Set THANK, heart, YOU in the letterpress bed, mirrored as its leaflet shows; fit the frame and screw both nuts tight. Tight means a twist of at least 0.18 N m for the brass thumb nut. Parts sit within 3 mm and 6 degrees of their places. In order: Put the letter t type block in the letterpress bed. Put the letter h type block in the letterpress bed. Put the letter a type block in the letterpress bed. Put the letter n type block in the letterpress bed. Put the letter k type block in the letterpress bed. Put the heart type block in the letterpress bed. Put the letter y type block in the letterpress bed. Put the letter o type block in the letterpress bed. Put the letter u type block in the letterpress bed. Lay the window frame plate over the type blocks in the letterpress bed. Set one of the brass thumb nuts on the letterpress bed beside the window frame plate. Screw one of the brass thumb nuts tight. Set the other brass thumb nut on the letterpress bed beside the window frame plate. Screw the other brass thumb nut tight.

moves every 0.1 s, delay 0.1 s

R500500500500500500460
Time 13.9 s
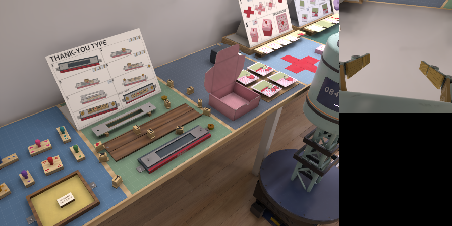C539 R543576587450544575417502444176e616425515

R497498496500499500460
R492495489500498501460
R485493477499498502460
R479494465498497502460
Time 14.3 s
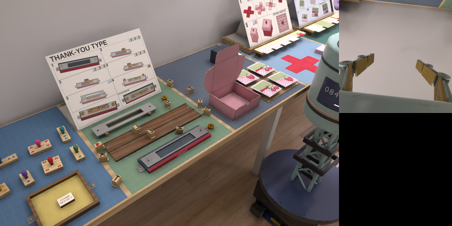C539 R541575584448543574418501442148e616425514

R478496456496499501460
R478497452493502502460
R480498449490505503460
R481499448487507503460
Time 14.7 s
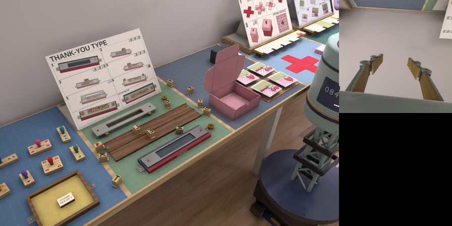C539 R531573565448547571418494444090e617423502

R483499448484508503460
R485499449483508504500
R487500451482507504500
R488501453481507504500
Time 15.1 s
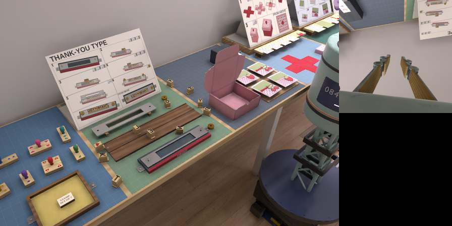C539 R525573542454559567412479458043e622421491

R489500455481507504500
R490500456481506504500
R490501457481506504500
R491501458481507504500
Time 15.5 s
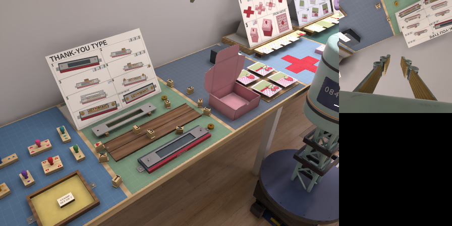C539 R520573522457572555410465475043e627419486

R492502458481507504500
R493502459481506503500
R493502459480506503500
R494502458480506503500
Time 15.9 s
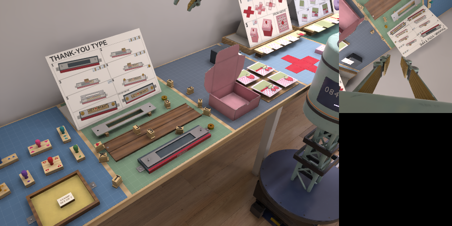C539 R517573504458581540410456496043e630417484

R494502458481506503500
R494503458481506503500
R495504457480507503500
R495504457480507503500
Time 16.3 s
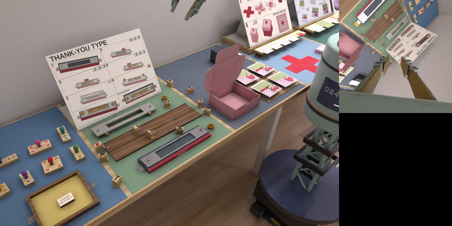C539 R515574485458588523413453518043e632417483

R495504456481507503500
R495505454481507503500
R496505452481507502500
R496506452481507502500
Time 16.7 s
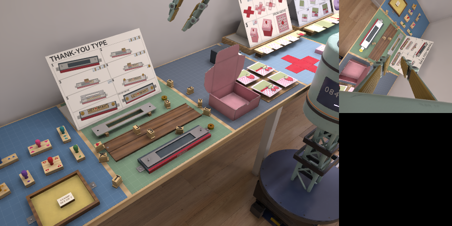C539 R513576466455589505419457540043e632417481

R496508450481508502500
R496509448481509502500
R496510446482509502500
R497511446483509502500
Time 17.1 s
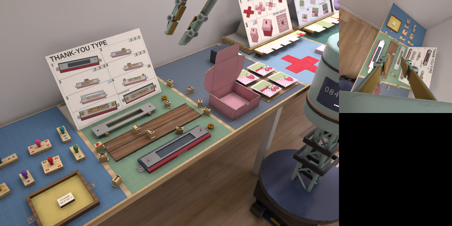C539 R511579444452587490427467560043e629419477

R498513444484510502500
R497513443486510502500
R497511448489509502500
R498508456492508502500
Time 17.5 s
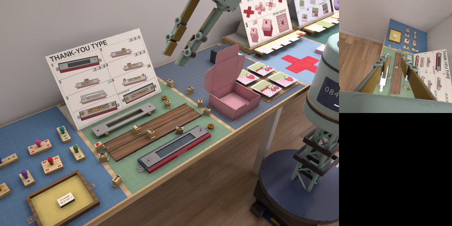C539 R509585423448583479438480576043e623422469

R499506463494507501500
R498508466494506501500
R495513461494508501500
R492519454493511501500
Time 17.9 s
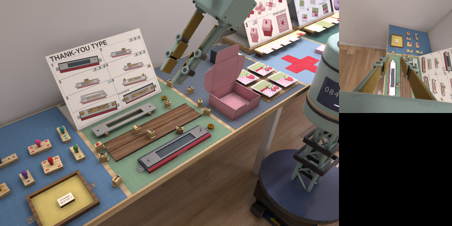C539 R508590406444580478449487585043e617428457

R490526453494513501500
R488532458495514501500
R485535463495515501500
R483540468496516501500
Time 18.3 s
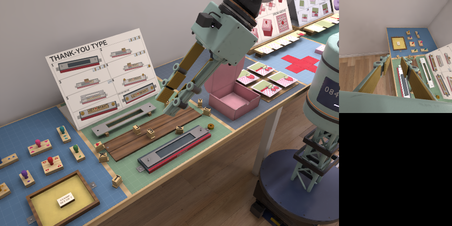C539 R504601389440579484465493594043e610436443

R480543477497517501500
R479544484498518502500
R477544491499519502500
R477543497499519501500
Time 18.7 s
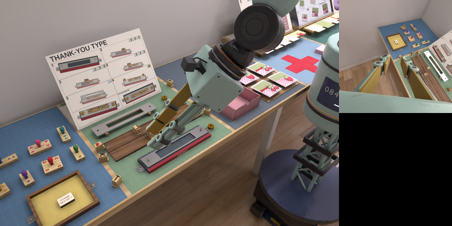C539 R495620380438578497491497600043e600452424

R477541502499519501500
R477539505499519501500
R477539506499519501500
R477538509499518501500
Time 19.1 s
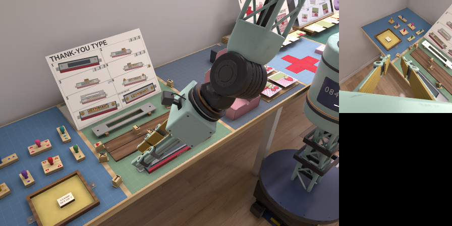C539 R486637380440579514520498598043e589471411

R475539511498517501500
R473541513498515501500
R474538513499511501500
R478531512499506501500
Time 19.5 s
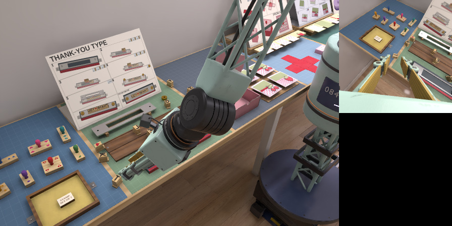C539 R476654384446580527544499590043e578490405

R484522510499502501500
R488515507500501501500
R493509505500500501500
R496503502
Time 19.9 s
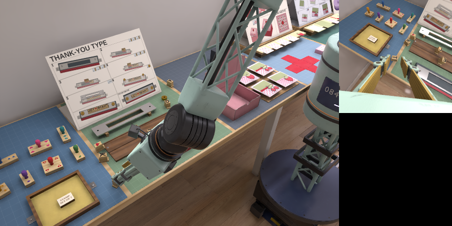C539 R470664387447580530548499588043e571501405

hold
hold
hold
hold
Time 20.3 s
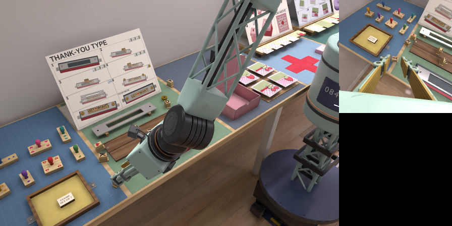C539 R469664387446579529547500588043e570502405

hold
R494506502
R489512504500501500500
R487516505
R489515505
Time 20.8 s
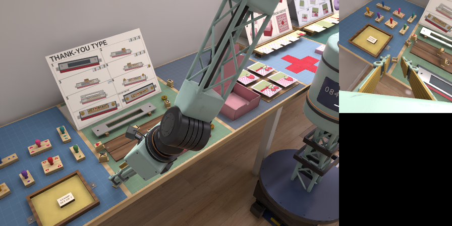C539 R467666388447579529548500588043e568504405

R491512505
R493512505
R496506503
R498501501
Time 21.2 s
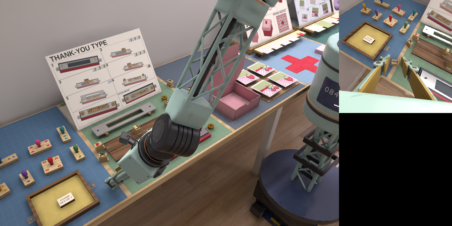C539 R463672390447579530549500587043e565510406

hold
R500500500500500500471
hold
hold
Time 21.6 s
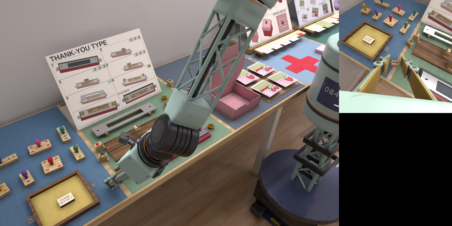C539 R462673390447579530548500588041e565511406

hold
hold
hold
R500490500
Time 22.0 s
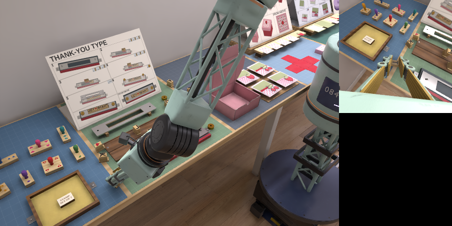C539 R462673390447579530548500587025e565511406

R501480500501499501500
R505471504504494502500
R510471509507490503500
R515475513509487504500
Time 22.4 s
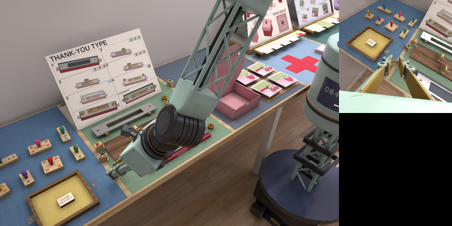C539 R463664391443577529542498591025e567504407

R519481516511486503500
R521488518512485502500
R523491520512485501500
R525494521510485500500
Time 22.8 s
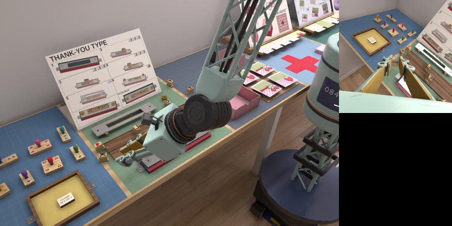C539 R473655400432569524518484597025e573491410

R525495522509484500500
R527496524507483499500
R528497524506483498500
R531498526504483496500
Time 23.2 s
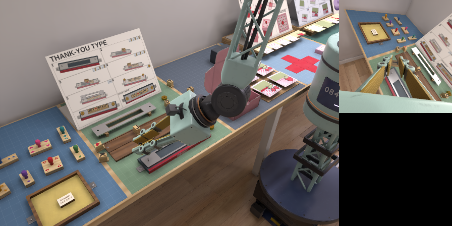C539 R485653409427567513493473596025e574483417

R531500526502482495500
R532500528500482494500
R532501527498483494500
R532502527496484493500
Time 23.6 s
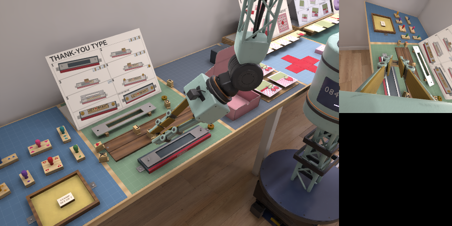C539 R497653419429571498470472591025e572477427

R532503528494485492500
R532503528492486492500
R533504527490487491500
R532507526490487491500
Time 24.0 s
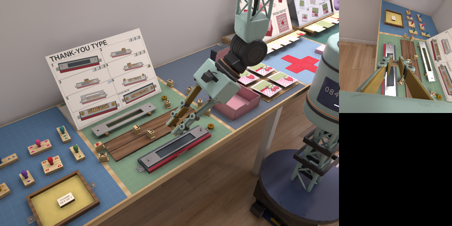C539 R511653430438576479450482585025e567472446

R529509525490489491500
R524511521491492492500
R514513514495496494500
R506512507498498496500
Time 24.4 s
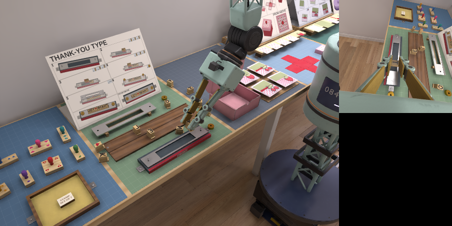C539 R523657440449578463438498579025e560473468

R501508503
hold
R499501500
hold
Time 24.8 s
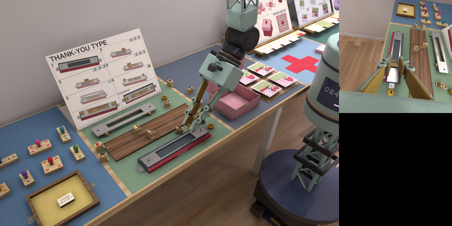C539 R524660441452579461437500578025e557475472

hold
hold
R500504500
R499510500
R499515499
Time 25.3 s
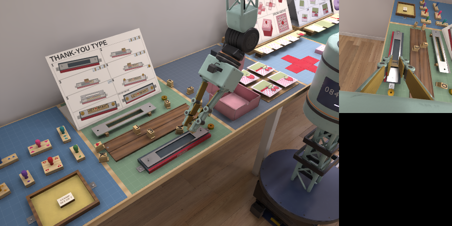C539 R524661441452579462438500578025e557476472

R500517500
R500513500
R500510500
R501506500
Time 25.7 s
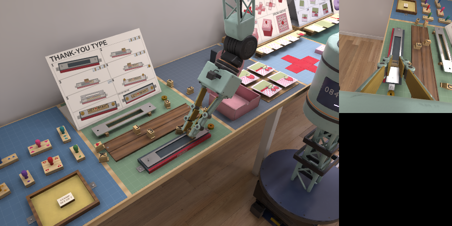C539 R523667441452579462438500578025e552483471

R501505501
hold
R500502500
hold
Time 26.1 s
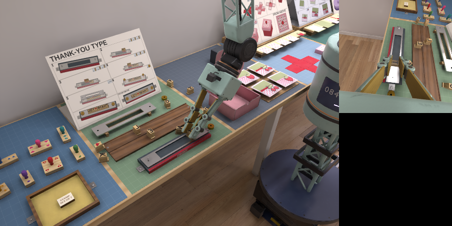C539 R524669441452579462438500578025e551485471

hold
R500501500500500500517
hold
hold
hold
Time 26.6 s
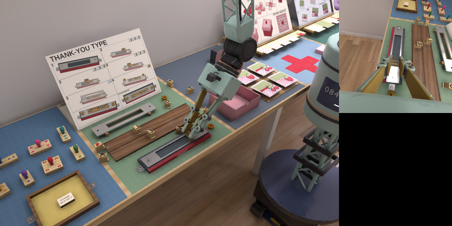C539 R524669441452579462438500578026e551485471

hold
hold
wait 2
R503491502
R503482506500501499500
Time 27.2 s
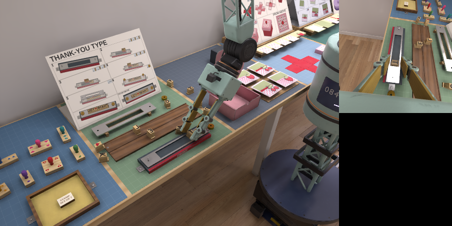C539 R524669441452579462438500578042e551485471

R493478514500505499500
R479480522500509498500
R473486529501514496500
R474491533501517494500
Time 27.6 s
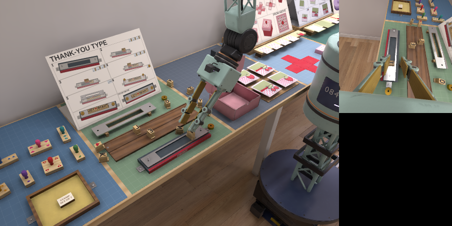C539 R520661446450579465443501582042e556476475

R476495533501518493500
R479497535501519492500
R483497535500519492500
R486498535500519493500
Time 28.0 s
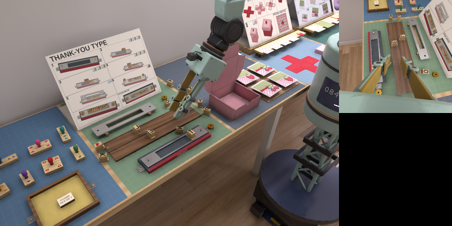C539 R510659461452585477466506594042e560470481

R490499536500519493500
R493499534500519492500
R497500535500518492500
R499499534500518492500
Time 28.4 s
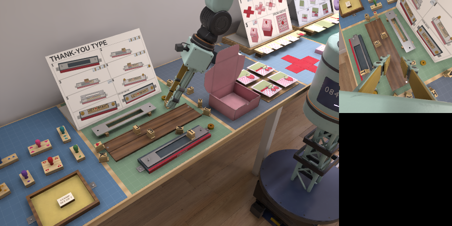C539 R506658476457589487494511599042e562466488

R503500533500518492500
R505500532500518492500
R509501532499518492500
R511501531499518492500
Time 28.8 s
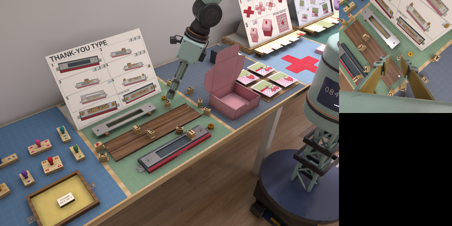C539 R507658490466594495521513597042e564464494

R513502529499518491500
R515502527499518491500
R518502527499517491500
R519502526498517490500
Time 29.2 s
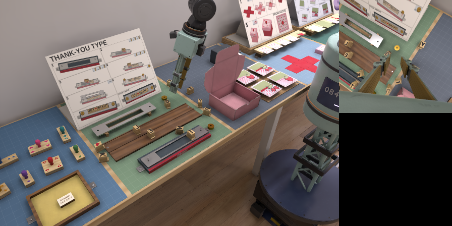C539 R512659502477597500547511587042e565463500

R519503524498517490500
R521504522498516490500
R523506518498514491500
R522508515499512492500
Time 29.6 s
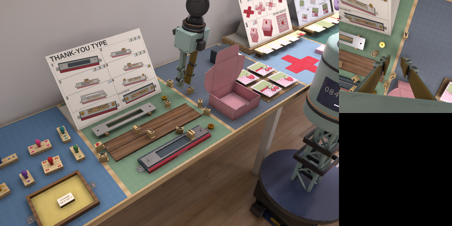C539 R521660512490600501569506572042e565464508

R517510510499507494500
R510510505500503496500
R505506502
R502502500
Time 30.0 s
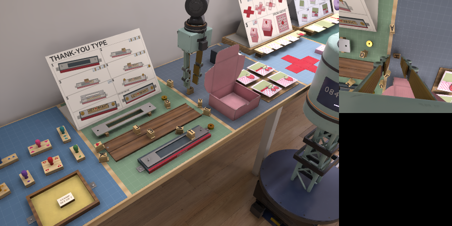C539 R528664517499600499577501564042e563467513

R501500500500500499500
hold
hold
hold
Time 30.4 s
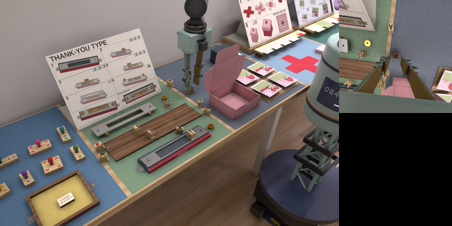C539 R529665517500600500577500563042e563467513

R500507500
R500513500501500500500
R500516500
R500515500
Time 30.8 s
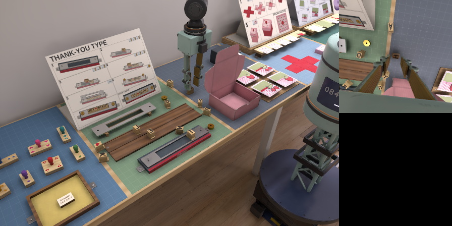C539 R529667517500600500577500564042e561469513

R500513500
R500512500
R500506500
hold
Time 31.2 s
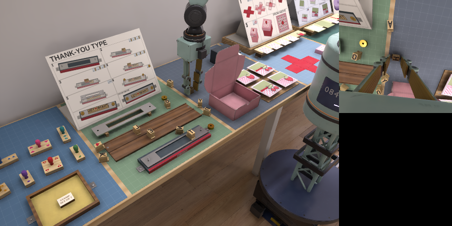C539 R529673517500600500577499563042e557474513

hold
R500500500500500500472
hold
hold
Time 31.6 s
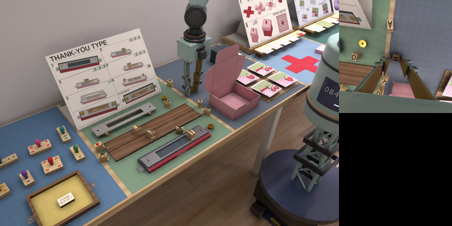C539 R529674517500600500577500563041e557475513

hold
hold
hold
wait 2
R500491500
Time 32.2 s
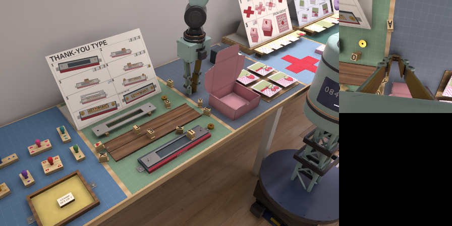C539 R529674517500600500577500563025e557475513

R500481499500502501500
R500470497500507502500
R500467494500512502500
R499466490500515502500
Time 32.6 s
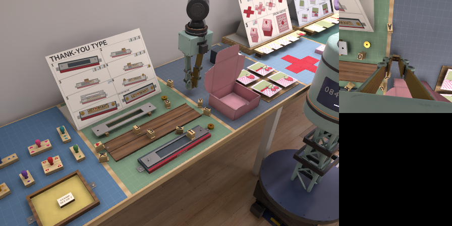C539 R529665516497600501582502558025e562468512

R497470484500517501500
R496475477499518501500
R496479471498518501500
R495483466498518501500
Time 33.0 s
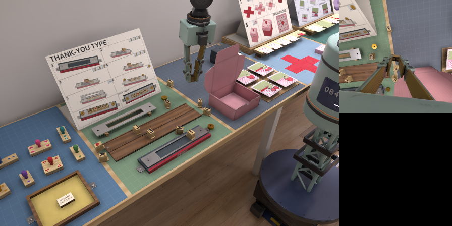C539 R528652508495600501594504535025e571457505

R495488463498518500500
R494491461498518500500
R495493461498518500500
R495495460497518500500
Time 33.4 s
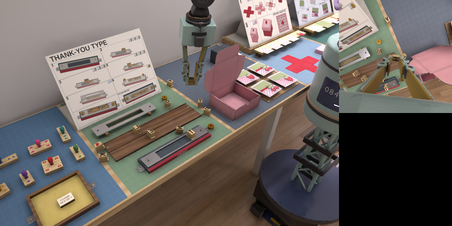C539 R525647493495600502600505508025e574453494

R495498460497518500500
R495499460497518500500
R495499460497518500500
R495500461497518500500
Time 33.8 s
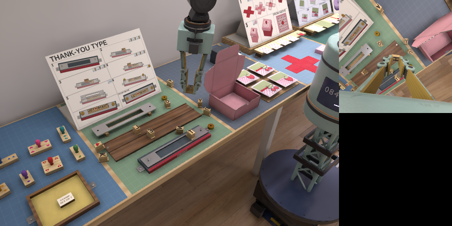C539 R523646475495600501598505480025e575453482

R495502461498518500500
R495503461498518500500
R495504461498518500500
R495506462497518500500
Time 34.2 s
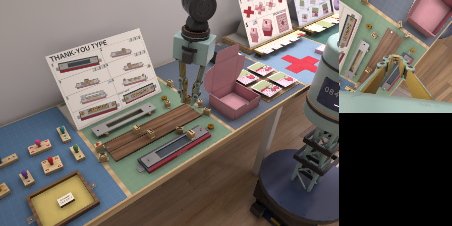C539 R521646458496600501589504454025e575455470

R495509463497518499500
R496513466498518499500
R496516469498517499500
R497521476499515499500
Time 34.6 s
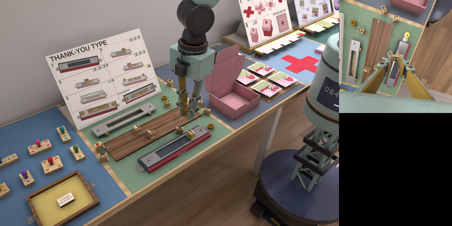C539 R519651443498600501573502431025e573460460

R497524484499511498500
R499521491499506499500
R500515497499502500500
R501507499
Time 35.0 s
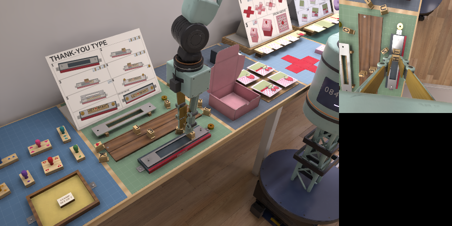C539 R518660437500600501562500422025e567468453

R500503500500500500500
hold
hold
hold
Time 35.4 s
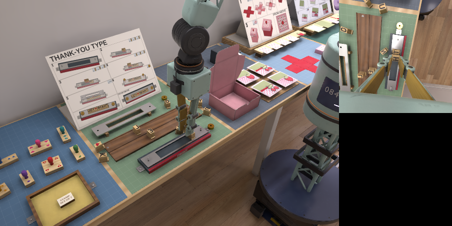C539 R519661437500600501562500422025e566470453

R500505500
R500510500
R500515500
R500517500
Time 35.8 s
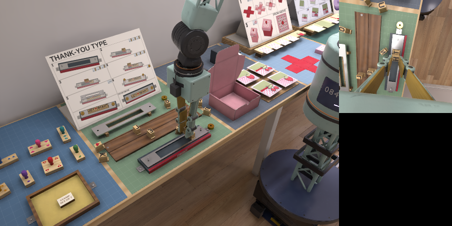C539 R519664437500600501562500422025e565472452

R500515500
R500510500
R501505500
R501505501
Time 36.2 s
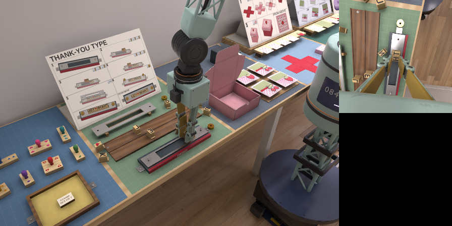C539 R519670437500600501562500422025e562476451

R501503501
hold
hold
R500501500500500500517
hold
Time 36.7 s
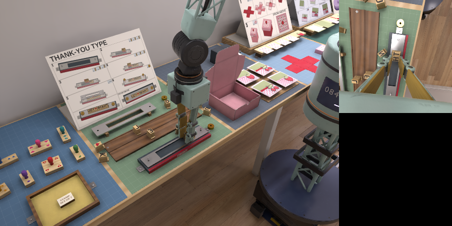C539 R519670437500600500562500422025e562477451

hold
hold
hold
hold
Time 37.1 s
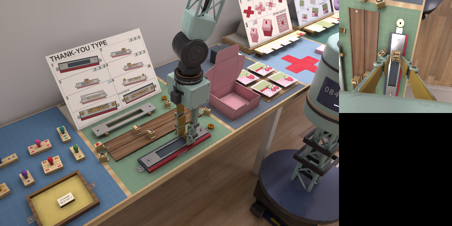C539 R519671437500600500562500422042e561477451

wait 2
R500491500
R500481502
R500473513499500500500
R499473526498500499500
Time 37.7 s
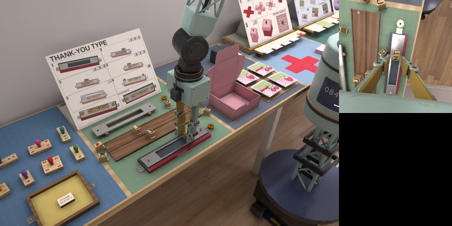C539 R519667437500600500562500422042e563474452

R499479540495499497500
R499486549492497496500
R499493554491496497500
R499495554490497498500
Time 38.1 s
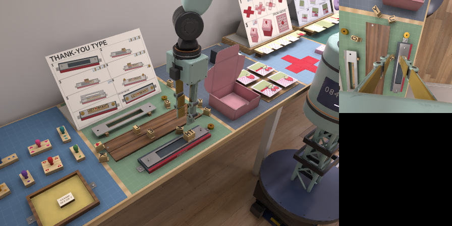C539 R519658452502600494564494423042e565466468

R499497553490498499500
R498498555490498500500
R498498554489498503500
R498499554489499505500
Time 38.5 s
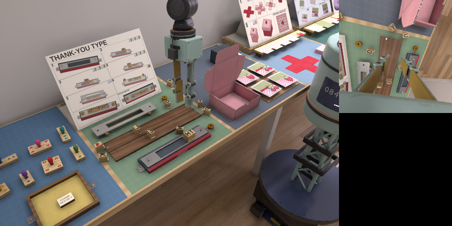C539 R518656476504598479567482428042e563465494

R499500554490499507500
R499500554491499508500
R498500554492499510500
R497501555493500512500
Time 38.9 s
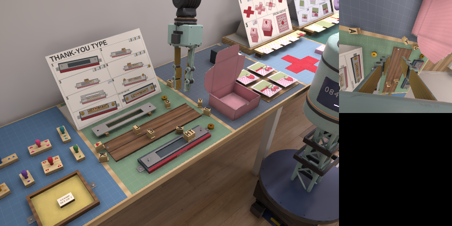C539 R517655499495593464570477432042e564467520

R498503554495500513500
R497503554497501514500
R496504553499501515500
R496506552501501515500
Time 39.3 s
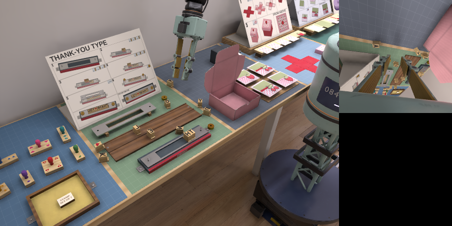C539 R516656522479587456574485434042e569471544

R494510544502501512500
R492513534502501509500
R492514518502500505500
R494513505
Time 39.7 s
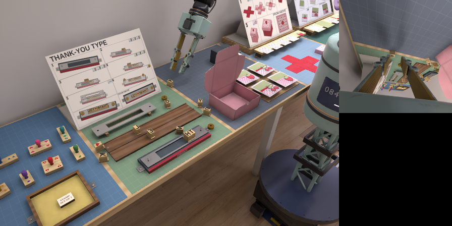C539 R513660541463582457575498433042e573477562

R496508498
hold
hold
hold
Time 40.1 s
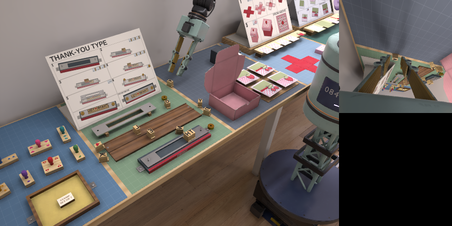C539 R511664543462582457575500434042e571481563

hold
R497507497
R494513494
R492517492
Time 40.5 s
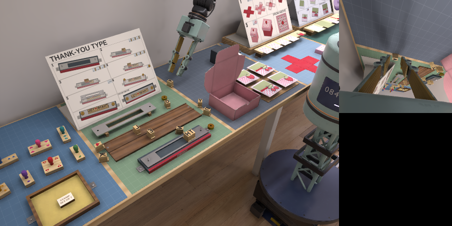C539 R511664542462582458575500434042e570481563

R492515492
R493513493
R495511494
R498505497
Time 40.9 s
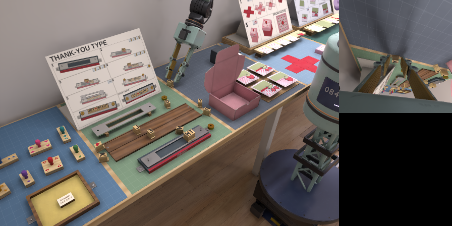C539 R508671539463582457575500434042e565487561

hold
R500500500
R500500500500500500472
hold
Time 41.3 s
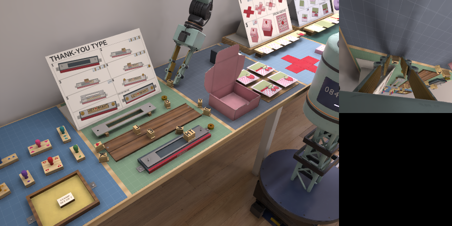C539 R507673538462582458575500434042e564488561

hold
hold
hold
hold
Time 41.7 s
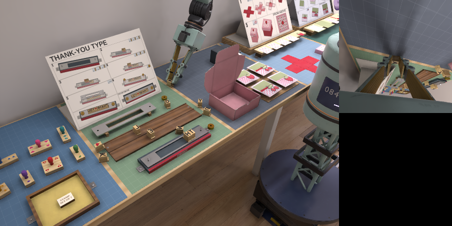C539 R507673538462582458575500434025e564488561

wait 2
R500491499
R500480498501499501500
R501471492501494503500
R500469485501488505500
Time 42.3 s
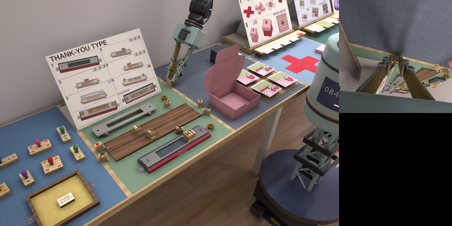C539 R507669538462582458575501434025e566485560

R500475480500483505500
R501482476499481504500
R501488475499480504500
R501491474499480504500
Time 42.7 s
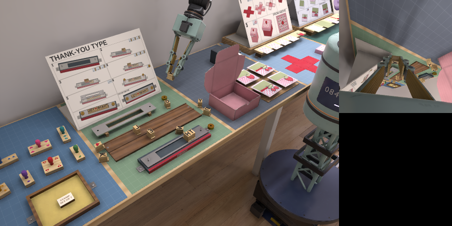C539 R508658530466581452587508452025e569477554

R501494474499481504500
R501495474498481504500
R502495474498481504500
R501496474499481504500
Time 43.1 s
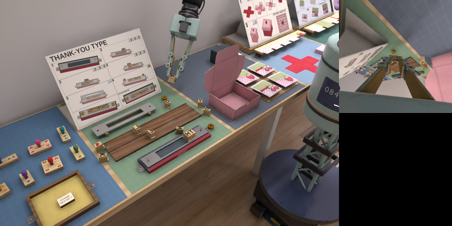C539 R508655519476579443597514479025e566477549

R501497475500481503500
R501498475500480503500
R501498475500481503500
R501498475500481503500
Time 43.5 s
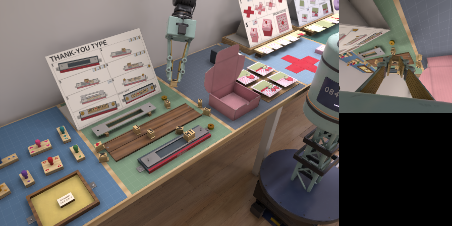C539 R509653508490578438598519507025e562479543

R501498476500481503500
R501499476501481503500
R502499476501481502500
R501499476501481502500
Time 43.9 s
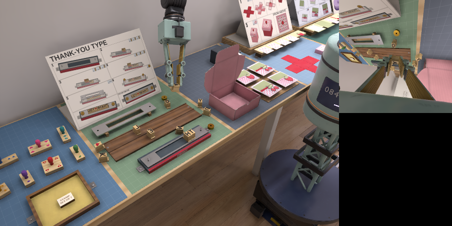C539 R510652497504579438591523535025e558481534

R501500477501481502500
R501500477501481502500
R501500477502481502500
R502499477502481502500
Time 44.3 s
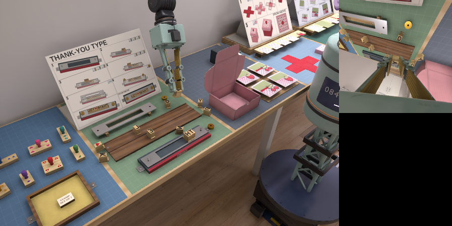C539 R510652486520580444574525563025e553483520

R501500477502481502500
R501500477502481501500
R501500477502481501500
R501501478503481501500
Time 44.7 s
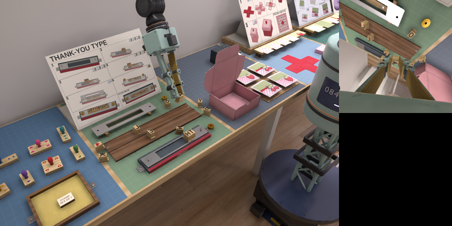C539 R511652476533583454552524582025e550485506

R502501478503481501500
R501501478503481501500
R501500478503481500500
R501500478504481500500
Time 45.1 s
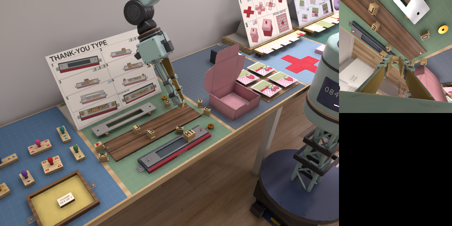C539 R511652468542585467530522593025e548487495

R501501478504481500500
R501502478504481500500
R501502478504481500500
R502502478505481500500
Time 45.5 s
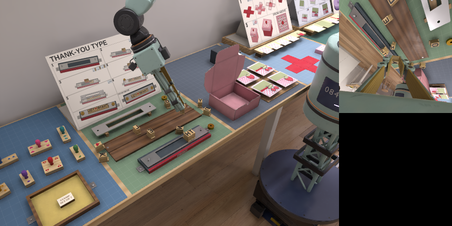C539 R512652458549586484502517599025e547490480

R501502478505481500500
R501502478505481500500
R501503478506481499500
R501503478506481499500
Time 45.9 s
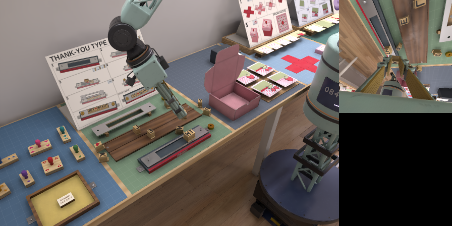C539 R512653449551586504474511596025e548494463

R501504477507481499500
R501505477506482500500
R501508477506484500500
R501511479505487499500
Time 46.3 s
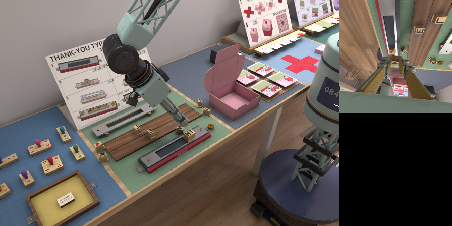C539 R513655439548584525449504586025e550499446

R501512484503492499500
R501512491501496500500
R500508497
R500503499
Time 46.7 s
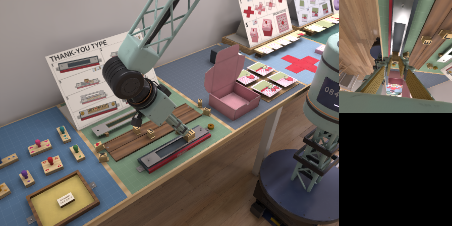C539 R513659433545582536438500578025e551506435

R500501500
hold
hold
hold
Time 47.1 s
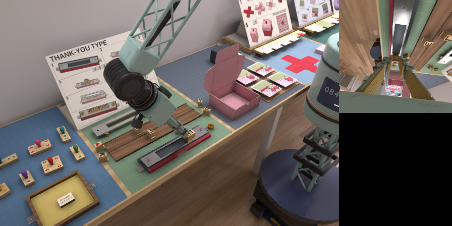C539 R513660432545582535438500578025e551506435

R500505499
R500510499
R500515500
R500516500
R500514500
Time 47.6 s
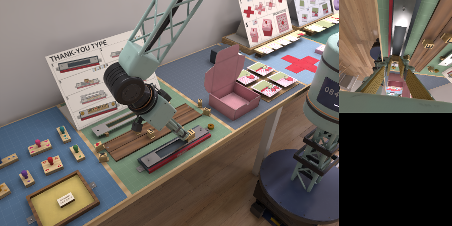C539 R513664432545582535438500578025e550509434

R500509500
R501506500
R501505500
hold
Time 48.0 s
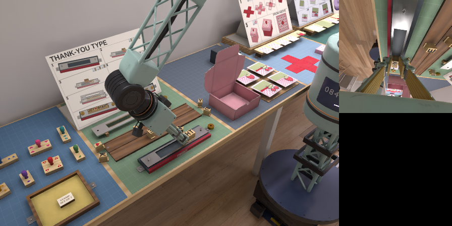C539 R513669432545582535438500578025e548512434

hold
hold
R500501500500500500517
hold
hold
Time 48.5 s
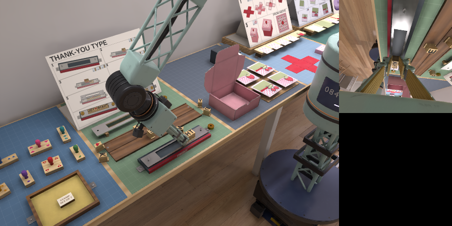C539 R513669432544582535438500578025e548512434

hold
hold
hold
hold
hold
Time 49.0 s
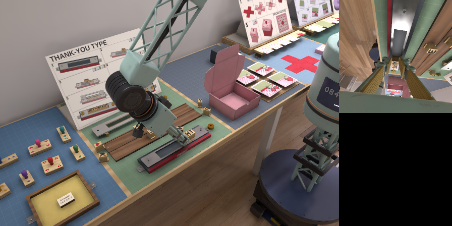C539 R513670432545582535438500578035e548513434

hold
hold
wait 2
R498491499
R496483498500500500491
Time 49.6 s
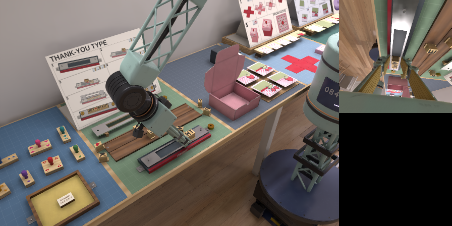C539 R513669432545582535438500578042e548513434

R495481498501496504500
R496485500502492507500
R498488502502489510500
R498491505502487512500
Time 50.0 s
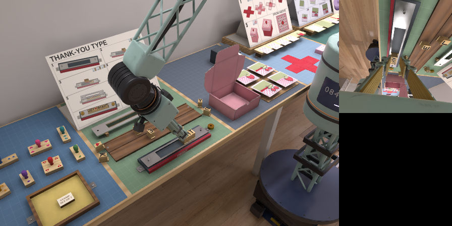C539 R511662432536585539433495574033e552505432

R499493507501485512500
R500495507500484512500
R500496509499484511500
R501496510498484510500
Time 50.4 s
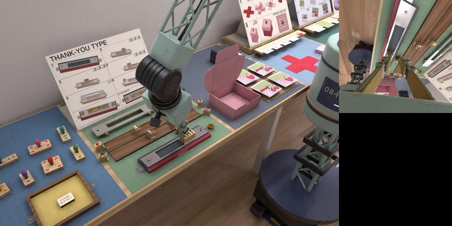C539 R511660436510589545419481556033e563488429

R501497510495484509500
R501498510493485509500
R501498511491486508500
R501498511490486506500
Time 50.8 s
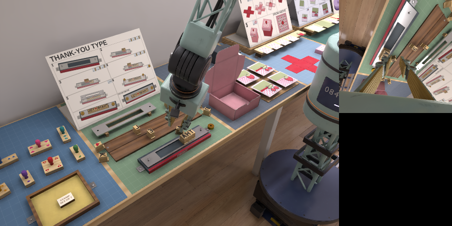C539 R511659440488593536411474538033e569476434

R502498512488487504500
R502499511486489503500
R502500512484491502500
R502500512483492501500
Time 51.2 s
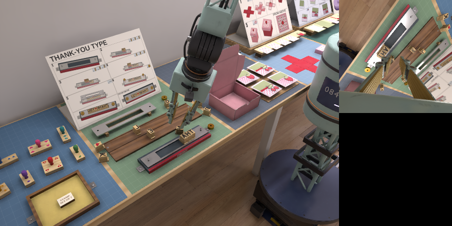C539 R512659445478596515407475527033e570467448

R502501512483493500500
R502501511483493500500
R502502512482494499500
R503503512481495498500
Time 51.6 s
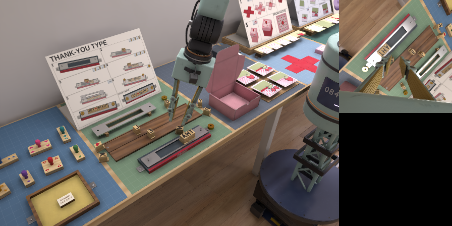C539 R512658448477597493405480523033e568464461

R505504512481495496500
R503502512481495496500
R501502512481494496500
R500502511482494496500
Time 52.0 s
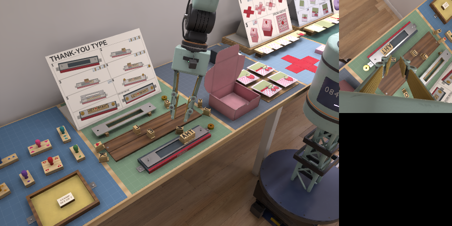C539 R514659453483593467403489520033e563466481

R500504510484495496500
R500505509486496497500
R499506506489496497500
R499507502493497498500
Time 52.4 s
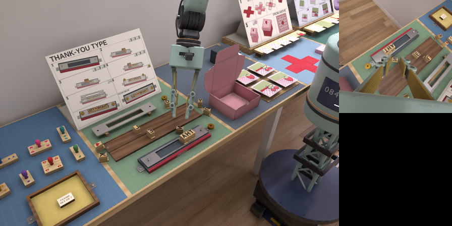C539 R515660456491585448401498514033e557474498

R498506500
R499503499499500500500
R499501500
hold
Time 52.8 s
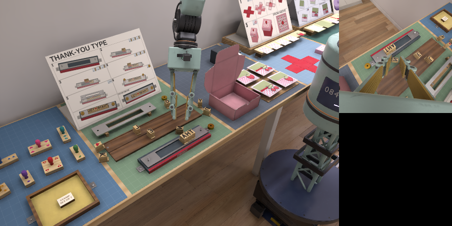C539 R515662456494583444401500512033e553479502

hold
hold
R499506496
R498512491
R498517489
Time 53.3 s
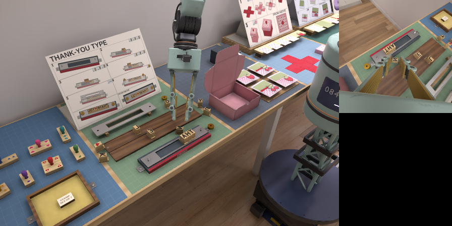C539 R514664455493583444401500512033e553480501

R499516490
R499513492
R499511493
R500507496
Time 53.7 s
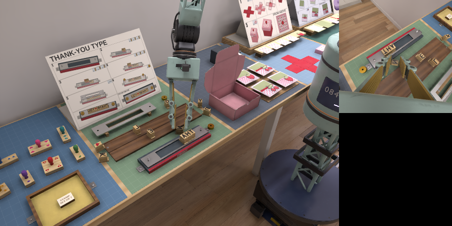C539 R514670451494583444401500512033e549485498

R500502498
hold
R500499500500500500481
hold
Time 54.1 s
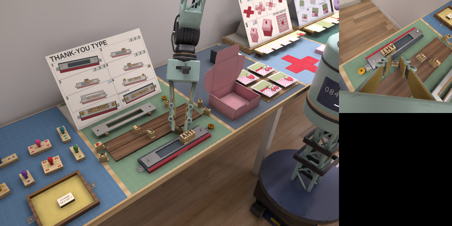C539 R514671450493583444401500512033e548487497

hold
hold
hold
hold
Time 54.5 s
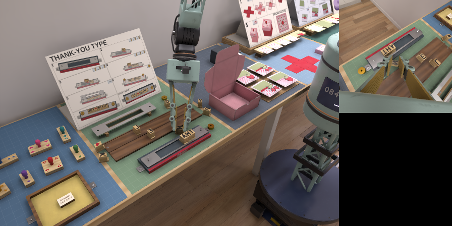C539 R514671450493583444401500512025e548487497

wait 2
R500492500500501500500
R500484500500503500500
R500481499499508500500
R499484498498512499500
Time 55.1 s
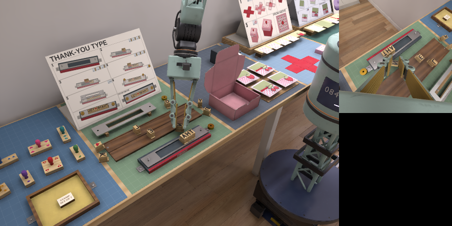C539 R514666450491583444401500515025e550483497

R500485497497515499500
R500484496497517499500
R499485492498518500500
R499486488499518500500
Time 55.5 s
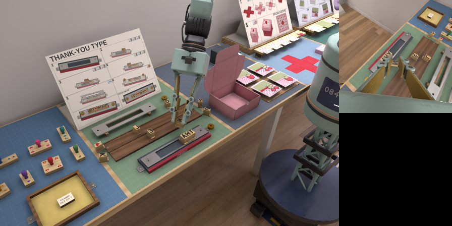C539 R513659448477581445409503541025e556475494

R499489484500518500500
R500492481501518500500
R500497478502517500500
R499500477502517500500
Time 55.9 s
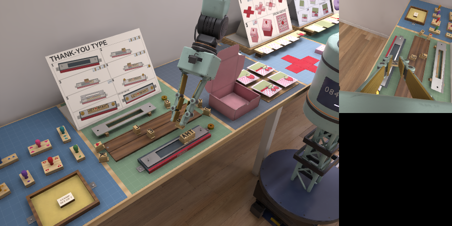C539 R513655441466581452421503562025e559471485

R500502480503515500500
R500503484503512501500
R500506489503508501500
R500508493502505500500
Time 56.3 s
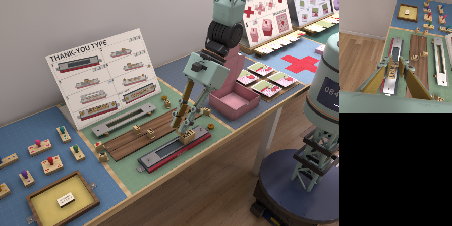C539 R513657434457582462435501576025e562470470

hold
R499502499500501500500
hold
hold
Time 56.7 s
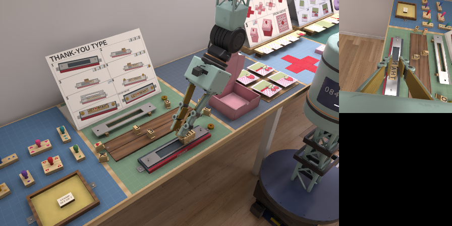C539 R513659432456583465438500578025e562471465

hold
hold
R500505500
R500510499
R500515499499500501500
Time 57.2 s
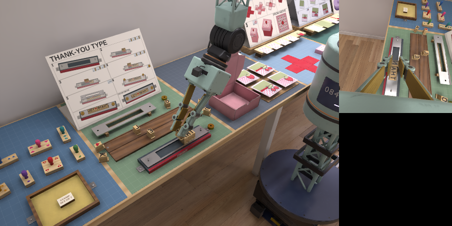C539 R513659432456583465438500578025e561472465

R501516500
R500513501
R500509500
R500506500
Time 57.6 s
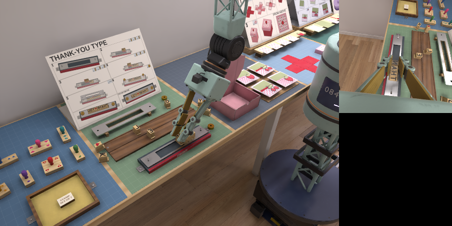C539 R513665432456582464438500578025e557478464

R501504501501500500500
R501503501
R501501500
hold
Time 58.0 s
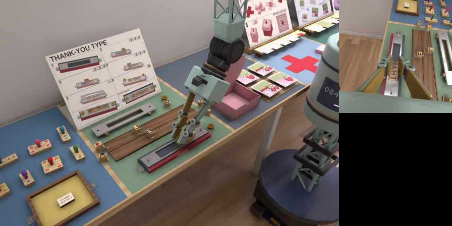C539 R513667432456582464437500578025e556480464

hold
R500500500500500500517
hold
hold
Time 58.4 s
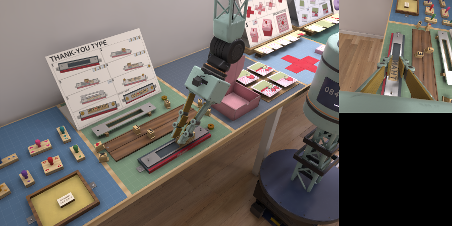C539 R513667432456582465438500578025e556480463

hold
hold
hold
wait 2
R502491502
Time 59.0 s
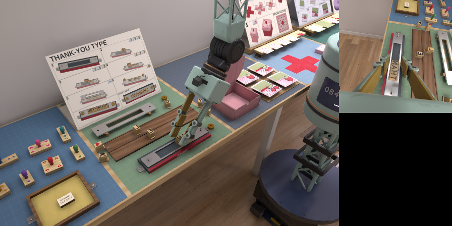C539 R513667432455582465438500578042e556480464

R502482503499500500500
R490477502496497502500
R475480499492494503500
R463487497488491503500
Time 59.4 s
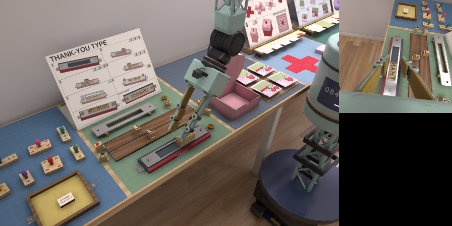C539 R509659433455579459435502576042e558475470

R460492496486489503500
R459497495485486503500
R459498495486484503500
R461499495488482503500
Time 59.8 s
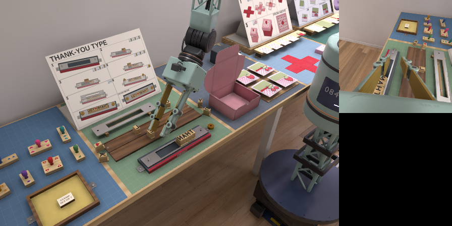C539 R494657430460570440424511564042e552481481

R462500495490481503500
R463500496493481504500
R465500496496481504500
R467501496499481504500
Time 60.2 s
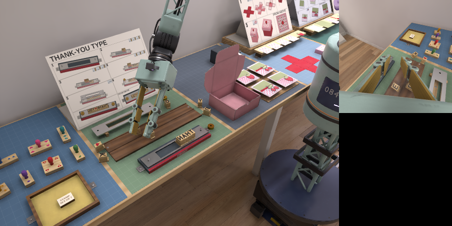C539 R478657428477562425409514539042e544494492

R468502495502482504500
R469502495504483505500
R470502495506484505500
R471502495508485505500
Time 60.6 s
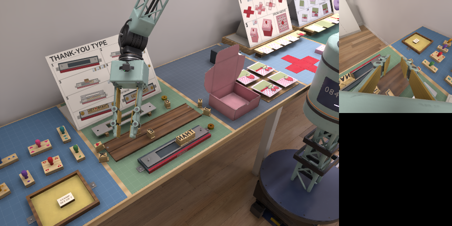C539 R464657426497565424401509511042e538506492

R473503494510486505500
R474503494511487505500
R474505493512488505500
R476507492512489505500
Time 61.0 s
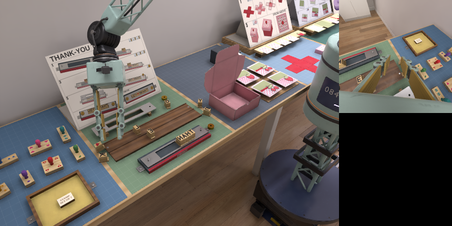C539 R453658424510575435401504489042e535517486

R480509491510491505500
R486510491507495504500
R493510491503498503500
R498507494
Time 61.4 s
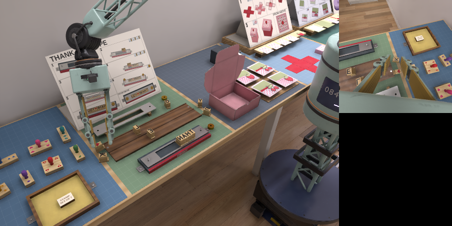C539 R446662421514584447403502476042e532527477

R499504497
R499500499500501501500
hold
hold
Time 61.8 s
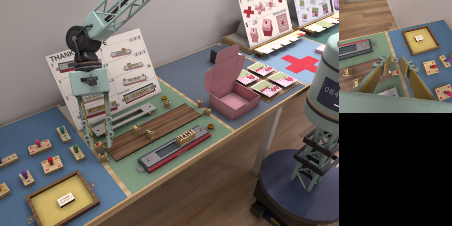C539 R445663420513584447403500477042e532528476

hold
R502507496
R503513492
R503517489
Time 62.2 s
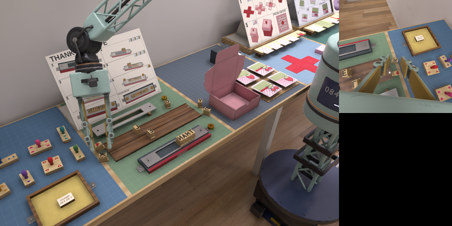C539 R446665419513584447403500477042e532528476

R502515490
R502513491
R502511493
R501507496
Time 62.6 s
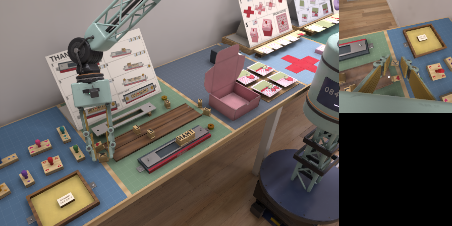C539 R447672415513584447403501477042e531532473

hold
hold
R500499500500500501472
hold
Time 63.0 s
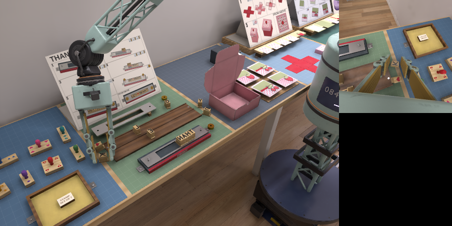C539 R447673414513584447403500477042e531533472

hold
hold
hold
hold
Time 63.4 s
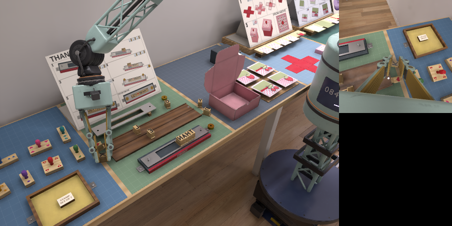C539 R447673414512584447403500477025e531533472

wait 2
R500491500
R501482500499501500500
R504474501495505500500
R508473501490509499500
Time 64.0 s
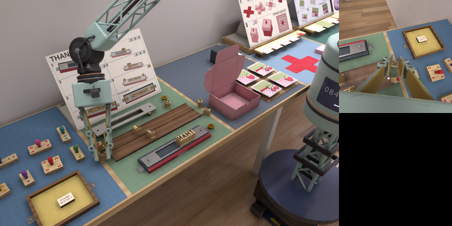C539 R447669414512584446403499478025e532529472

R513476503488511498500
R517480505487513497500
R522486505488514496500
R524489506489514496500
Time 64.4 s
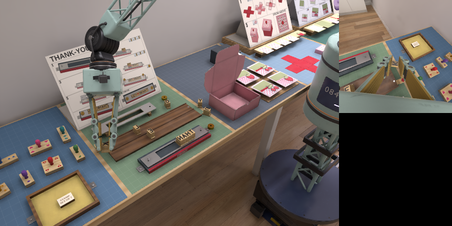C539 R452659415502575433400498494025e536515479

R526492507491515496500
R527494507493516496500
R529496506496516495500
R530497507498516495500
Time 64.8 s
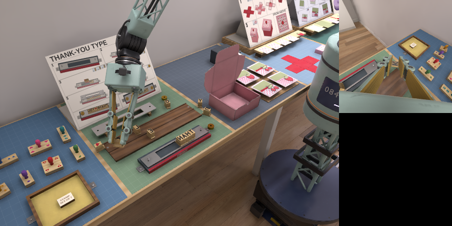C539 R463655417487565425402503519025e540503485

R531497507500516496500
R532498507502517496500
R534499507504517495500
R535500507506516495500
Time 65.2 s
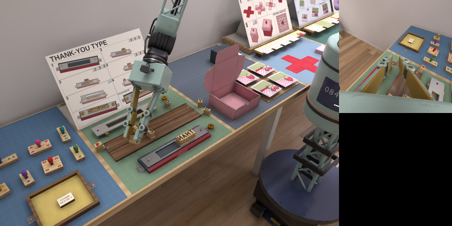C539 R476654421471564429411508544025e546491484

R537501508509515496500
R538502508511515496500
R538503508512514495500
R538505507512513495500
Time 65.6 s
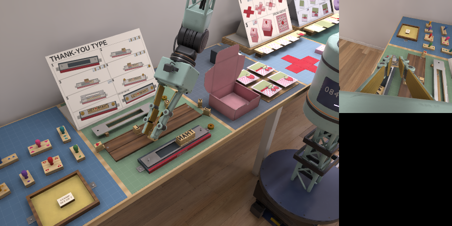C539 R492654425458572444424507565025e554479476

R535508507512511494500
R529509506511508495500
R519511503507504495500
R509511500504502497500
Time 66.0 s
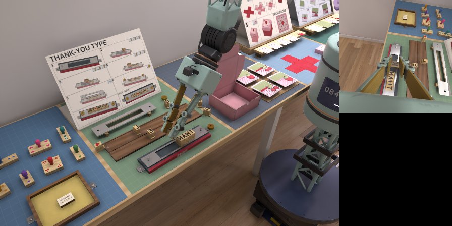C539 R506657429456581462436501577025e562471465

R502508499
R501503499501500499500
hold
R500500500
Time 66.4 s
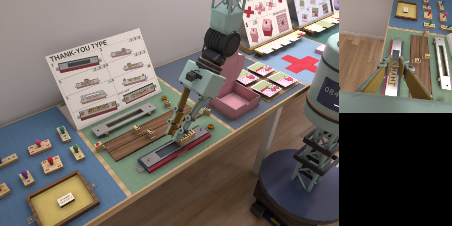C539 R509660429457584466438500578025e562472462

hold
hold
hold
R499505500
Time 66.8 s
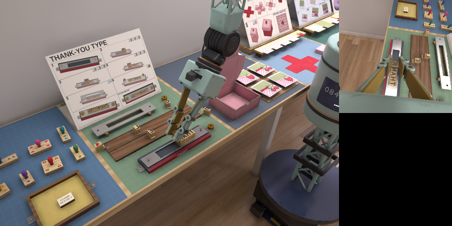C539 R509660429457584466438500578025e562472462

R499510500500500501500
R498515500
R499516500
R500514500
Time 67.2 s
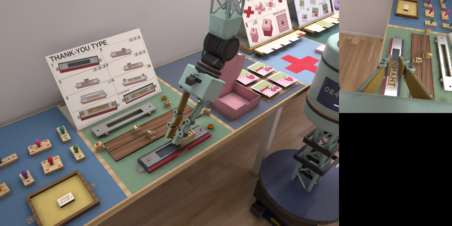C539 R509665429457584466438499578025e559476461

R501510500
R501506501
R501505501
hold
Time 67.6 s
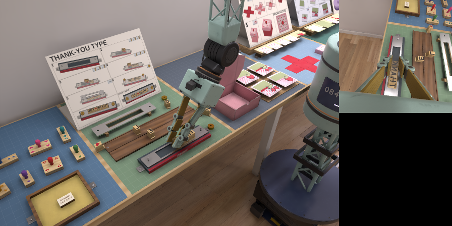C539 R509669429457584466438499578025e556480460

hold
R500501500500500500517
hold
hold
hold
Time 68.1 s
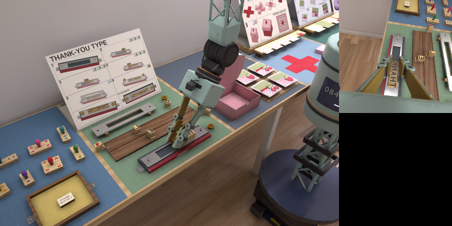C539 R509669429457584466438500578027e556481460

hold
hold
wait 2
R502491502
R502482503501499500500
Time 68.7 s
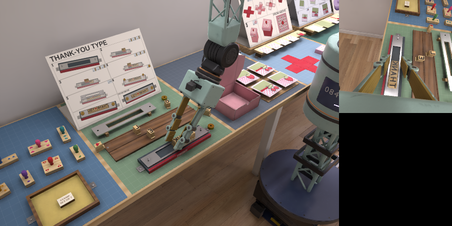C539 R509669429457583466438500578042e556481460

R497476502503496501500
R489479499507492502500
R483486497511489501500
R481491495513487501500
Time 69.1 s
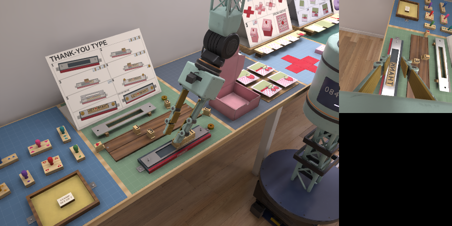C539 R507661430457584467433495574042e561473462

R480496495513486500500
R480496494513486500500
R480497495514487500500
R480497495514487500500
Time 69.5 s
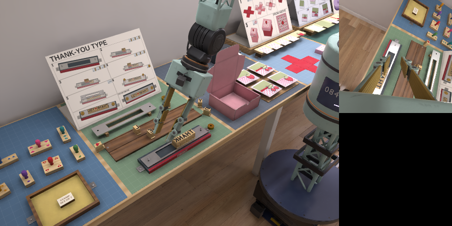C539 R499659428463589475419482556042e564470458

R480498494514487500500
R479498494514487500500
R478498494514487499500
R476496495514487499500
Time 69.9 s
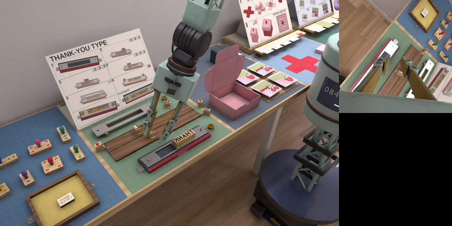C539 R491658425467594487410473534042e565472452

R475496495513487498500
R476497495514487498500
R476499494514487498500
R478500494514488498500
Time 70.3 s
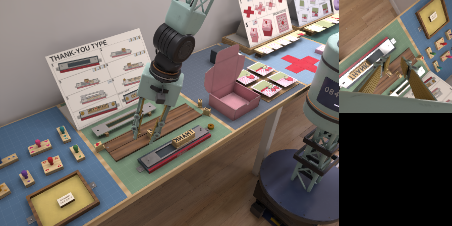C539 R482658423472596499404473509042e564476446

R477500495515488498500
R478500494515488497500
R478501494515488497500
R477501495515488497500
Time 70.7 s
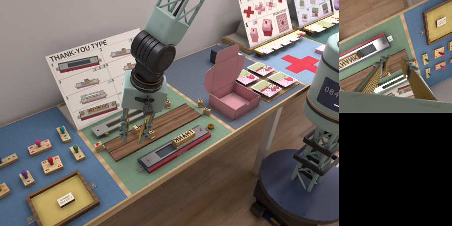C539 R473657420477596514403479486042e561485438

R477501494515488496500
R476502494515489496500
R475503495515489496500
R475504495515489495500
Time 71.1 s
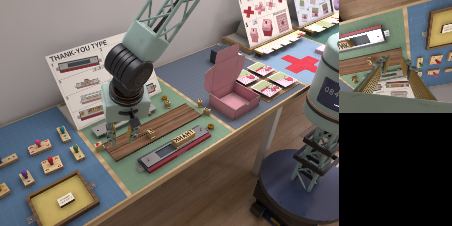C539 R463657418481594530407492465042e557498430

R473505495516490494500
R472506496516491494500
R473508497514493496500
R476510499512494497500
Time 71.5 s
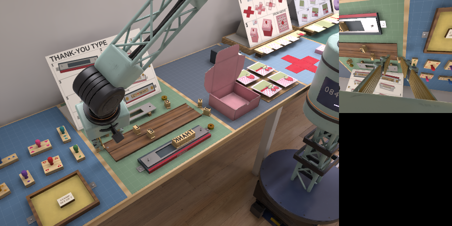C539 R452658416486587546413511452042e551519422

R482512502508496499500
R489513505
R495507505502499502500
R498504502
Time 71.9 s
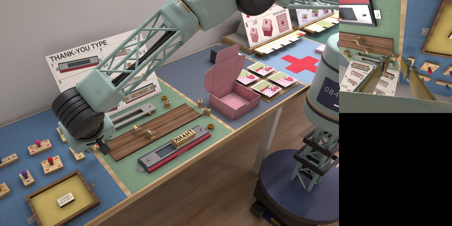C539 R444662416488583555416521450042e547538419

hold
R499500500500500501500
hold
hold
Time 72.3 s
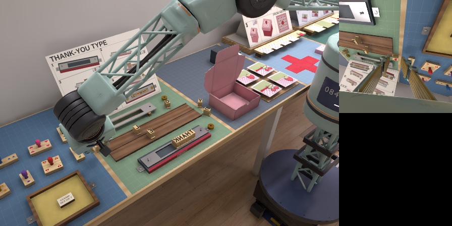C539 R444663417486582556416521449042e547539419

hold
R499507504
R498513508
R497517511
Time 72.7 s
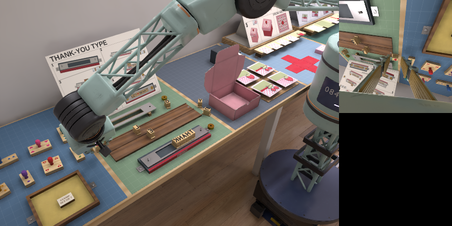C539 R443665418486582556416520449042e547539419

R497515510
R498513509
R498511508
R499506505
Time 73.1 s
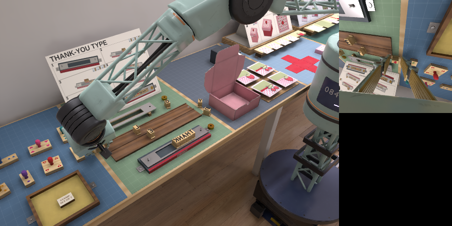C539 R442671422487582556416521450042e545543421

hold
hold
R500500500500500501472
hold
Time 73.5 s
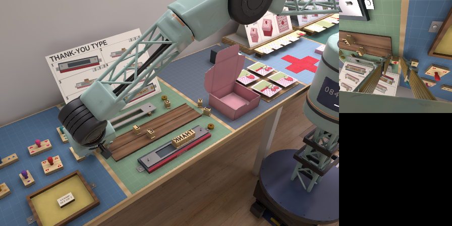C539 R442672423486582556416520449042e545544422

R500500500
hold
hold
hold
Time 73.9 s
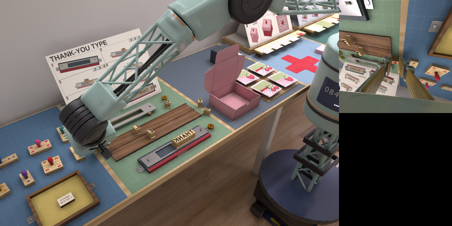C539 R442672423486582556416520449025e545543422

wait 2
R500491500
R501482500499501500500
R505474499497506502500
R509474500496512504500
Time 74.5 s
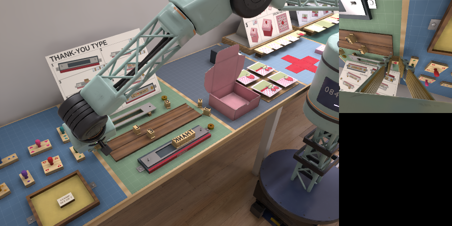C539 R442667423486582555415518450025e545540422

R515477501495516504500
R520482501495518503500
R524487500496519501500
R526490500497519501500
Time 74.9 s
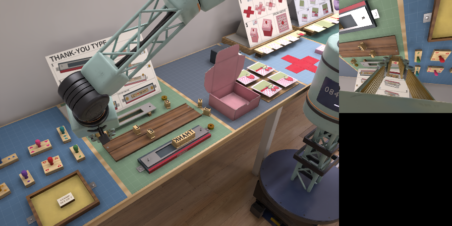C539 R449658423491585552405508470025e547527424

R527494500497519501500
R529495500497519500500
R529497500497519500500
R528498500498520500500
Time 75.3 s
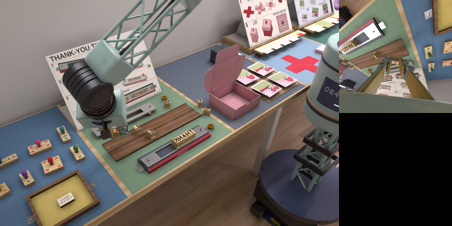C539 R461656423502587549400504496025e549520426

R528498500499520499500
R528499500499520499500
R529500500499519499500
R529500500500519499500
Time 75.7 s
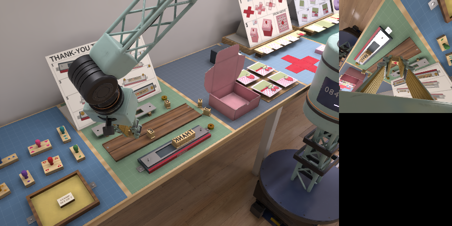C539 R473655423513588545403502524025e550515428

R528500500501520499500
R528501500501520498500
R528502500501519498500
R528502500501519498500
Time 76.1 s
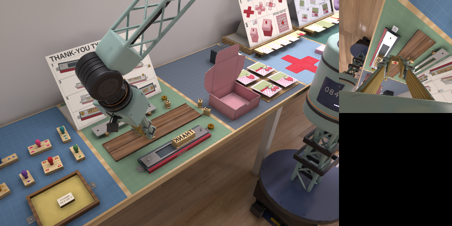C539 R485655424525588541413501550025e551511429

R528503500502519498500
R526504500503519497500
R524506500503517497500
R520507500502513497500
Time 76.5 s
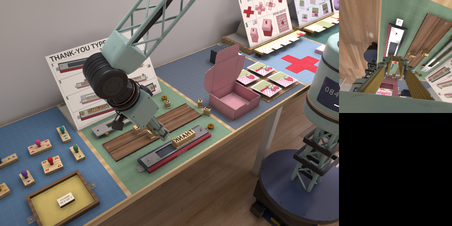C539 R497656424536586536430499571025e551509431

R515509500501508497500
R509510500501504497500
R504508500
hold
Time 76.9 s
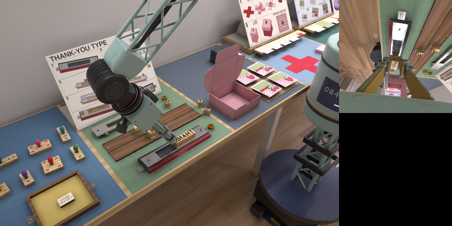C539 R502660424542584534438500578025e549512432

R500501500
hold
hold
R501505500
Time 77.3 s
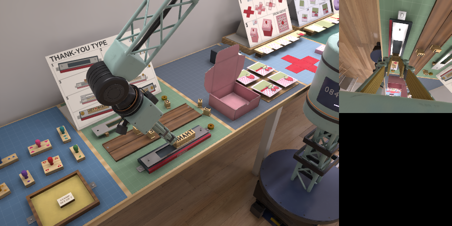C539 R502660424543584534438500578025e549513432

R501510500
R501515500
R500516500
R500513500
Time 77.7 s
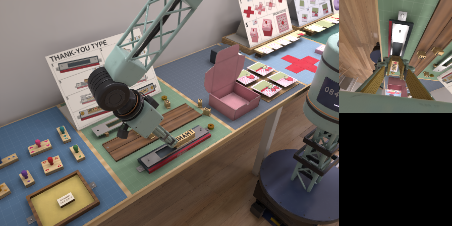C539 R503665424543584534438500578025e548516432

R500509500
R500506500
R501505501
R501503501
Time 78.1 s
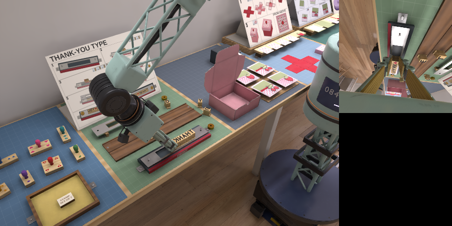C539 R503669424543584534438500578025e547519431

hold
hold
R500500500500500500517
hold
hold
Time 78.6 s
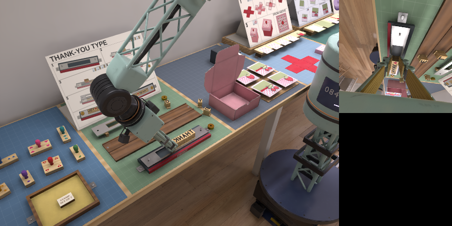C539 R503669424543584534438500578025e547519431

hold
hold
hold
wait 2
R498492498
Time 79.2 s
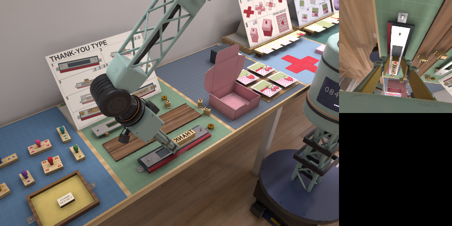C539 R503669424543584534438500578042e547519431

R496483498
R498475506499502502500
R503473517498505503500
R510477532497509504500
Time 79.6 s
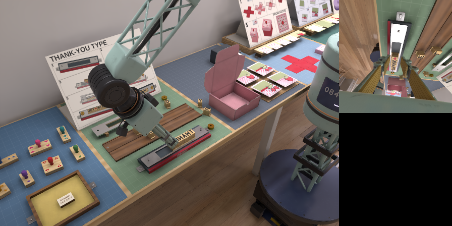C539 R502662425542585532439500579042e548514432

R516486542496512505500
R519493547496513506500
R519495547496514506500
R519497547497514506500
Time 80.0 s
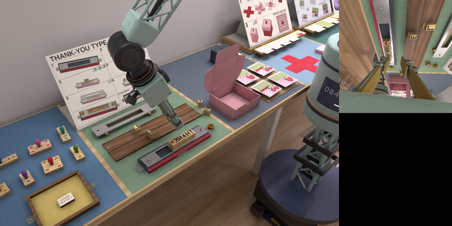C539 R509656443538590521453499589042e551495448

R519498548497515506500
R520498547498515506500
R520499548498515506500
R520501547499515506500
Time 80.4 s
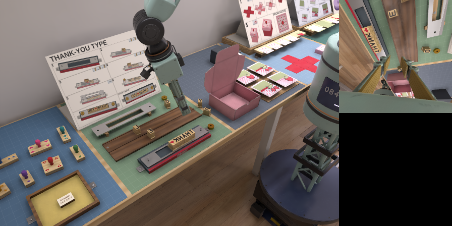C539 R517656464532594509474500597042e555480466

R520501547499516507500
R520503546500516507500
R519504544500515506500
R517507537501513504500
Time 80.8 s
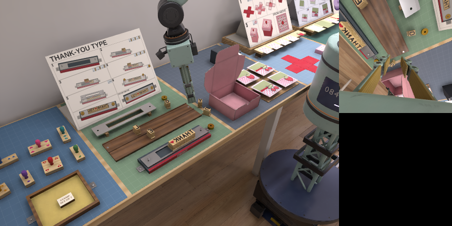C539 R526657484523597500498501600042e559470485

R514509529501510502500
R510511518501505500500
R506511509501502499500
R502507502
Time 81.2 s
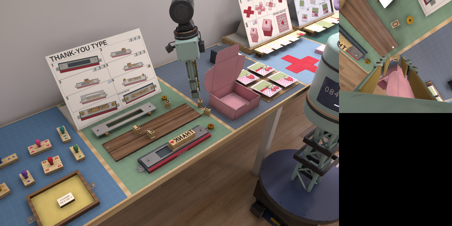C539 R531662495520598496511502599042e560470497

R501502500502500499500
hold
hold
hold
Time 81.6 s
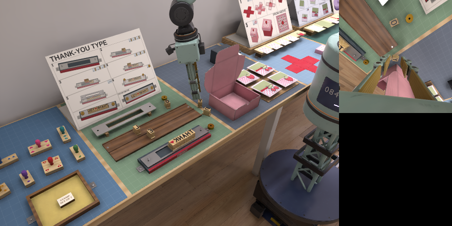C539 R532662495520598498511500599042e559470496

R501506500
R503513500
R504517500
R503516499
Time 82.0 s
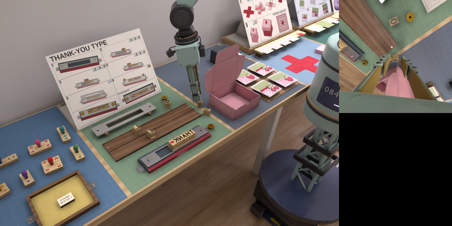C539 R532666495521598498511500599042e558472496

R503513499
R502511500
R502506500
hold
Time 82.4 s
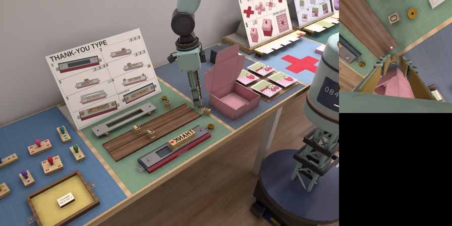C539 R534671495521598498511500599042e554477496

hold
R500500500500500500472
hold
hold
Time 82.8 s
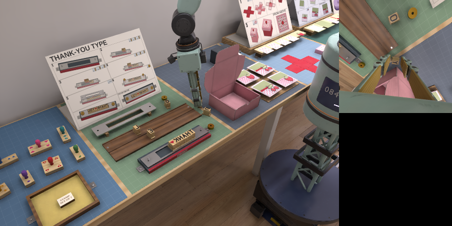C539 R534672495521598498511500599040e554477496

hold
hold
hold
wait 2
R498491501
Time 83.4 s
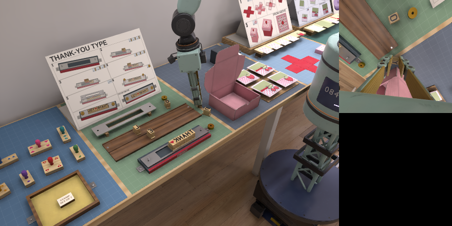C539 R534672495521598498511500599025e554477496

R495481499500499501500
R491470493499496502500
R486466484500493502500
R482470471500489501500
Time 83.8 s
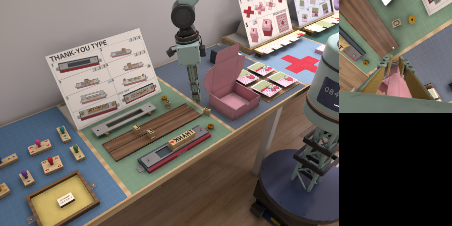C539 R531662493518598498507501600025e559471495

R479479460500486500500
R478487454500484500500
R478491452499484500500
R479495452499485500500
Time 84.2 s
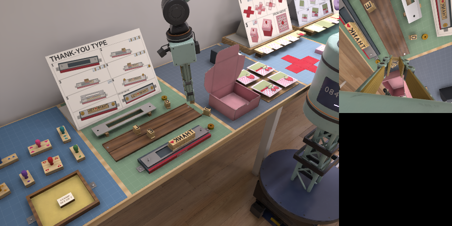C539 R521653473518598503483500599025e563467478

R480497452499485499500
R480499451499486500500
R480500451499486500500
R480501451499486500500
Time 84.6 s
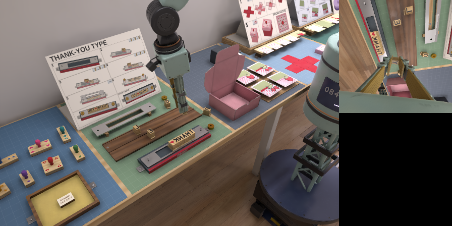C539 R513652455518598507465500594025e562470466

R480502451499486501500
R480505452499486501500
R481506454500487501500
R484509460500490500500
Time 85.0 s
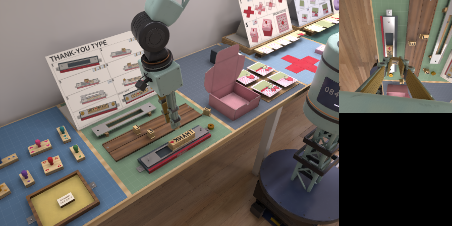C539 R505653434518598511446500584025e561478451

R488511468499493501500
R492513481499496501500
R496512491499498501500
R499508498
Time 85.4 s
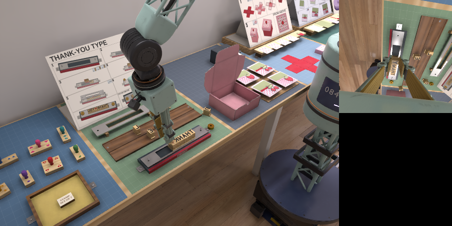C539 R500658422517598514438500578025e558487440

R500503500
R500500500
hold
hold
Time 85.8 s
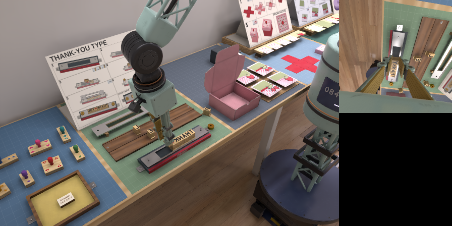C539 R500659422516598513438500578025e558487440

R500505500
R500510500499500500500
R500515500
R500517501
R500515500500500501500
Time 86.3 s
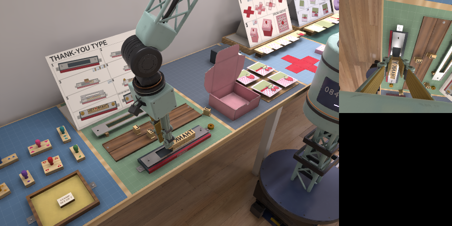C539 R500663422517598513438501578025e557490440

R500509500
R501505500
R501505501
hold
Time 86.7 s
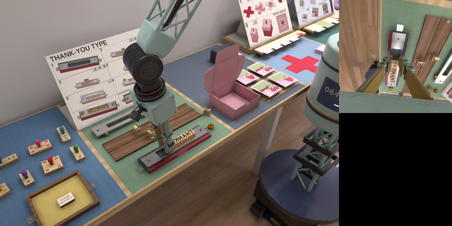C539 R500667422516598513438500578025e556493440

hold
R500501500
hold
R500501500500500500517
hold
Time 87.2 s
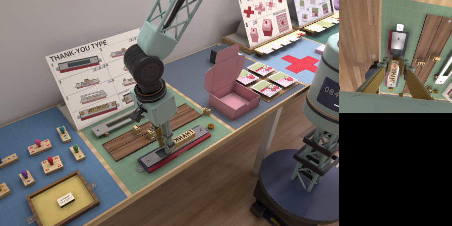C539 R501668422516598513438500578025e555493439

hold
hold
hold
hold
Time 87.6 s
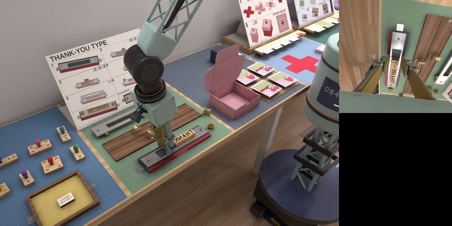C539 R501668422516598513438500578042e555493439

hold
hold
R499491499
R499482501
R499477513499501504500
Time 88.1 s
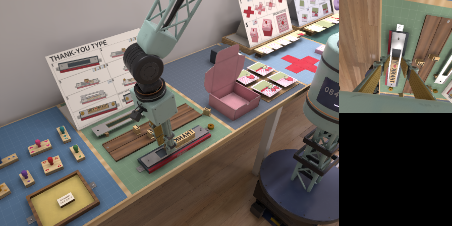C539 R500666422516598513438500578042e556492440

R498479528499501508500
R499484541498501512500
R500491549497501514500
R501496553496501515500
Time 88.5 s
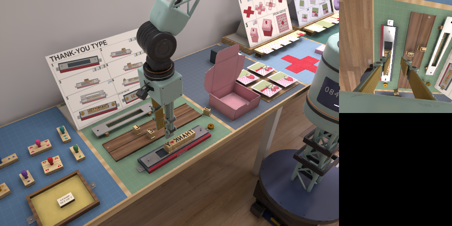C539 R500658435502600510439494579042e561479448

R500497553495502515500
R500498552493503515500
R501500552492504514500
R501501552491505513500
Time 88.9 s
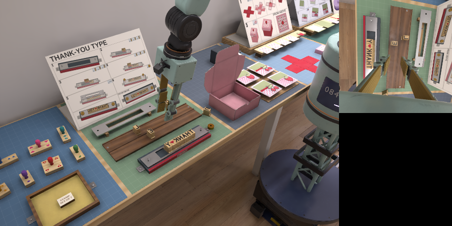C539 R500658458480598500444488582042e564468465

R500501550490505512500
R499501549489506511500
R500503547488506510500
R501507541489506508500
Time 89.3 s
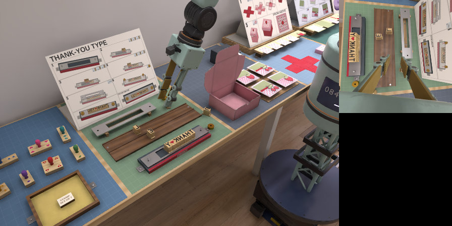C539 R500658479463592487453493588042e563466488

R501509534491505507500
R500511521495504504500
R500511512498502501500
R500508504
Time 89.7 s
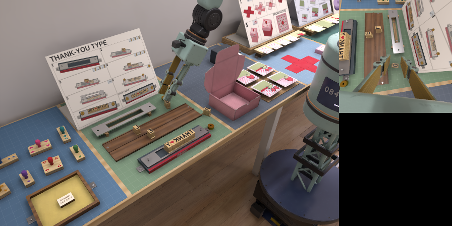C539 R500662491454587480459500591042e559472506

R500504502
hold
R500500500
hold
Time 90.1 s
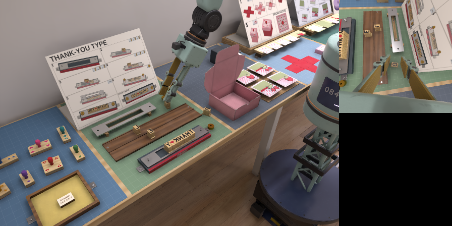C539 R500664492455587480459500591042e557474507

hold
R500506500
R499512501
R499516501
R500516500
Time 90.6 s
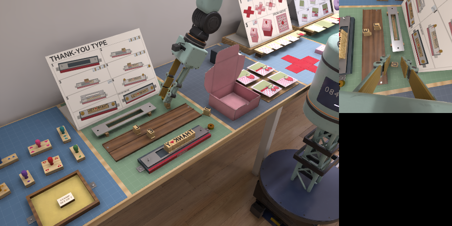C539 R500666492455587480459500591042e556476508

R500514500
R499511500
R500506500
hold
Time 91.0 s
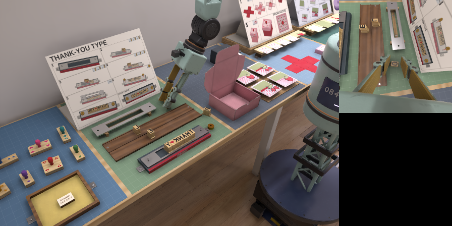C539 R500672492455587480459500591042e552481508

hold
R500499500500501500472
R500500500
hold
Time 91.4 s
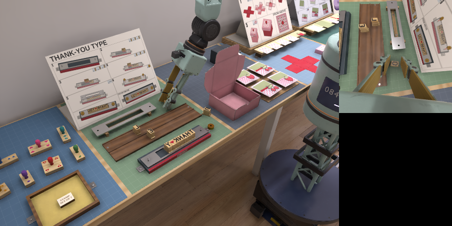C539 R500673492455587480459500591042e552482508

hold
hold
hold
hold
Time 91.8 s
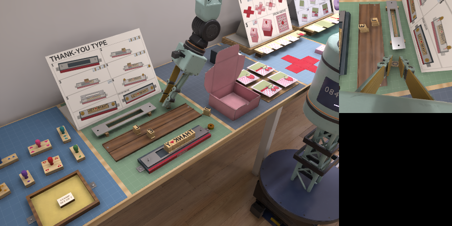C539 R500673492455587480460500592025e552482508

hold
R500491500
R500480498
R500469490500499501500
R499464478500497502500
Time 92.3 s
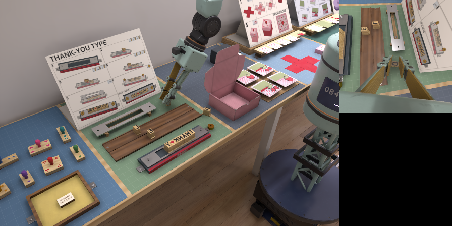C539 R500667492454586480460500592025e554478507

R499470464500496501500
R499480453500495500500
R497489447500494500500
R498493446499494500500
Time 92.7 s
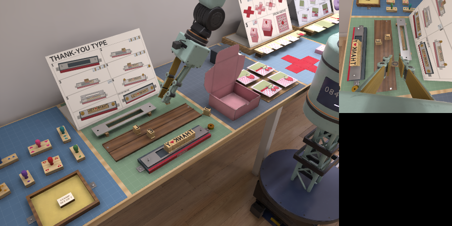C539 R499656475454586478454498589025e561468496

R499495446499494500500
R499497446499494500500
R499499445499493499500
R498501446498493499500
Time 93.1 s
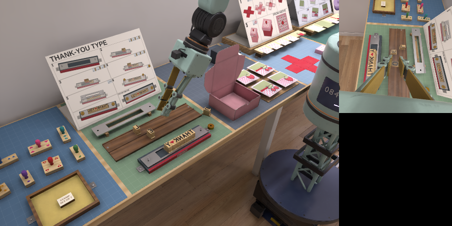C539 R499654452457586475447498585025e563466479

R498503447498494500500
R498504448499495501500
R499507454499495500500
R500510464499496500500
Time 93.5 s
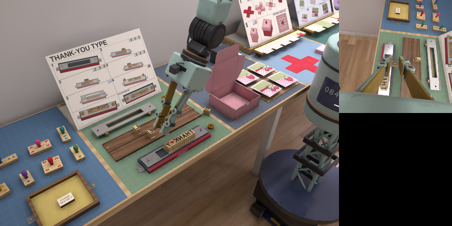C539 R498655429459587471440499580025e565468464

R500511478
R499511489499498500500
R500507497
R501504500
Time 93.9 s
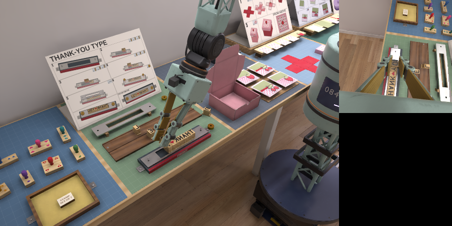C539 R498660421461587470438499578025e563472456

R501501500
hold
hold
hold
R500504500
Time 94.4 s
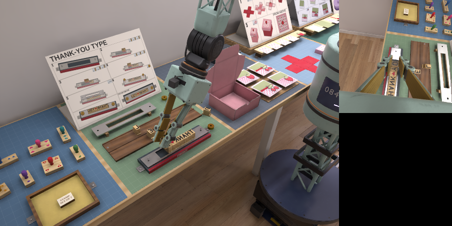C539 R498660420461587469438500578025e562473456

R500510499499501500500
R499515499
R499517499
R500514500
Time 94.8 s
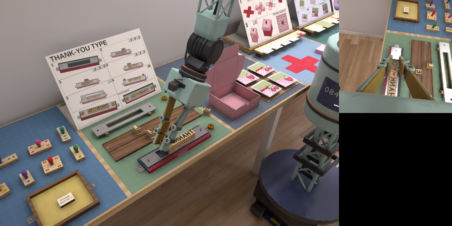C539 R498664420461587469438501579025e560477455

R500509500
R501506501
R501505501
R501504500
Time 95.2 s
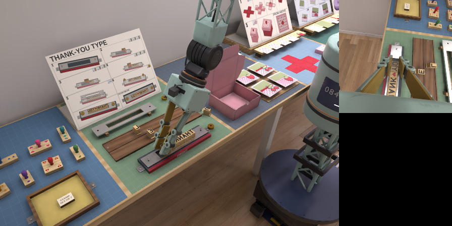C539 R498669420461587469438501579025e558481455

R501501500
hold
hold
R500501500500500500517
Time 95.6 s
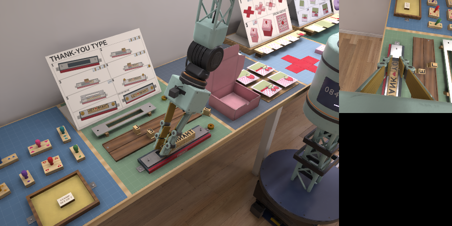C539 R498669420461587469438500579025e557481455

hold
hold
hold
hold
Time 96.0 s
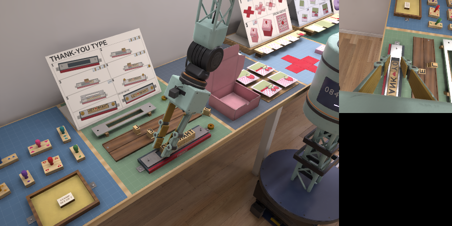C539 R498669420461587469438500579042e557481454

hold
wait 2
R502492501
R505483504
R512476513503498499500
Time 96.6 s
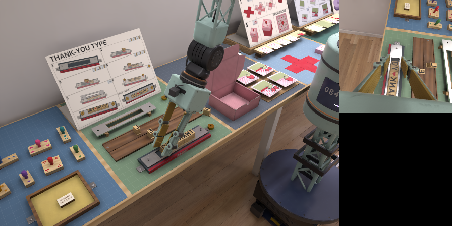C539 R499667421461586469438500579042e558480455

R518477523507497497500
R526483533511495495500
R530490539514493493500
R531496543515492492500
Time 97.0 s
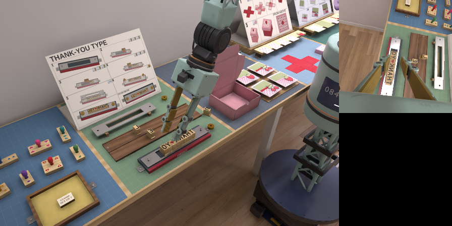C539 R508659431466591476434494574042e565469459

R532498544515492490500
R533499544515492489500
R532500544516493489500
R530502539514493489500
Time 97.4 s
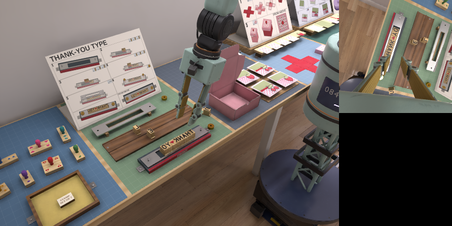C539 R521657450479597492424489564042e570462464

R527503534512494489500
R526503533511494488500
R527503537512493487500
R527506538511494487500
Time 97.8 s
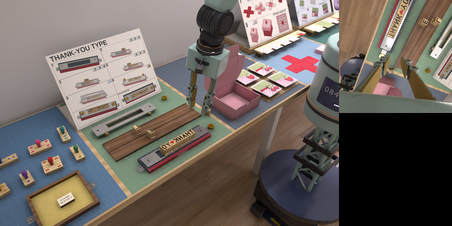C539 R533658465494600505416492554042e570460467

R524509533510495488500
R518511526508497490500
R511511515505499493500
R506510508503500496500
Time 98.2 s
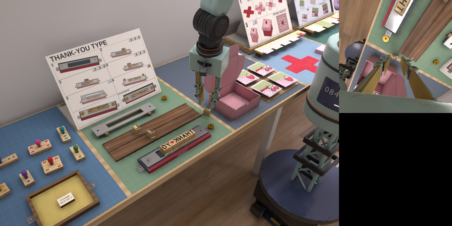C539 R542662478507598516412499548042e567464470

R503506504502500498500
hold
hold
hold
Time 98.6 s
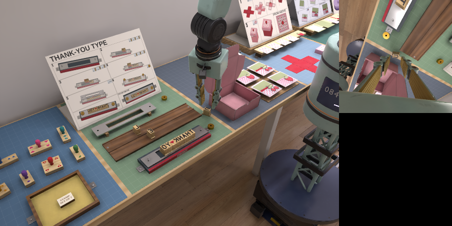C539 R543664480510598518412500548042e564467470

hold
R500506501
R501513502
R501516503
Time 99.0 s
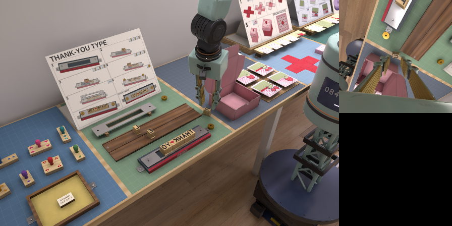C539 R543666480510598518412500548042e563468470

R502515503
R502513502
R501511502
R500506501
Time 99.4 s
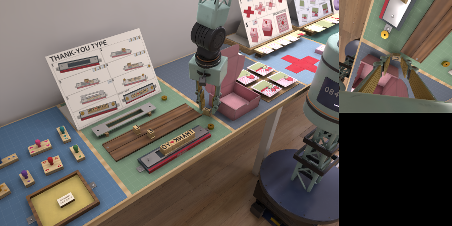C539 R544672481510598518412500548042e559473470

hold
hold
R500500500500501500472
hold
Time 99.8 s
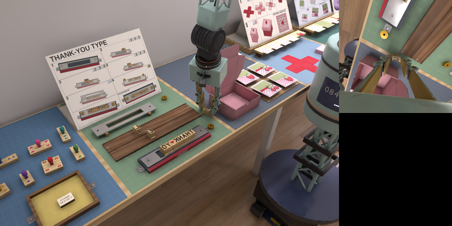C539 R544673481510598518412500548042e558474470

hold
hold
hold
hold
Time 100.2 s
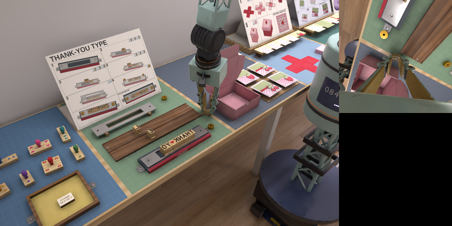C539 R544673481510598518413500549025e558475470

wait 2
R499491498
R498481496500501501500
R497477494500507503500
R495480493500513505500
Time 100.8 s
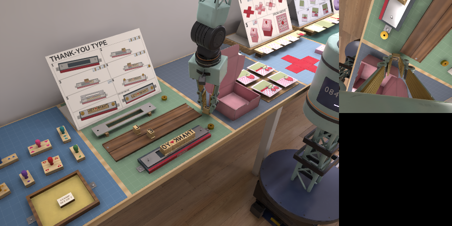C539 R543669480509598518413499549025e561471470

R494484492500517505500
R494487491500518504500
R493490491499518504500
R493492490499518504500
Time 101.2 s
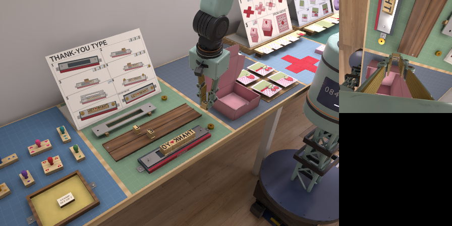C539 R541662477506598516427493568025e566464469

R493493490499519505500
R492494489499519505500
R491494489498518504500
R491495489498518504500
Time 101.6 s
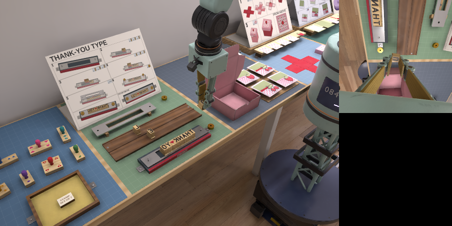C539 R538658472503599514450490586025e569462468

R491496489498518504500
R491496489498518504500
R491497489498518504500
R491497488498519504500
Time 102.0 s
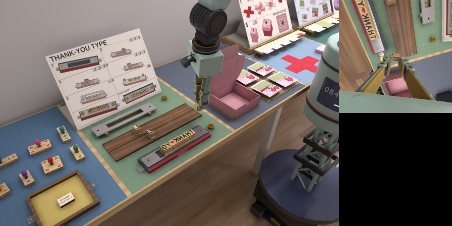C539 R534656468501599511476489596025e570461467

R491498488498518503500
R491498488497518503500
R491498488497518503500
R491498489497519503500
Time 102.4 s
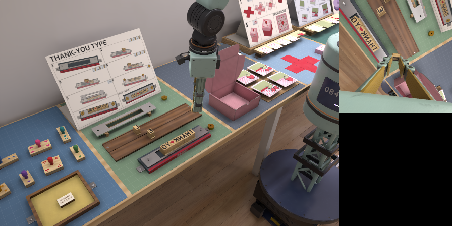C539 R529655462499600508508492599025e571460465

R491498489498519503500
R490499489497518503500
R491499488497518503500
R491499488497518503500
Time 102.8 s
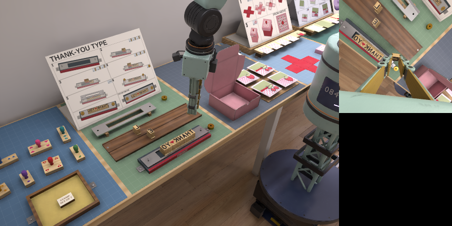C539 R525654457497600506535496593025e571461463

R491499487497519503500
R491499488497519503500
R491499488497518502500
R490499488497518502500
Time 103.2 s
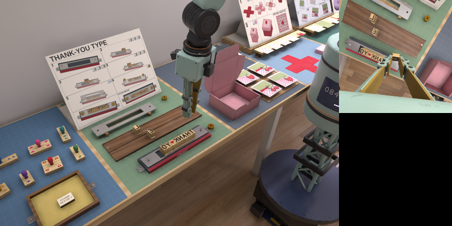C539 R522654452495600503558500581025e571461462

R490500489497518502500
R491500489496518502500
R491499488496519502500
R491499488496519502500
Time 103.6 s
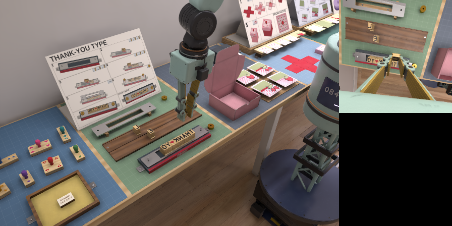C539 R518654447493600501578505562025e571462460

R490500488496518501500
R490500488496518501500
R491500488496518501500
R491500488496518502500
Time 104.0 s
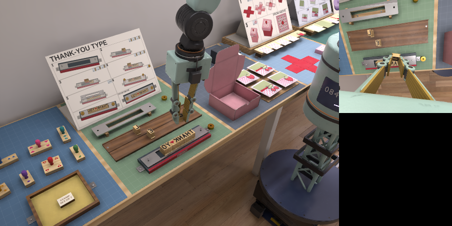C539 R514654442492600498592508538025e570463458

R491501488496518502500
R491501488496519501500
R490500488496519500500
R490500488496518501500
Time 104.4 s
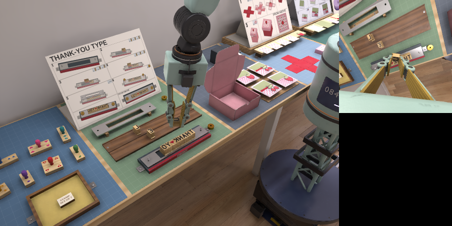C539 R510654437489599496599511510025e570464456

R491501488495518501500
R491501488495518501500
R490500489495518500500
R491500488495519500500
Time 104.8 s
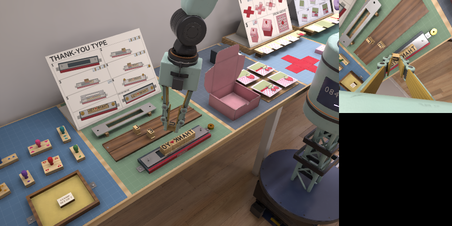C539 R506654432487599493598511481025e569466455

R491501488495519500500
R491502488496518500500
R491502488496518500500
R491503488495518500500
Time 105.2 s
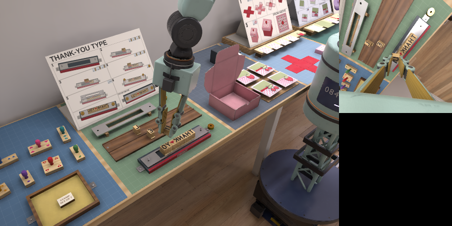C539 R502655427486599491588508454025e568468453

R491503488495518500500
R490503488495517499500
R490504488495515499500
R491507489496513500500
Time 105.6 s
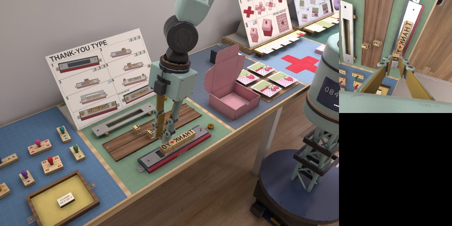C539 R498656421484598489573504431025e566471451

R493510491498508500500
R495511494499504500500
R497507497
R499502498
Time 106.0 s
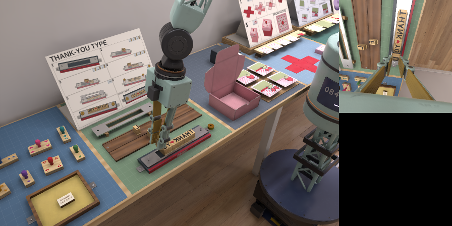C539 R494660417484598488562500422025e563476448

hold
hold
hold
hold
R500506500
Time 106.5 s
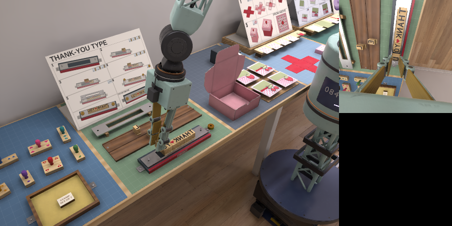C539 R494660417484598487562500422025e564475448

R501511501501500499500
R501515500
R500516500
R499513500
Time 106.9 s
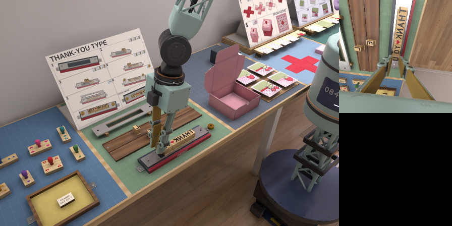C539 R495664417485598488562500422025e562478447

R500509500
R501506500
R500505500
R500503500
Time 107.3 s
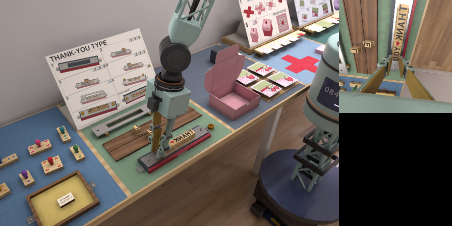C539 R495669417485598488562500422025e560482447

hold
hold
R500500500500500500517
hold
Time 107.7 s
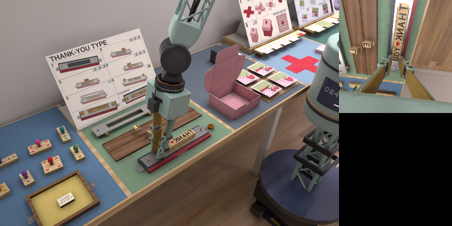C539 R495670417485598488562500422025e559482447

hold
hold
hold
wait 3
R500491500
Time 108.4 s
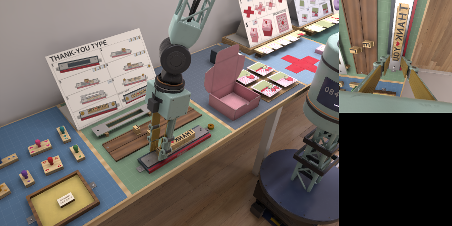C539 R495670417485598488562500422042e559482446

R500482503499500500528
R497474514497500500500
R491475526495500500500
R487482532493500500500
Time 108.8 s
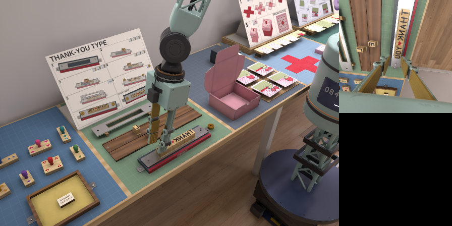C539 R494662421484598486562499422048e562477450

R485491533492500500500
R484497533492500500500
R484497534492500502500
R484498535491500503500
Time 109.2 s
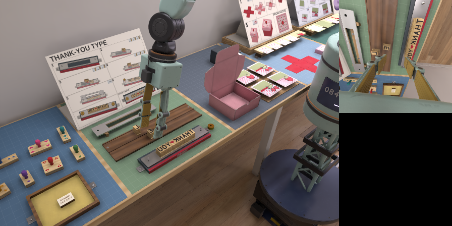C539 R487658435483595475562491422070e559474466

R483499535491501505500
R483500535492501507500
R484500534494501508500
R483501534495501509500
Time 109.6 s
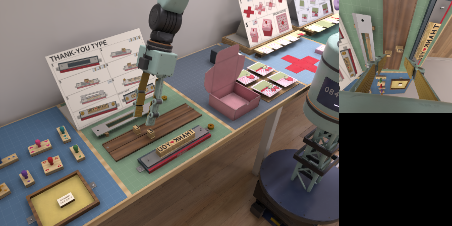C539 R480657450476590465563487423070e556476482

R482502534496501510500
R482502534497501511500
R481504532499502512500
R479507530501502512500
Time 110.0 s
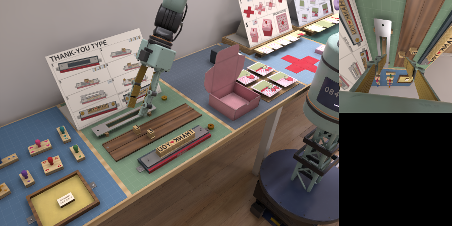C539 R472658465463584460563491423070e553479496

R481510522502502509500
R486511512502501505500
R492508502
R497504498
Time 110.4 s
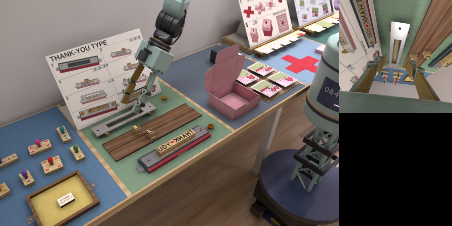C539 R465662473454580462563499422070e550484502

R499501499
hold
R500501500500500501500
hold
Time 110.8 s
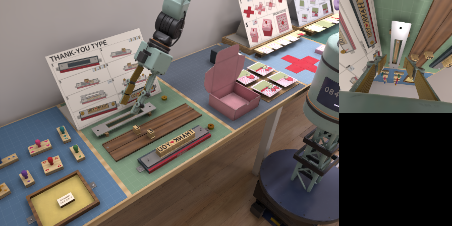C539 R465663472454580463562500422070e549485502

R500500499
hold
hold
R496506497
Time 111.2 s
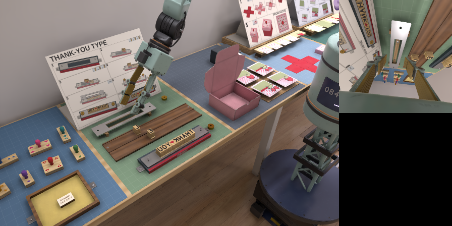C539 R465663472453580462562500422070e549486501

R493513494
R490517492
R490515493
R492513494
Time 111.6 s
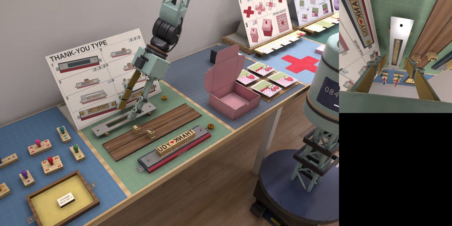C539 R462668469454580462563500422070e546490500

R493510496
R497506498
hold
R500500500
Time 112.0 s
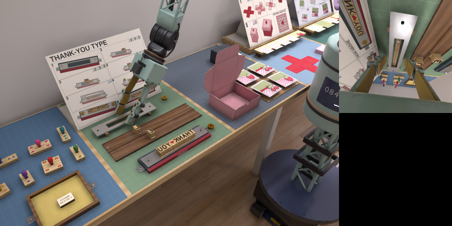C539 R460672468453580462563500422070e544495498

R500499500500501500472
hold
hold
hold
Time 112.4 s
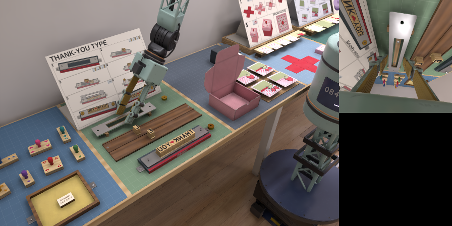C539 R460672468453580463562500421055e544495498

hold
hold
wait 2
R500491500
R502481498
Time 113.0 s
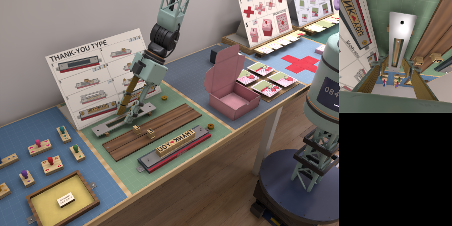C539 R460672468453580463562500421053e544495498

R513472491499500501500
R524471482498501502500
R534477474498501501500
R540487469498500499500
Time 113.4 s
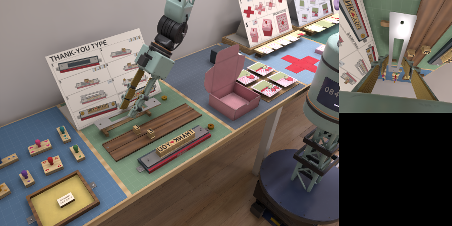C539 R467660463450578462561500420053e549485496

R542494467497500499500
R544498466
R543499466
R543500467500499498500
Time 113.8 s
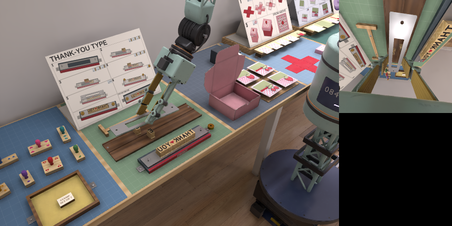C539 R485658449450577461559498420053e554478485

R544502467501498498500
R542505468502498499500
R536507472502498499500
R529509477502498499500
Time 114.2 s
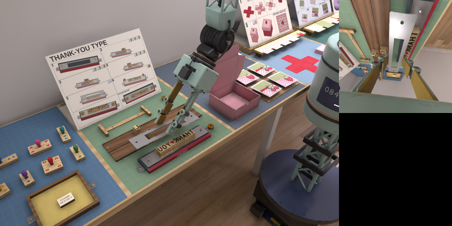C539 R503659436450578463560500420053e558475472

R519511485501498498500
R510511492
R504507498500499498500
R501503499
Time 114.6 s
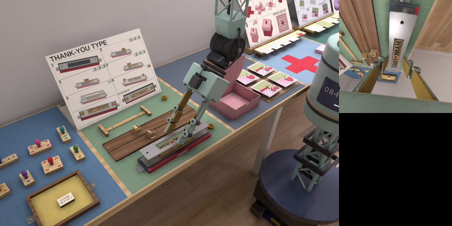C539 R510663430453580463562500421053e557478463

hold
hold
hold
hold
R500502500
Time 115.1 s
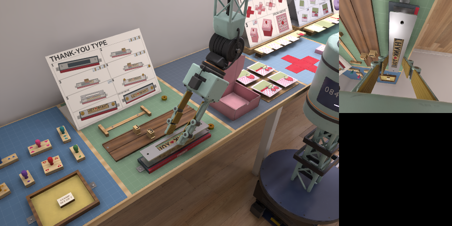C539 R510663430453580463562500422053e557478463

R501504501
R500505501499500500500
R500504500
R500505500
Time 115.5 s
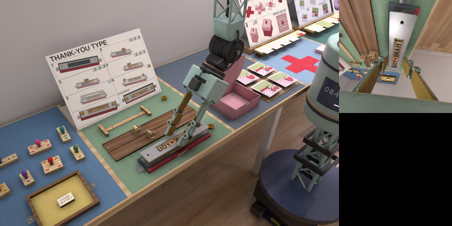C539 R510665430453580463562500421053e556479463

R500505500
R500505500
R500505500
R500505500
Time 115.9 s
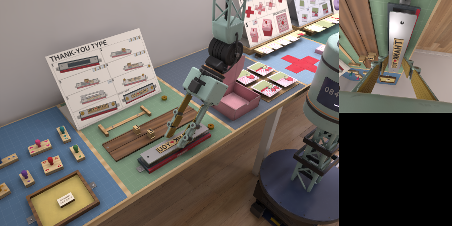C539 R510667430453580462562499422053e555481463

R500505500
R500505500
R500505500
R500503499
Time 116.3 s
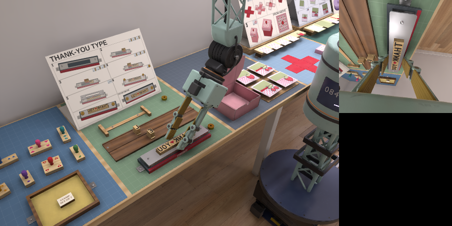C539 R510670430453580462562499422053e553484463

R501501499
R500501500
R500501502
hold
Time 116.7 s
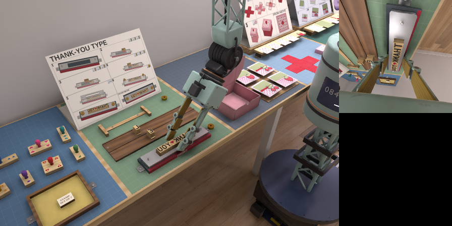C539 R510671430453580463562500422053e553485462

R500500500
hold
R500500499
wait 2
R500500500500500500515
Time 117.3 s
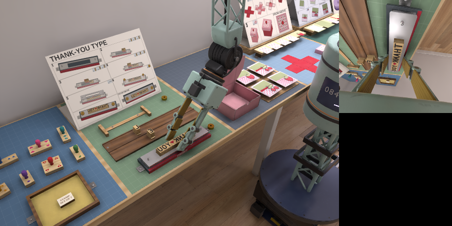C539 R510671430453580462562500422053e553485462

hold
hold
hold
hold
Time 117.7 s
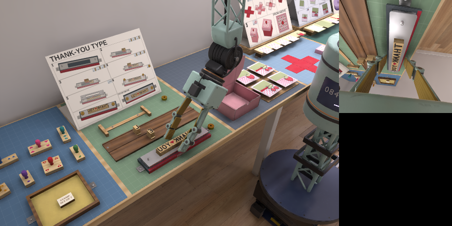C539 R510671430453580462562500422068e553485462

hold
R502492502
R504483506500500499474
R504477517498497499500
R501478527497494498500
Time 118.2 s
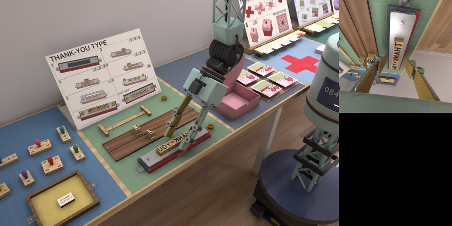C539 R511667431453580463562499421068e555481464

R497485533496490497500
R495492532496487497500
R494497532497485497500
R494498532499484497500
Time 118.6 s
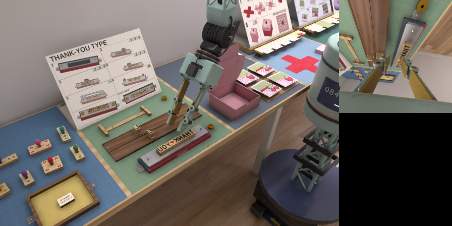C539 R511660443461580454571495430042e556476483

R495498533501483498500
R494499534503482499500
R494500533505482500500
R494500531506482500500
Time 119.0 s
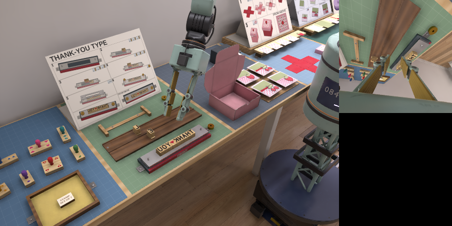C539 R508659459476581447588495452042e556476503

R494501529508483500500
R494501528510483501500
R494500525511484502500
R494501525511484501500
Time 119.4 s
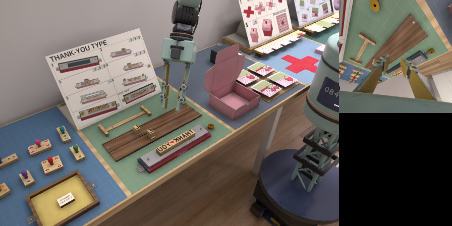C539 R506659470487586451596499473042e556476508

R495501525512484501500
R494501524512485502500
R495500523512485502500
R495501523513485502500
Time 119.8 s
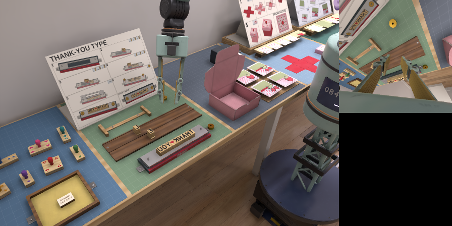C539 R503660481495592462600504497042e557475508

R495502523513485502500
R495502522514485502500
R495502523514485501500
R495503522514485501500
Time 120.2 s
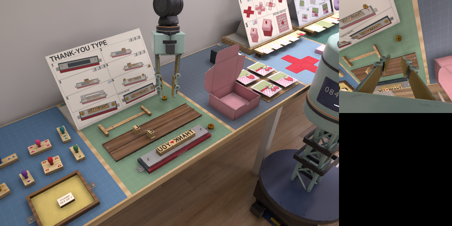C539 R501660491499597477598506521042e557474506

R495504522513485502500
R495506520512487502500
R496507519510489501500
R497510514507493500500
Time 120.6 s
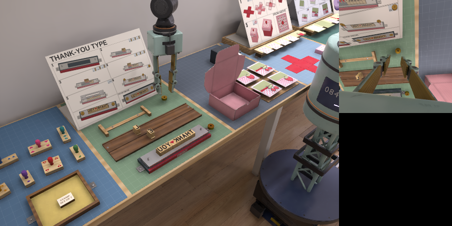C539 R499662501500600493591503542042e556475503

R499511509505497500500
R500508504
R500504501
hold
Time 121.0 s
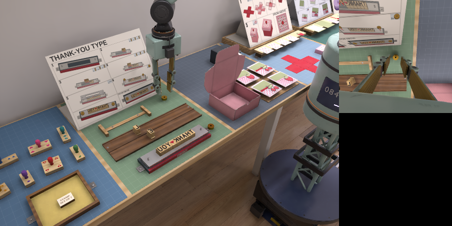C539 R497666506500600499588501548042e554478503

hold
hold
R501506500
R500513500
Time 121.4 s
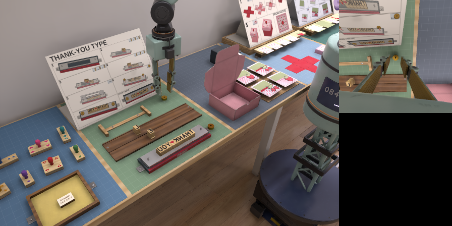C539 R497666506499600500588500548042e554478502

R500517500
R500516500
R500514500
R500511500
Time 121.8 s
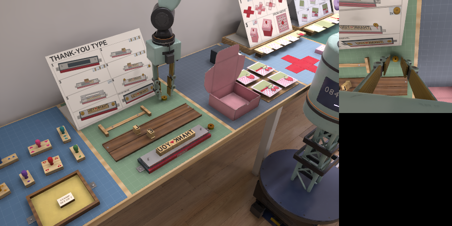C539 R498672506500600500588500548042e551482503

R500506500500500500500
hold
hold
R501500500500500500471
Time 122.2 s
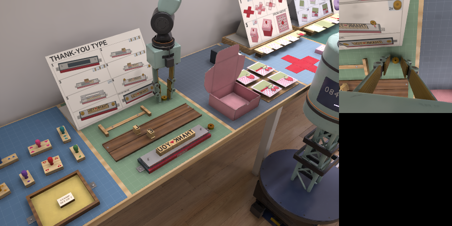C539 R497675506500600500588500548042e549485503

hold
R500500500
hold
hold
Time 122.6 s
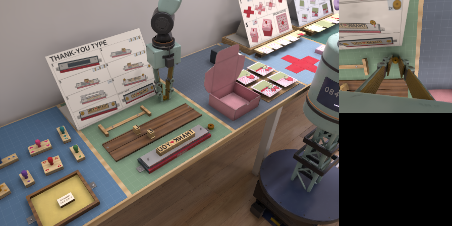C539 R498675506500600500588500548025e549485503

hold
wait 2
R500491500
R500481498
R499471491500497501500
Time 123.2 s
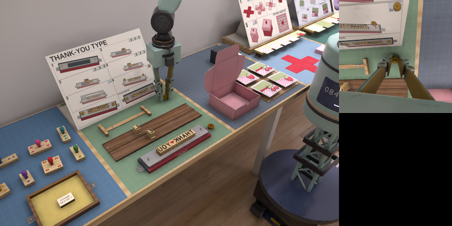C539 R498673506500600500588500548024e550484503

R498468482500493501500
R497473471501487500500
R495482463501483499500
R493490459500482499500
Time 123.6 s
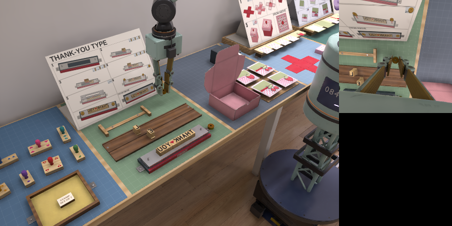C539 R497661497498600501580501560024e556474497

R494493459499482499500
R495495458499482500500
R495497458499482500500
R494497457499481500500
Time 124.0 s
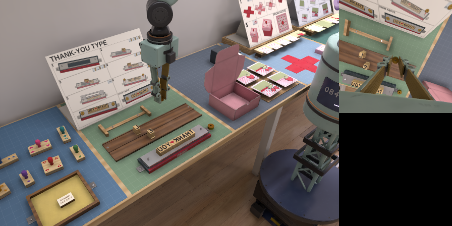C539 R494658479499600501561500579024e557473485

R494498458499481499500
R495499457499482499500
R494499457499482500500
R495499457499482500500
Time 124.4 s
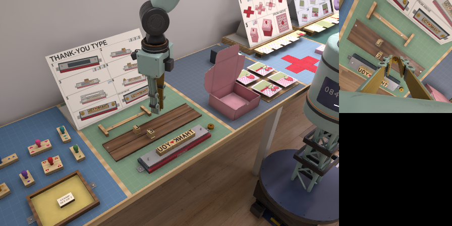C539 R492657458500600501533499594024e558476469

R494500457498482500500
R495501456498482500500
R494502457499482501500
R494502457499482501500
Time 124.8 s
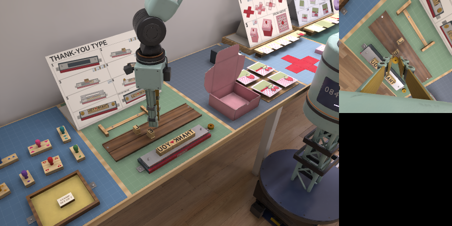C539 R490658441501600501510499600024e558478461

R495502456499482500500
R495504456498482500500
R495506457499483501500
R495509462499485501500
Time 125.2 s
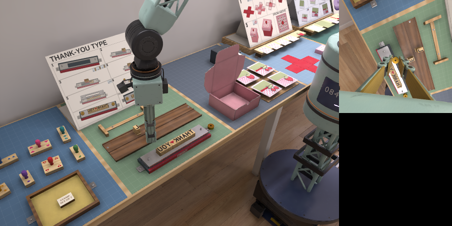C539 R488659423501600501482499598024e558483449

R496512468499489501500
R497513481498494501500
R499511491
R500507497498499500500
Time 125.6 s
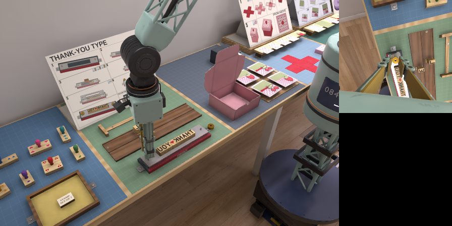C539 R486664411500600501468499595024e557490440

R500503499499500500500
R499500500
hold
hold
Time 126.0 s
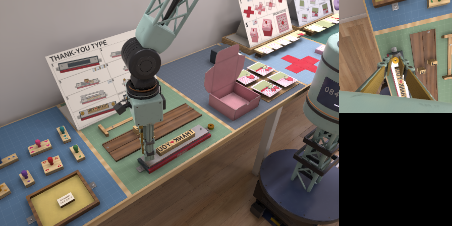C539 R486665410500600500468500595024e557491440

hold
hold
R500501500
R500504500
R500505500
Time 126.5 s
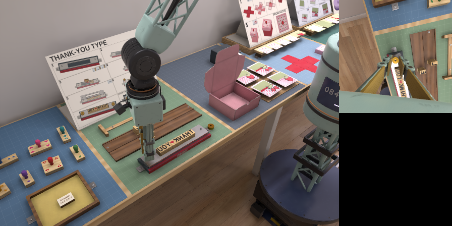C539 R486665411500600500468500595024e557491440

R500505500
R500504500
R500505500
R500504500
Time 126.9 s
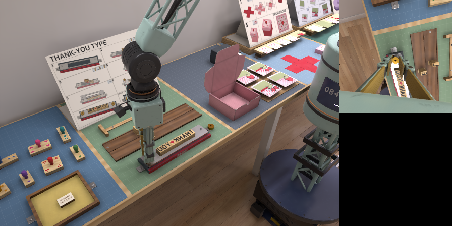C539 R486668411500600500468500595024e556492440

hold
hold
R500501500500517500504
R500501500500534500500
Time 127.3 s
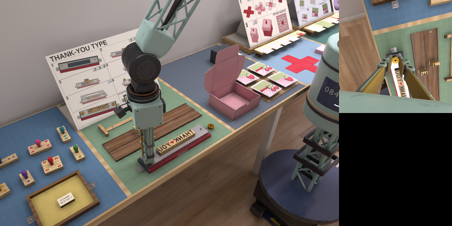C539 R486668411500600500471500596025e555493439

R500501500500540500500
R500501500500540500500
R500501500500540500500
R500501500500540500500
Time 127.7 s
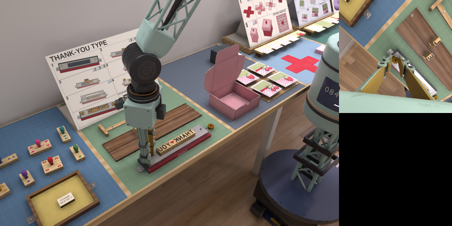C539 R486668411500600500530500595025e556493439

R500501500500540500500
R500501500500540500500
R500501500500540500500
R500501500500540500500
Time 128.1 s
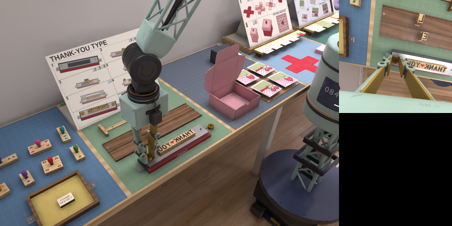C539 R486668411500600500579500561025e556493439

R500501500500540500500
R500501500499540500500
R500501500499540500500
R500501500500540500500
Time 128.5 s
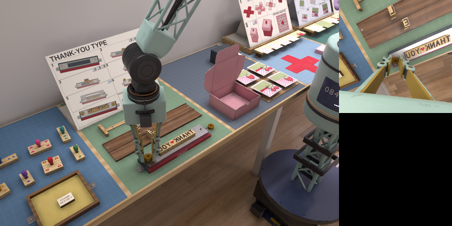C539 R486668411500600500600500505025e556493439

R500501500501539500500
R500501500500539500500
R500501500499540500500
R499501500499540500510
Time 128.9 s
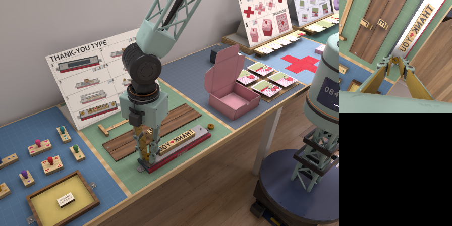C539 R486668411500600500581500441025e556493439

R499501500500530500508
R500501500501516500500
R500500500501507500500
R500499499500502500500
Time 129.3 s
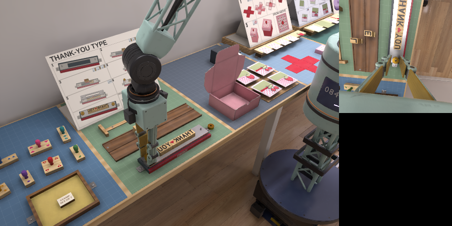C539 R486669411500600500560500420033e555493439

R500500500
hold
hold
hold
R500500500500483500500
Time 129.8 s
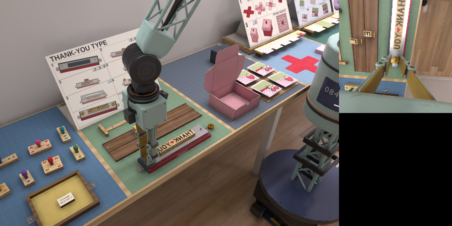C539 R486669411500600500559500419033e555493439

R500500500500465500500
R500500500500459500500
R500500500500459500500
R500500500500459500500
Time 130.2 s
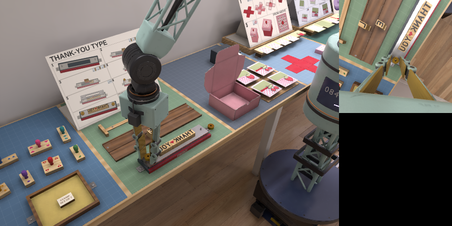C539 R486669411500600500590500456033e555493439

R500500500500459500500
R500499500500459500500
R500499500500460500500
R500500500500460500500
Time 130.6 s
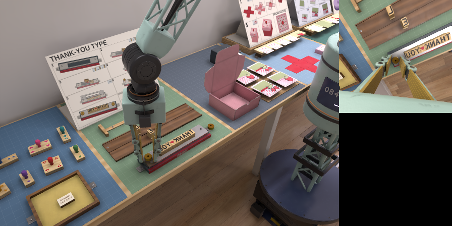C539 R486668411500600500599500517033e555493439

R500500500500459500500
R500500500500459500500
R500500500500459500500
R500500500500459500500
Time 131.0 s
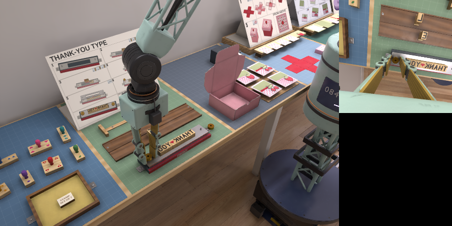C539 R486668411500600500571500571033e556493439

R500500500500460500500
R500500500500460500500
R500500500500459500500
R500500500500459500500
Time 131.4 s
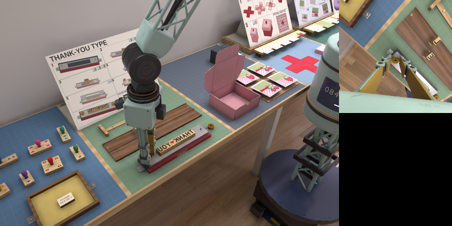C539 R486668411500600500516500599033e555493439

R500500500500460500500
R500500500500460500500
R500500500500459500500
R500500500500459500500
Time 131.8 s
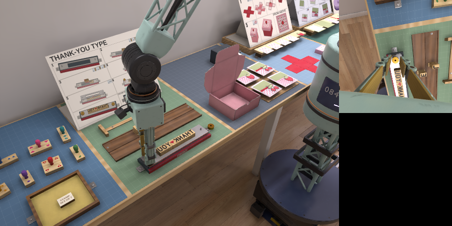C539 R486668411500600500449500586033e555493439

R500500500500459500500
R500500500500459500500
R500499500500460500500
R500500500500460500500
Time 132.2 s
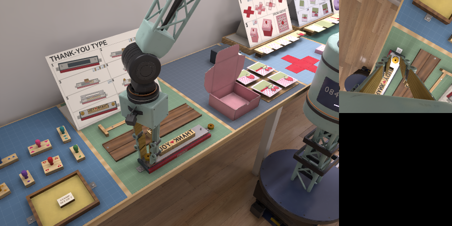C539 R486668411500600500412500547033e555493439

R500500500500459500500
R500500500500459500500
R500500500500459500500
R500500500500460500500
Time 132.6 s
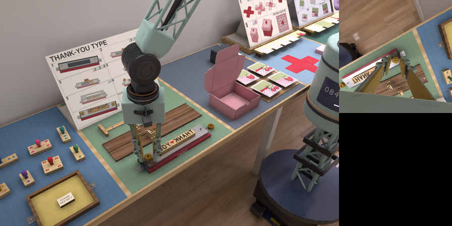C539 R486668411500600500401500488033e555493439

R500500500500460500500
R500500500500459500500
R500500500500459500500
R500500500500470500485
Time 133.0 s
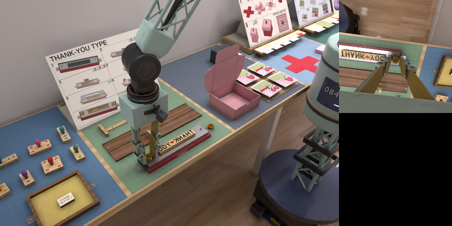C539 R486668411500600500426500432033e556493439

R500500500500489500500
R500500500500511500500
R500500500500528500500
R500500500500538500500
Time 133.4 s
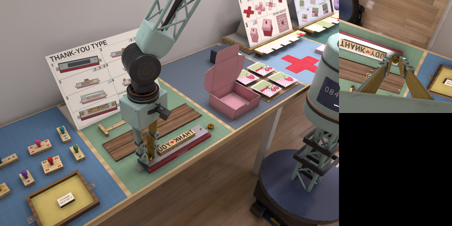C539 R486668411500600500431500428025e556493439

R500500500500541500500
R500500500500541500504
R500500500500540500500
R500500500500539500500
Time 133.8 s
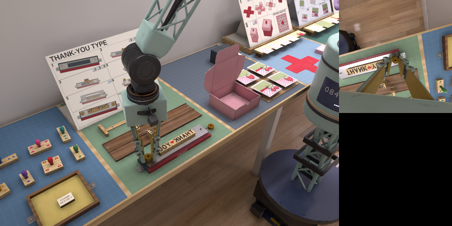C539 R486668411500600500402500481024e555493439

R500500500500539500500
R500500500500540500500
R500500500500540500500
R500500500500540500500
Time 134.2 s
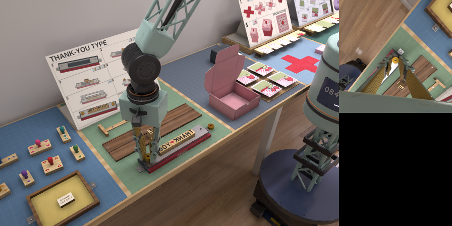C539 R486668411500600500408500540025e555493439

R500500500500540500500
R500500500500540500500
R500500500500540500500
R500500500500540500500
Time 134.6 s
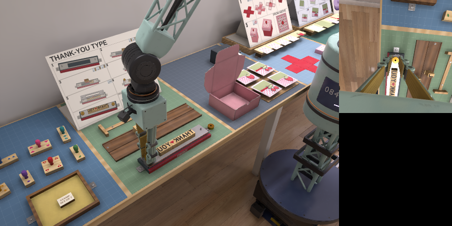C539 R486668411500600500447500585025e555493439

R500500500500540500500
R500500500500540500500
R500500500500540500500
R500500500500539500500
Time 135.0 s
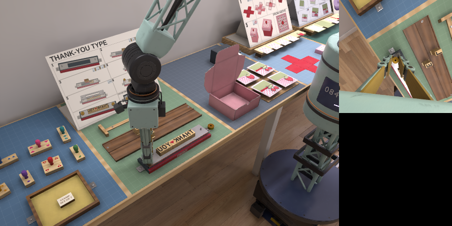C539 R486668411500600500505500600025e555493439

R500500500500539500500
R500500500500540500500
R500500500500540500500
R500500500500540500500
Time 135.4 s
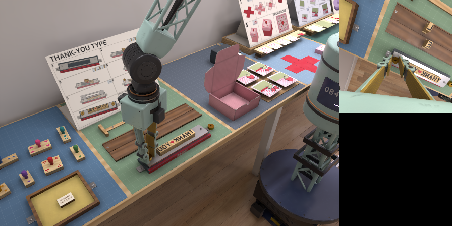C539 R486668411500600500561500579025e556493439

R500500500500540500500
R500500500500540500500
R500500500500540500500
R500500500500540500500
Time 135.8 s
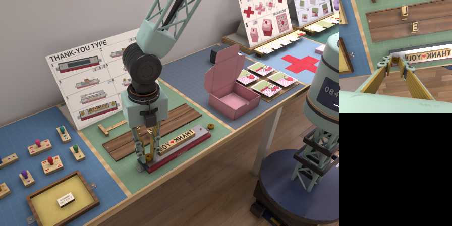C539 R486668411500600500595500530025e556493439

R500500500500540500500
R500500500500540500500
R500500500500540500500
R500500500499540500500
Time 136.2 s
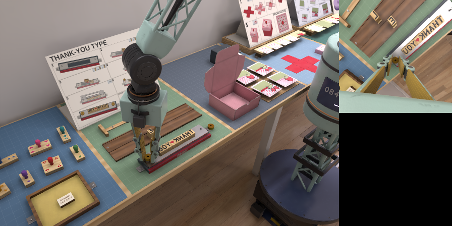C539 R486669411500600501596500471025e556493439

R500500500499539500500
R500500500500536500510
R500500500501526500508
R500500500500514500500
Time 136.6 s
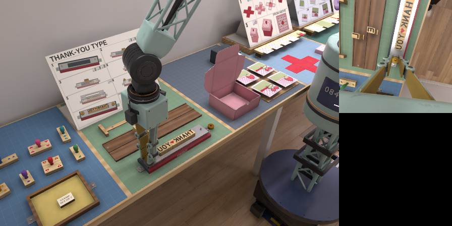C539 R486669411500600500565500424025e556493439

R500500500500505500500
R500500500500501500500
hold
hold
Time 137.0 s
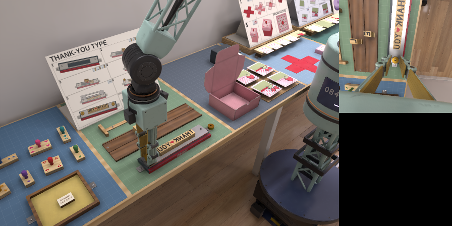C539 R486669410500600500559500419033e556493439

hold
hold
R500500500500497500500
R500500500500483500500
R500500500500467500500
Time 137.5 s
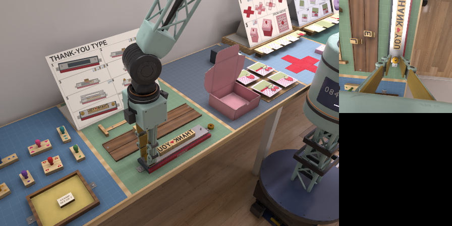C539 R486669411500600500561500420033e556493439

R500500500500460500500
R500500500500459500500
R500500500500459500500
R500500500500459500500
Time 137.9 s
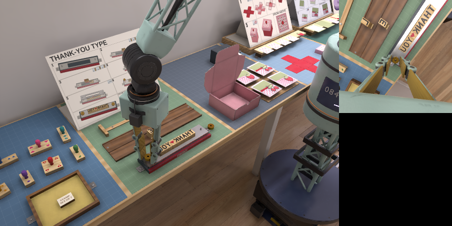C539 R486669411500600500593500464033e556493439

R500500500500459500500
R500500500500459500500
R500500500500460500500
R500500500500460500500
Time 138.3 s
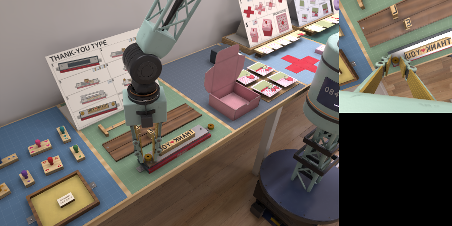C539 R486669411500600500597500525033e556493439

R500500500500459500500
R500500500500459500500
R500500500500459500500
R500500500500460500500
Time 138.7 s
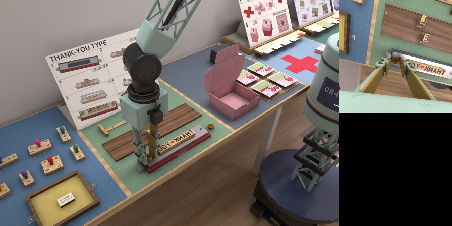C539 R486669411500600500565501576033e556493439

R500500500500460500500
R500500500500459500500
R500500500500459500500
R500500500501459500500
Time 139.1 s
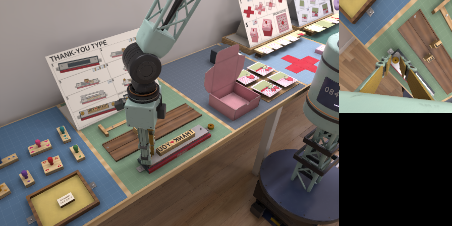C539 R486669411500600499508501600033e555493440

R500500500501459500500
R500500500500460500500
R500500500500460500500
R500500500500459500500
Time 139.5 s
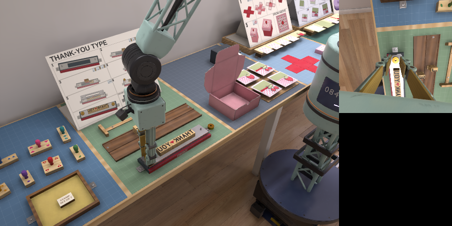C539 R486669411500600500449500586033e556493439

R500500500500459500500
R500500500500460500500
R500500500500459500500
R500500500500459500500
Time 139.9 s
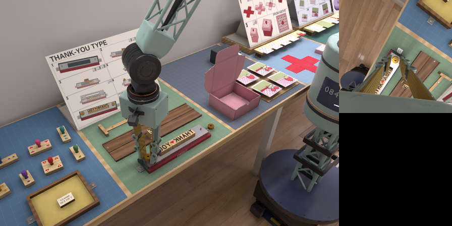C539 R486669411500600500409500541033e555493439

R500500500500459500500
R500500500500460500500
R500500500500460500500
R500500500500459500500
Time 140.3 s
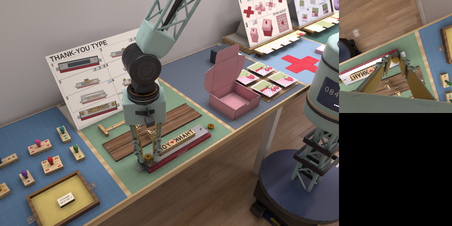C539 R486669411500600500402500480033e556493439

R500500500500459500500
R500500500500459500500
R500500500500470500485
R500500500500489500500
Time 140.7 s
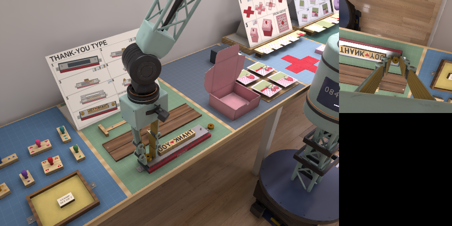C539 R486669411500600500432500427033e556493439

R500500500500511500500
R500500500500528500500
R500500500500538500500
R500500500500541500500
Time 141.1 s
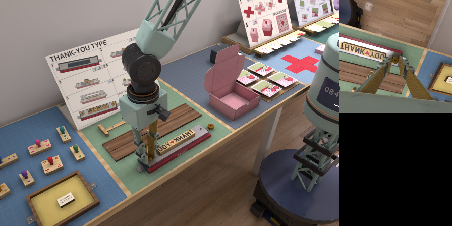C539 R486669411500600500426500433025e556493439

R500500500500541500500
R500500500500540500500
R500500500500539500500
R500500500500540500500
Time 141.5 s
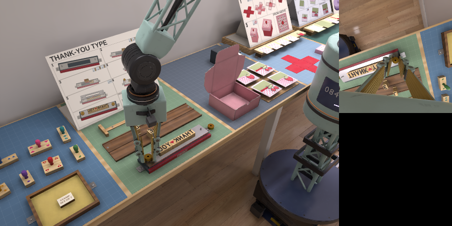C539 R486669411500600500401500487025e555493439

R500500500500540500500
R500500500500540500500
R500500500500540500500
R500500500500540500500
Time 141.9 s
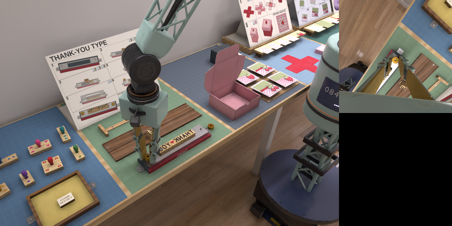C539 R486669411500600500411500546025e555493439

R500500500500540500500
R500500500500540500500
R500500500500539500500
R500500500500539500500
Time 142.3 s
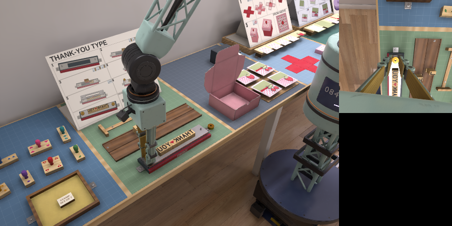C539 R486669411500600500454500589025e555493439

R500500500500540500500
R500500500500540500500
R500500500500540500500
R500500500500540500500
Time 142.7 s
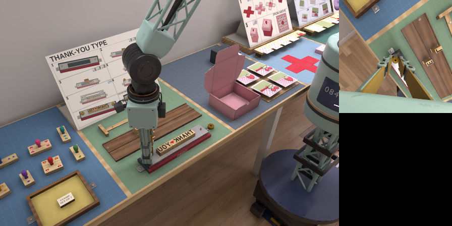C539 R486669411500600500512500599025e555493439

R500500500500540500500
R500500500500540500500
R500500500500540500500
R500500500500540500500
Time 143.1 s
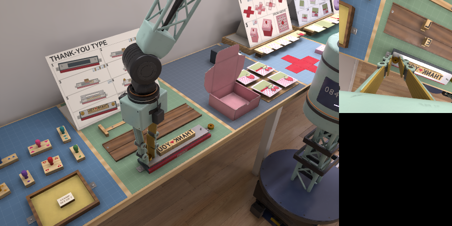C539 R486669411500600500566500575025e556493439

R500500500500540500500
R500500500500540500500
R500500500500539500500
R500500500500539500500
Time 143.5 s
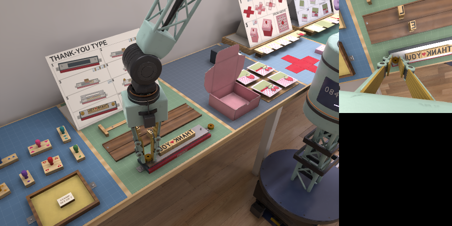C539 R486669411500600500597500523025e556493439

R500500500499540500500
R500500500499540500500
R500500500500540500500
R500500500501540500500
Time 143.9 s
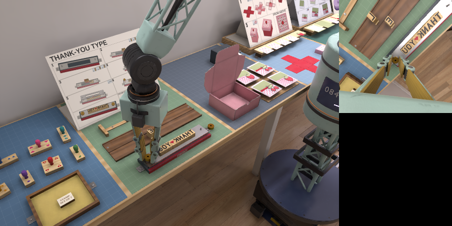C539 R486669411500600499593500464025e555493440

R500500500500537500510
R500500500499526500507
R500500500499514500500
R500500500500505500500
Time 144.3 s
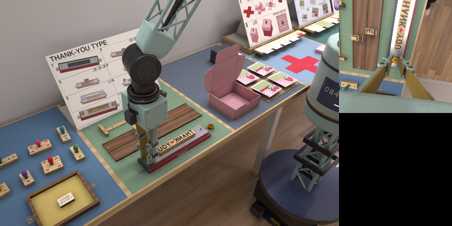C539 R486669411500600500563500423025e555493439

hold
hold
hold
hold
R500500500500483500500
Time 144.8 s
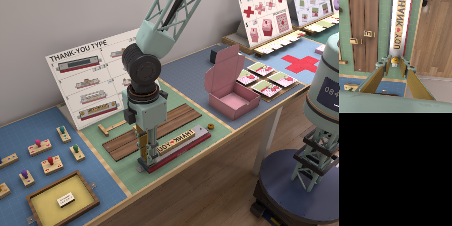C539 R486669411500600500560500420032e555493439

R500500500500466500500
R500500500500459500500
R500500500500459500500
R500500500500459500500
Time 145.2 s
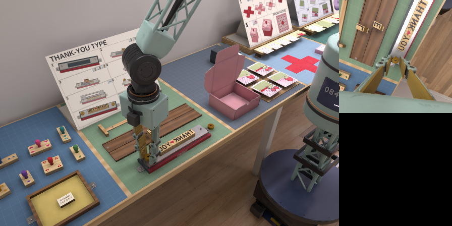C539 R486669411500600500587500450032e555493439

R500500500500459500500
R500500500500459500500
R500500500500459500500
R500500500500459500500
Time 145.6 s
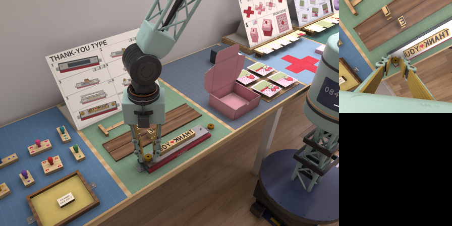C539 R486669411500600500598500517032e556493439

R500500500500459500500
R500500500500460500500
R500500500500460500500
R500500500500460500500
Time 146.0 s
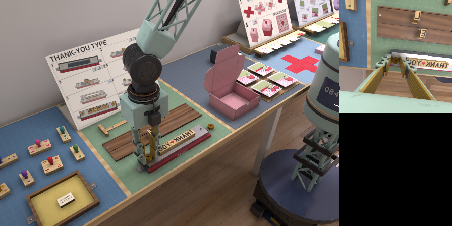C539 R486669411500600500575500566032e556493439

R500500500500459500500
R500500500500459500500
R500500500500459500500
R500500500500460500500
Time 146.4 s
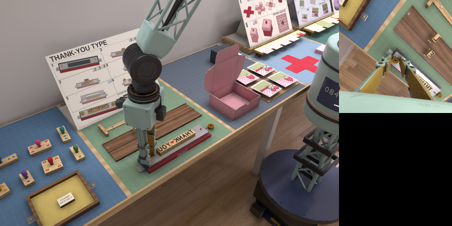C539 R486669411500600500523500597032e556493439

R500500500500460500500
R500500500500459500500
R500500500500459500500
R500500500501459500500
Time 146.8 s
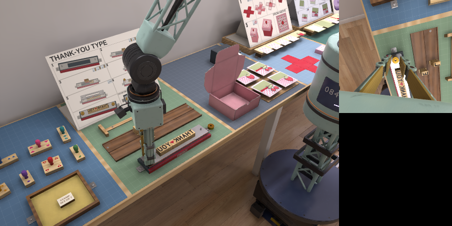C539 R486669410500600499463500593032e555493439

R500500500501459500500
R500500500500460500500
R500500500500460500500
R500500500500459500500
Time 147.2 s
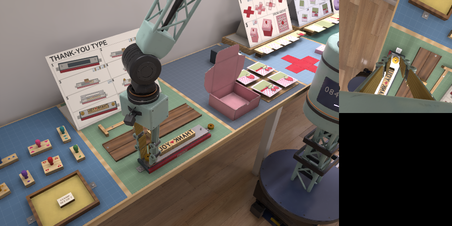C539 R486669411500600500416500554032e555493439

R500500500500459500500
R500500500500460500500
R500500500500460500500
R500500500500459500500
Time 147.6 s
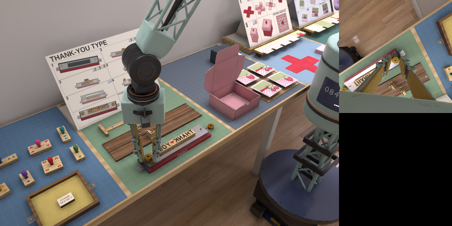C539 R486669411500600500400500495032e555493439

R500500500500459500500
R500500500500459500500
R500500500500459500500
R500500500500470500486
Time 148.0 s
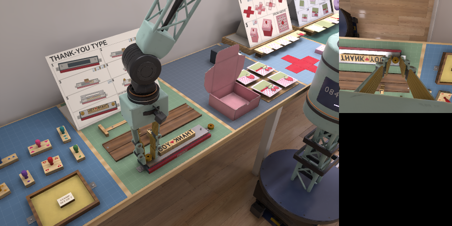C539 R486669410500600500422500438032e555493439

R500500500500490500500
R500500500500511500500
R500500500500528500500
R500500500500537500500
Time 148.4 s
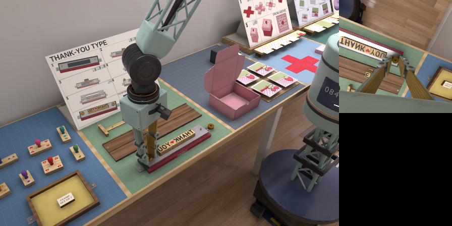C539 R486669411500600500435500424025e555493439

R500500500500540500500
R500500500500540500493
R500500500500540500504
R500500500500540500500
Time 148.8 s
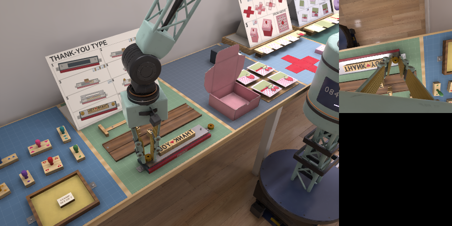C539 R486669411500600500404500472024e555493439

R500500500500540500500
R500500500500540500500
R500500500500540500500
R500500500500540500500
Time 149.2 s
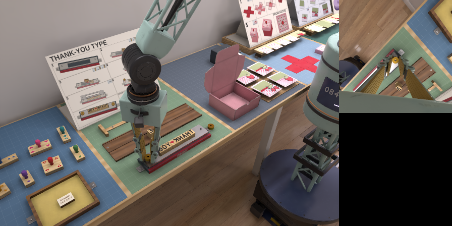C539 R486669411500600500405500532024e555493439

R500500500500540500500
R500500500500540500500
R500500500500540500500
R500500500500539500500
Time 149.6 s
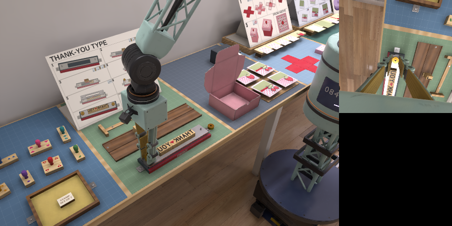C539 R486669411500600500441500581024e555493439

R500500500500539500500
R500500500500540500500
R500500500500540500500
R500500500500540500500
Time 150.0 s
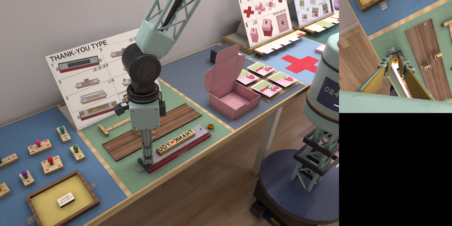C539 R486669411500600500497500600024e555493439

R500500500500540500500
R500500500500540500500
R500500500500540500500
R500500500500540500500
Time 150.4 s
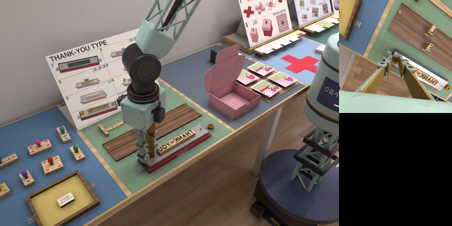C539 R486669411500600500554500584024e555493439

R500500500500540500500
R500500500500540500500
R500500500500539500500
R500500500500539500500
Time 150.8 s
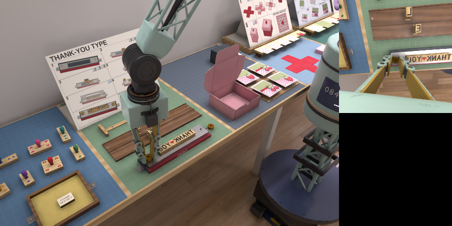C539 R486669411500600500593500538024e555493439

R500500500500540500500
R500500500500540500500
R500500500500540500500
R500500500500540500500
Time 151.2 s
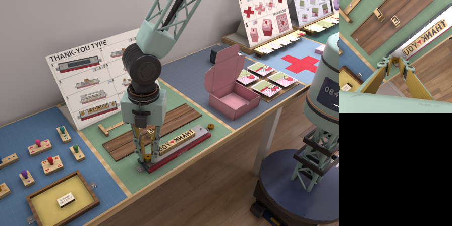C539 R486669411500600500598500479024e555493439

R500500500500540500500
R500500500500537500510
R500500500500526500508
R500500500500513500500
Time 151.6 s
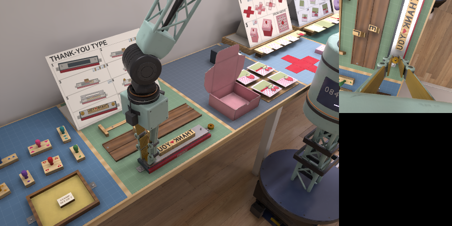C539 R486669411500600500569500428026e555493439

R500500500500505500500
hold
hold
hold
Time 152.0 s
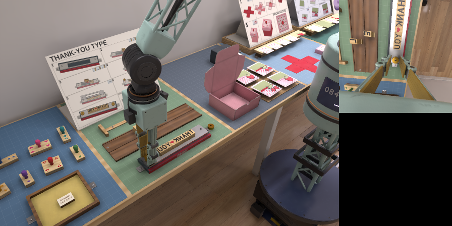C539 R486669411500600500559500420033e555493439

hold
R500500500500483500500
R500500500500465500500
R500500500500459500500
R500500500500459500500
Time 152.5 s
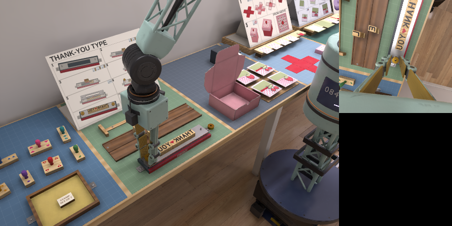C539 R486669411500600500578500437033e555493439

R500500500500459500500
R500500500500459500500
R500500500500459500500
R500500500500459500500
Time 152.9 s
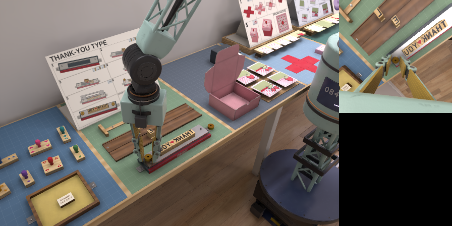C539 R486669411500600500600500494033e555493439

R500500500500460500500
R500500500500460500500
R500500500500459500500
R500500500500459500500
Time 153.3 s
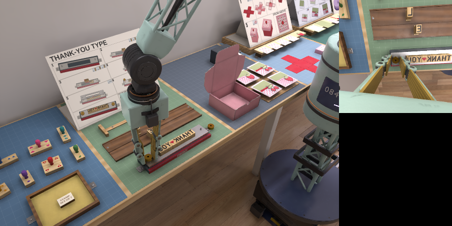C539 R486669411500600500585500553033e555493439

R500500500500460500500
R500500500500460500500
R500500500500459500500
R500500500500459500500
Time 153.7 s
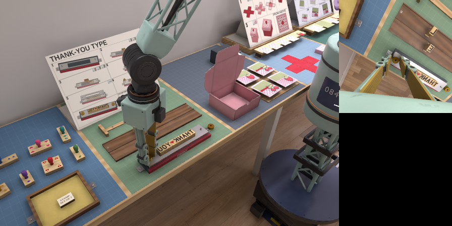C539 R486669411500600500538500592033e555493439

R500500500500459500500
R500500500500459500500
R500500500500460500500
R500500500500460500500
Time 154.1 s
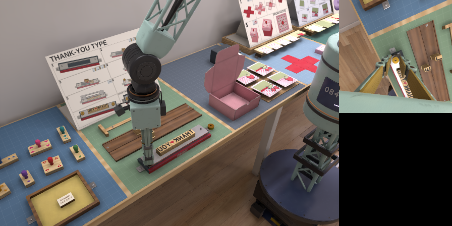C539 R486669410500600499477501597033e555493439

R500500500500459500500
R500500500500459500500
R500500500500459500500
R500500500500459500500
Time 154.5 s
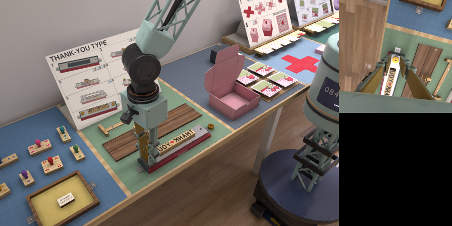C539 R486669411500600500425501566033e555493439

R500500500500460500500
R500500500500460501500
R500500500500459501500
R500500500500459500500
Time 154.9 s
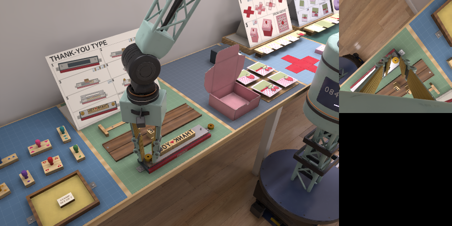C539 R486669411500600500400500503033e555493439

R500500500500460500500
R500500500500460500500
R500500500500459500500
R500500500500459500500
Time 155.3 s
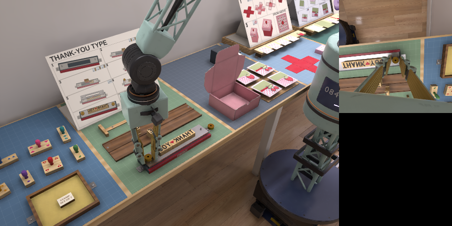C539 R486669411500600500413500451033e555493439

R500500500500470500485
R500500500500489500500
R500500500500511500500
R500500500500529500500
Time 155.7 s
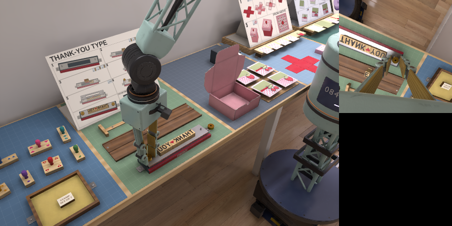C539 R486669411500600500441500420033e555493439

R500499500500537500500
R500500500500540500500
R500500500500540500500
R500500500500540500504
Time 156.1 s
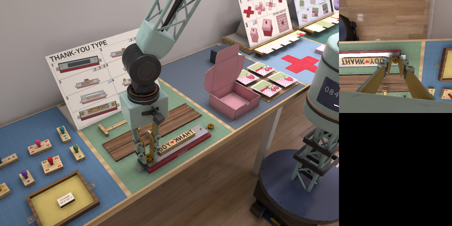C539 R486669411500600500409500458024e555493439

R500500500500540500500
R500500500500540500500
R500500500500540500500
R500500500500540500500
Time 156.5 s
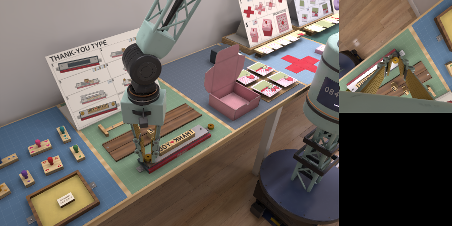C539 R486669411500600500402500518024e555493439

R500500500500540500500
R500500500500540500500
R500500500500540500500
R500500500500539500500
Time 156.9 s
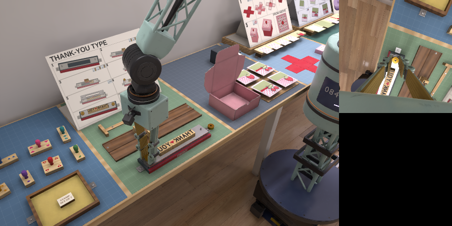C539 R486669411500600500429500571024e555493439

R500500500500539500500
R500500500500540500500
R500500500500540500500
R500500500500540500500
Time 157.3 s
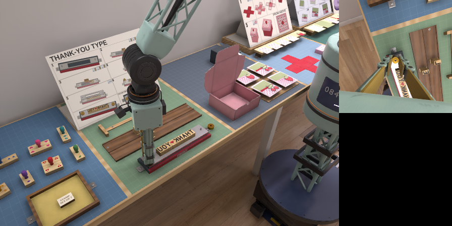C539 R486669411500600500482500598024e555493439

R500500500500540500500
R500500500500540500500
R500500500500540500500
R500500500500540500500
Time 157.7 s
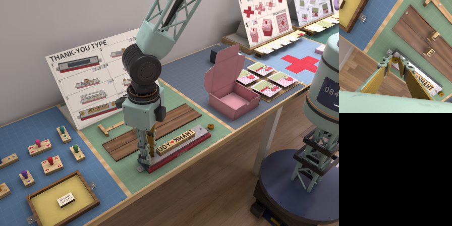C539 R486669411500600500541500591024e555493439

R500500500500540500500
R500500500500540500500
R500500500500539500500
R500500500500539500500
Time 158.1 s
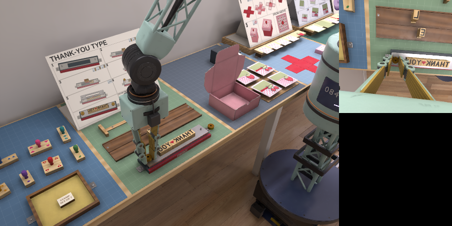C539 R486669411500600500586500551024e555493439

R500500500500540500500
R500500500500540500500
R500500500500540500500
R500500500500540500500
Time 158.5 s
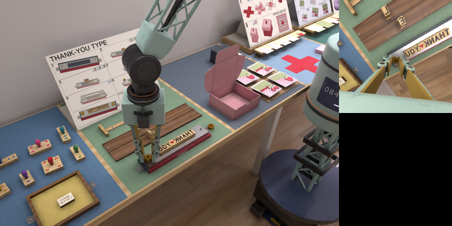C539 R486669411500600500600500494024e555493439

R500500500500540500500
R500500500500540500500
R500500500500537500510
R500500500500526500508
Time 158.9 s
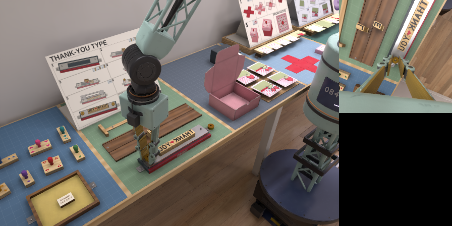C539 R486669411500600500578500438024e555493439

R500500500500513500500
R500500500500505500500
hold
hold
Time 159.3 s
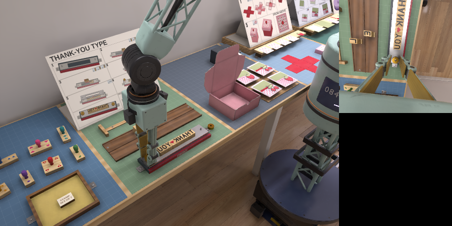C539 R486669411500600500559500420033e555493439

hold
hold
R500500500500483500500
R500500500500465500500
R500500500500459500500
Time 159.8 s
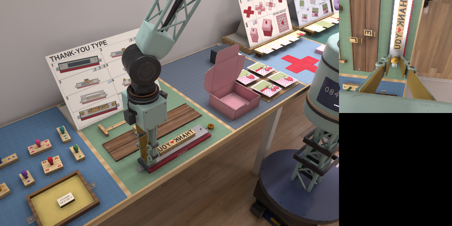C539 R486669411500600500567500426033e555493439

R500500500500459500500
R500500500500459500500
R500500500500459500500
R500500500500459500500
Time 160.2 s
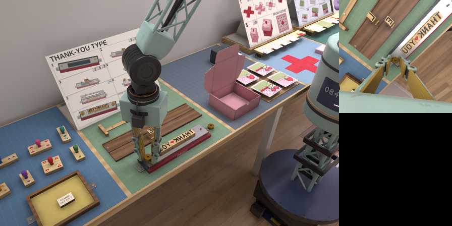C539 R486669411500600500598500479033e555493439

R500500500500459500500
R500500500500460500500
R500500500500460500500
R500500500500459500500
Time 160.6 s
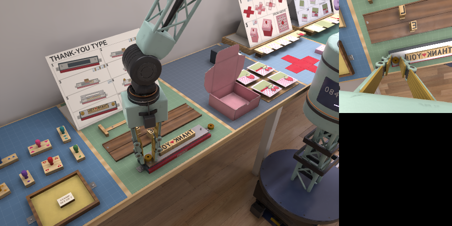C539 R486669411500600500592500539033e555493439

R500500500500459500500
R500500500500459500500
R500500500500460500500
R500500500500460500500
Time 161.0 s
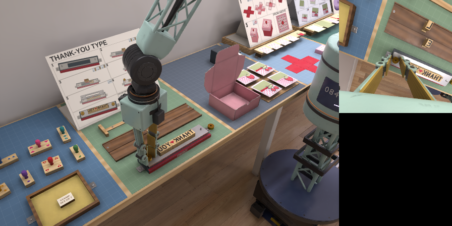C539 R486669410500600500552500586033e555493439

R500500500500459500500
R500500500500459500500
R500500500500459500500
R500500500500459500500
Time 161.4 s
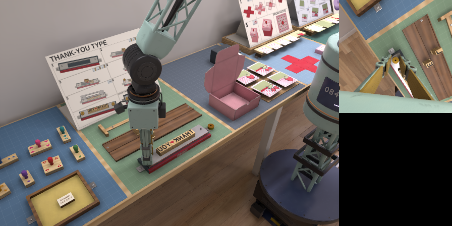C539 R486669411500600500493500600033e555493439

R500500500500460500500
R500500500500460500500
R500500500500459500500
R500500500500459500500
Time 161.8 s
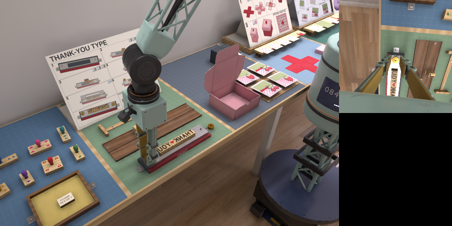C539 R486669410500600500436500577033e555493439

R500500500500459500500
R500500500501460500500
R500500500500460500500
R500500500500459500500
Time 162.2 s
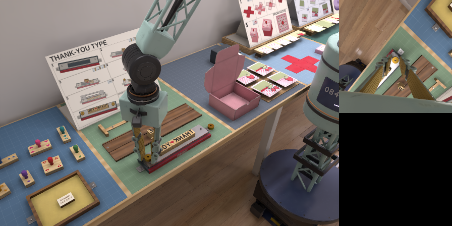C539 R486669411500600500403500526033e555493439

R500500501500459500500
R500500500500460500500
R500500500500460500500
R500500500500459500500
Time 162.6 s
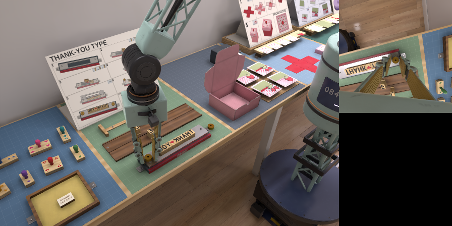C539 R486669411500600500406500465033e555493439

R500500499500459500500
R500500500500470500481
R500500500500490500500
R500500500500511500500
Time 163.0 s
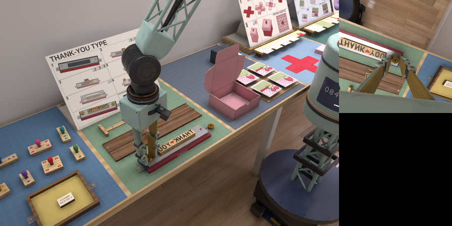C539 R486669411500600500439500420033e555493439

R500500500500528500500
R500500500500537500500
R500500500500540500500
R500500500500541500500
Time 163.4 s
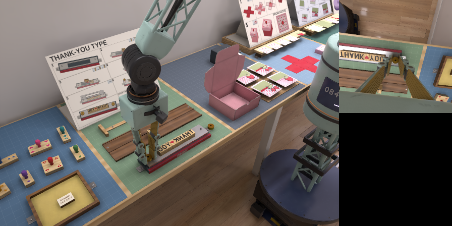C539 R486669411500600500417500445025e555493439

R500500500500541500500
R500500500500540500500
R500500500500540500500
R500500500500541500500
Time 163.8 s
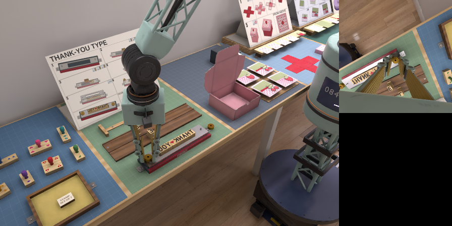C539 R486669411500600500400500503025e555493439

R500500500500540500500
R500500500500540500500
R500500500500540500500
R500500500500540500500
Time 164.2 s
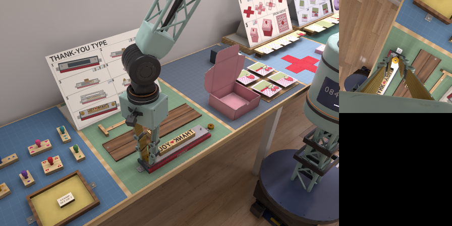C539 R486669411500600500420500560025e555493439

R500500500500540500500
R500500500500540500500
R500500500500541500500
R500500500500541500500
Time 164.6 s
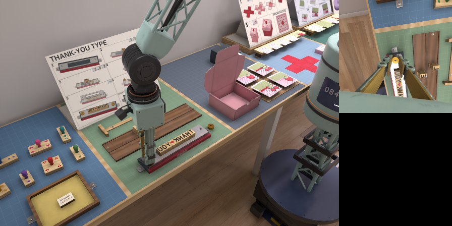C539 R486669411500600500476500597025e555493439

R500500500500540500500
R500500500500540500500
R500500500500540500500
R500500500500540500500
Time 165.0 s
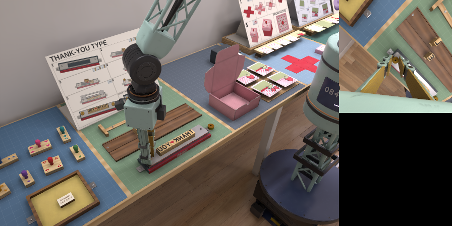C539 R486669411500600499529501596025e555493439

R500500500500540500500
R500500500500538500500
R500500500500536500500
R500500500500535500500
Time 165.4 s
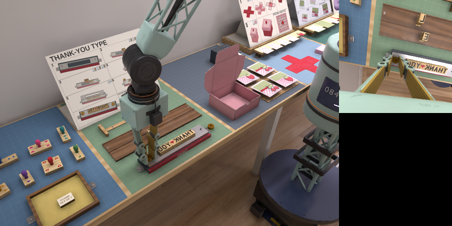C539 R486669411500600500578500563024e555493439

R500500500500535500500
R500500500500536500500
R500500500500534500500
R500500500500521500500
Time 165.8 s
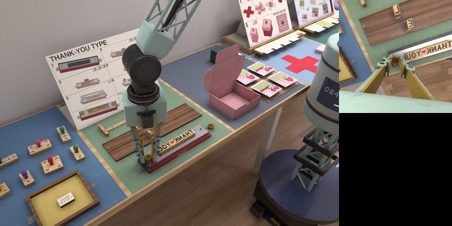C539 R486669411500600500599500515025e555493439

R500500500500508500500
hold
hold
R500500500500515500500
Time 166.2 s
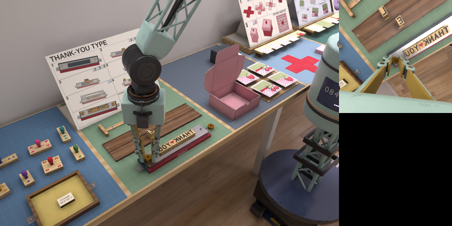C539 R486669411500600500600500497024e555493439

R500500500500530500500
R500500500500535500500
R500500500500532500500
R500500500500520500500
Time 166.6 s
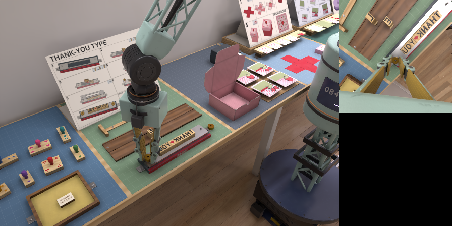C539 R486669411500600500593500463025e555493439

R500500500500508500500
hold
hold
R500500500500500500510
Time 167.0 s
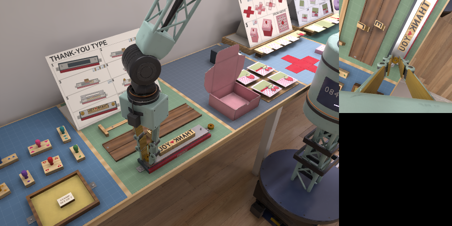C539 R486669411500600500585500447024e555493439

R500500500500500500508
hold
hold
hold
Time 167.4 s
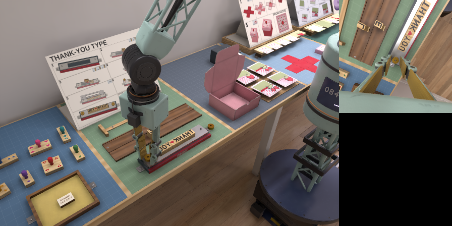C539 R486669411500600500585500447034e555493439

hold
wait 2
R500491500
R502482501500500500509
R512477509501501500500
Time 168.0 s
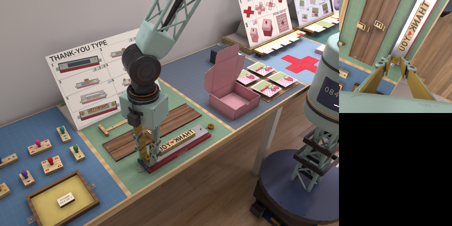C539 R486668411500600500585500447033e556493439

R523479518501502500500
R533486526502502500500
R539492531503502499500
R542497533503503498500
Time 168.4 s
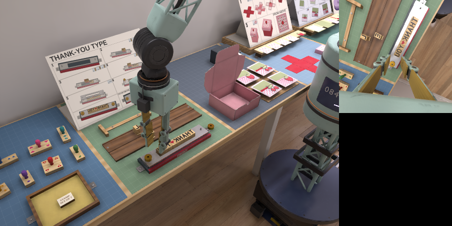C539 R495660418499600501583502445042e562481443

R542498534503503498500
R542499534503503498500
R542500533503503498500
R542501533503503497500
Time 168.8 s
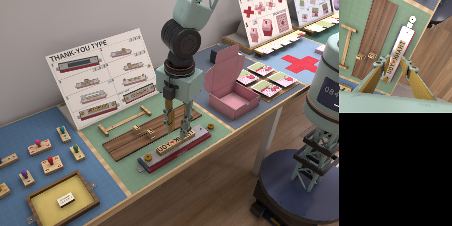C539 R513659432499600504581503442042e567471449

R542502533503504497500
R541505533502504496500
R540506532502504496500
R534509528502503496500
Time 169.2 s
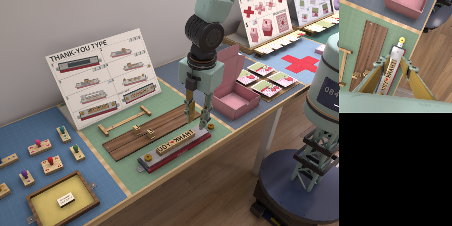C539 R531660446501600506578503437042e570465455

R528512522502503496500
R517513514502502496500
R509511507
R503507502501501497500
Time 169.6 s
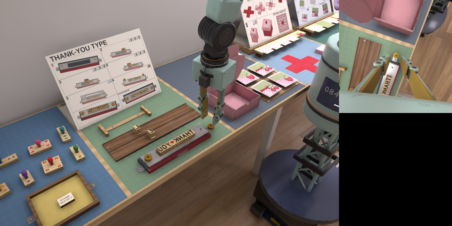C539 R543664456505600507575501434042e568466458

R500503501
hold
hold
hold
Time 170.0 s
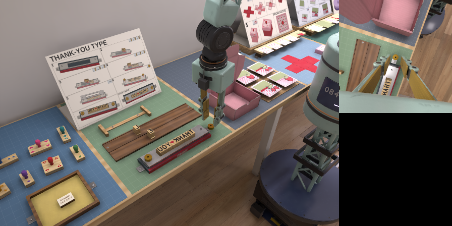C539 R543666456507599507575500434042e566468458

R501507500
R501513501
R501516501
R501515502
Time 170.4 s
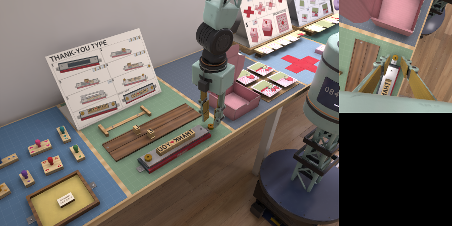C539 R544669456507599508575500434042e565470458

R501513501
R501511501
R501506500
hold
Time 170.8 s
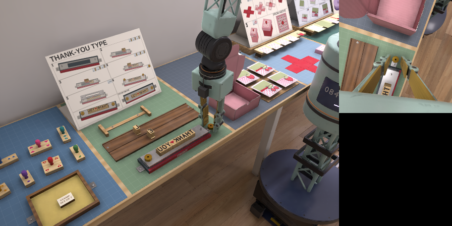C539 R544675457507599508575500434042e561475457

hold
R500500500500499501472
hold
R500500500500500500500
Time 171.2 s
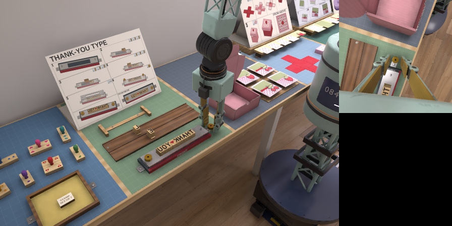C539 R544675457507599508575500434041e561475457

hold
hold
hold
hold
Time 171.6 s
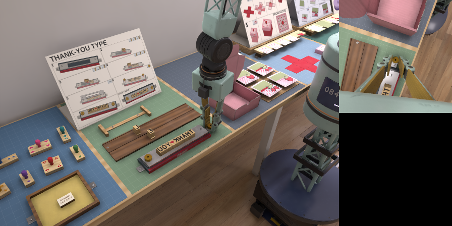C539 R544675457507599508575500434025e561475457

hold
hold
hold
R499492500
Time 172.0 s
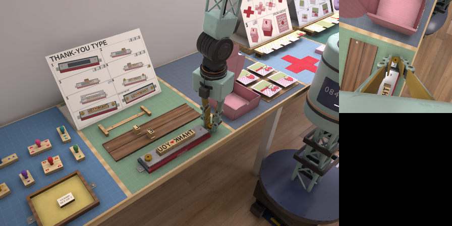C539 R544675457507599508575500434025e561475457

R498483499500499500500
R497474497500495500500
R494473494500489500500
R487478489500485500500
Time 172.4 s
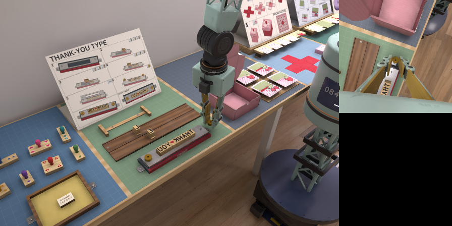C539 R543668456506600508577500437025e565469458

R481487484501484500500
R480497483501486500500
R483502486500488500500
R489506492500491501500
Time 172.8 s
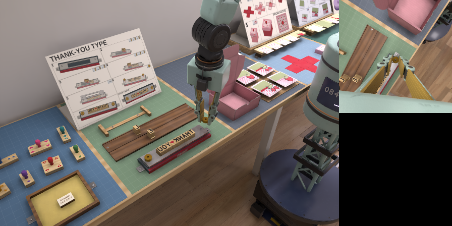C539 R536662450505599510590500457025e568467453

R494507496500495501500
R498506498
R499502500500499500500
R500500500
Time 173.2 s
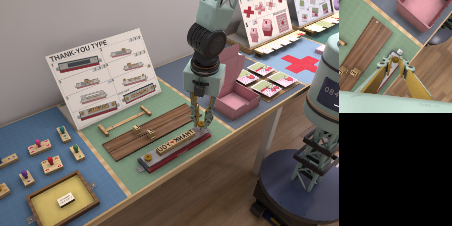C539 R533665448503599510593501463025e567469452

hold
hold
R500501500
R500503499499500500500
R500505499
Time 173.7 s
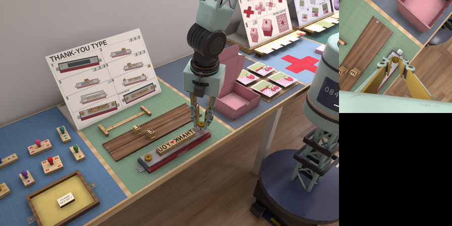C539 R533665448504599510593500464025e567469452

R500505500
R500505500
R500504500
R500503500
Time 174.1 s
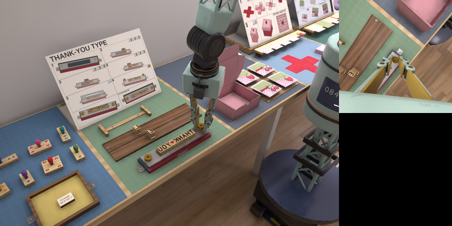C539 R533667448504599510593500464025e566471452

hold
R500501500
hold
hold
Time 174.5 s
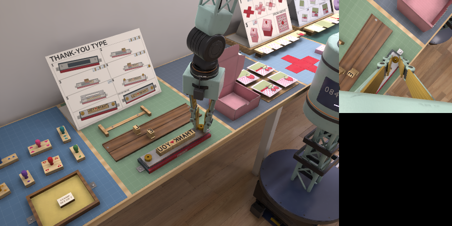C539 R533668448504599510593500464025e565471452

R500501500500500500510
R500501500500500500508
hold
R500500500
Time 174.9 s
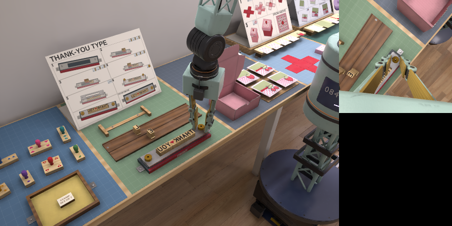C539 R533668448504599510593500464033e565472452

R500500500499500500500
R500500500498500501500
R501500501496500502500
R501500501494501502500
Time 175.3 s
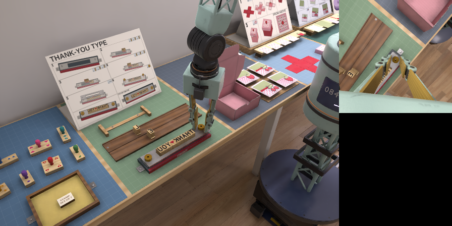C539 R533668448503600508593500464033e565471453

R500500502494500502500
R500500502496500502500
R501500501497500501500
hold
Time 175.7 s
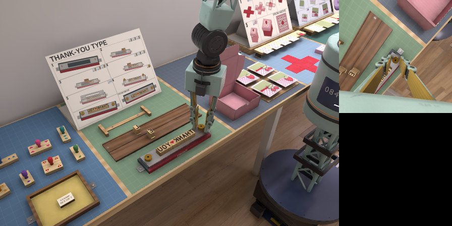C539 R534668449500600501593501463033e565470457

hold
hold
R499500500500484500500
R499500500500467500500
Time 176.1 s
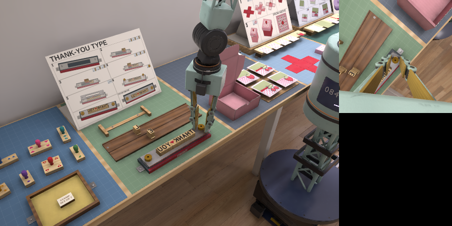C539 R534668449500600500594500466033e565470458

R500500500500460500500
R501500500500459500500
R500500500500460500500
R500500500500460500500
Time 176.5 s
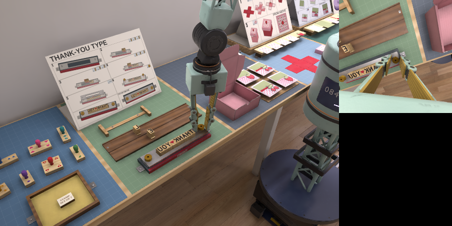C539 R534668449500600500597500525033e565470458

R500500500500460500500
R500500500500460500500
R500500500500460500500
R500500500500460500500
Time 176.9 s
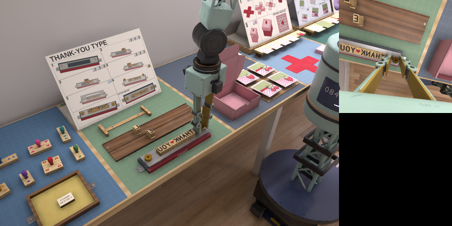C539 R534668449500600500565500576033e565470458

R500500500500461500500
R500500500500461500500
R500500500500460500500
R500500500500460500500
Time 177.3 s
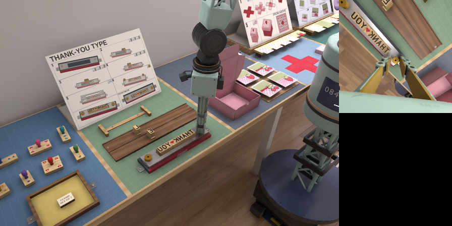C539 R534668449500600500511500599033e565470458

R500500500500460500500
R500500500500460500500
R500500500500460500500
R500500501500459500500
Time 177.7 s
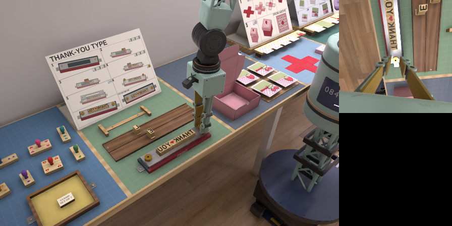C539 R534668449500600500452500588033e564470458

R500500500500459500500
R500500500500459500500
R500500500500459500500
R500500500500459500500
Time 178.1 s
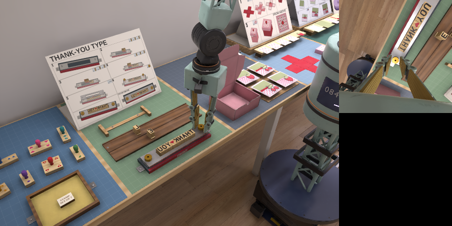C539 R534668449501600500410501543033e564470458

R500500500500459501500
R500500500500459501500
R500500500500458500500
R500500500500458500500
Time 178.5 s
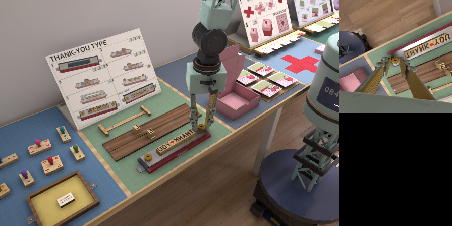C539 R534668449500600500402500482033e565470458

R500500500500459500500
R501499500500459500500
R500500500500459500500
R500500500500459500500
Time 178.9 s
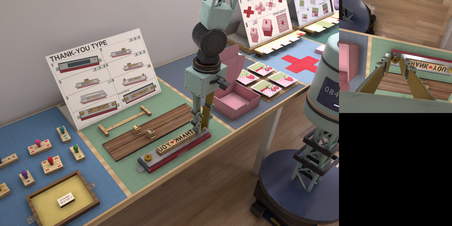C539 R534668449500600500431500428033e565470458

R500500500500459500500
R500500500500465500485
hold
R500500500500504500500
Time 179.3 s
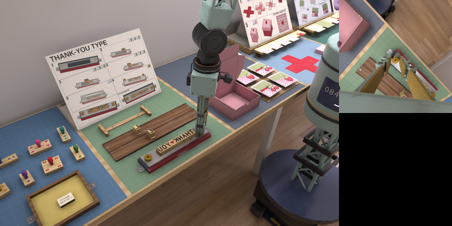C539 R534668449500600500479500402031e565470458

R500500500500524500500
R500500500500537500500
R500500500500541500500
R500500500500541500500
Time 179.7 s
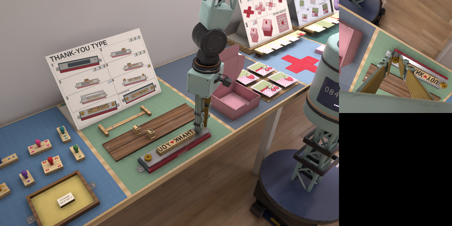C539 R534668449500600500443500418025e565470458

R500500500500541500500
R500500500500541500500
R500500500500541500500
R500500500500541500500
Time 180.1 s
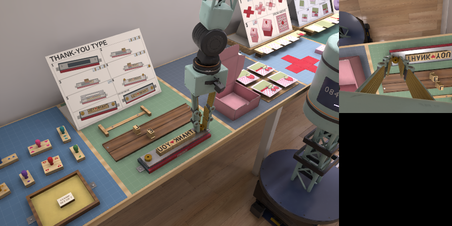C539 R534668449500600500406500466025e565470458

R500500500500541500500
R500500500500541500500
R500500500500541500500
R500500500500541500500
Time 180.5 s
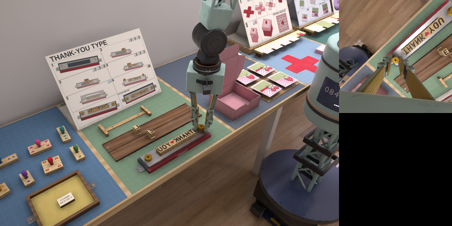C539 R534668449500600500404500527025e565470458

R500500500500541500500
R500500500500541500500
R500500500500541500500
R500500500500541500500
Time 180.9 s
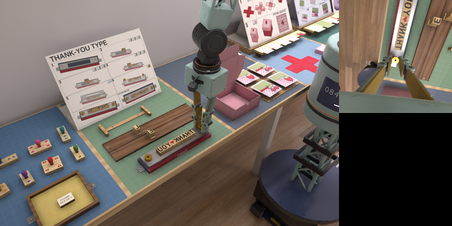C539 R534668449500600500438500578025e565470458

R500500500500541500500
R500500500500541500500
R500500500500541500500
R500500500500541500500
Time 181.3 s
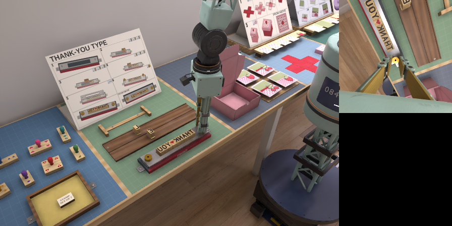C539 R534668449500600500495500600025e565470458

R500500500500540500500
R500500500500539500500
R500500500500539500500
R500500500500540500500
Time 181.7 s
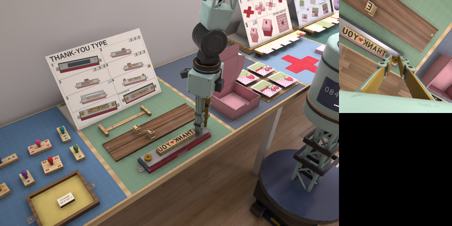C539 R534668449500600500553500585025e565470458

R500500500500540500500
R500500500500540500500
R500500500500540500500
R500500500500540500500
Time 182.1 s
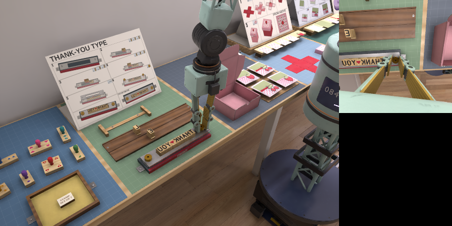C539 R534668449500600500592500539025e564470458

R500500500500540500500
R500500500500540500500
R500500500500539500500
R500500500500539500500
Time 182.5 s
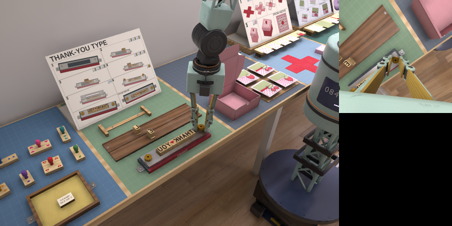C539 R534668449500600501598500480025e564470457

R500500500499540501500
R500500500500541500500
R500500500500540500510
R500500500500530499507
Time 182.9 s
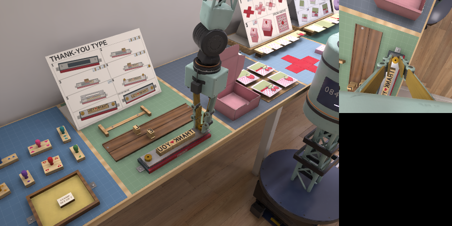C539 R534668449500600500569500428025e564470458

R500500500500517500500
R500500500500507500500
hold
hold
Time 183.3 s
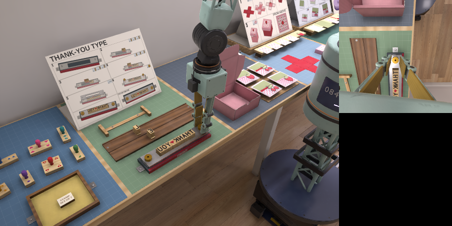C539 R534668449500600500550500413032e564470458

hold
hold
hold
R500500500500483500500
R500500500500466500500
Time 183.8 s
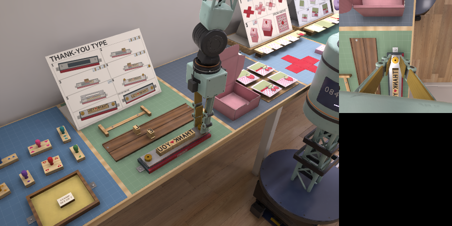C539 R534668449500600500553500415032e565470458

R500500500500460500500
R500500500500460500500
R500500500500460500500
R500500500500460500500
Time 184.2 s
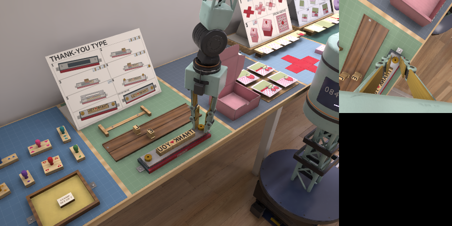C539 R534668449500600500592500460032e564470458

R500500500500459500500
R500500500500459500500
R500500500500460500500
R500500500500460500500
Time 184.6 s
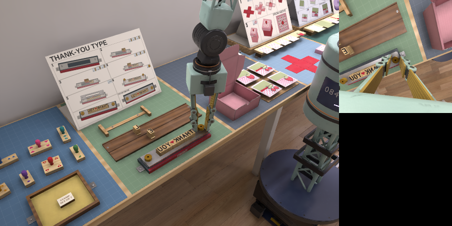C539 R534668449500600500598500520032e564470458

R500500501500460500500
R500500501500460500500
R500500500500460500500
R500500500500460500500
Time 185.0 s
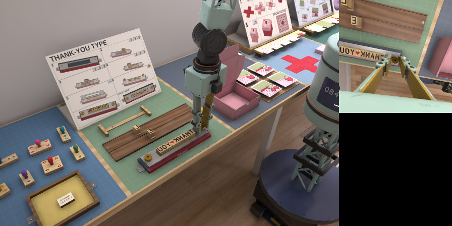C539 R534668449500600500569500573032e564470458

R500500500500460500500
R500500500500460500500
R500500500500460500500
R500500500500460500500
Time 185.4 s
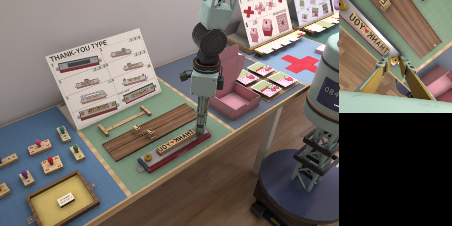C539 R534668449500600500515500599032e564470458

R500500500500460500500
R500500500500460500500
R500500500500460500500
R500500500500460500500
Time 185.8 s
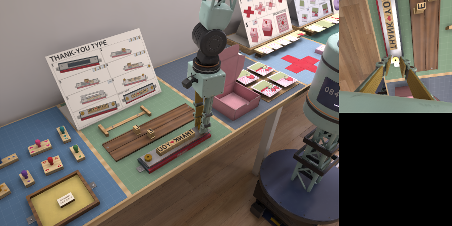C539 R534668449500600500456500590032e564470458

R500500500500459500500
R500500500500460500500
R500500500500460500500
R500500500500460500500
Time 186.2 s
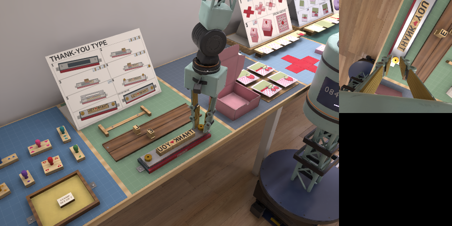C539 R534668449500600500412500548032e564470458

R500500500500460500500
R500500500500460500500
R500500500500460500500
R500500500500460500500
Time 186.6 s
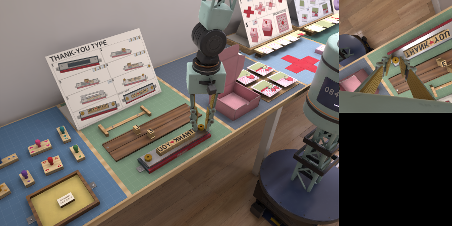C539 R534668449501600500401501489032e564470458

R500500500500460500500
R500500500500460500500
R500500500500460500500
R500500500500460500500
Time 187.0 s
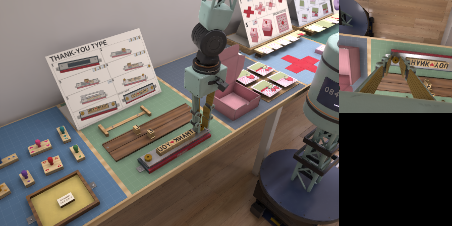C539 R534668449500600500425501434032e564470458

R500500500500460500500
R500500500500460500486
R500500500500472500500
R500500500499492500500
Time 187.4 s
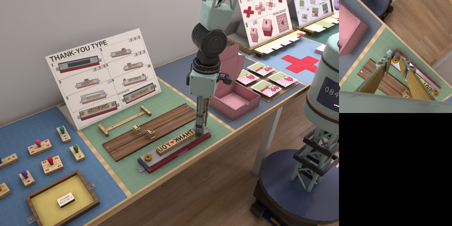C539 R534668449500600501475501403027e564470457

R500500500500513500500
R500500500500530500500
R500500500500539500493
R500500500500542500504
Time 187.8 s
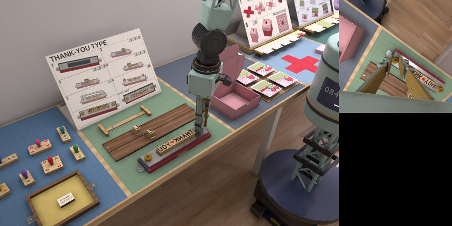C539 R534668449500600500451500413024e564470458

R500500500500542500500
R500500500500541500500
R500500500500541500500
R500500500501541500500
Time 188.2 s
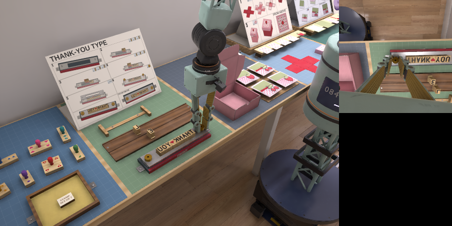C539 R534668449501600499409500458025e564470458

R500500500501541500500
R500500500499541500500
R500500500499541500500
R500500500501540500500
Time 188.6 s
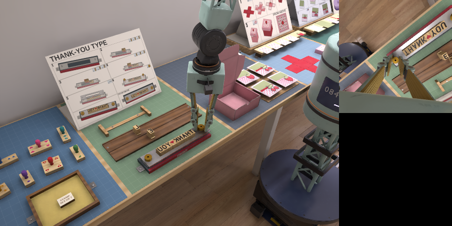C539 R534668449500600499402500519025e564470458

R500500500501540500500
R500500500499541500500
R500500500499541501500
R500500500501541499500
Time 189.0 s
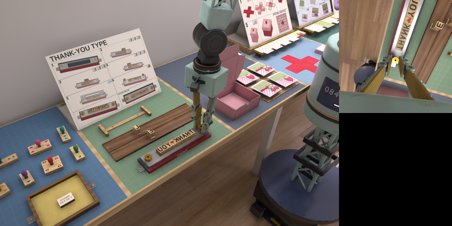C539 R534668449500600499431501572025e564470458

R500500500501542499500
R500500500499542500500
R500500500499541502500
R500500500500541500500
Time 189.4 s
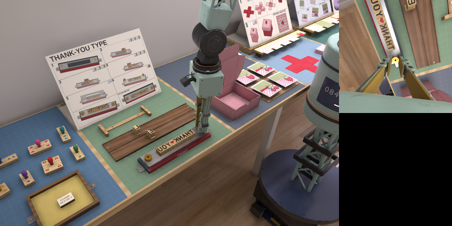C539 R534668449499600499486501599025e564470458

R500500500500541498500
R500500500500540499500
R500500500500539501500
R500500500501539501500
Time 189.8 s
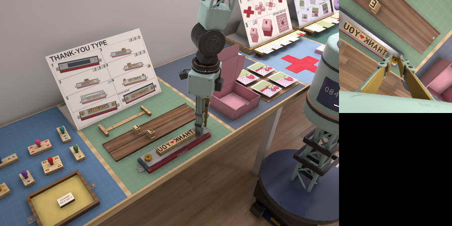C539 R534669449500600500546500589025e564470458

R500500500500539499500
R500500500499540499500
R500500500500541501500
R500500500501541501500
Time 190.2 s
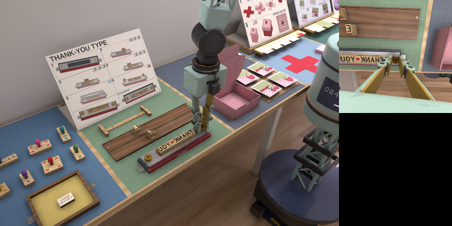C539 R534669449500600499588500547025e564470458

R500500500501540500500
R500500500499539500500
R500500500499539500500
R500500500501539501500
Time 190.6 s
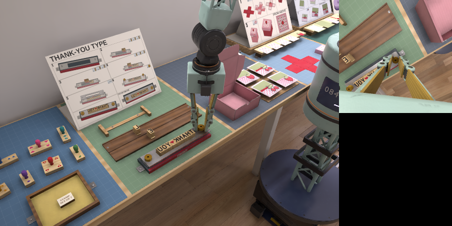C539 R534669449500600499599500488025e564470458

R500500500501539500500
R500500500499540500500
R500500500499541501500
R500500500501537500510
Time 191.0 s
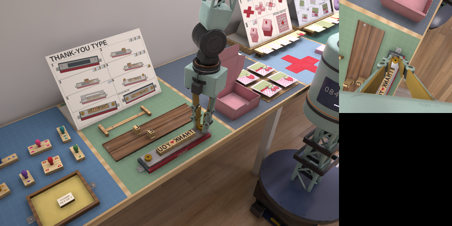C539 R534669449500600499575500434025e564470458

R500500500501525500508
R500500500500513500500
hold
R500500500500501500500
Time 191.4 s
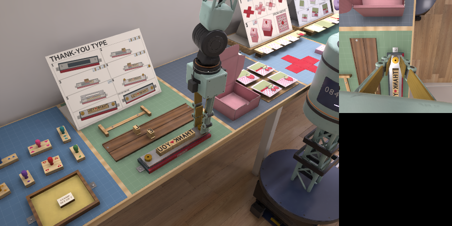C539 R534669449500600500550500413033e564470458

R500500500
hold
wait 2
R500500500500483500500
R500500500500466500500
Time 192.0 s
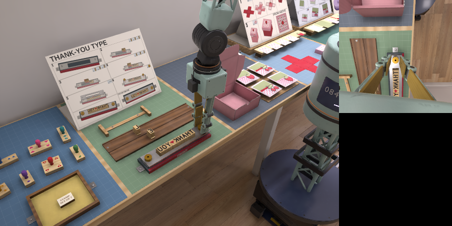C539 R534669449500600500550500413033e564470458

R500500500500459500500
R500500500500459500500
R500500500500459500500
R500500500500459500500
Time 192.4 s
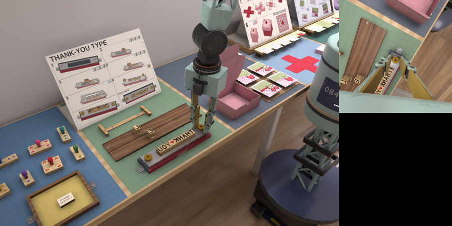C539 R534669449500600500588500453033e564470458

R500500500500460500500
R500500500500460500500
R500500500500460500500
R500500500500460500500
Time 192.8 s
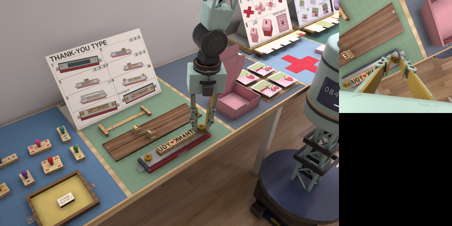C539 R534669449500600500599500512033e564470458

R500500500500460500500
R500500500500459500500
R500500500500459500500
R500500500500460500500
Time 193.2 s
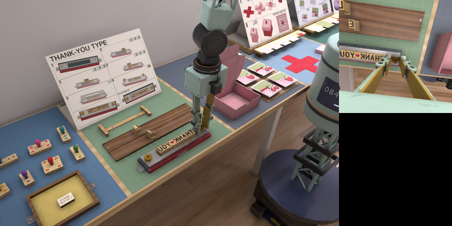C539 R534669449500600500574500567033e564470458

R499500500500460500500
R499500500500459500500
R500500500500459500500
R501500500500460500500
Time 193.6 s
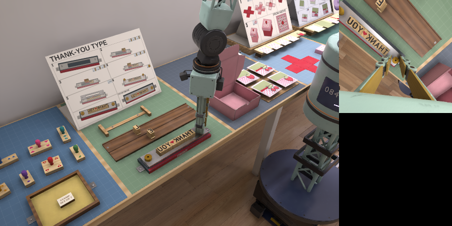C539 R533669449500600500521501598033e564470458

R500500500500460500500
R500500500500460500500
R500500500500460500500
R500500500500459500500
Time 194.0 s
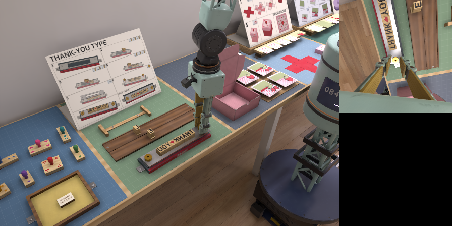C539 R534669449500600499461501592033e564470458

R500500500500459500500
R500500500500460500500
R500500500500460500500
R500500500500460500500
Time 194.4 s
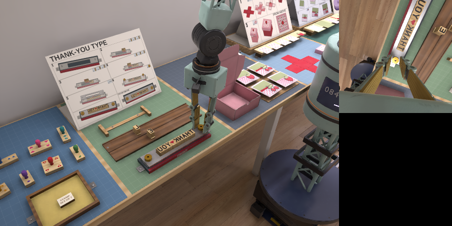C539 R534669449500600500415501553033e564470458

R500500500500460500500
R500500500500459501500
R500500500500459501500
R501500500500460500500
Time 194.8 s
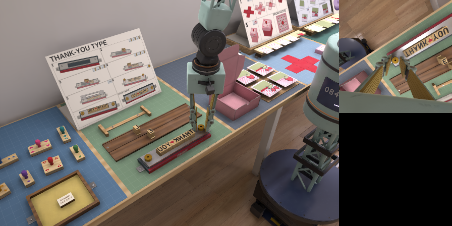C539 R533669449500600500400500494033e564470458

R500500500500460500500
R500500500500460500500
R500500501500460500500
R500500500500459500500
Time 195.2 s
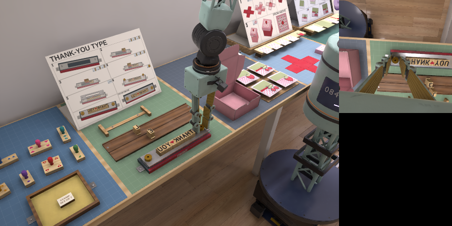C539 R534669449500600500422500438033e564470458

R500500500500459500500
R500500500500460500485
R500500500500472500500
R500500500500491500500
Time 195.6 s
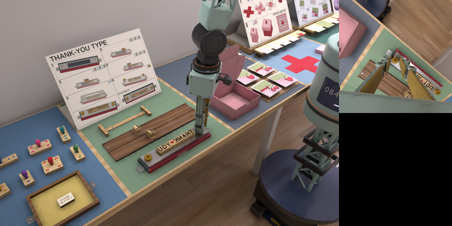C539 R534669449500600500472500404033e564470458

R500500500500513500500
R500500500500531500500
R500500500500540500500
R500500500500541500500
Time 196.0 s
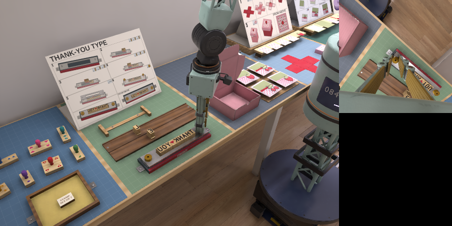C539 R534669449500600500460500408025e564470458

R500500500500541500500
R500500500500541500500
R500500500500541500500
R500500500500541500500
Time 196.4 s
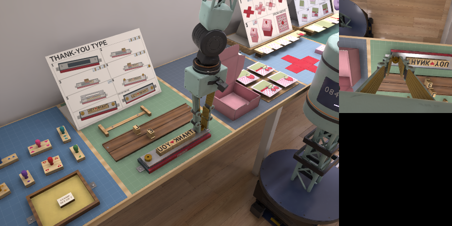C539 R534669449500600500414500449025e564470458

R500500500500541500500
R500500500500541500500
R500500500500541500500
R500500500500541500500
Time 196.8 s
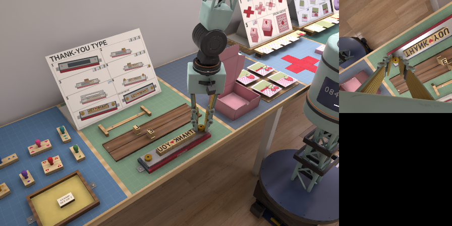C539 R534669449500600500400500508025e564470458

R500500500500541500500
R500500500500541500500
R500500500500541499500
R500500500500541500500
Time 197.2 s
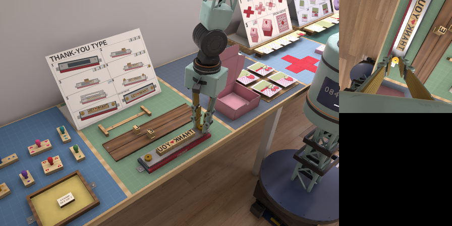C539 R534669449500600500424500565025e564470458

R500500500500541500500
R500500500500541500500
R500500500500541500500
R500500500500541500500
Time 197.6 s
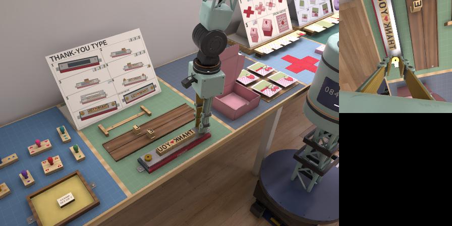C539 R534669449500600500476500597025e564470458

R500500500500540501500
R500500500500540499500
R500500500500540500500
R500500500500539500500
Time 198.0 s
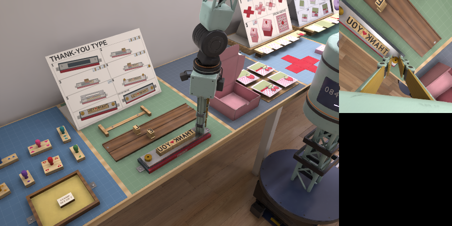C539 R534669449500600500537500593025e564470458

R500500500500539501500
R500500500500540500500
R500500500499541500500
R500500500500541500500
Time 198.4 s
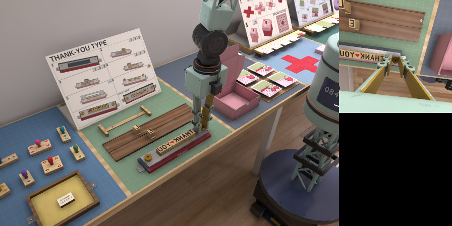C539 R534669449500600500583500556025e564470457

R500500500500540500500
R500500500500540500504
R500500500500539500500
R500500500500539500500
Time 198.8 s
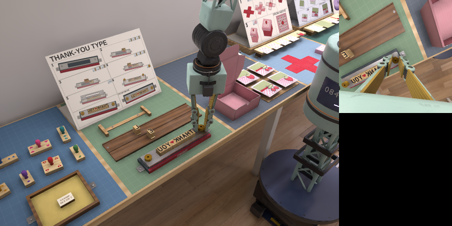C539 R534669449500600500600500498025e564470457

R500500500500540500500
R500500500499540500500
R500500500500541500500
R500500500501537500510
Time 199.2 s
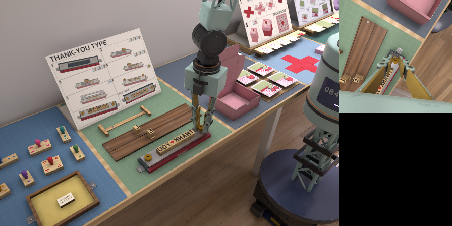C539 R534669449500600499582500442025e564470458

R500500500500525500508
R500500500500513500500
R500500500
hold
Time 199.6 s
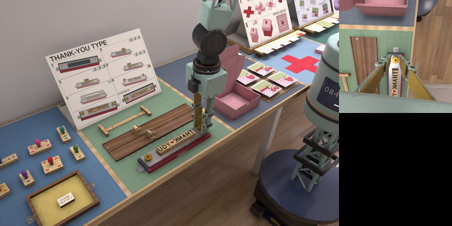C539 R534669449500600500552500415033e564471458

hold
hold
hold
R500500500500483500500
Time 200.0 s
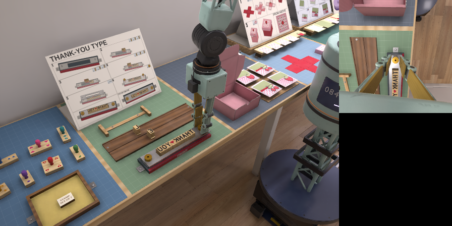C539 R534669449500600500552500415033e564471457

R500500500500466500500
R500500500500459500500
R500500500500460500500
R500500500500460500500
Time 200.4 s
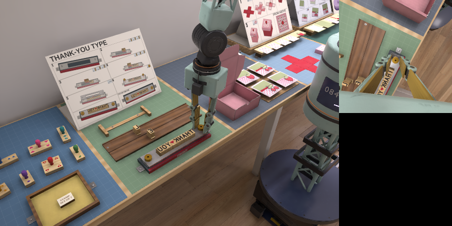C539 R534669449500600500586500448033e564471457

R500500500500460500500
R500500500500460500500
R500500500500459500500
R500500500500459500500
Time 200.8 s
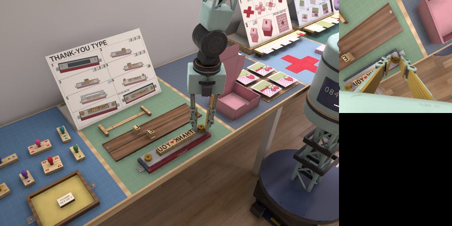C539 R534669449500600500600500507033e564471457

R500500500500460500500
R500500500500460500500
R500500500500460500500
R499500500500460500500
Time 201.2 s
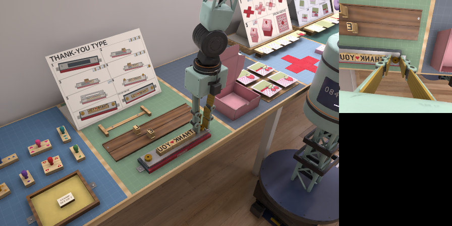C539 R534669449500600500578500563033e564470458

R499500500500460500500
R500500500500460500500
R501500500500460500500
R500500500500460500500
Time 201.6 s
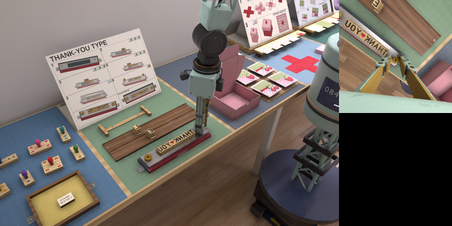C539 R534669449500600500527500596033e564471458

R500500500500460500500
R500500500500460500500
R500500500500460500500
R500500500500460500500
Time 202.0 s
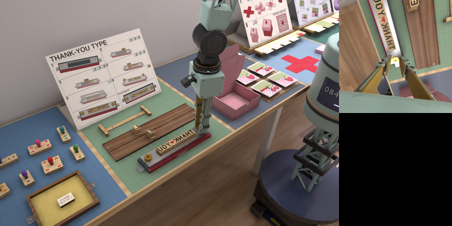C539 R534669449500600500468500595033e564471458

R500500500500460500500
R500500500500460500500
R500500500500460500500
R500500500500460500500
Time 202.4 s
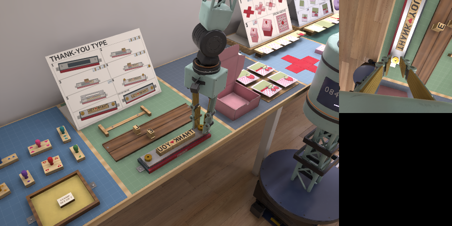C539 R534669449500600500419500559033e564471458

R500500500500460500500
R500500500500460500500
R500500500500460500500
R500500500500460500500
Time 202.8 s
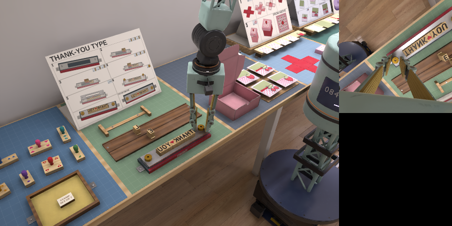C539 R534669449500600500400500502033e564471458

R500500500500460500500
R500500500500459500500
R500500500500459501500
R500500500500460501500
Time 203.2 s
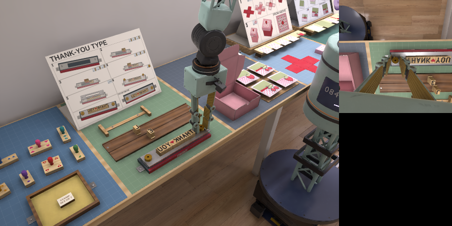C539 R534669449500600500417500444033e564471458

R501500500500460500500
R500500500500460500500
R500500500500460500485
R500499500500473500500
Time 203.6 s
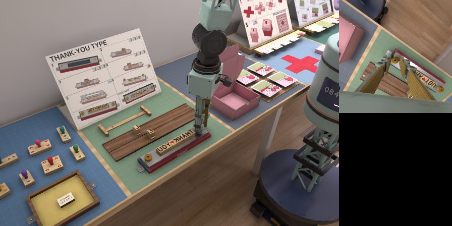C539 R534669449500600500464500407033e564471458

R500500500500492500500
R500500500500513500500
R500500500500530500500
R500500500500539500500
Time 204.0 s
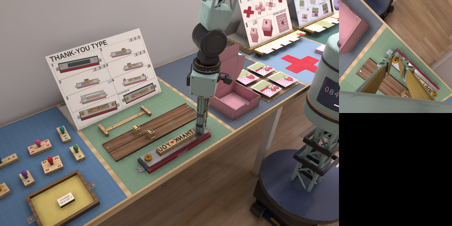C539 R534669449500600500467500406025e564470458

R500500500500541500500
R500500500500541500504
R500500500500541500500
R500500500500541500500
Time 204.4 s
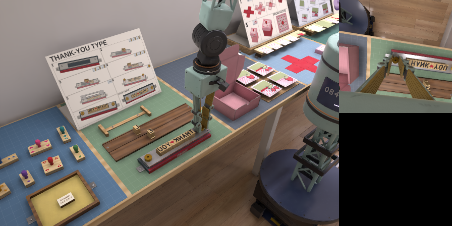C539 R534669449500600500418500443024e564470458

R500500500500541500500
R500500500500541500500
R500500500500541500500
R500500500500541500500
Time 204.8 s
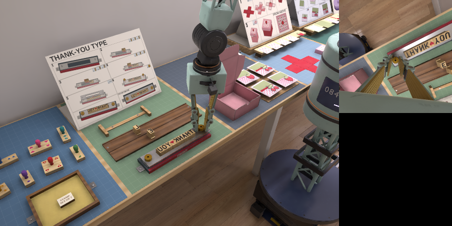C539 R534669449500600500400500501025e564470458

R500500500500541500500
R500500500500541500500
R500500500500541500500
R500500500500541500500
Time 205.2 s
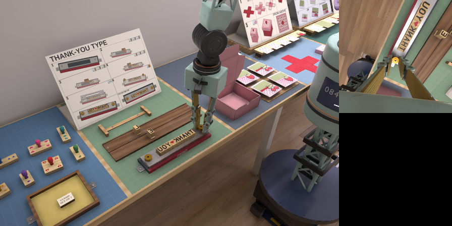C539 R534669449500600500420500559025e564470458

R500500500500541500500
R500500500500541500500
R500500500500541500500
R500500500500541500500
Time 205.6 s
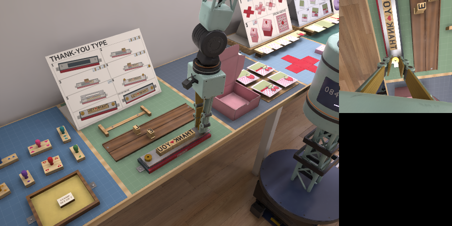C539 R534669449500600500469500595025e564471457

R500500500500541500500
R500500500500540500500
R500500500500540500500
R500500500500540500500
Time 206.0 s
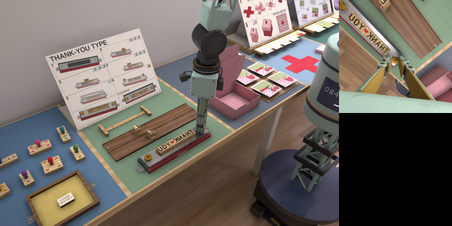C539 R534669449500600500530500595025e564471457

R500500500500539500500
R500500500500539500500
R500500500500540500500
R500500500500540500500
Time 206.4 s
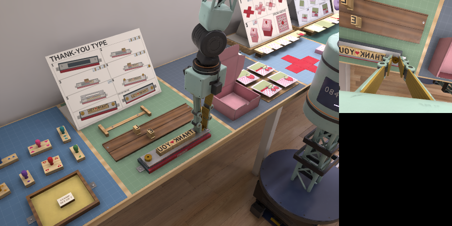C539 R534669449500600500579500562025e564471458

R500500500500541500500
R500500500500541501500
R500500500500540501500
R500500500500539500500
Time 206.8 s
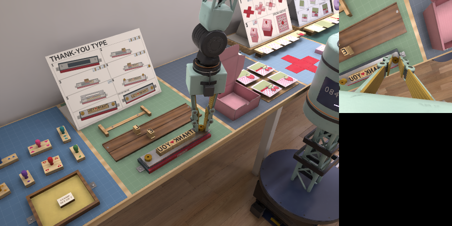C539 R534669449500600501600500505025e564471457

R500500500499539500500
R500500500500540500500
R500500500500540500500
R500500500500540500500
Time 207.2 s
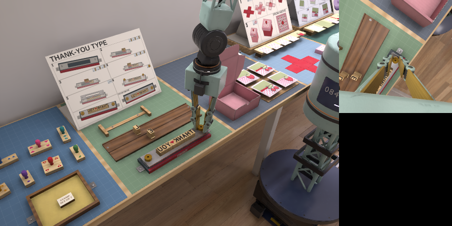C539 R534669449500600500585500448025e564471458

R500500500499537500510
R500500500500526500508
R500500500501513500500
hold
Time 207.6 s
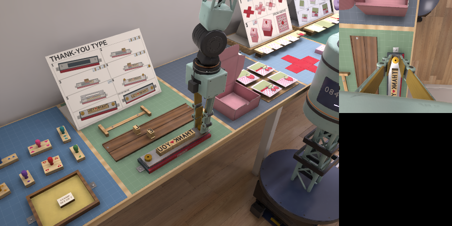C539 R534669449500600500553500415032e564471458

R499501500500501500500
hold
R500500500
hold
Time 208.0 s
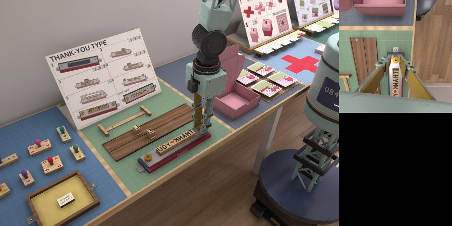C539 R534669449500600500551500414033e564471458

hold
R500500500500483500500
R500500500500466500500
R500500500500459500500
R500500500500459500500
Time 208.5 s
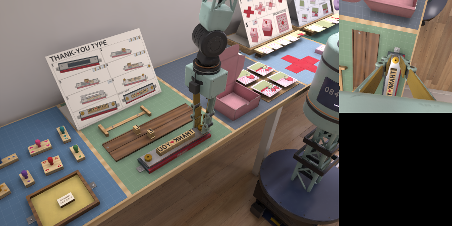C539 R534669449500600500571500430033e564471458

R500500500500460500500
R500500500500460500500
R500500500500460500500
R500500500500460500500
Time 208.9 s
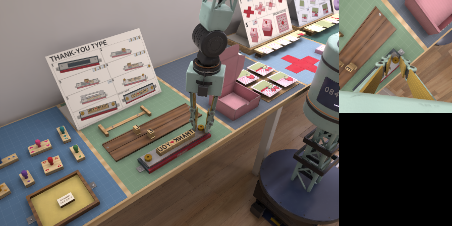C539 R534669449500600500599500483033e564471458

R500500500500460500500
R500500500500459500500
R500500500500459500500
R500500500500460500500
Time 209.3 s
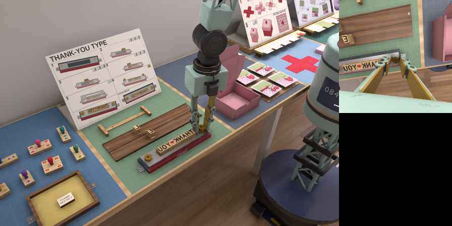C539 R534669449500600500590500543033e564471458

R500500500500460500500
R500500500500460500500
R500500500500460500500
R500500500500460500500
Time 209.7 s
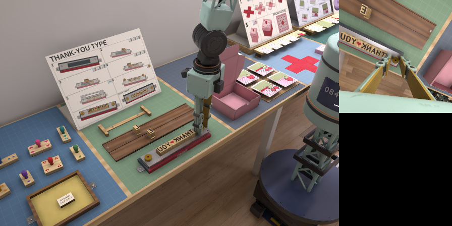C539 R534669449500600500549500587033e564471458

R500500500500460500500
R500500500500460500500
R500500500500460500500
R500500500500460500500
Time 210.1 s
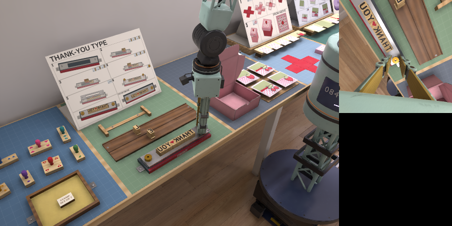C539 R534669449500600499490500600033e564471458

R500500500500460500500
R500500500500460500500
R500500500500460500500
R500500500500460500500
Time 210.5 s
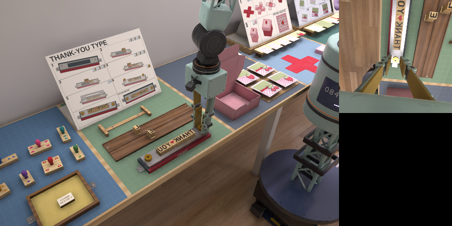C539 R534669449500600499435501576033e564471458

R500500500500459500500
R500500500500459500500
R500500500500460500500
R500500500500460500500
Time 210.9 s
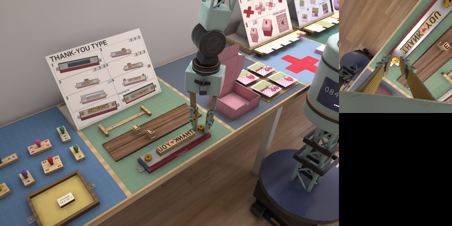C539 R534669449501600500403501524033e564471458

R500500500500460501500
R500500500500460501500
R501500500500460500500
R500500500500460500500
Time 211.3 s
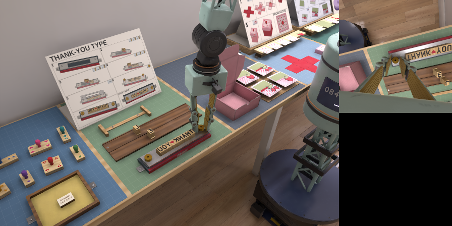C539 R534669449500600500407500464033e564471458

R500500500500460500500
R500500500500460500500
R500500500500460500500
R500500500500460500481
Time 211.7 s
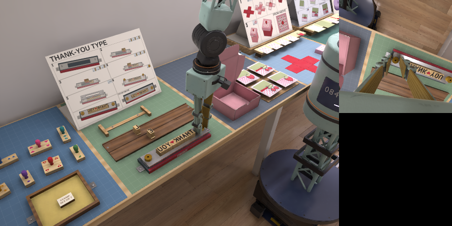C539 R534669449500600500444500417033e564471458

R500500500500472500500
R500500500500492500500
R500500500500513500500
R500500500500530500500
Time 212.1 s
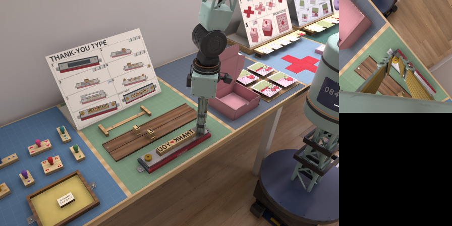C539 R534669449500600500477500403025e564471458

R500500500500539500500
R500500500500541500500
R500500500500540500500
R500500500500540500500
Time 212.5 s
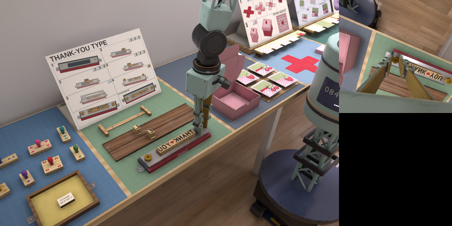C539 R534669449500600500434500425025e564471458

R500500500500541500500
R500500500500541500500
R500500500500540500500
R500500500500540500500
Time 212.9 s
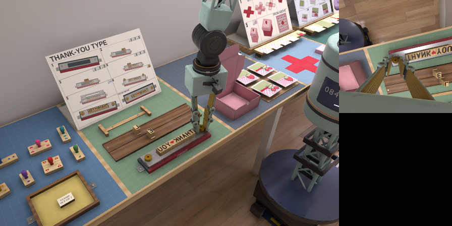C539 R534669449500600500403500477025e564471458

R500500500500540500500
R500500500500540500500
R500500500500541500500
R500500500500541500500
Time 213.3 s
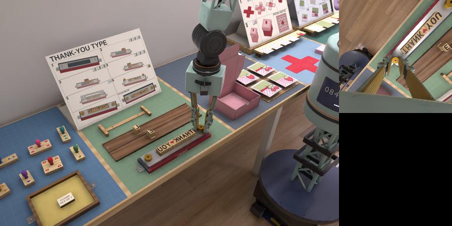C539 R534669449500600500407500537025e564471458

R500500500500540500500
R500500500500540500500
R500500500500540500500
R500500500500541500500
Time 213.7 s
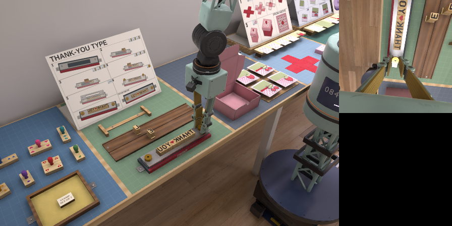C539 R534669449500600500452500588025e564471458

R500500500500541500500
R500500500500540500500
R500500500500540500500
R500500500500540500500
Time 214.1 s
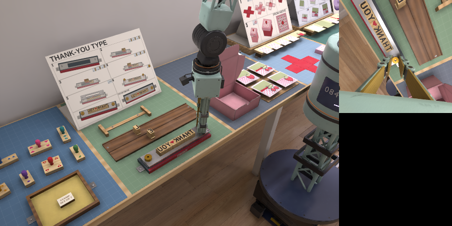C539 R534669449500600500504500600025e564471458

R500500500500541500500
R500500500500541500500
R500500500500540500500
R500500500500539500500
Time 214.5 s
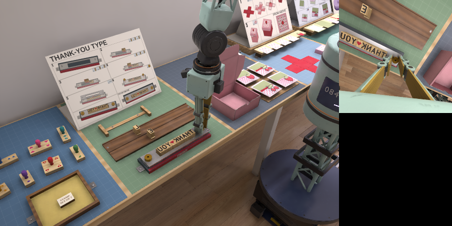C539 R534669449500600500561500579025e564471458

R500500500500537500500
R500500500500535500500
R500500500500534500500
R500500500500534500500
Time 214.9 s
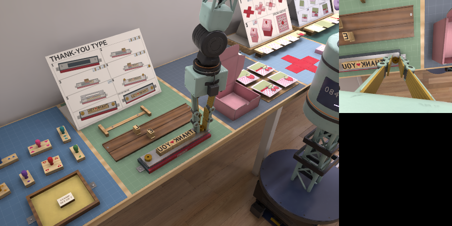C539 R534669449500600500594500535025e564471457

R500500500500535500500
R500500500500526500500
R500500500500512500500
hold
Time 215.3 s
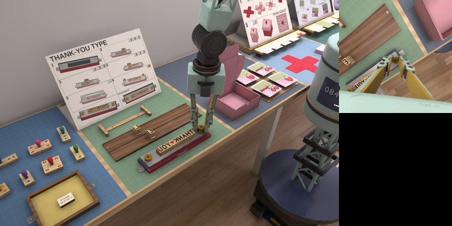C539 R534669449500600500599500489025e564471457

hold
R500500500500515500500
R500500500500530500500
R500500500500535500500
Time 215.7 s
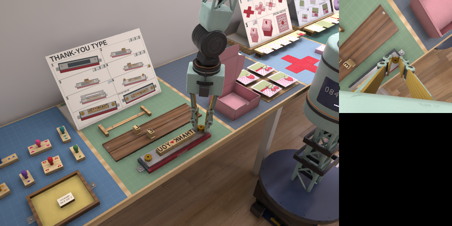C539 R534669449500600500598500478025e564471457

R500500500500532501500
R500500500500520501500
R500500500500507500500
hold
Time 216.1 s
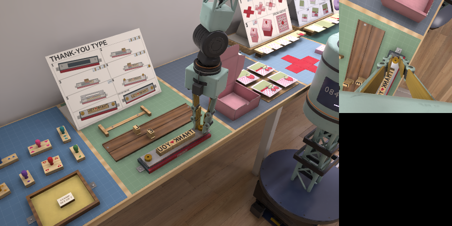C539 R534669449499600500580501440025e564471457

hold
R500500500499500501510
R500500500499500500507
R500500500500500500500
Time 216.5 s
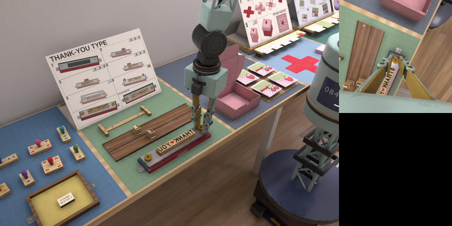C539 R534669449500600500579500439025e564471458

hold
hold
hold
R500491500
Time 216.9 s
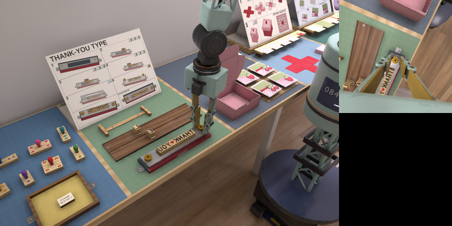C539 R534669449500600500579500439032e564471458

R500480500500500500528
R502468501
R505461502
R509454503
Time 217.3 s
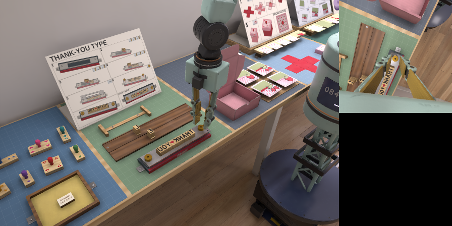C539 R534659449499600500579500439036e572461460

R512452503
R512458503
R510466503
R508476503
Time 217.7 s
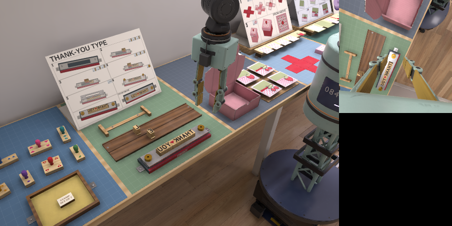C539 R538642450498600499579501439060e584449463

R505484502
R502492500
hold
hold
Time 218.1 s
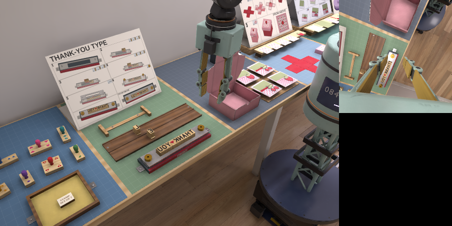C539 R541634451499600500579500439060e590443465

hold
hold
hold
hold
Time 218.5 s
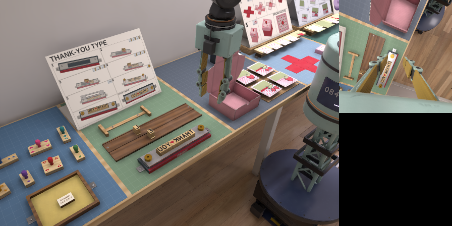C539 R541634451500600500579500439060e590443465

hold
hold
hold
hold
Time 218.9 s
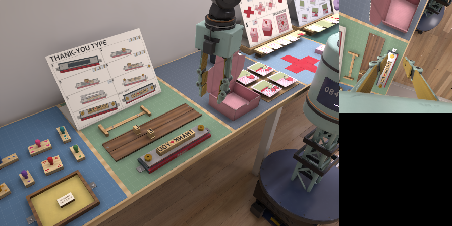C539 R541634451500600500579500439060e590443465

hold
hold
hold
hold
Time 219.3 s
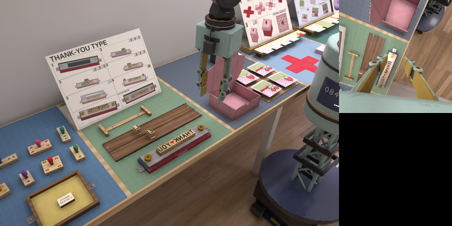C539 R541634451500600500579500439060e590443465

done
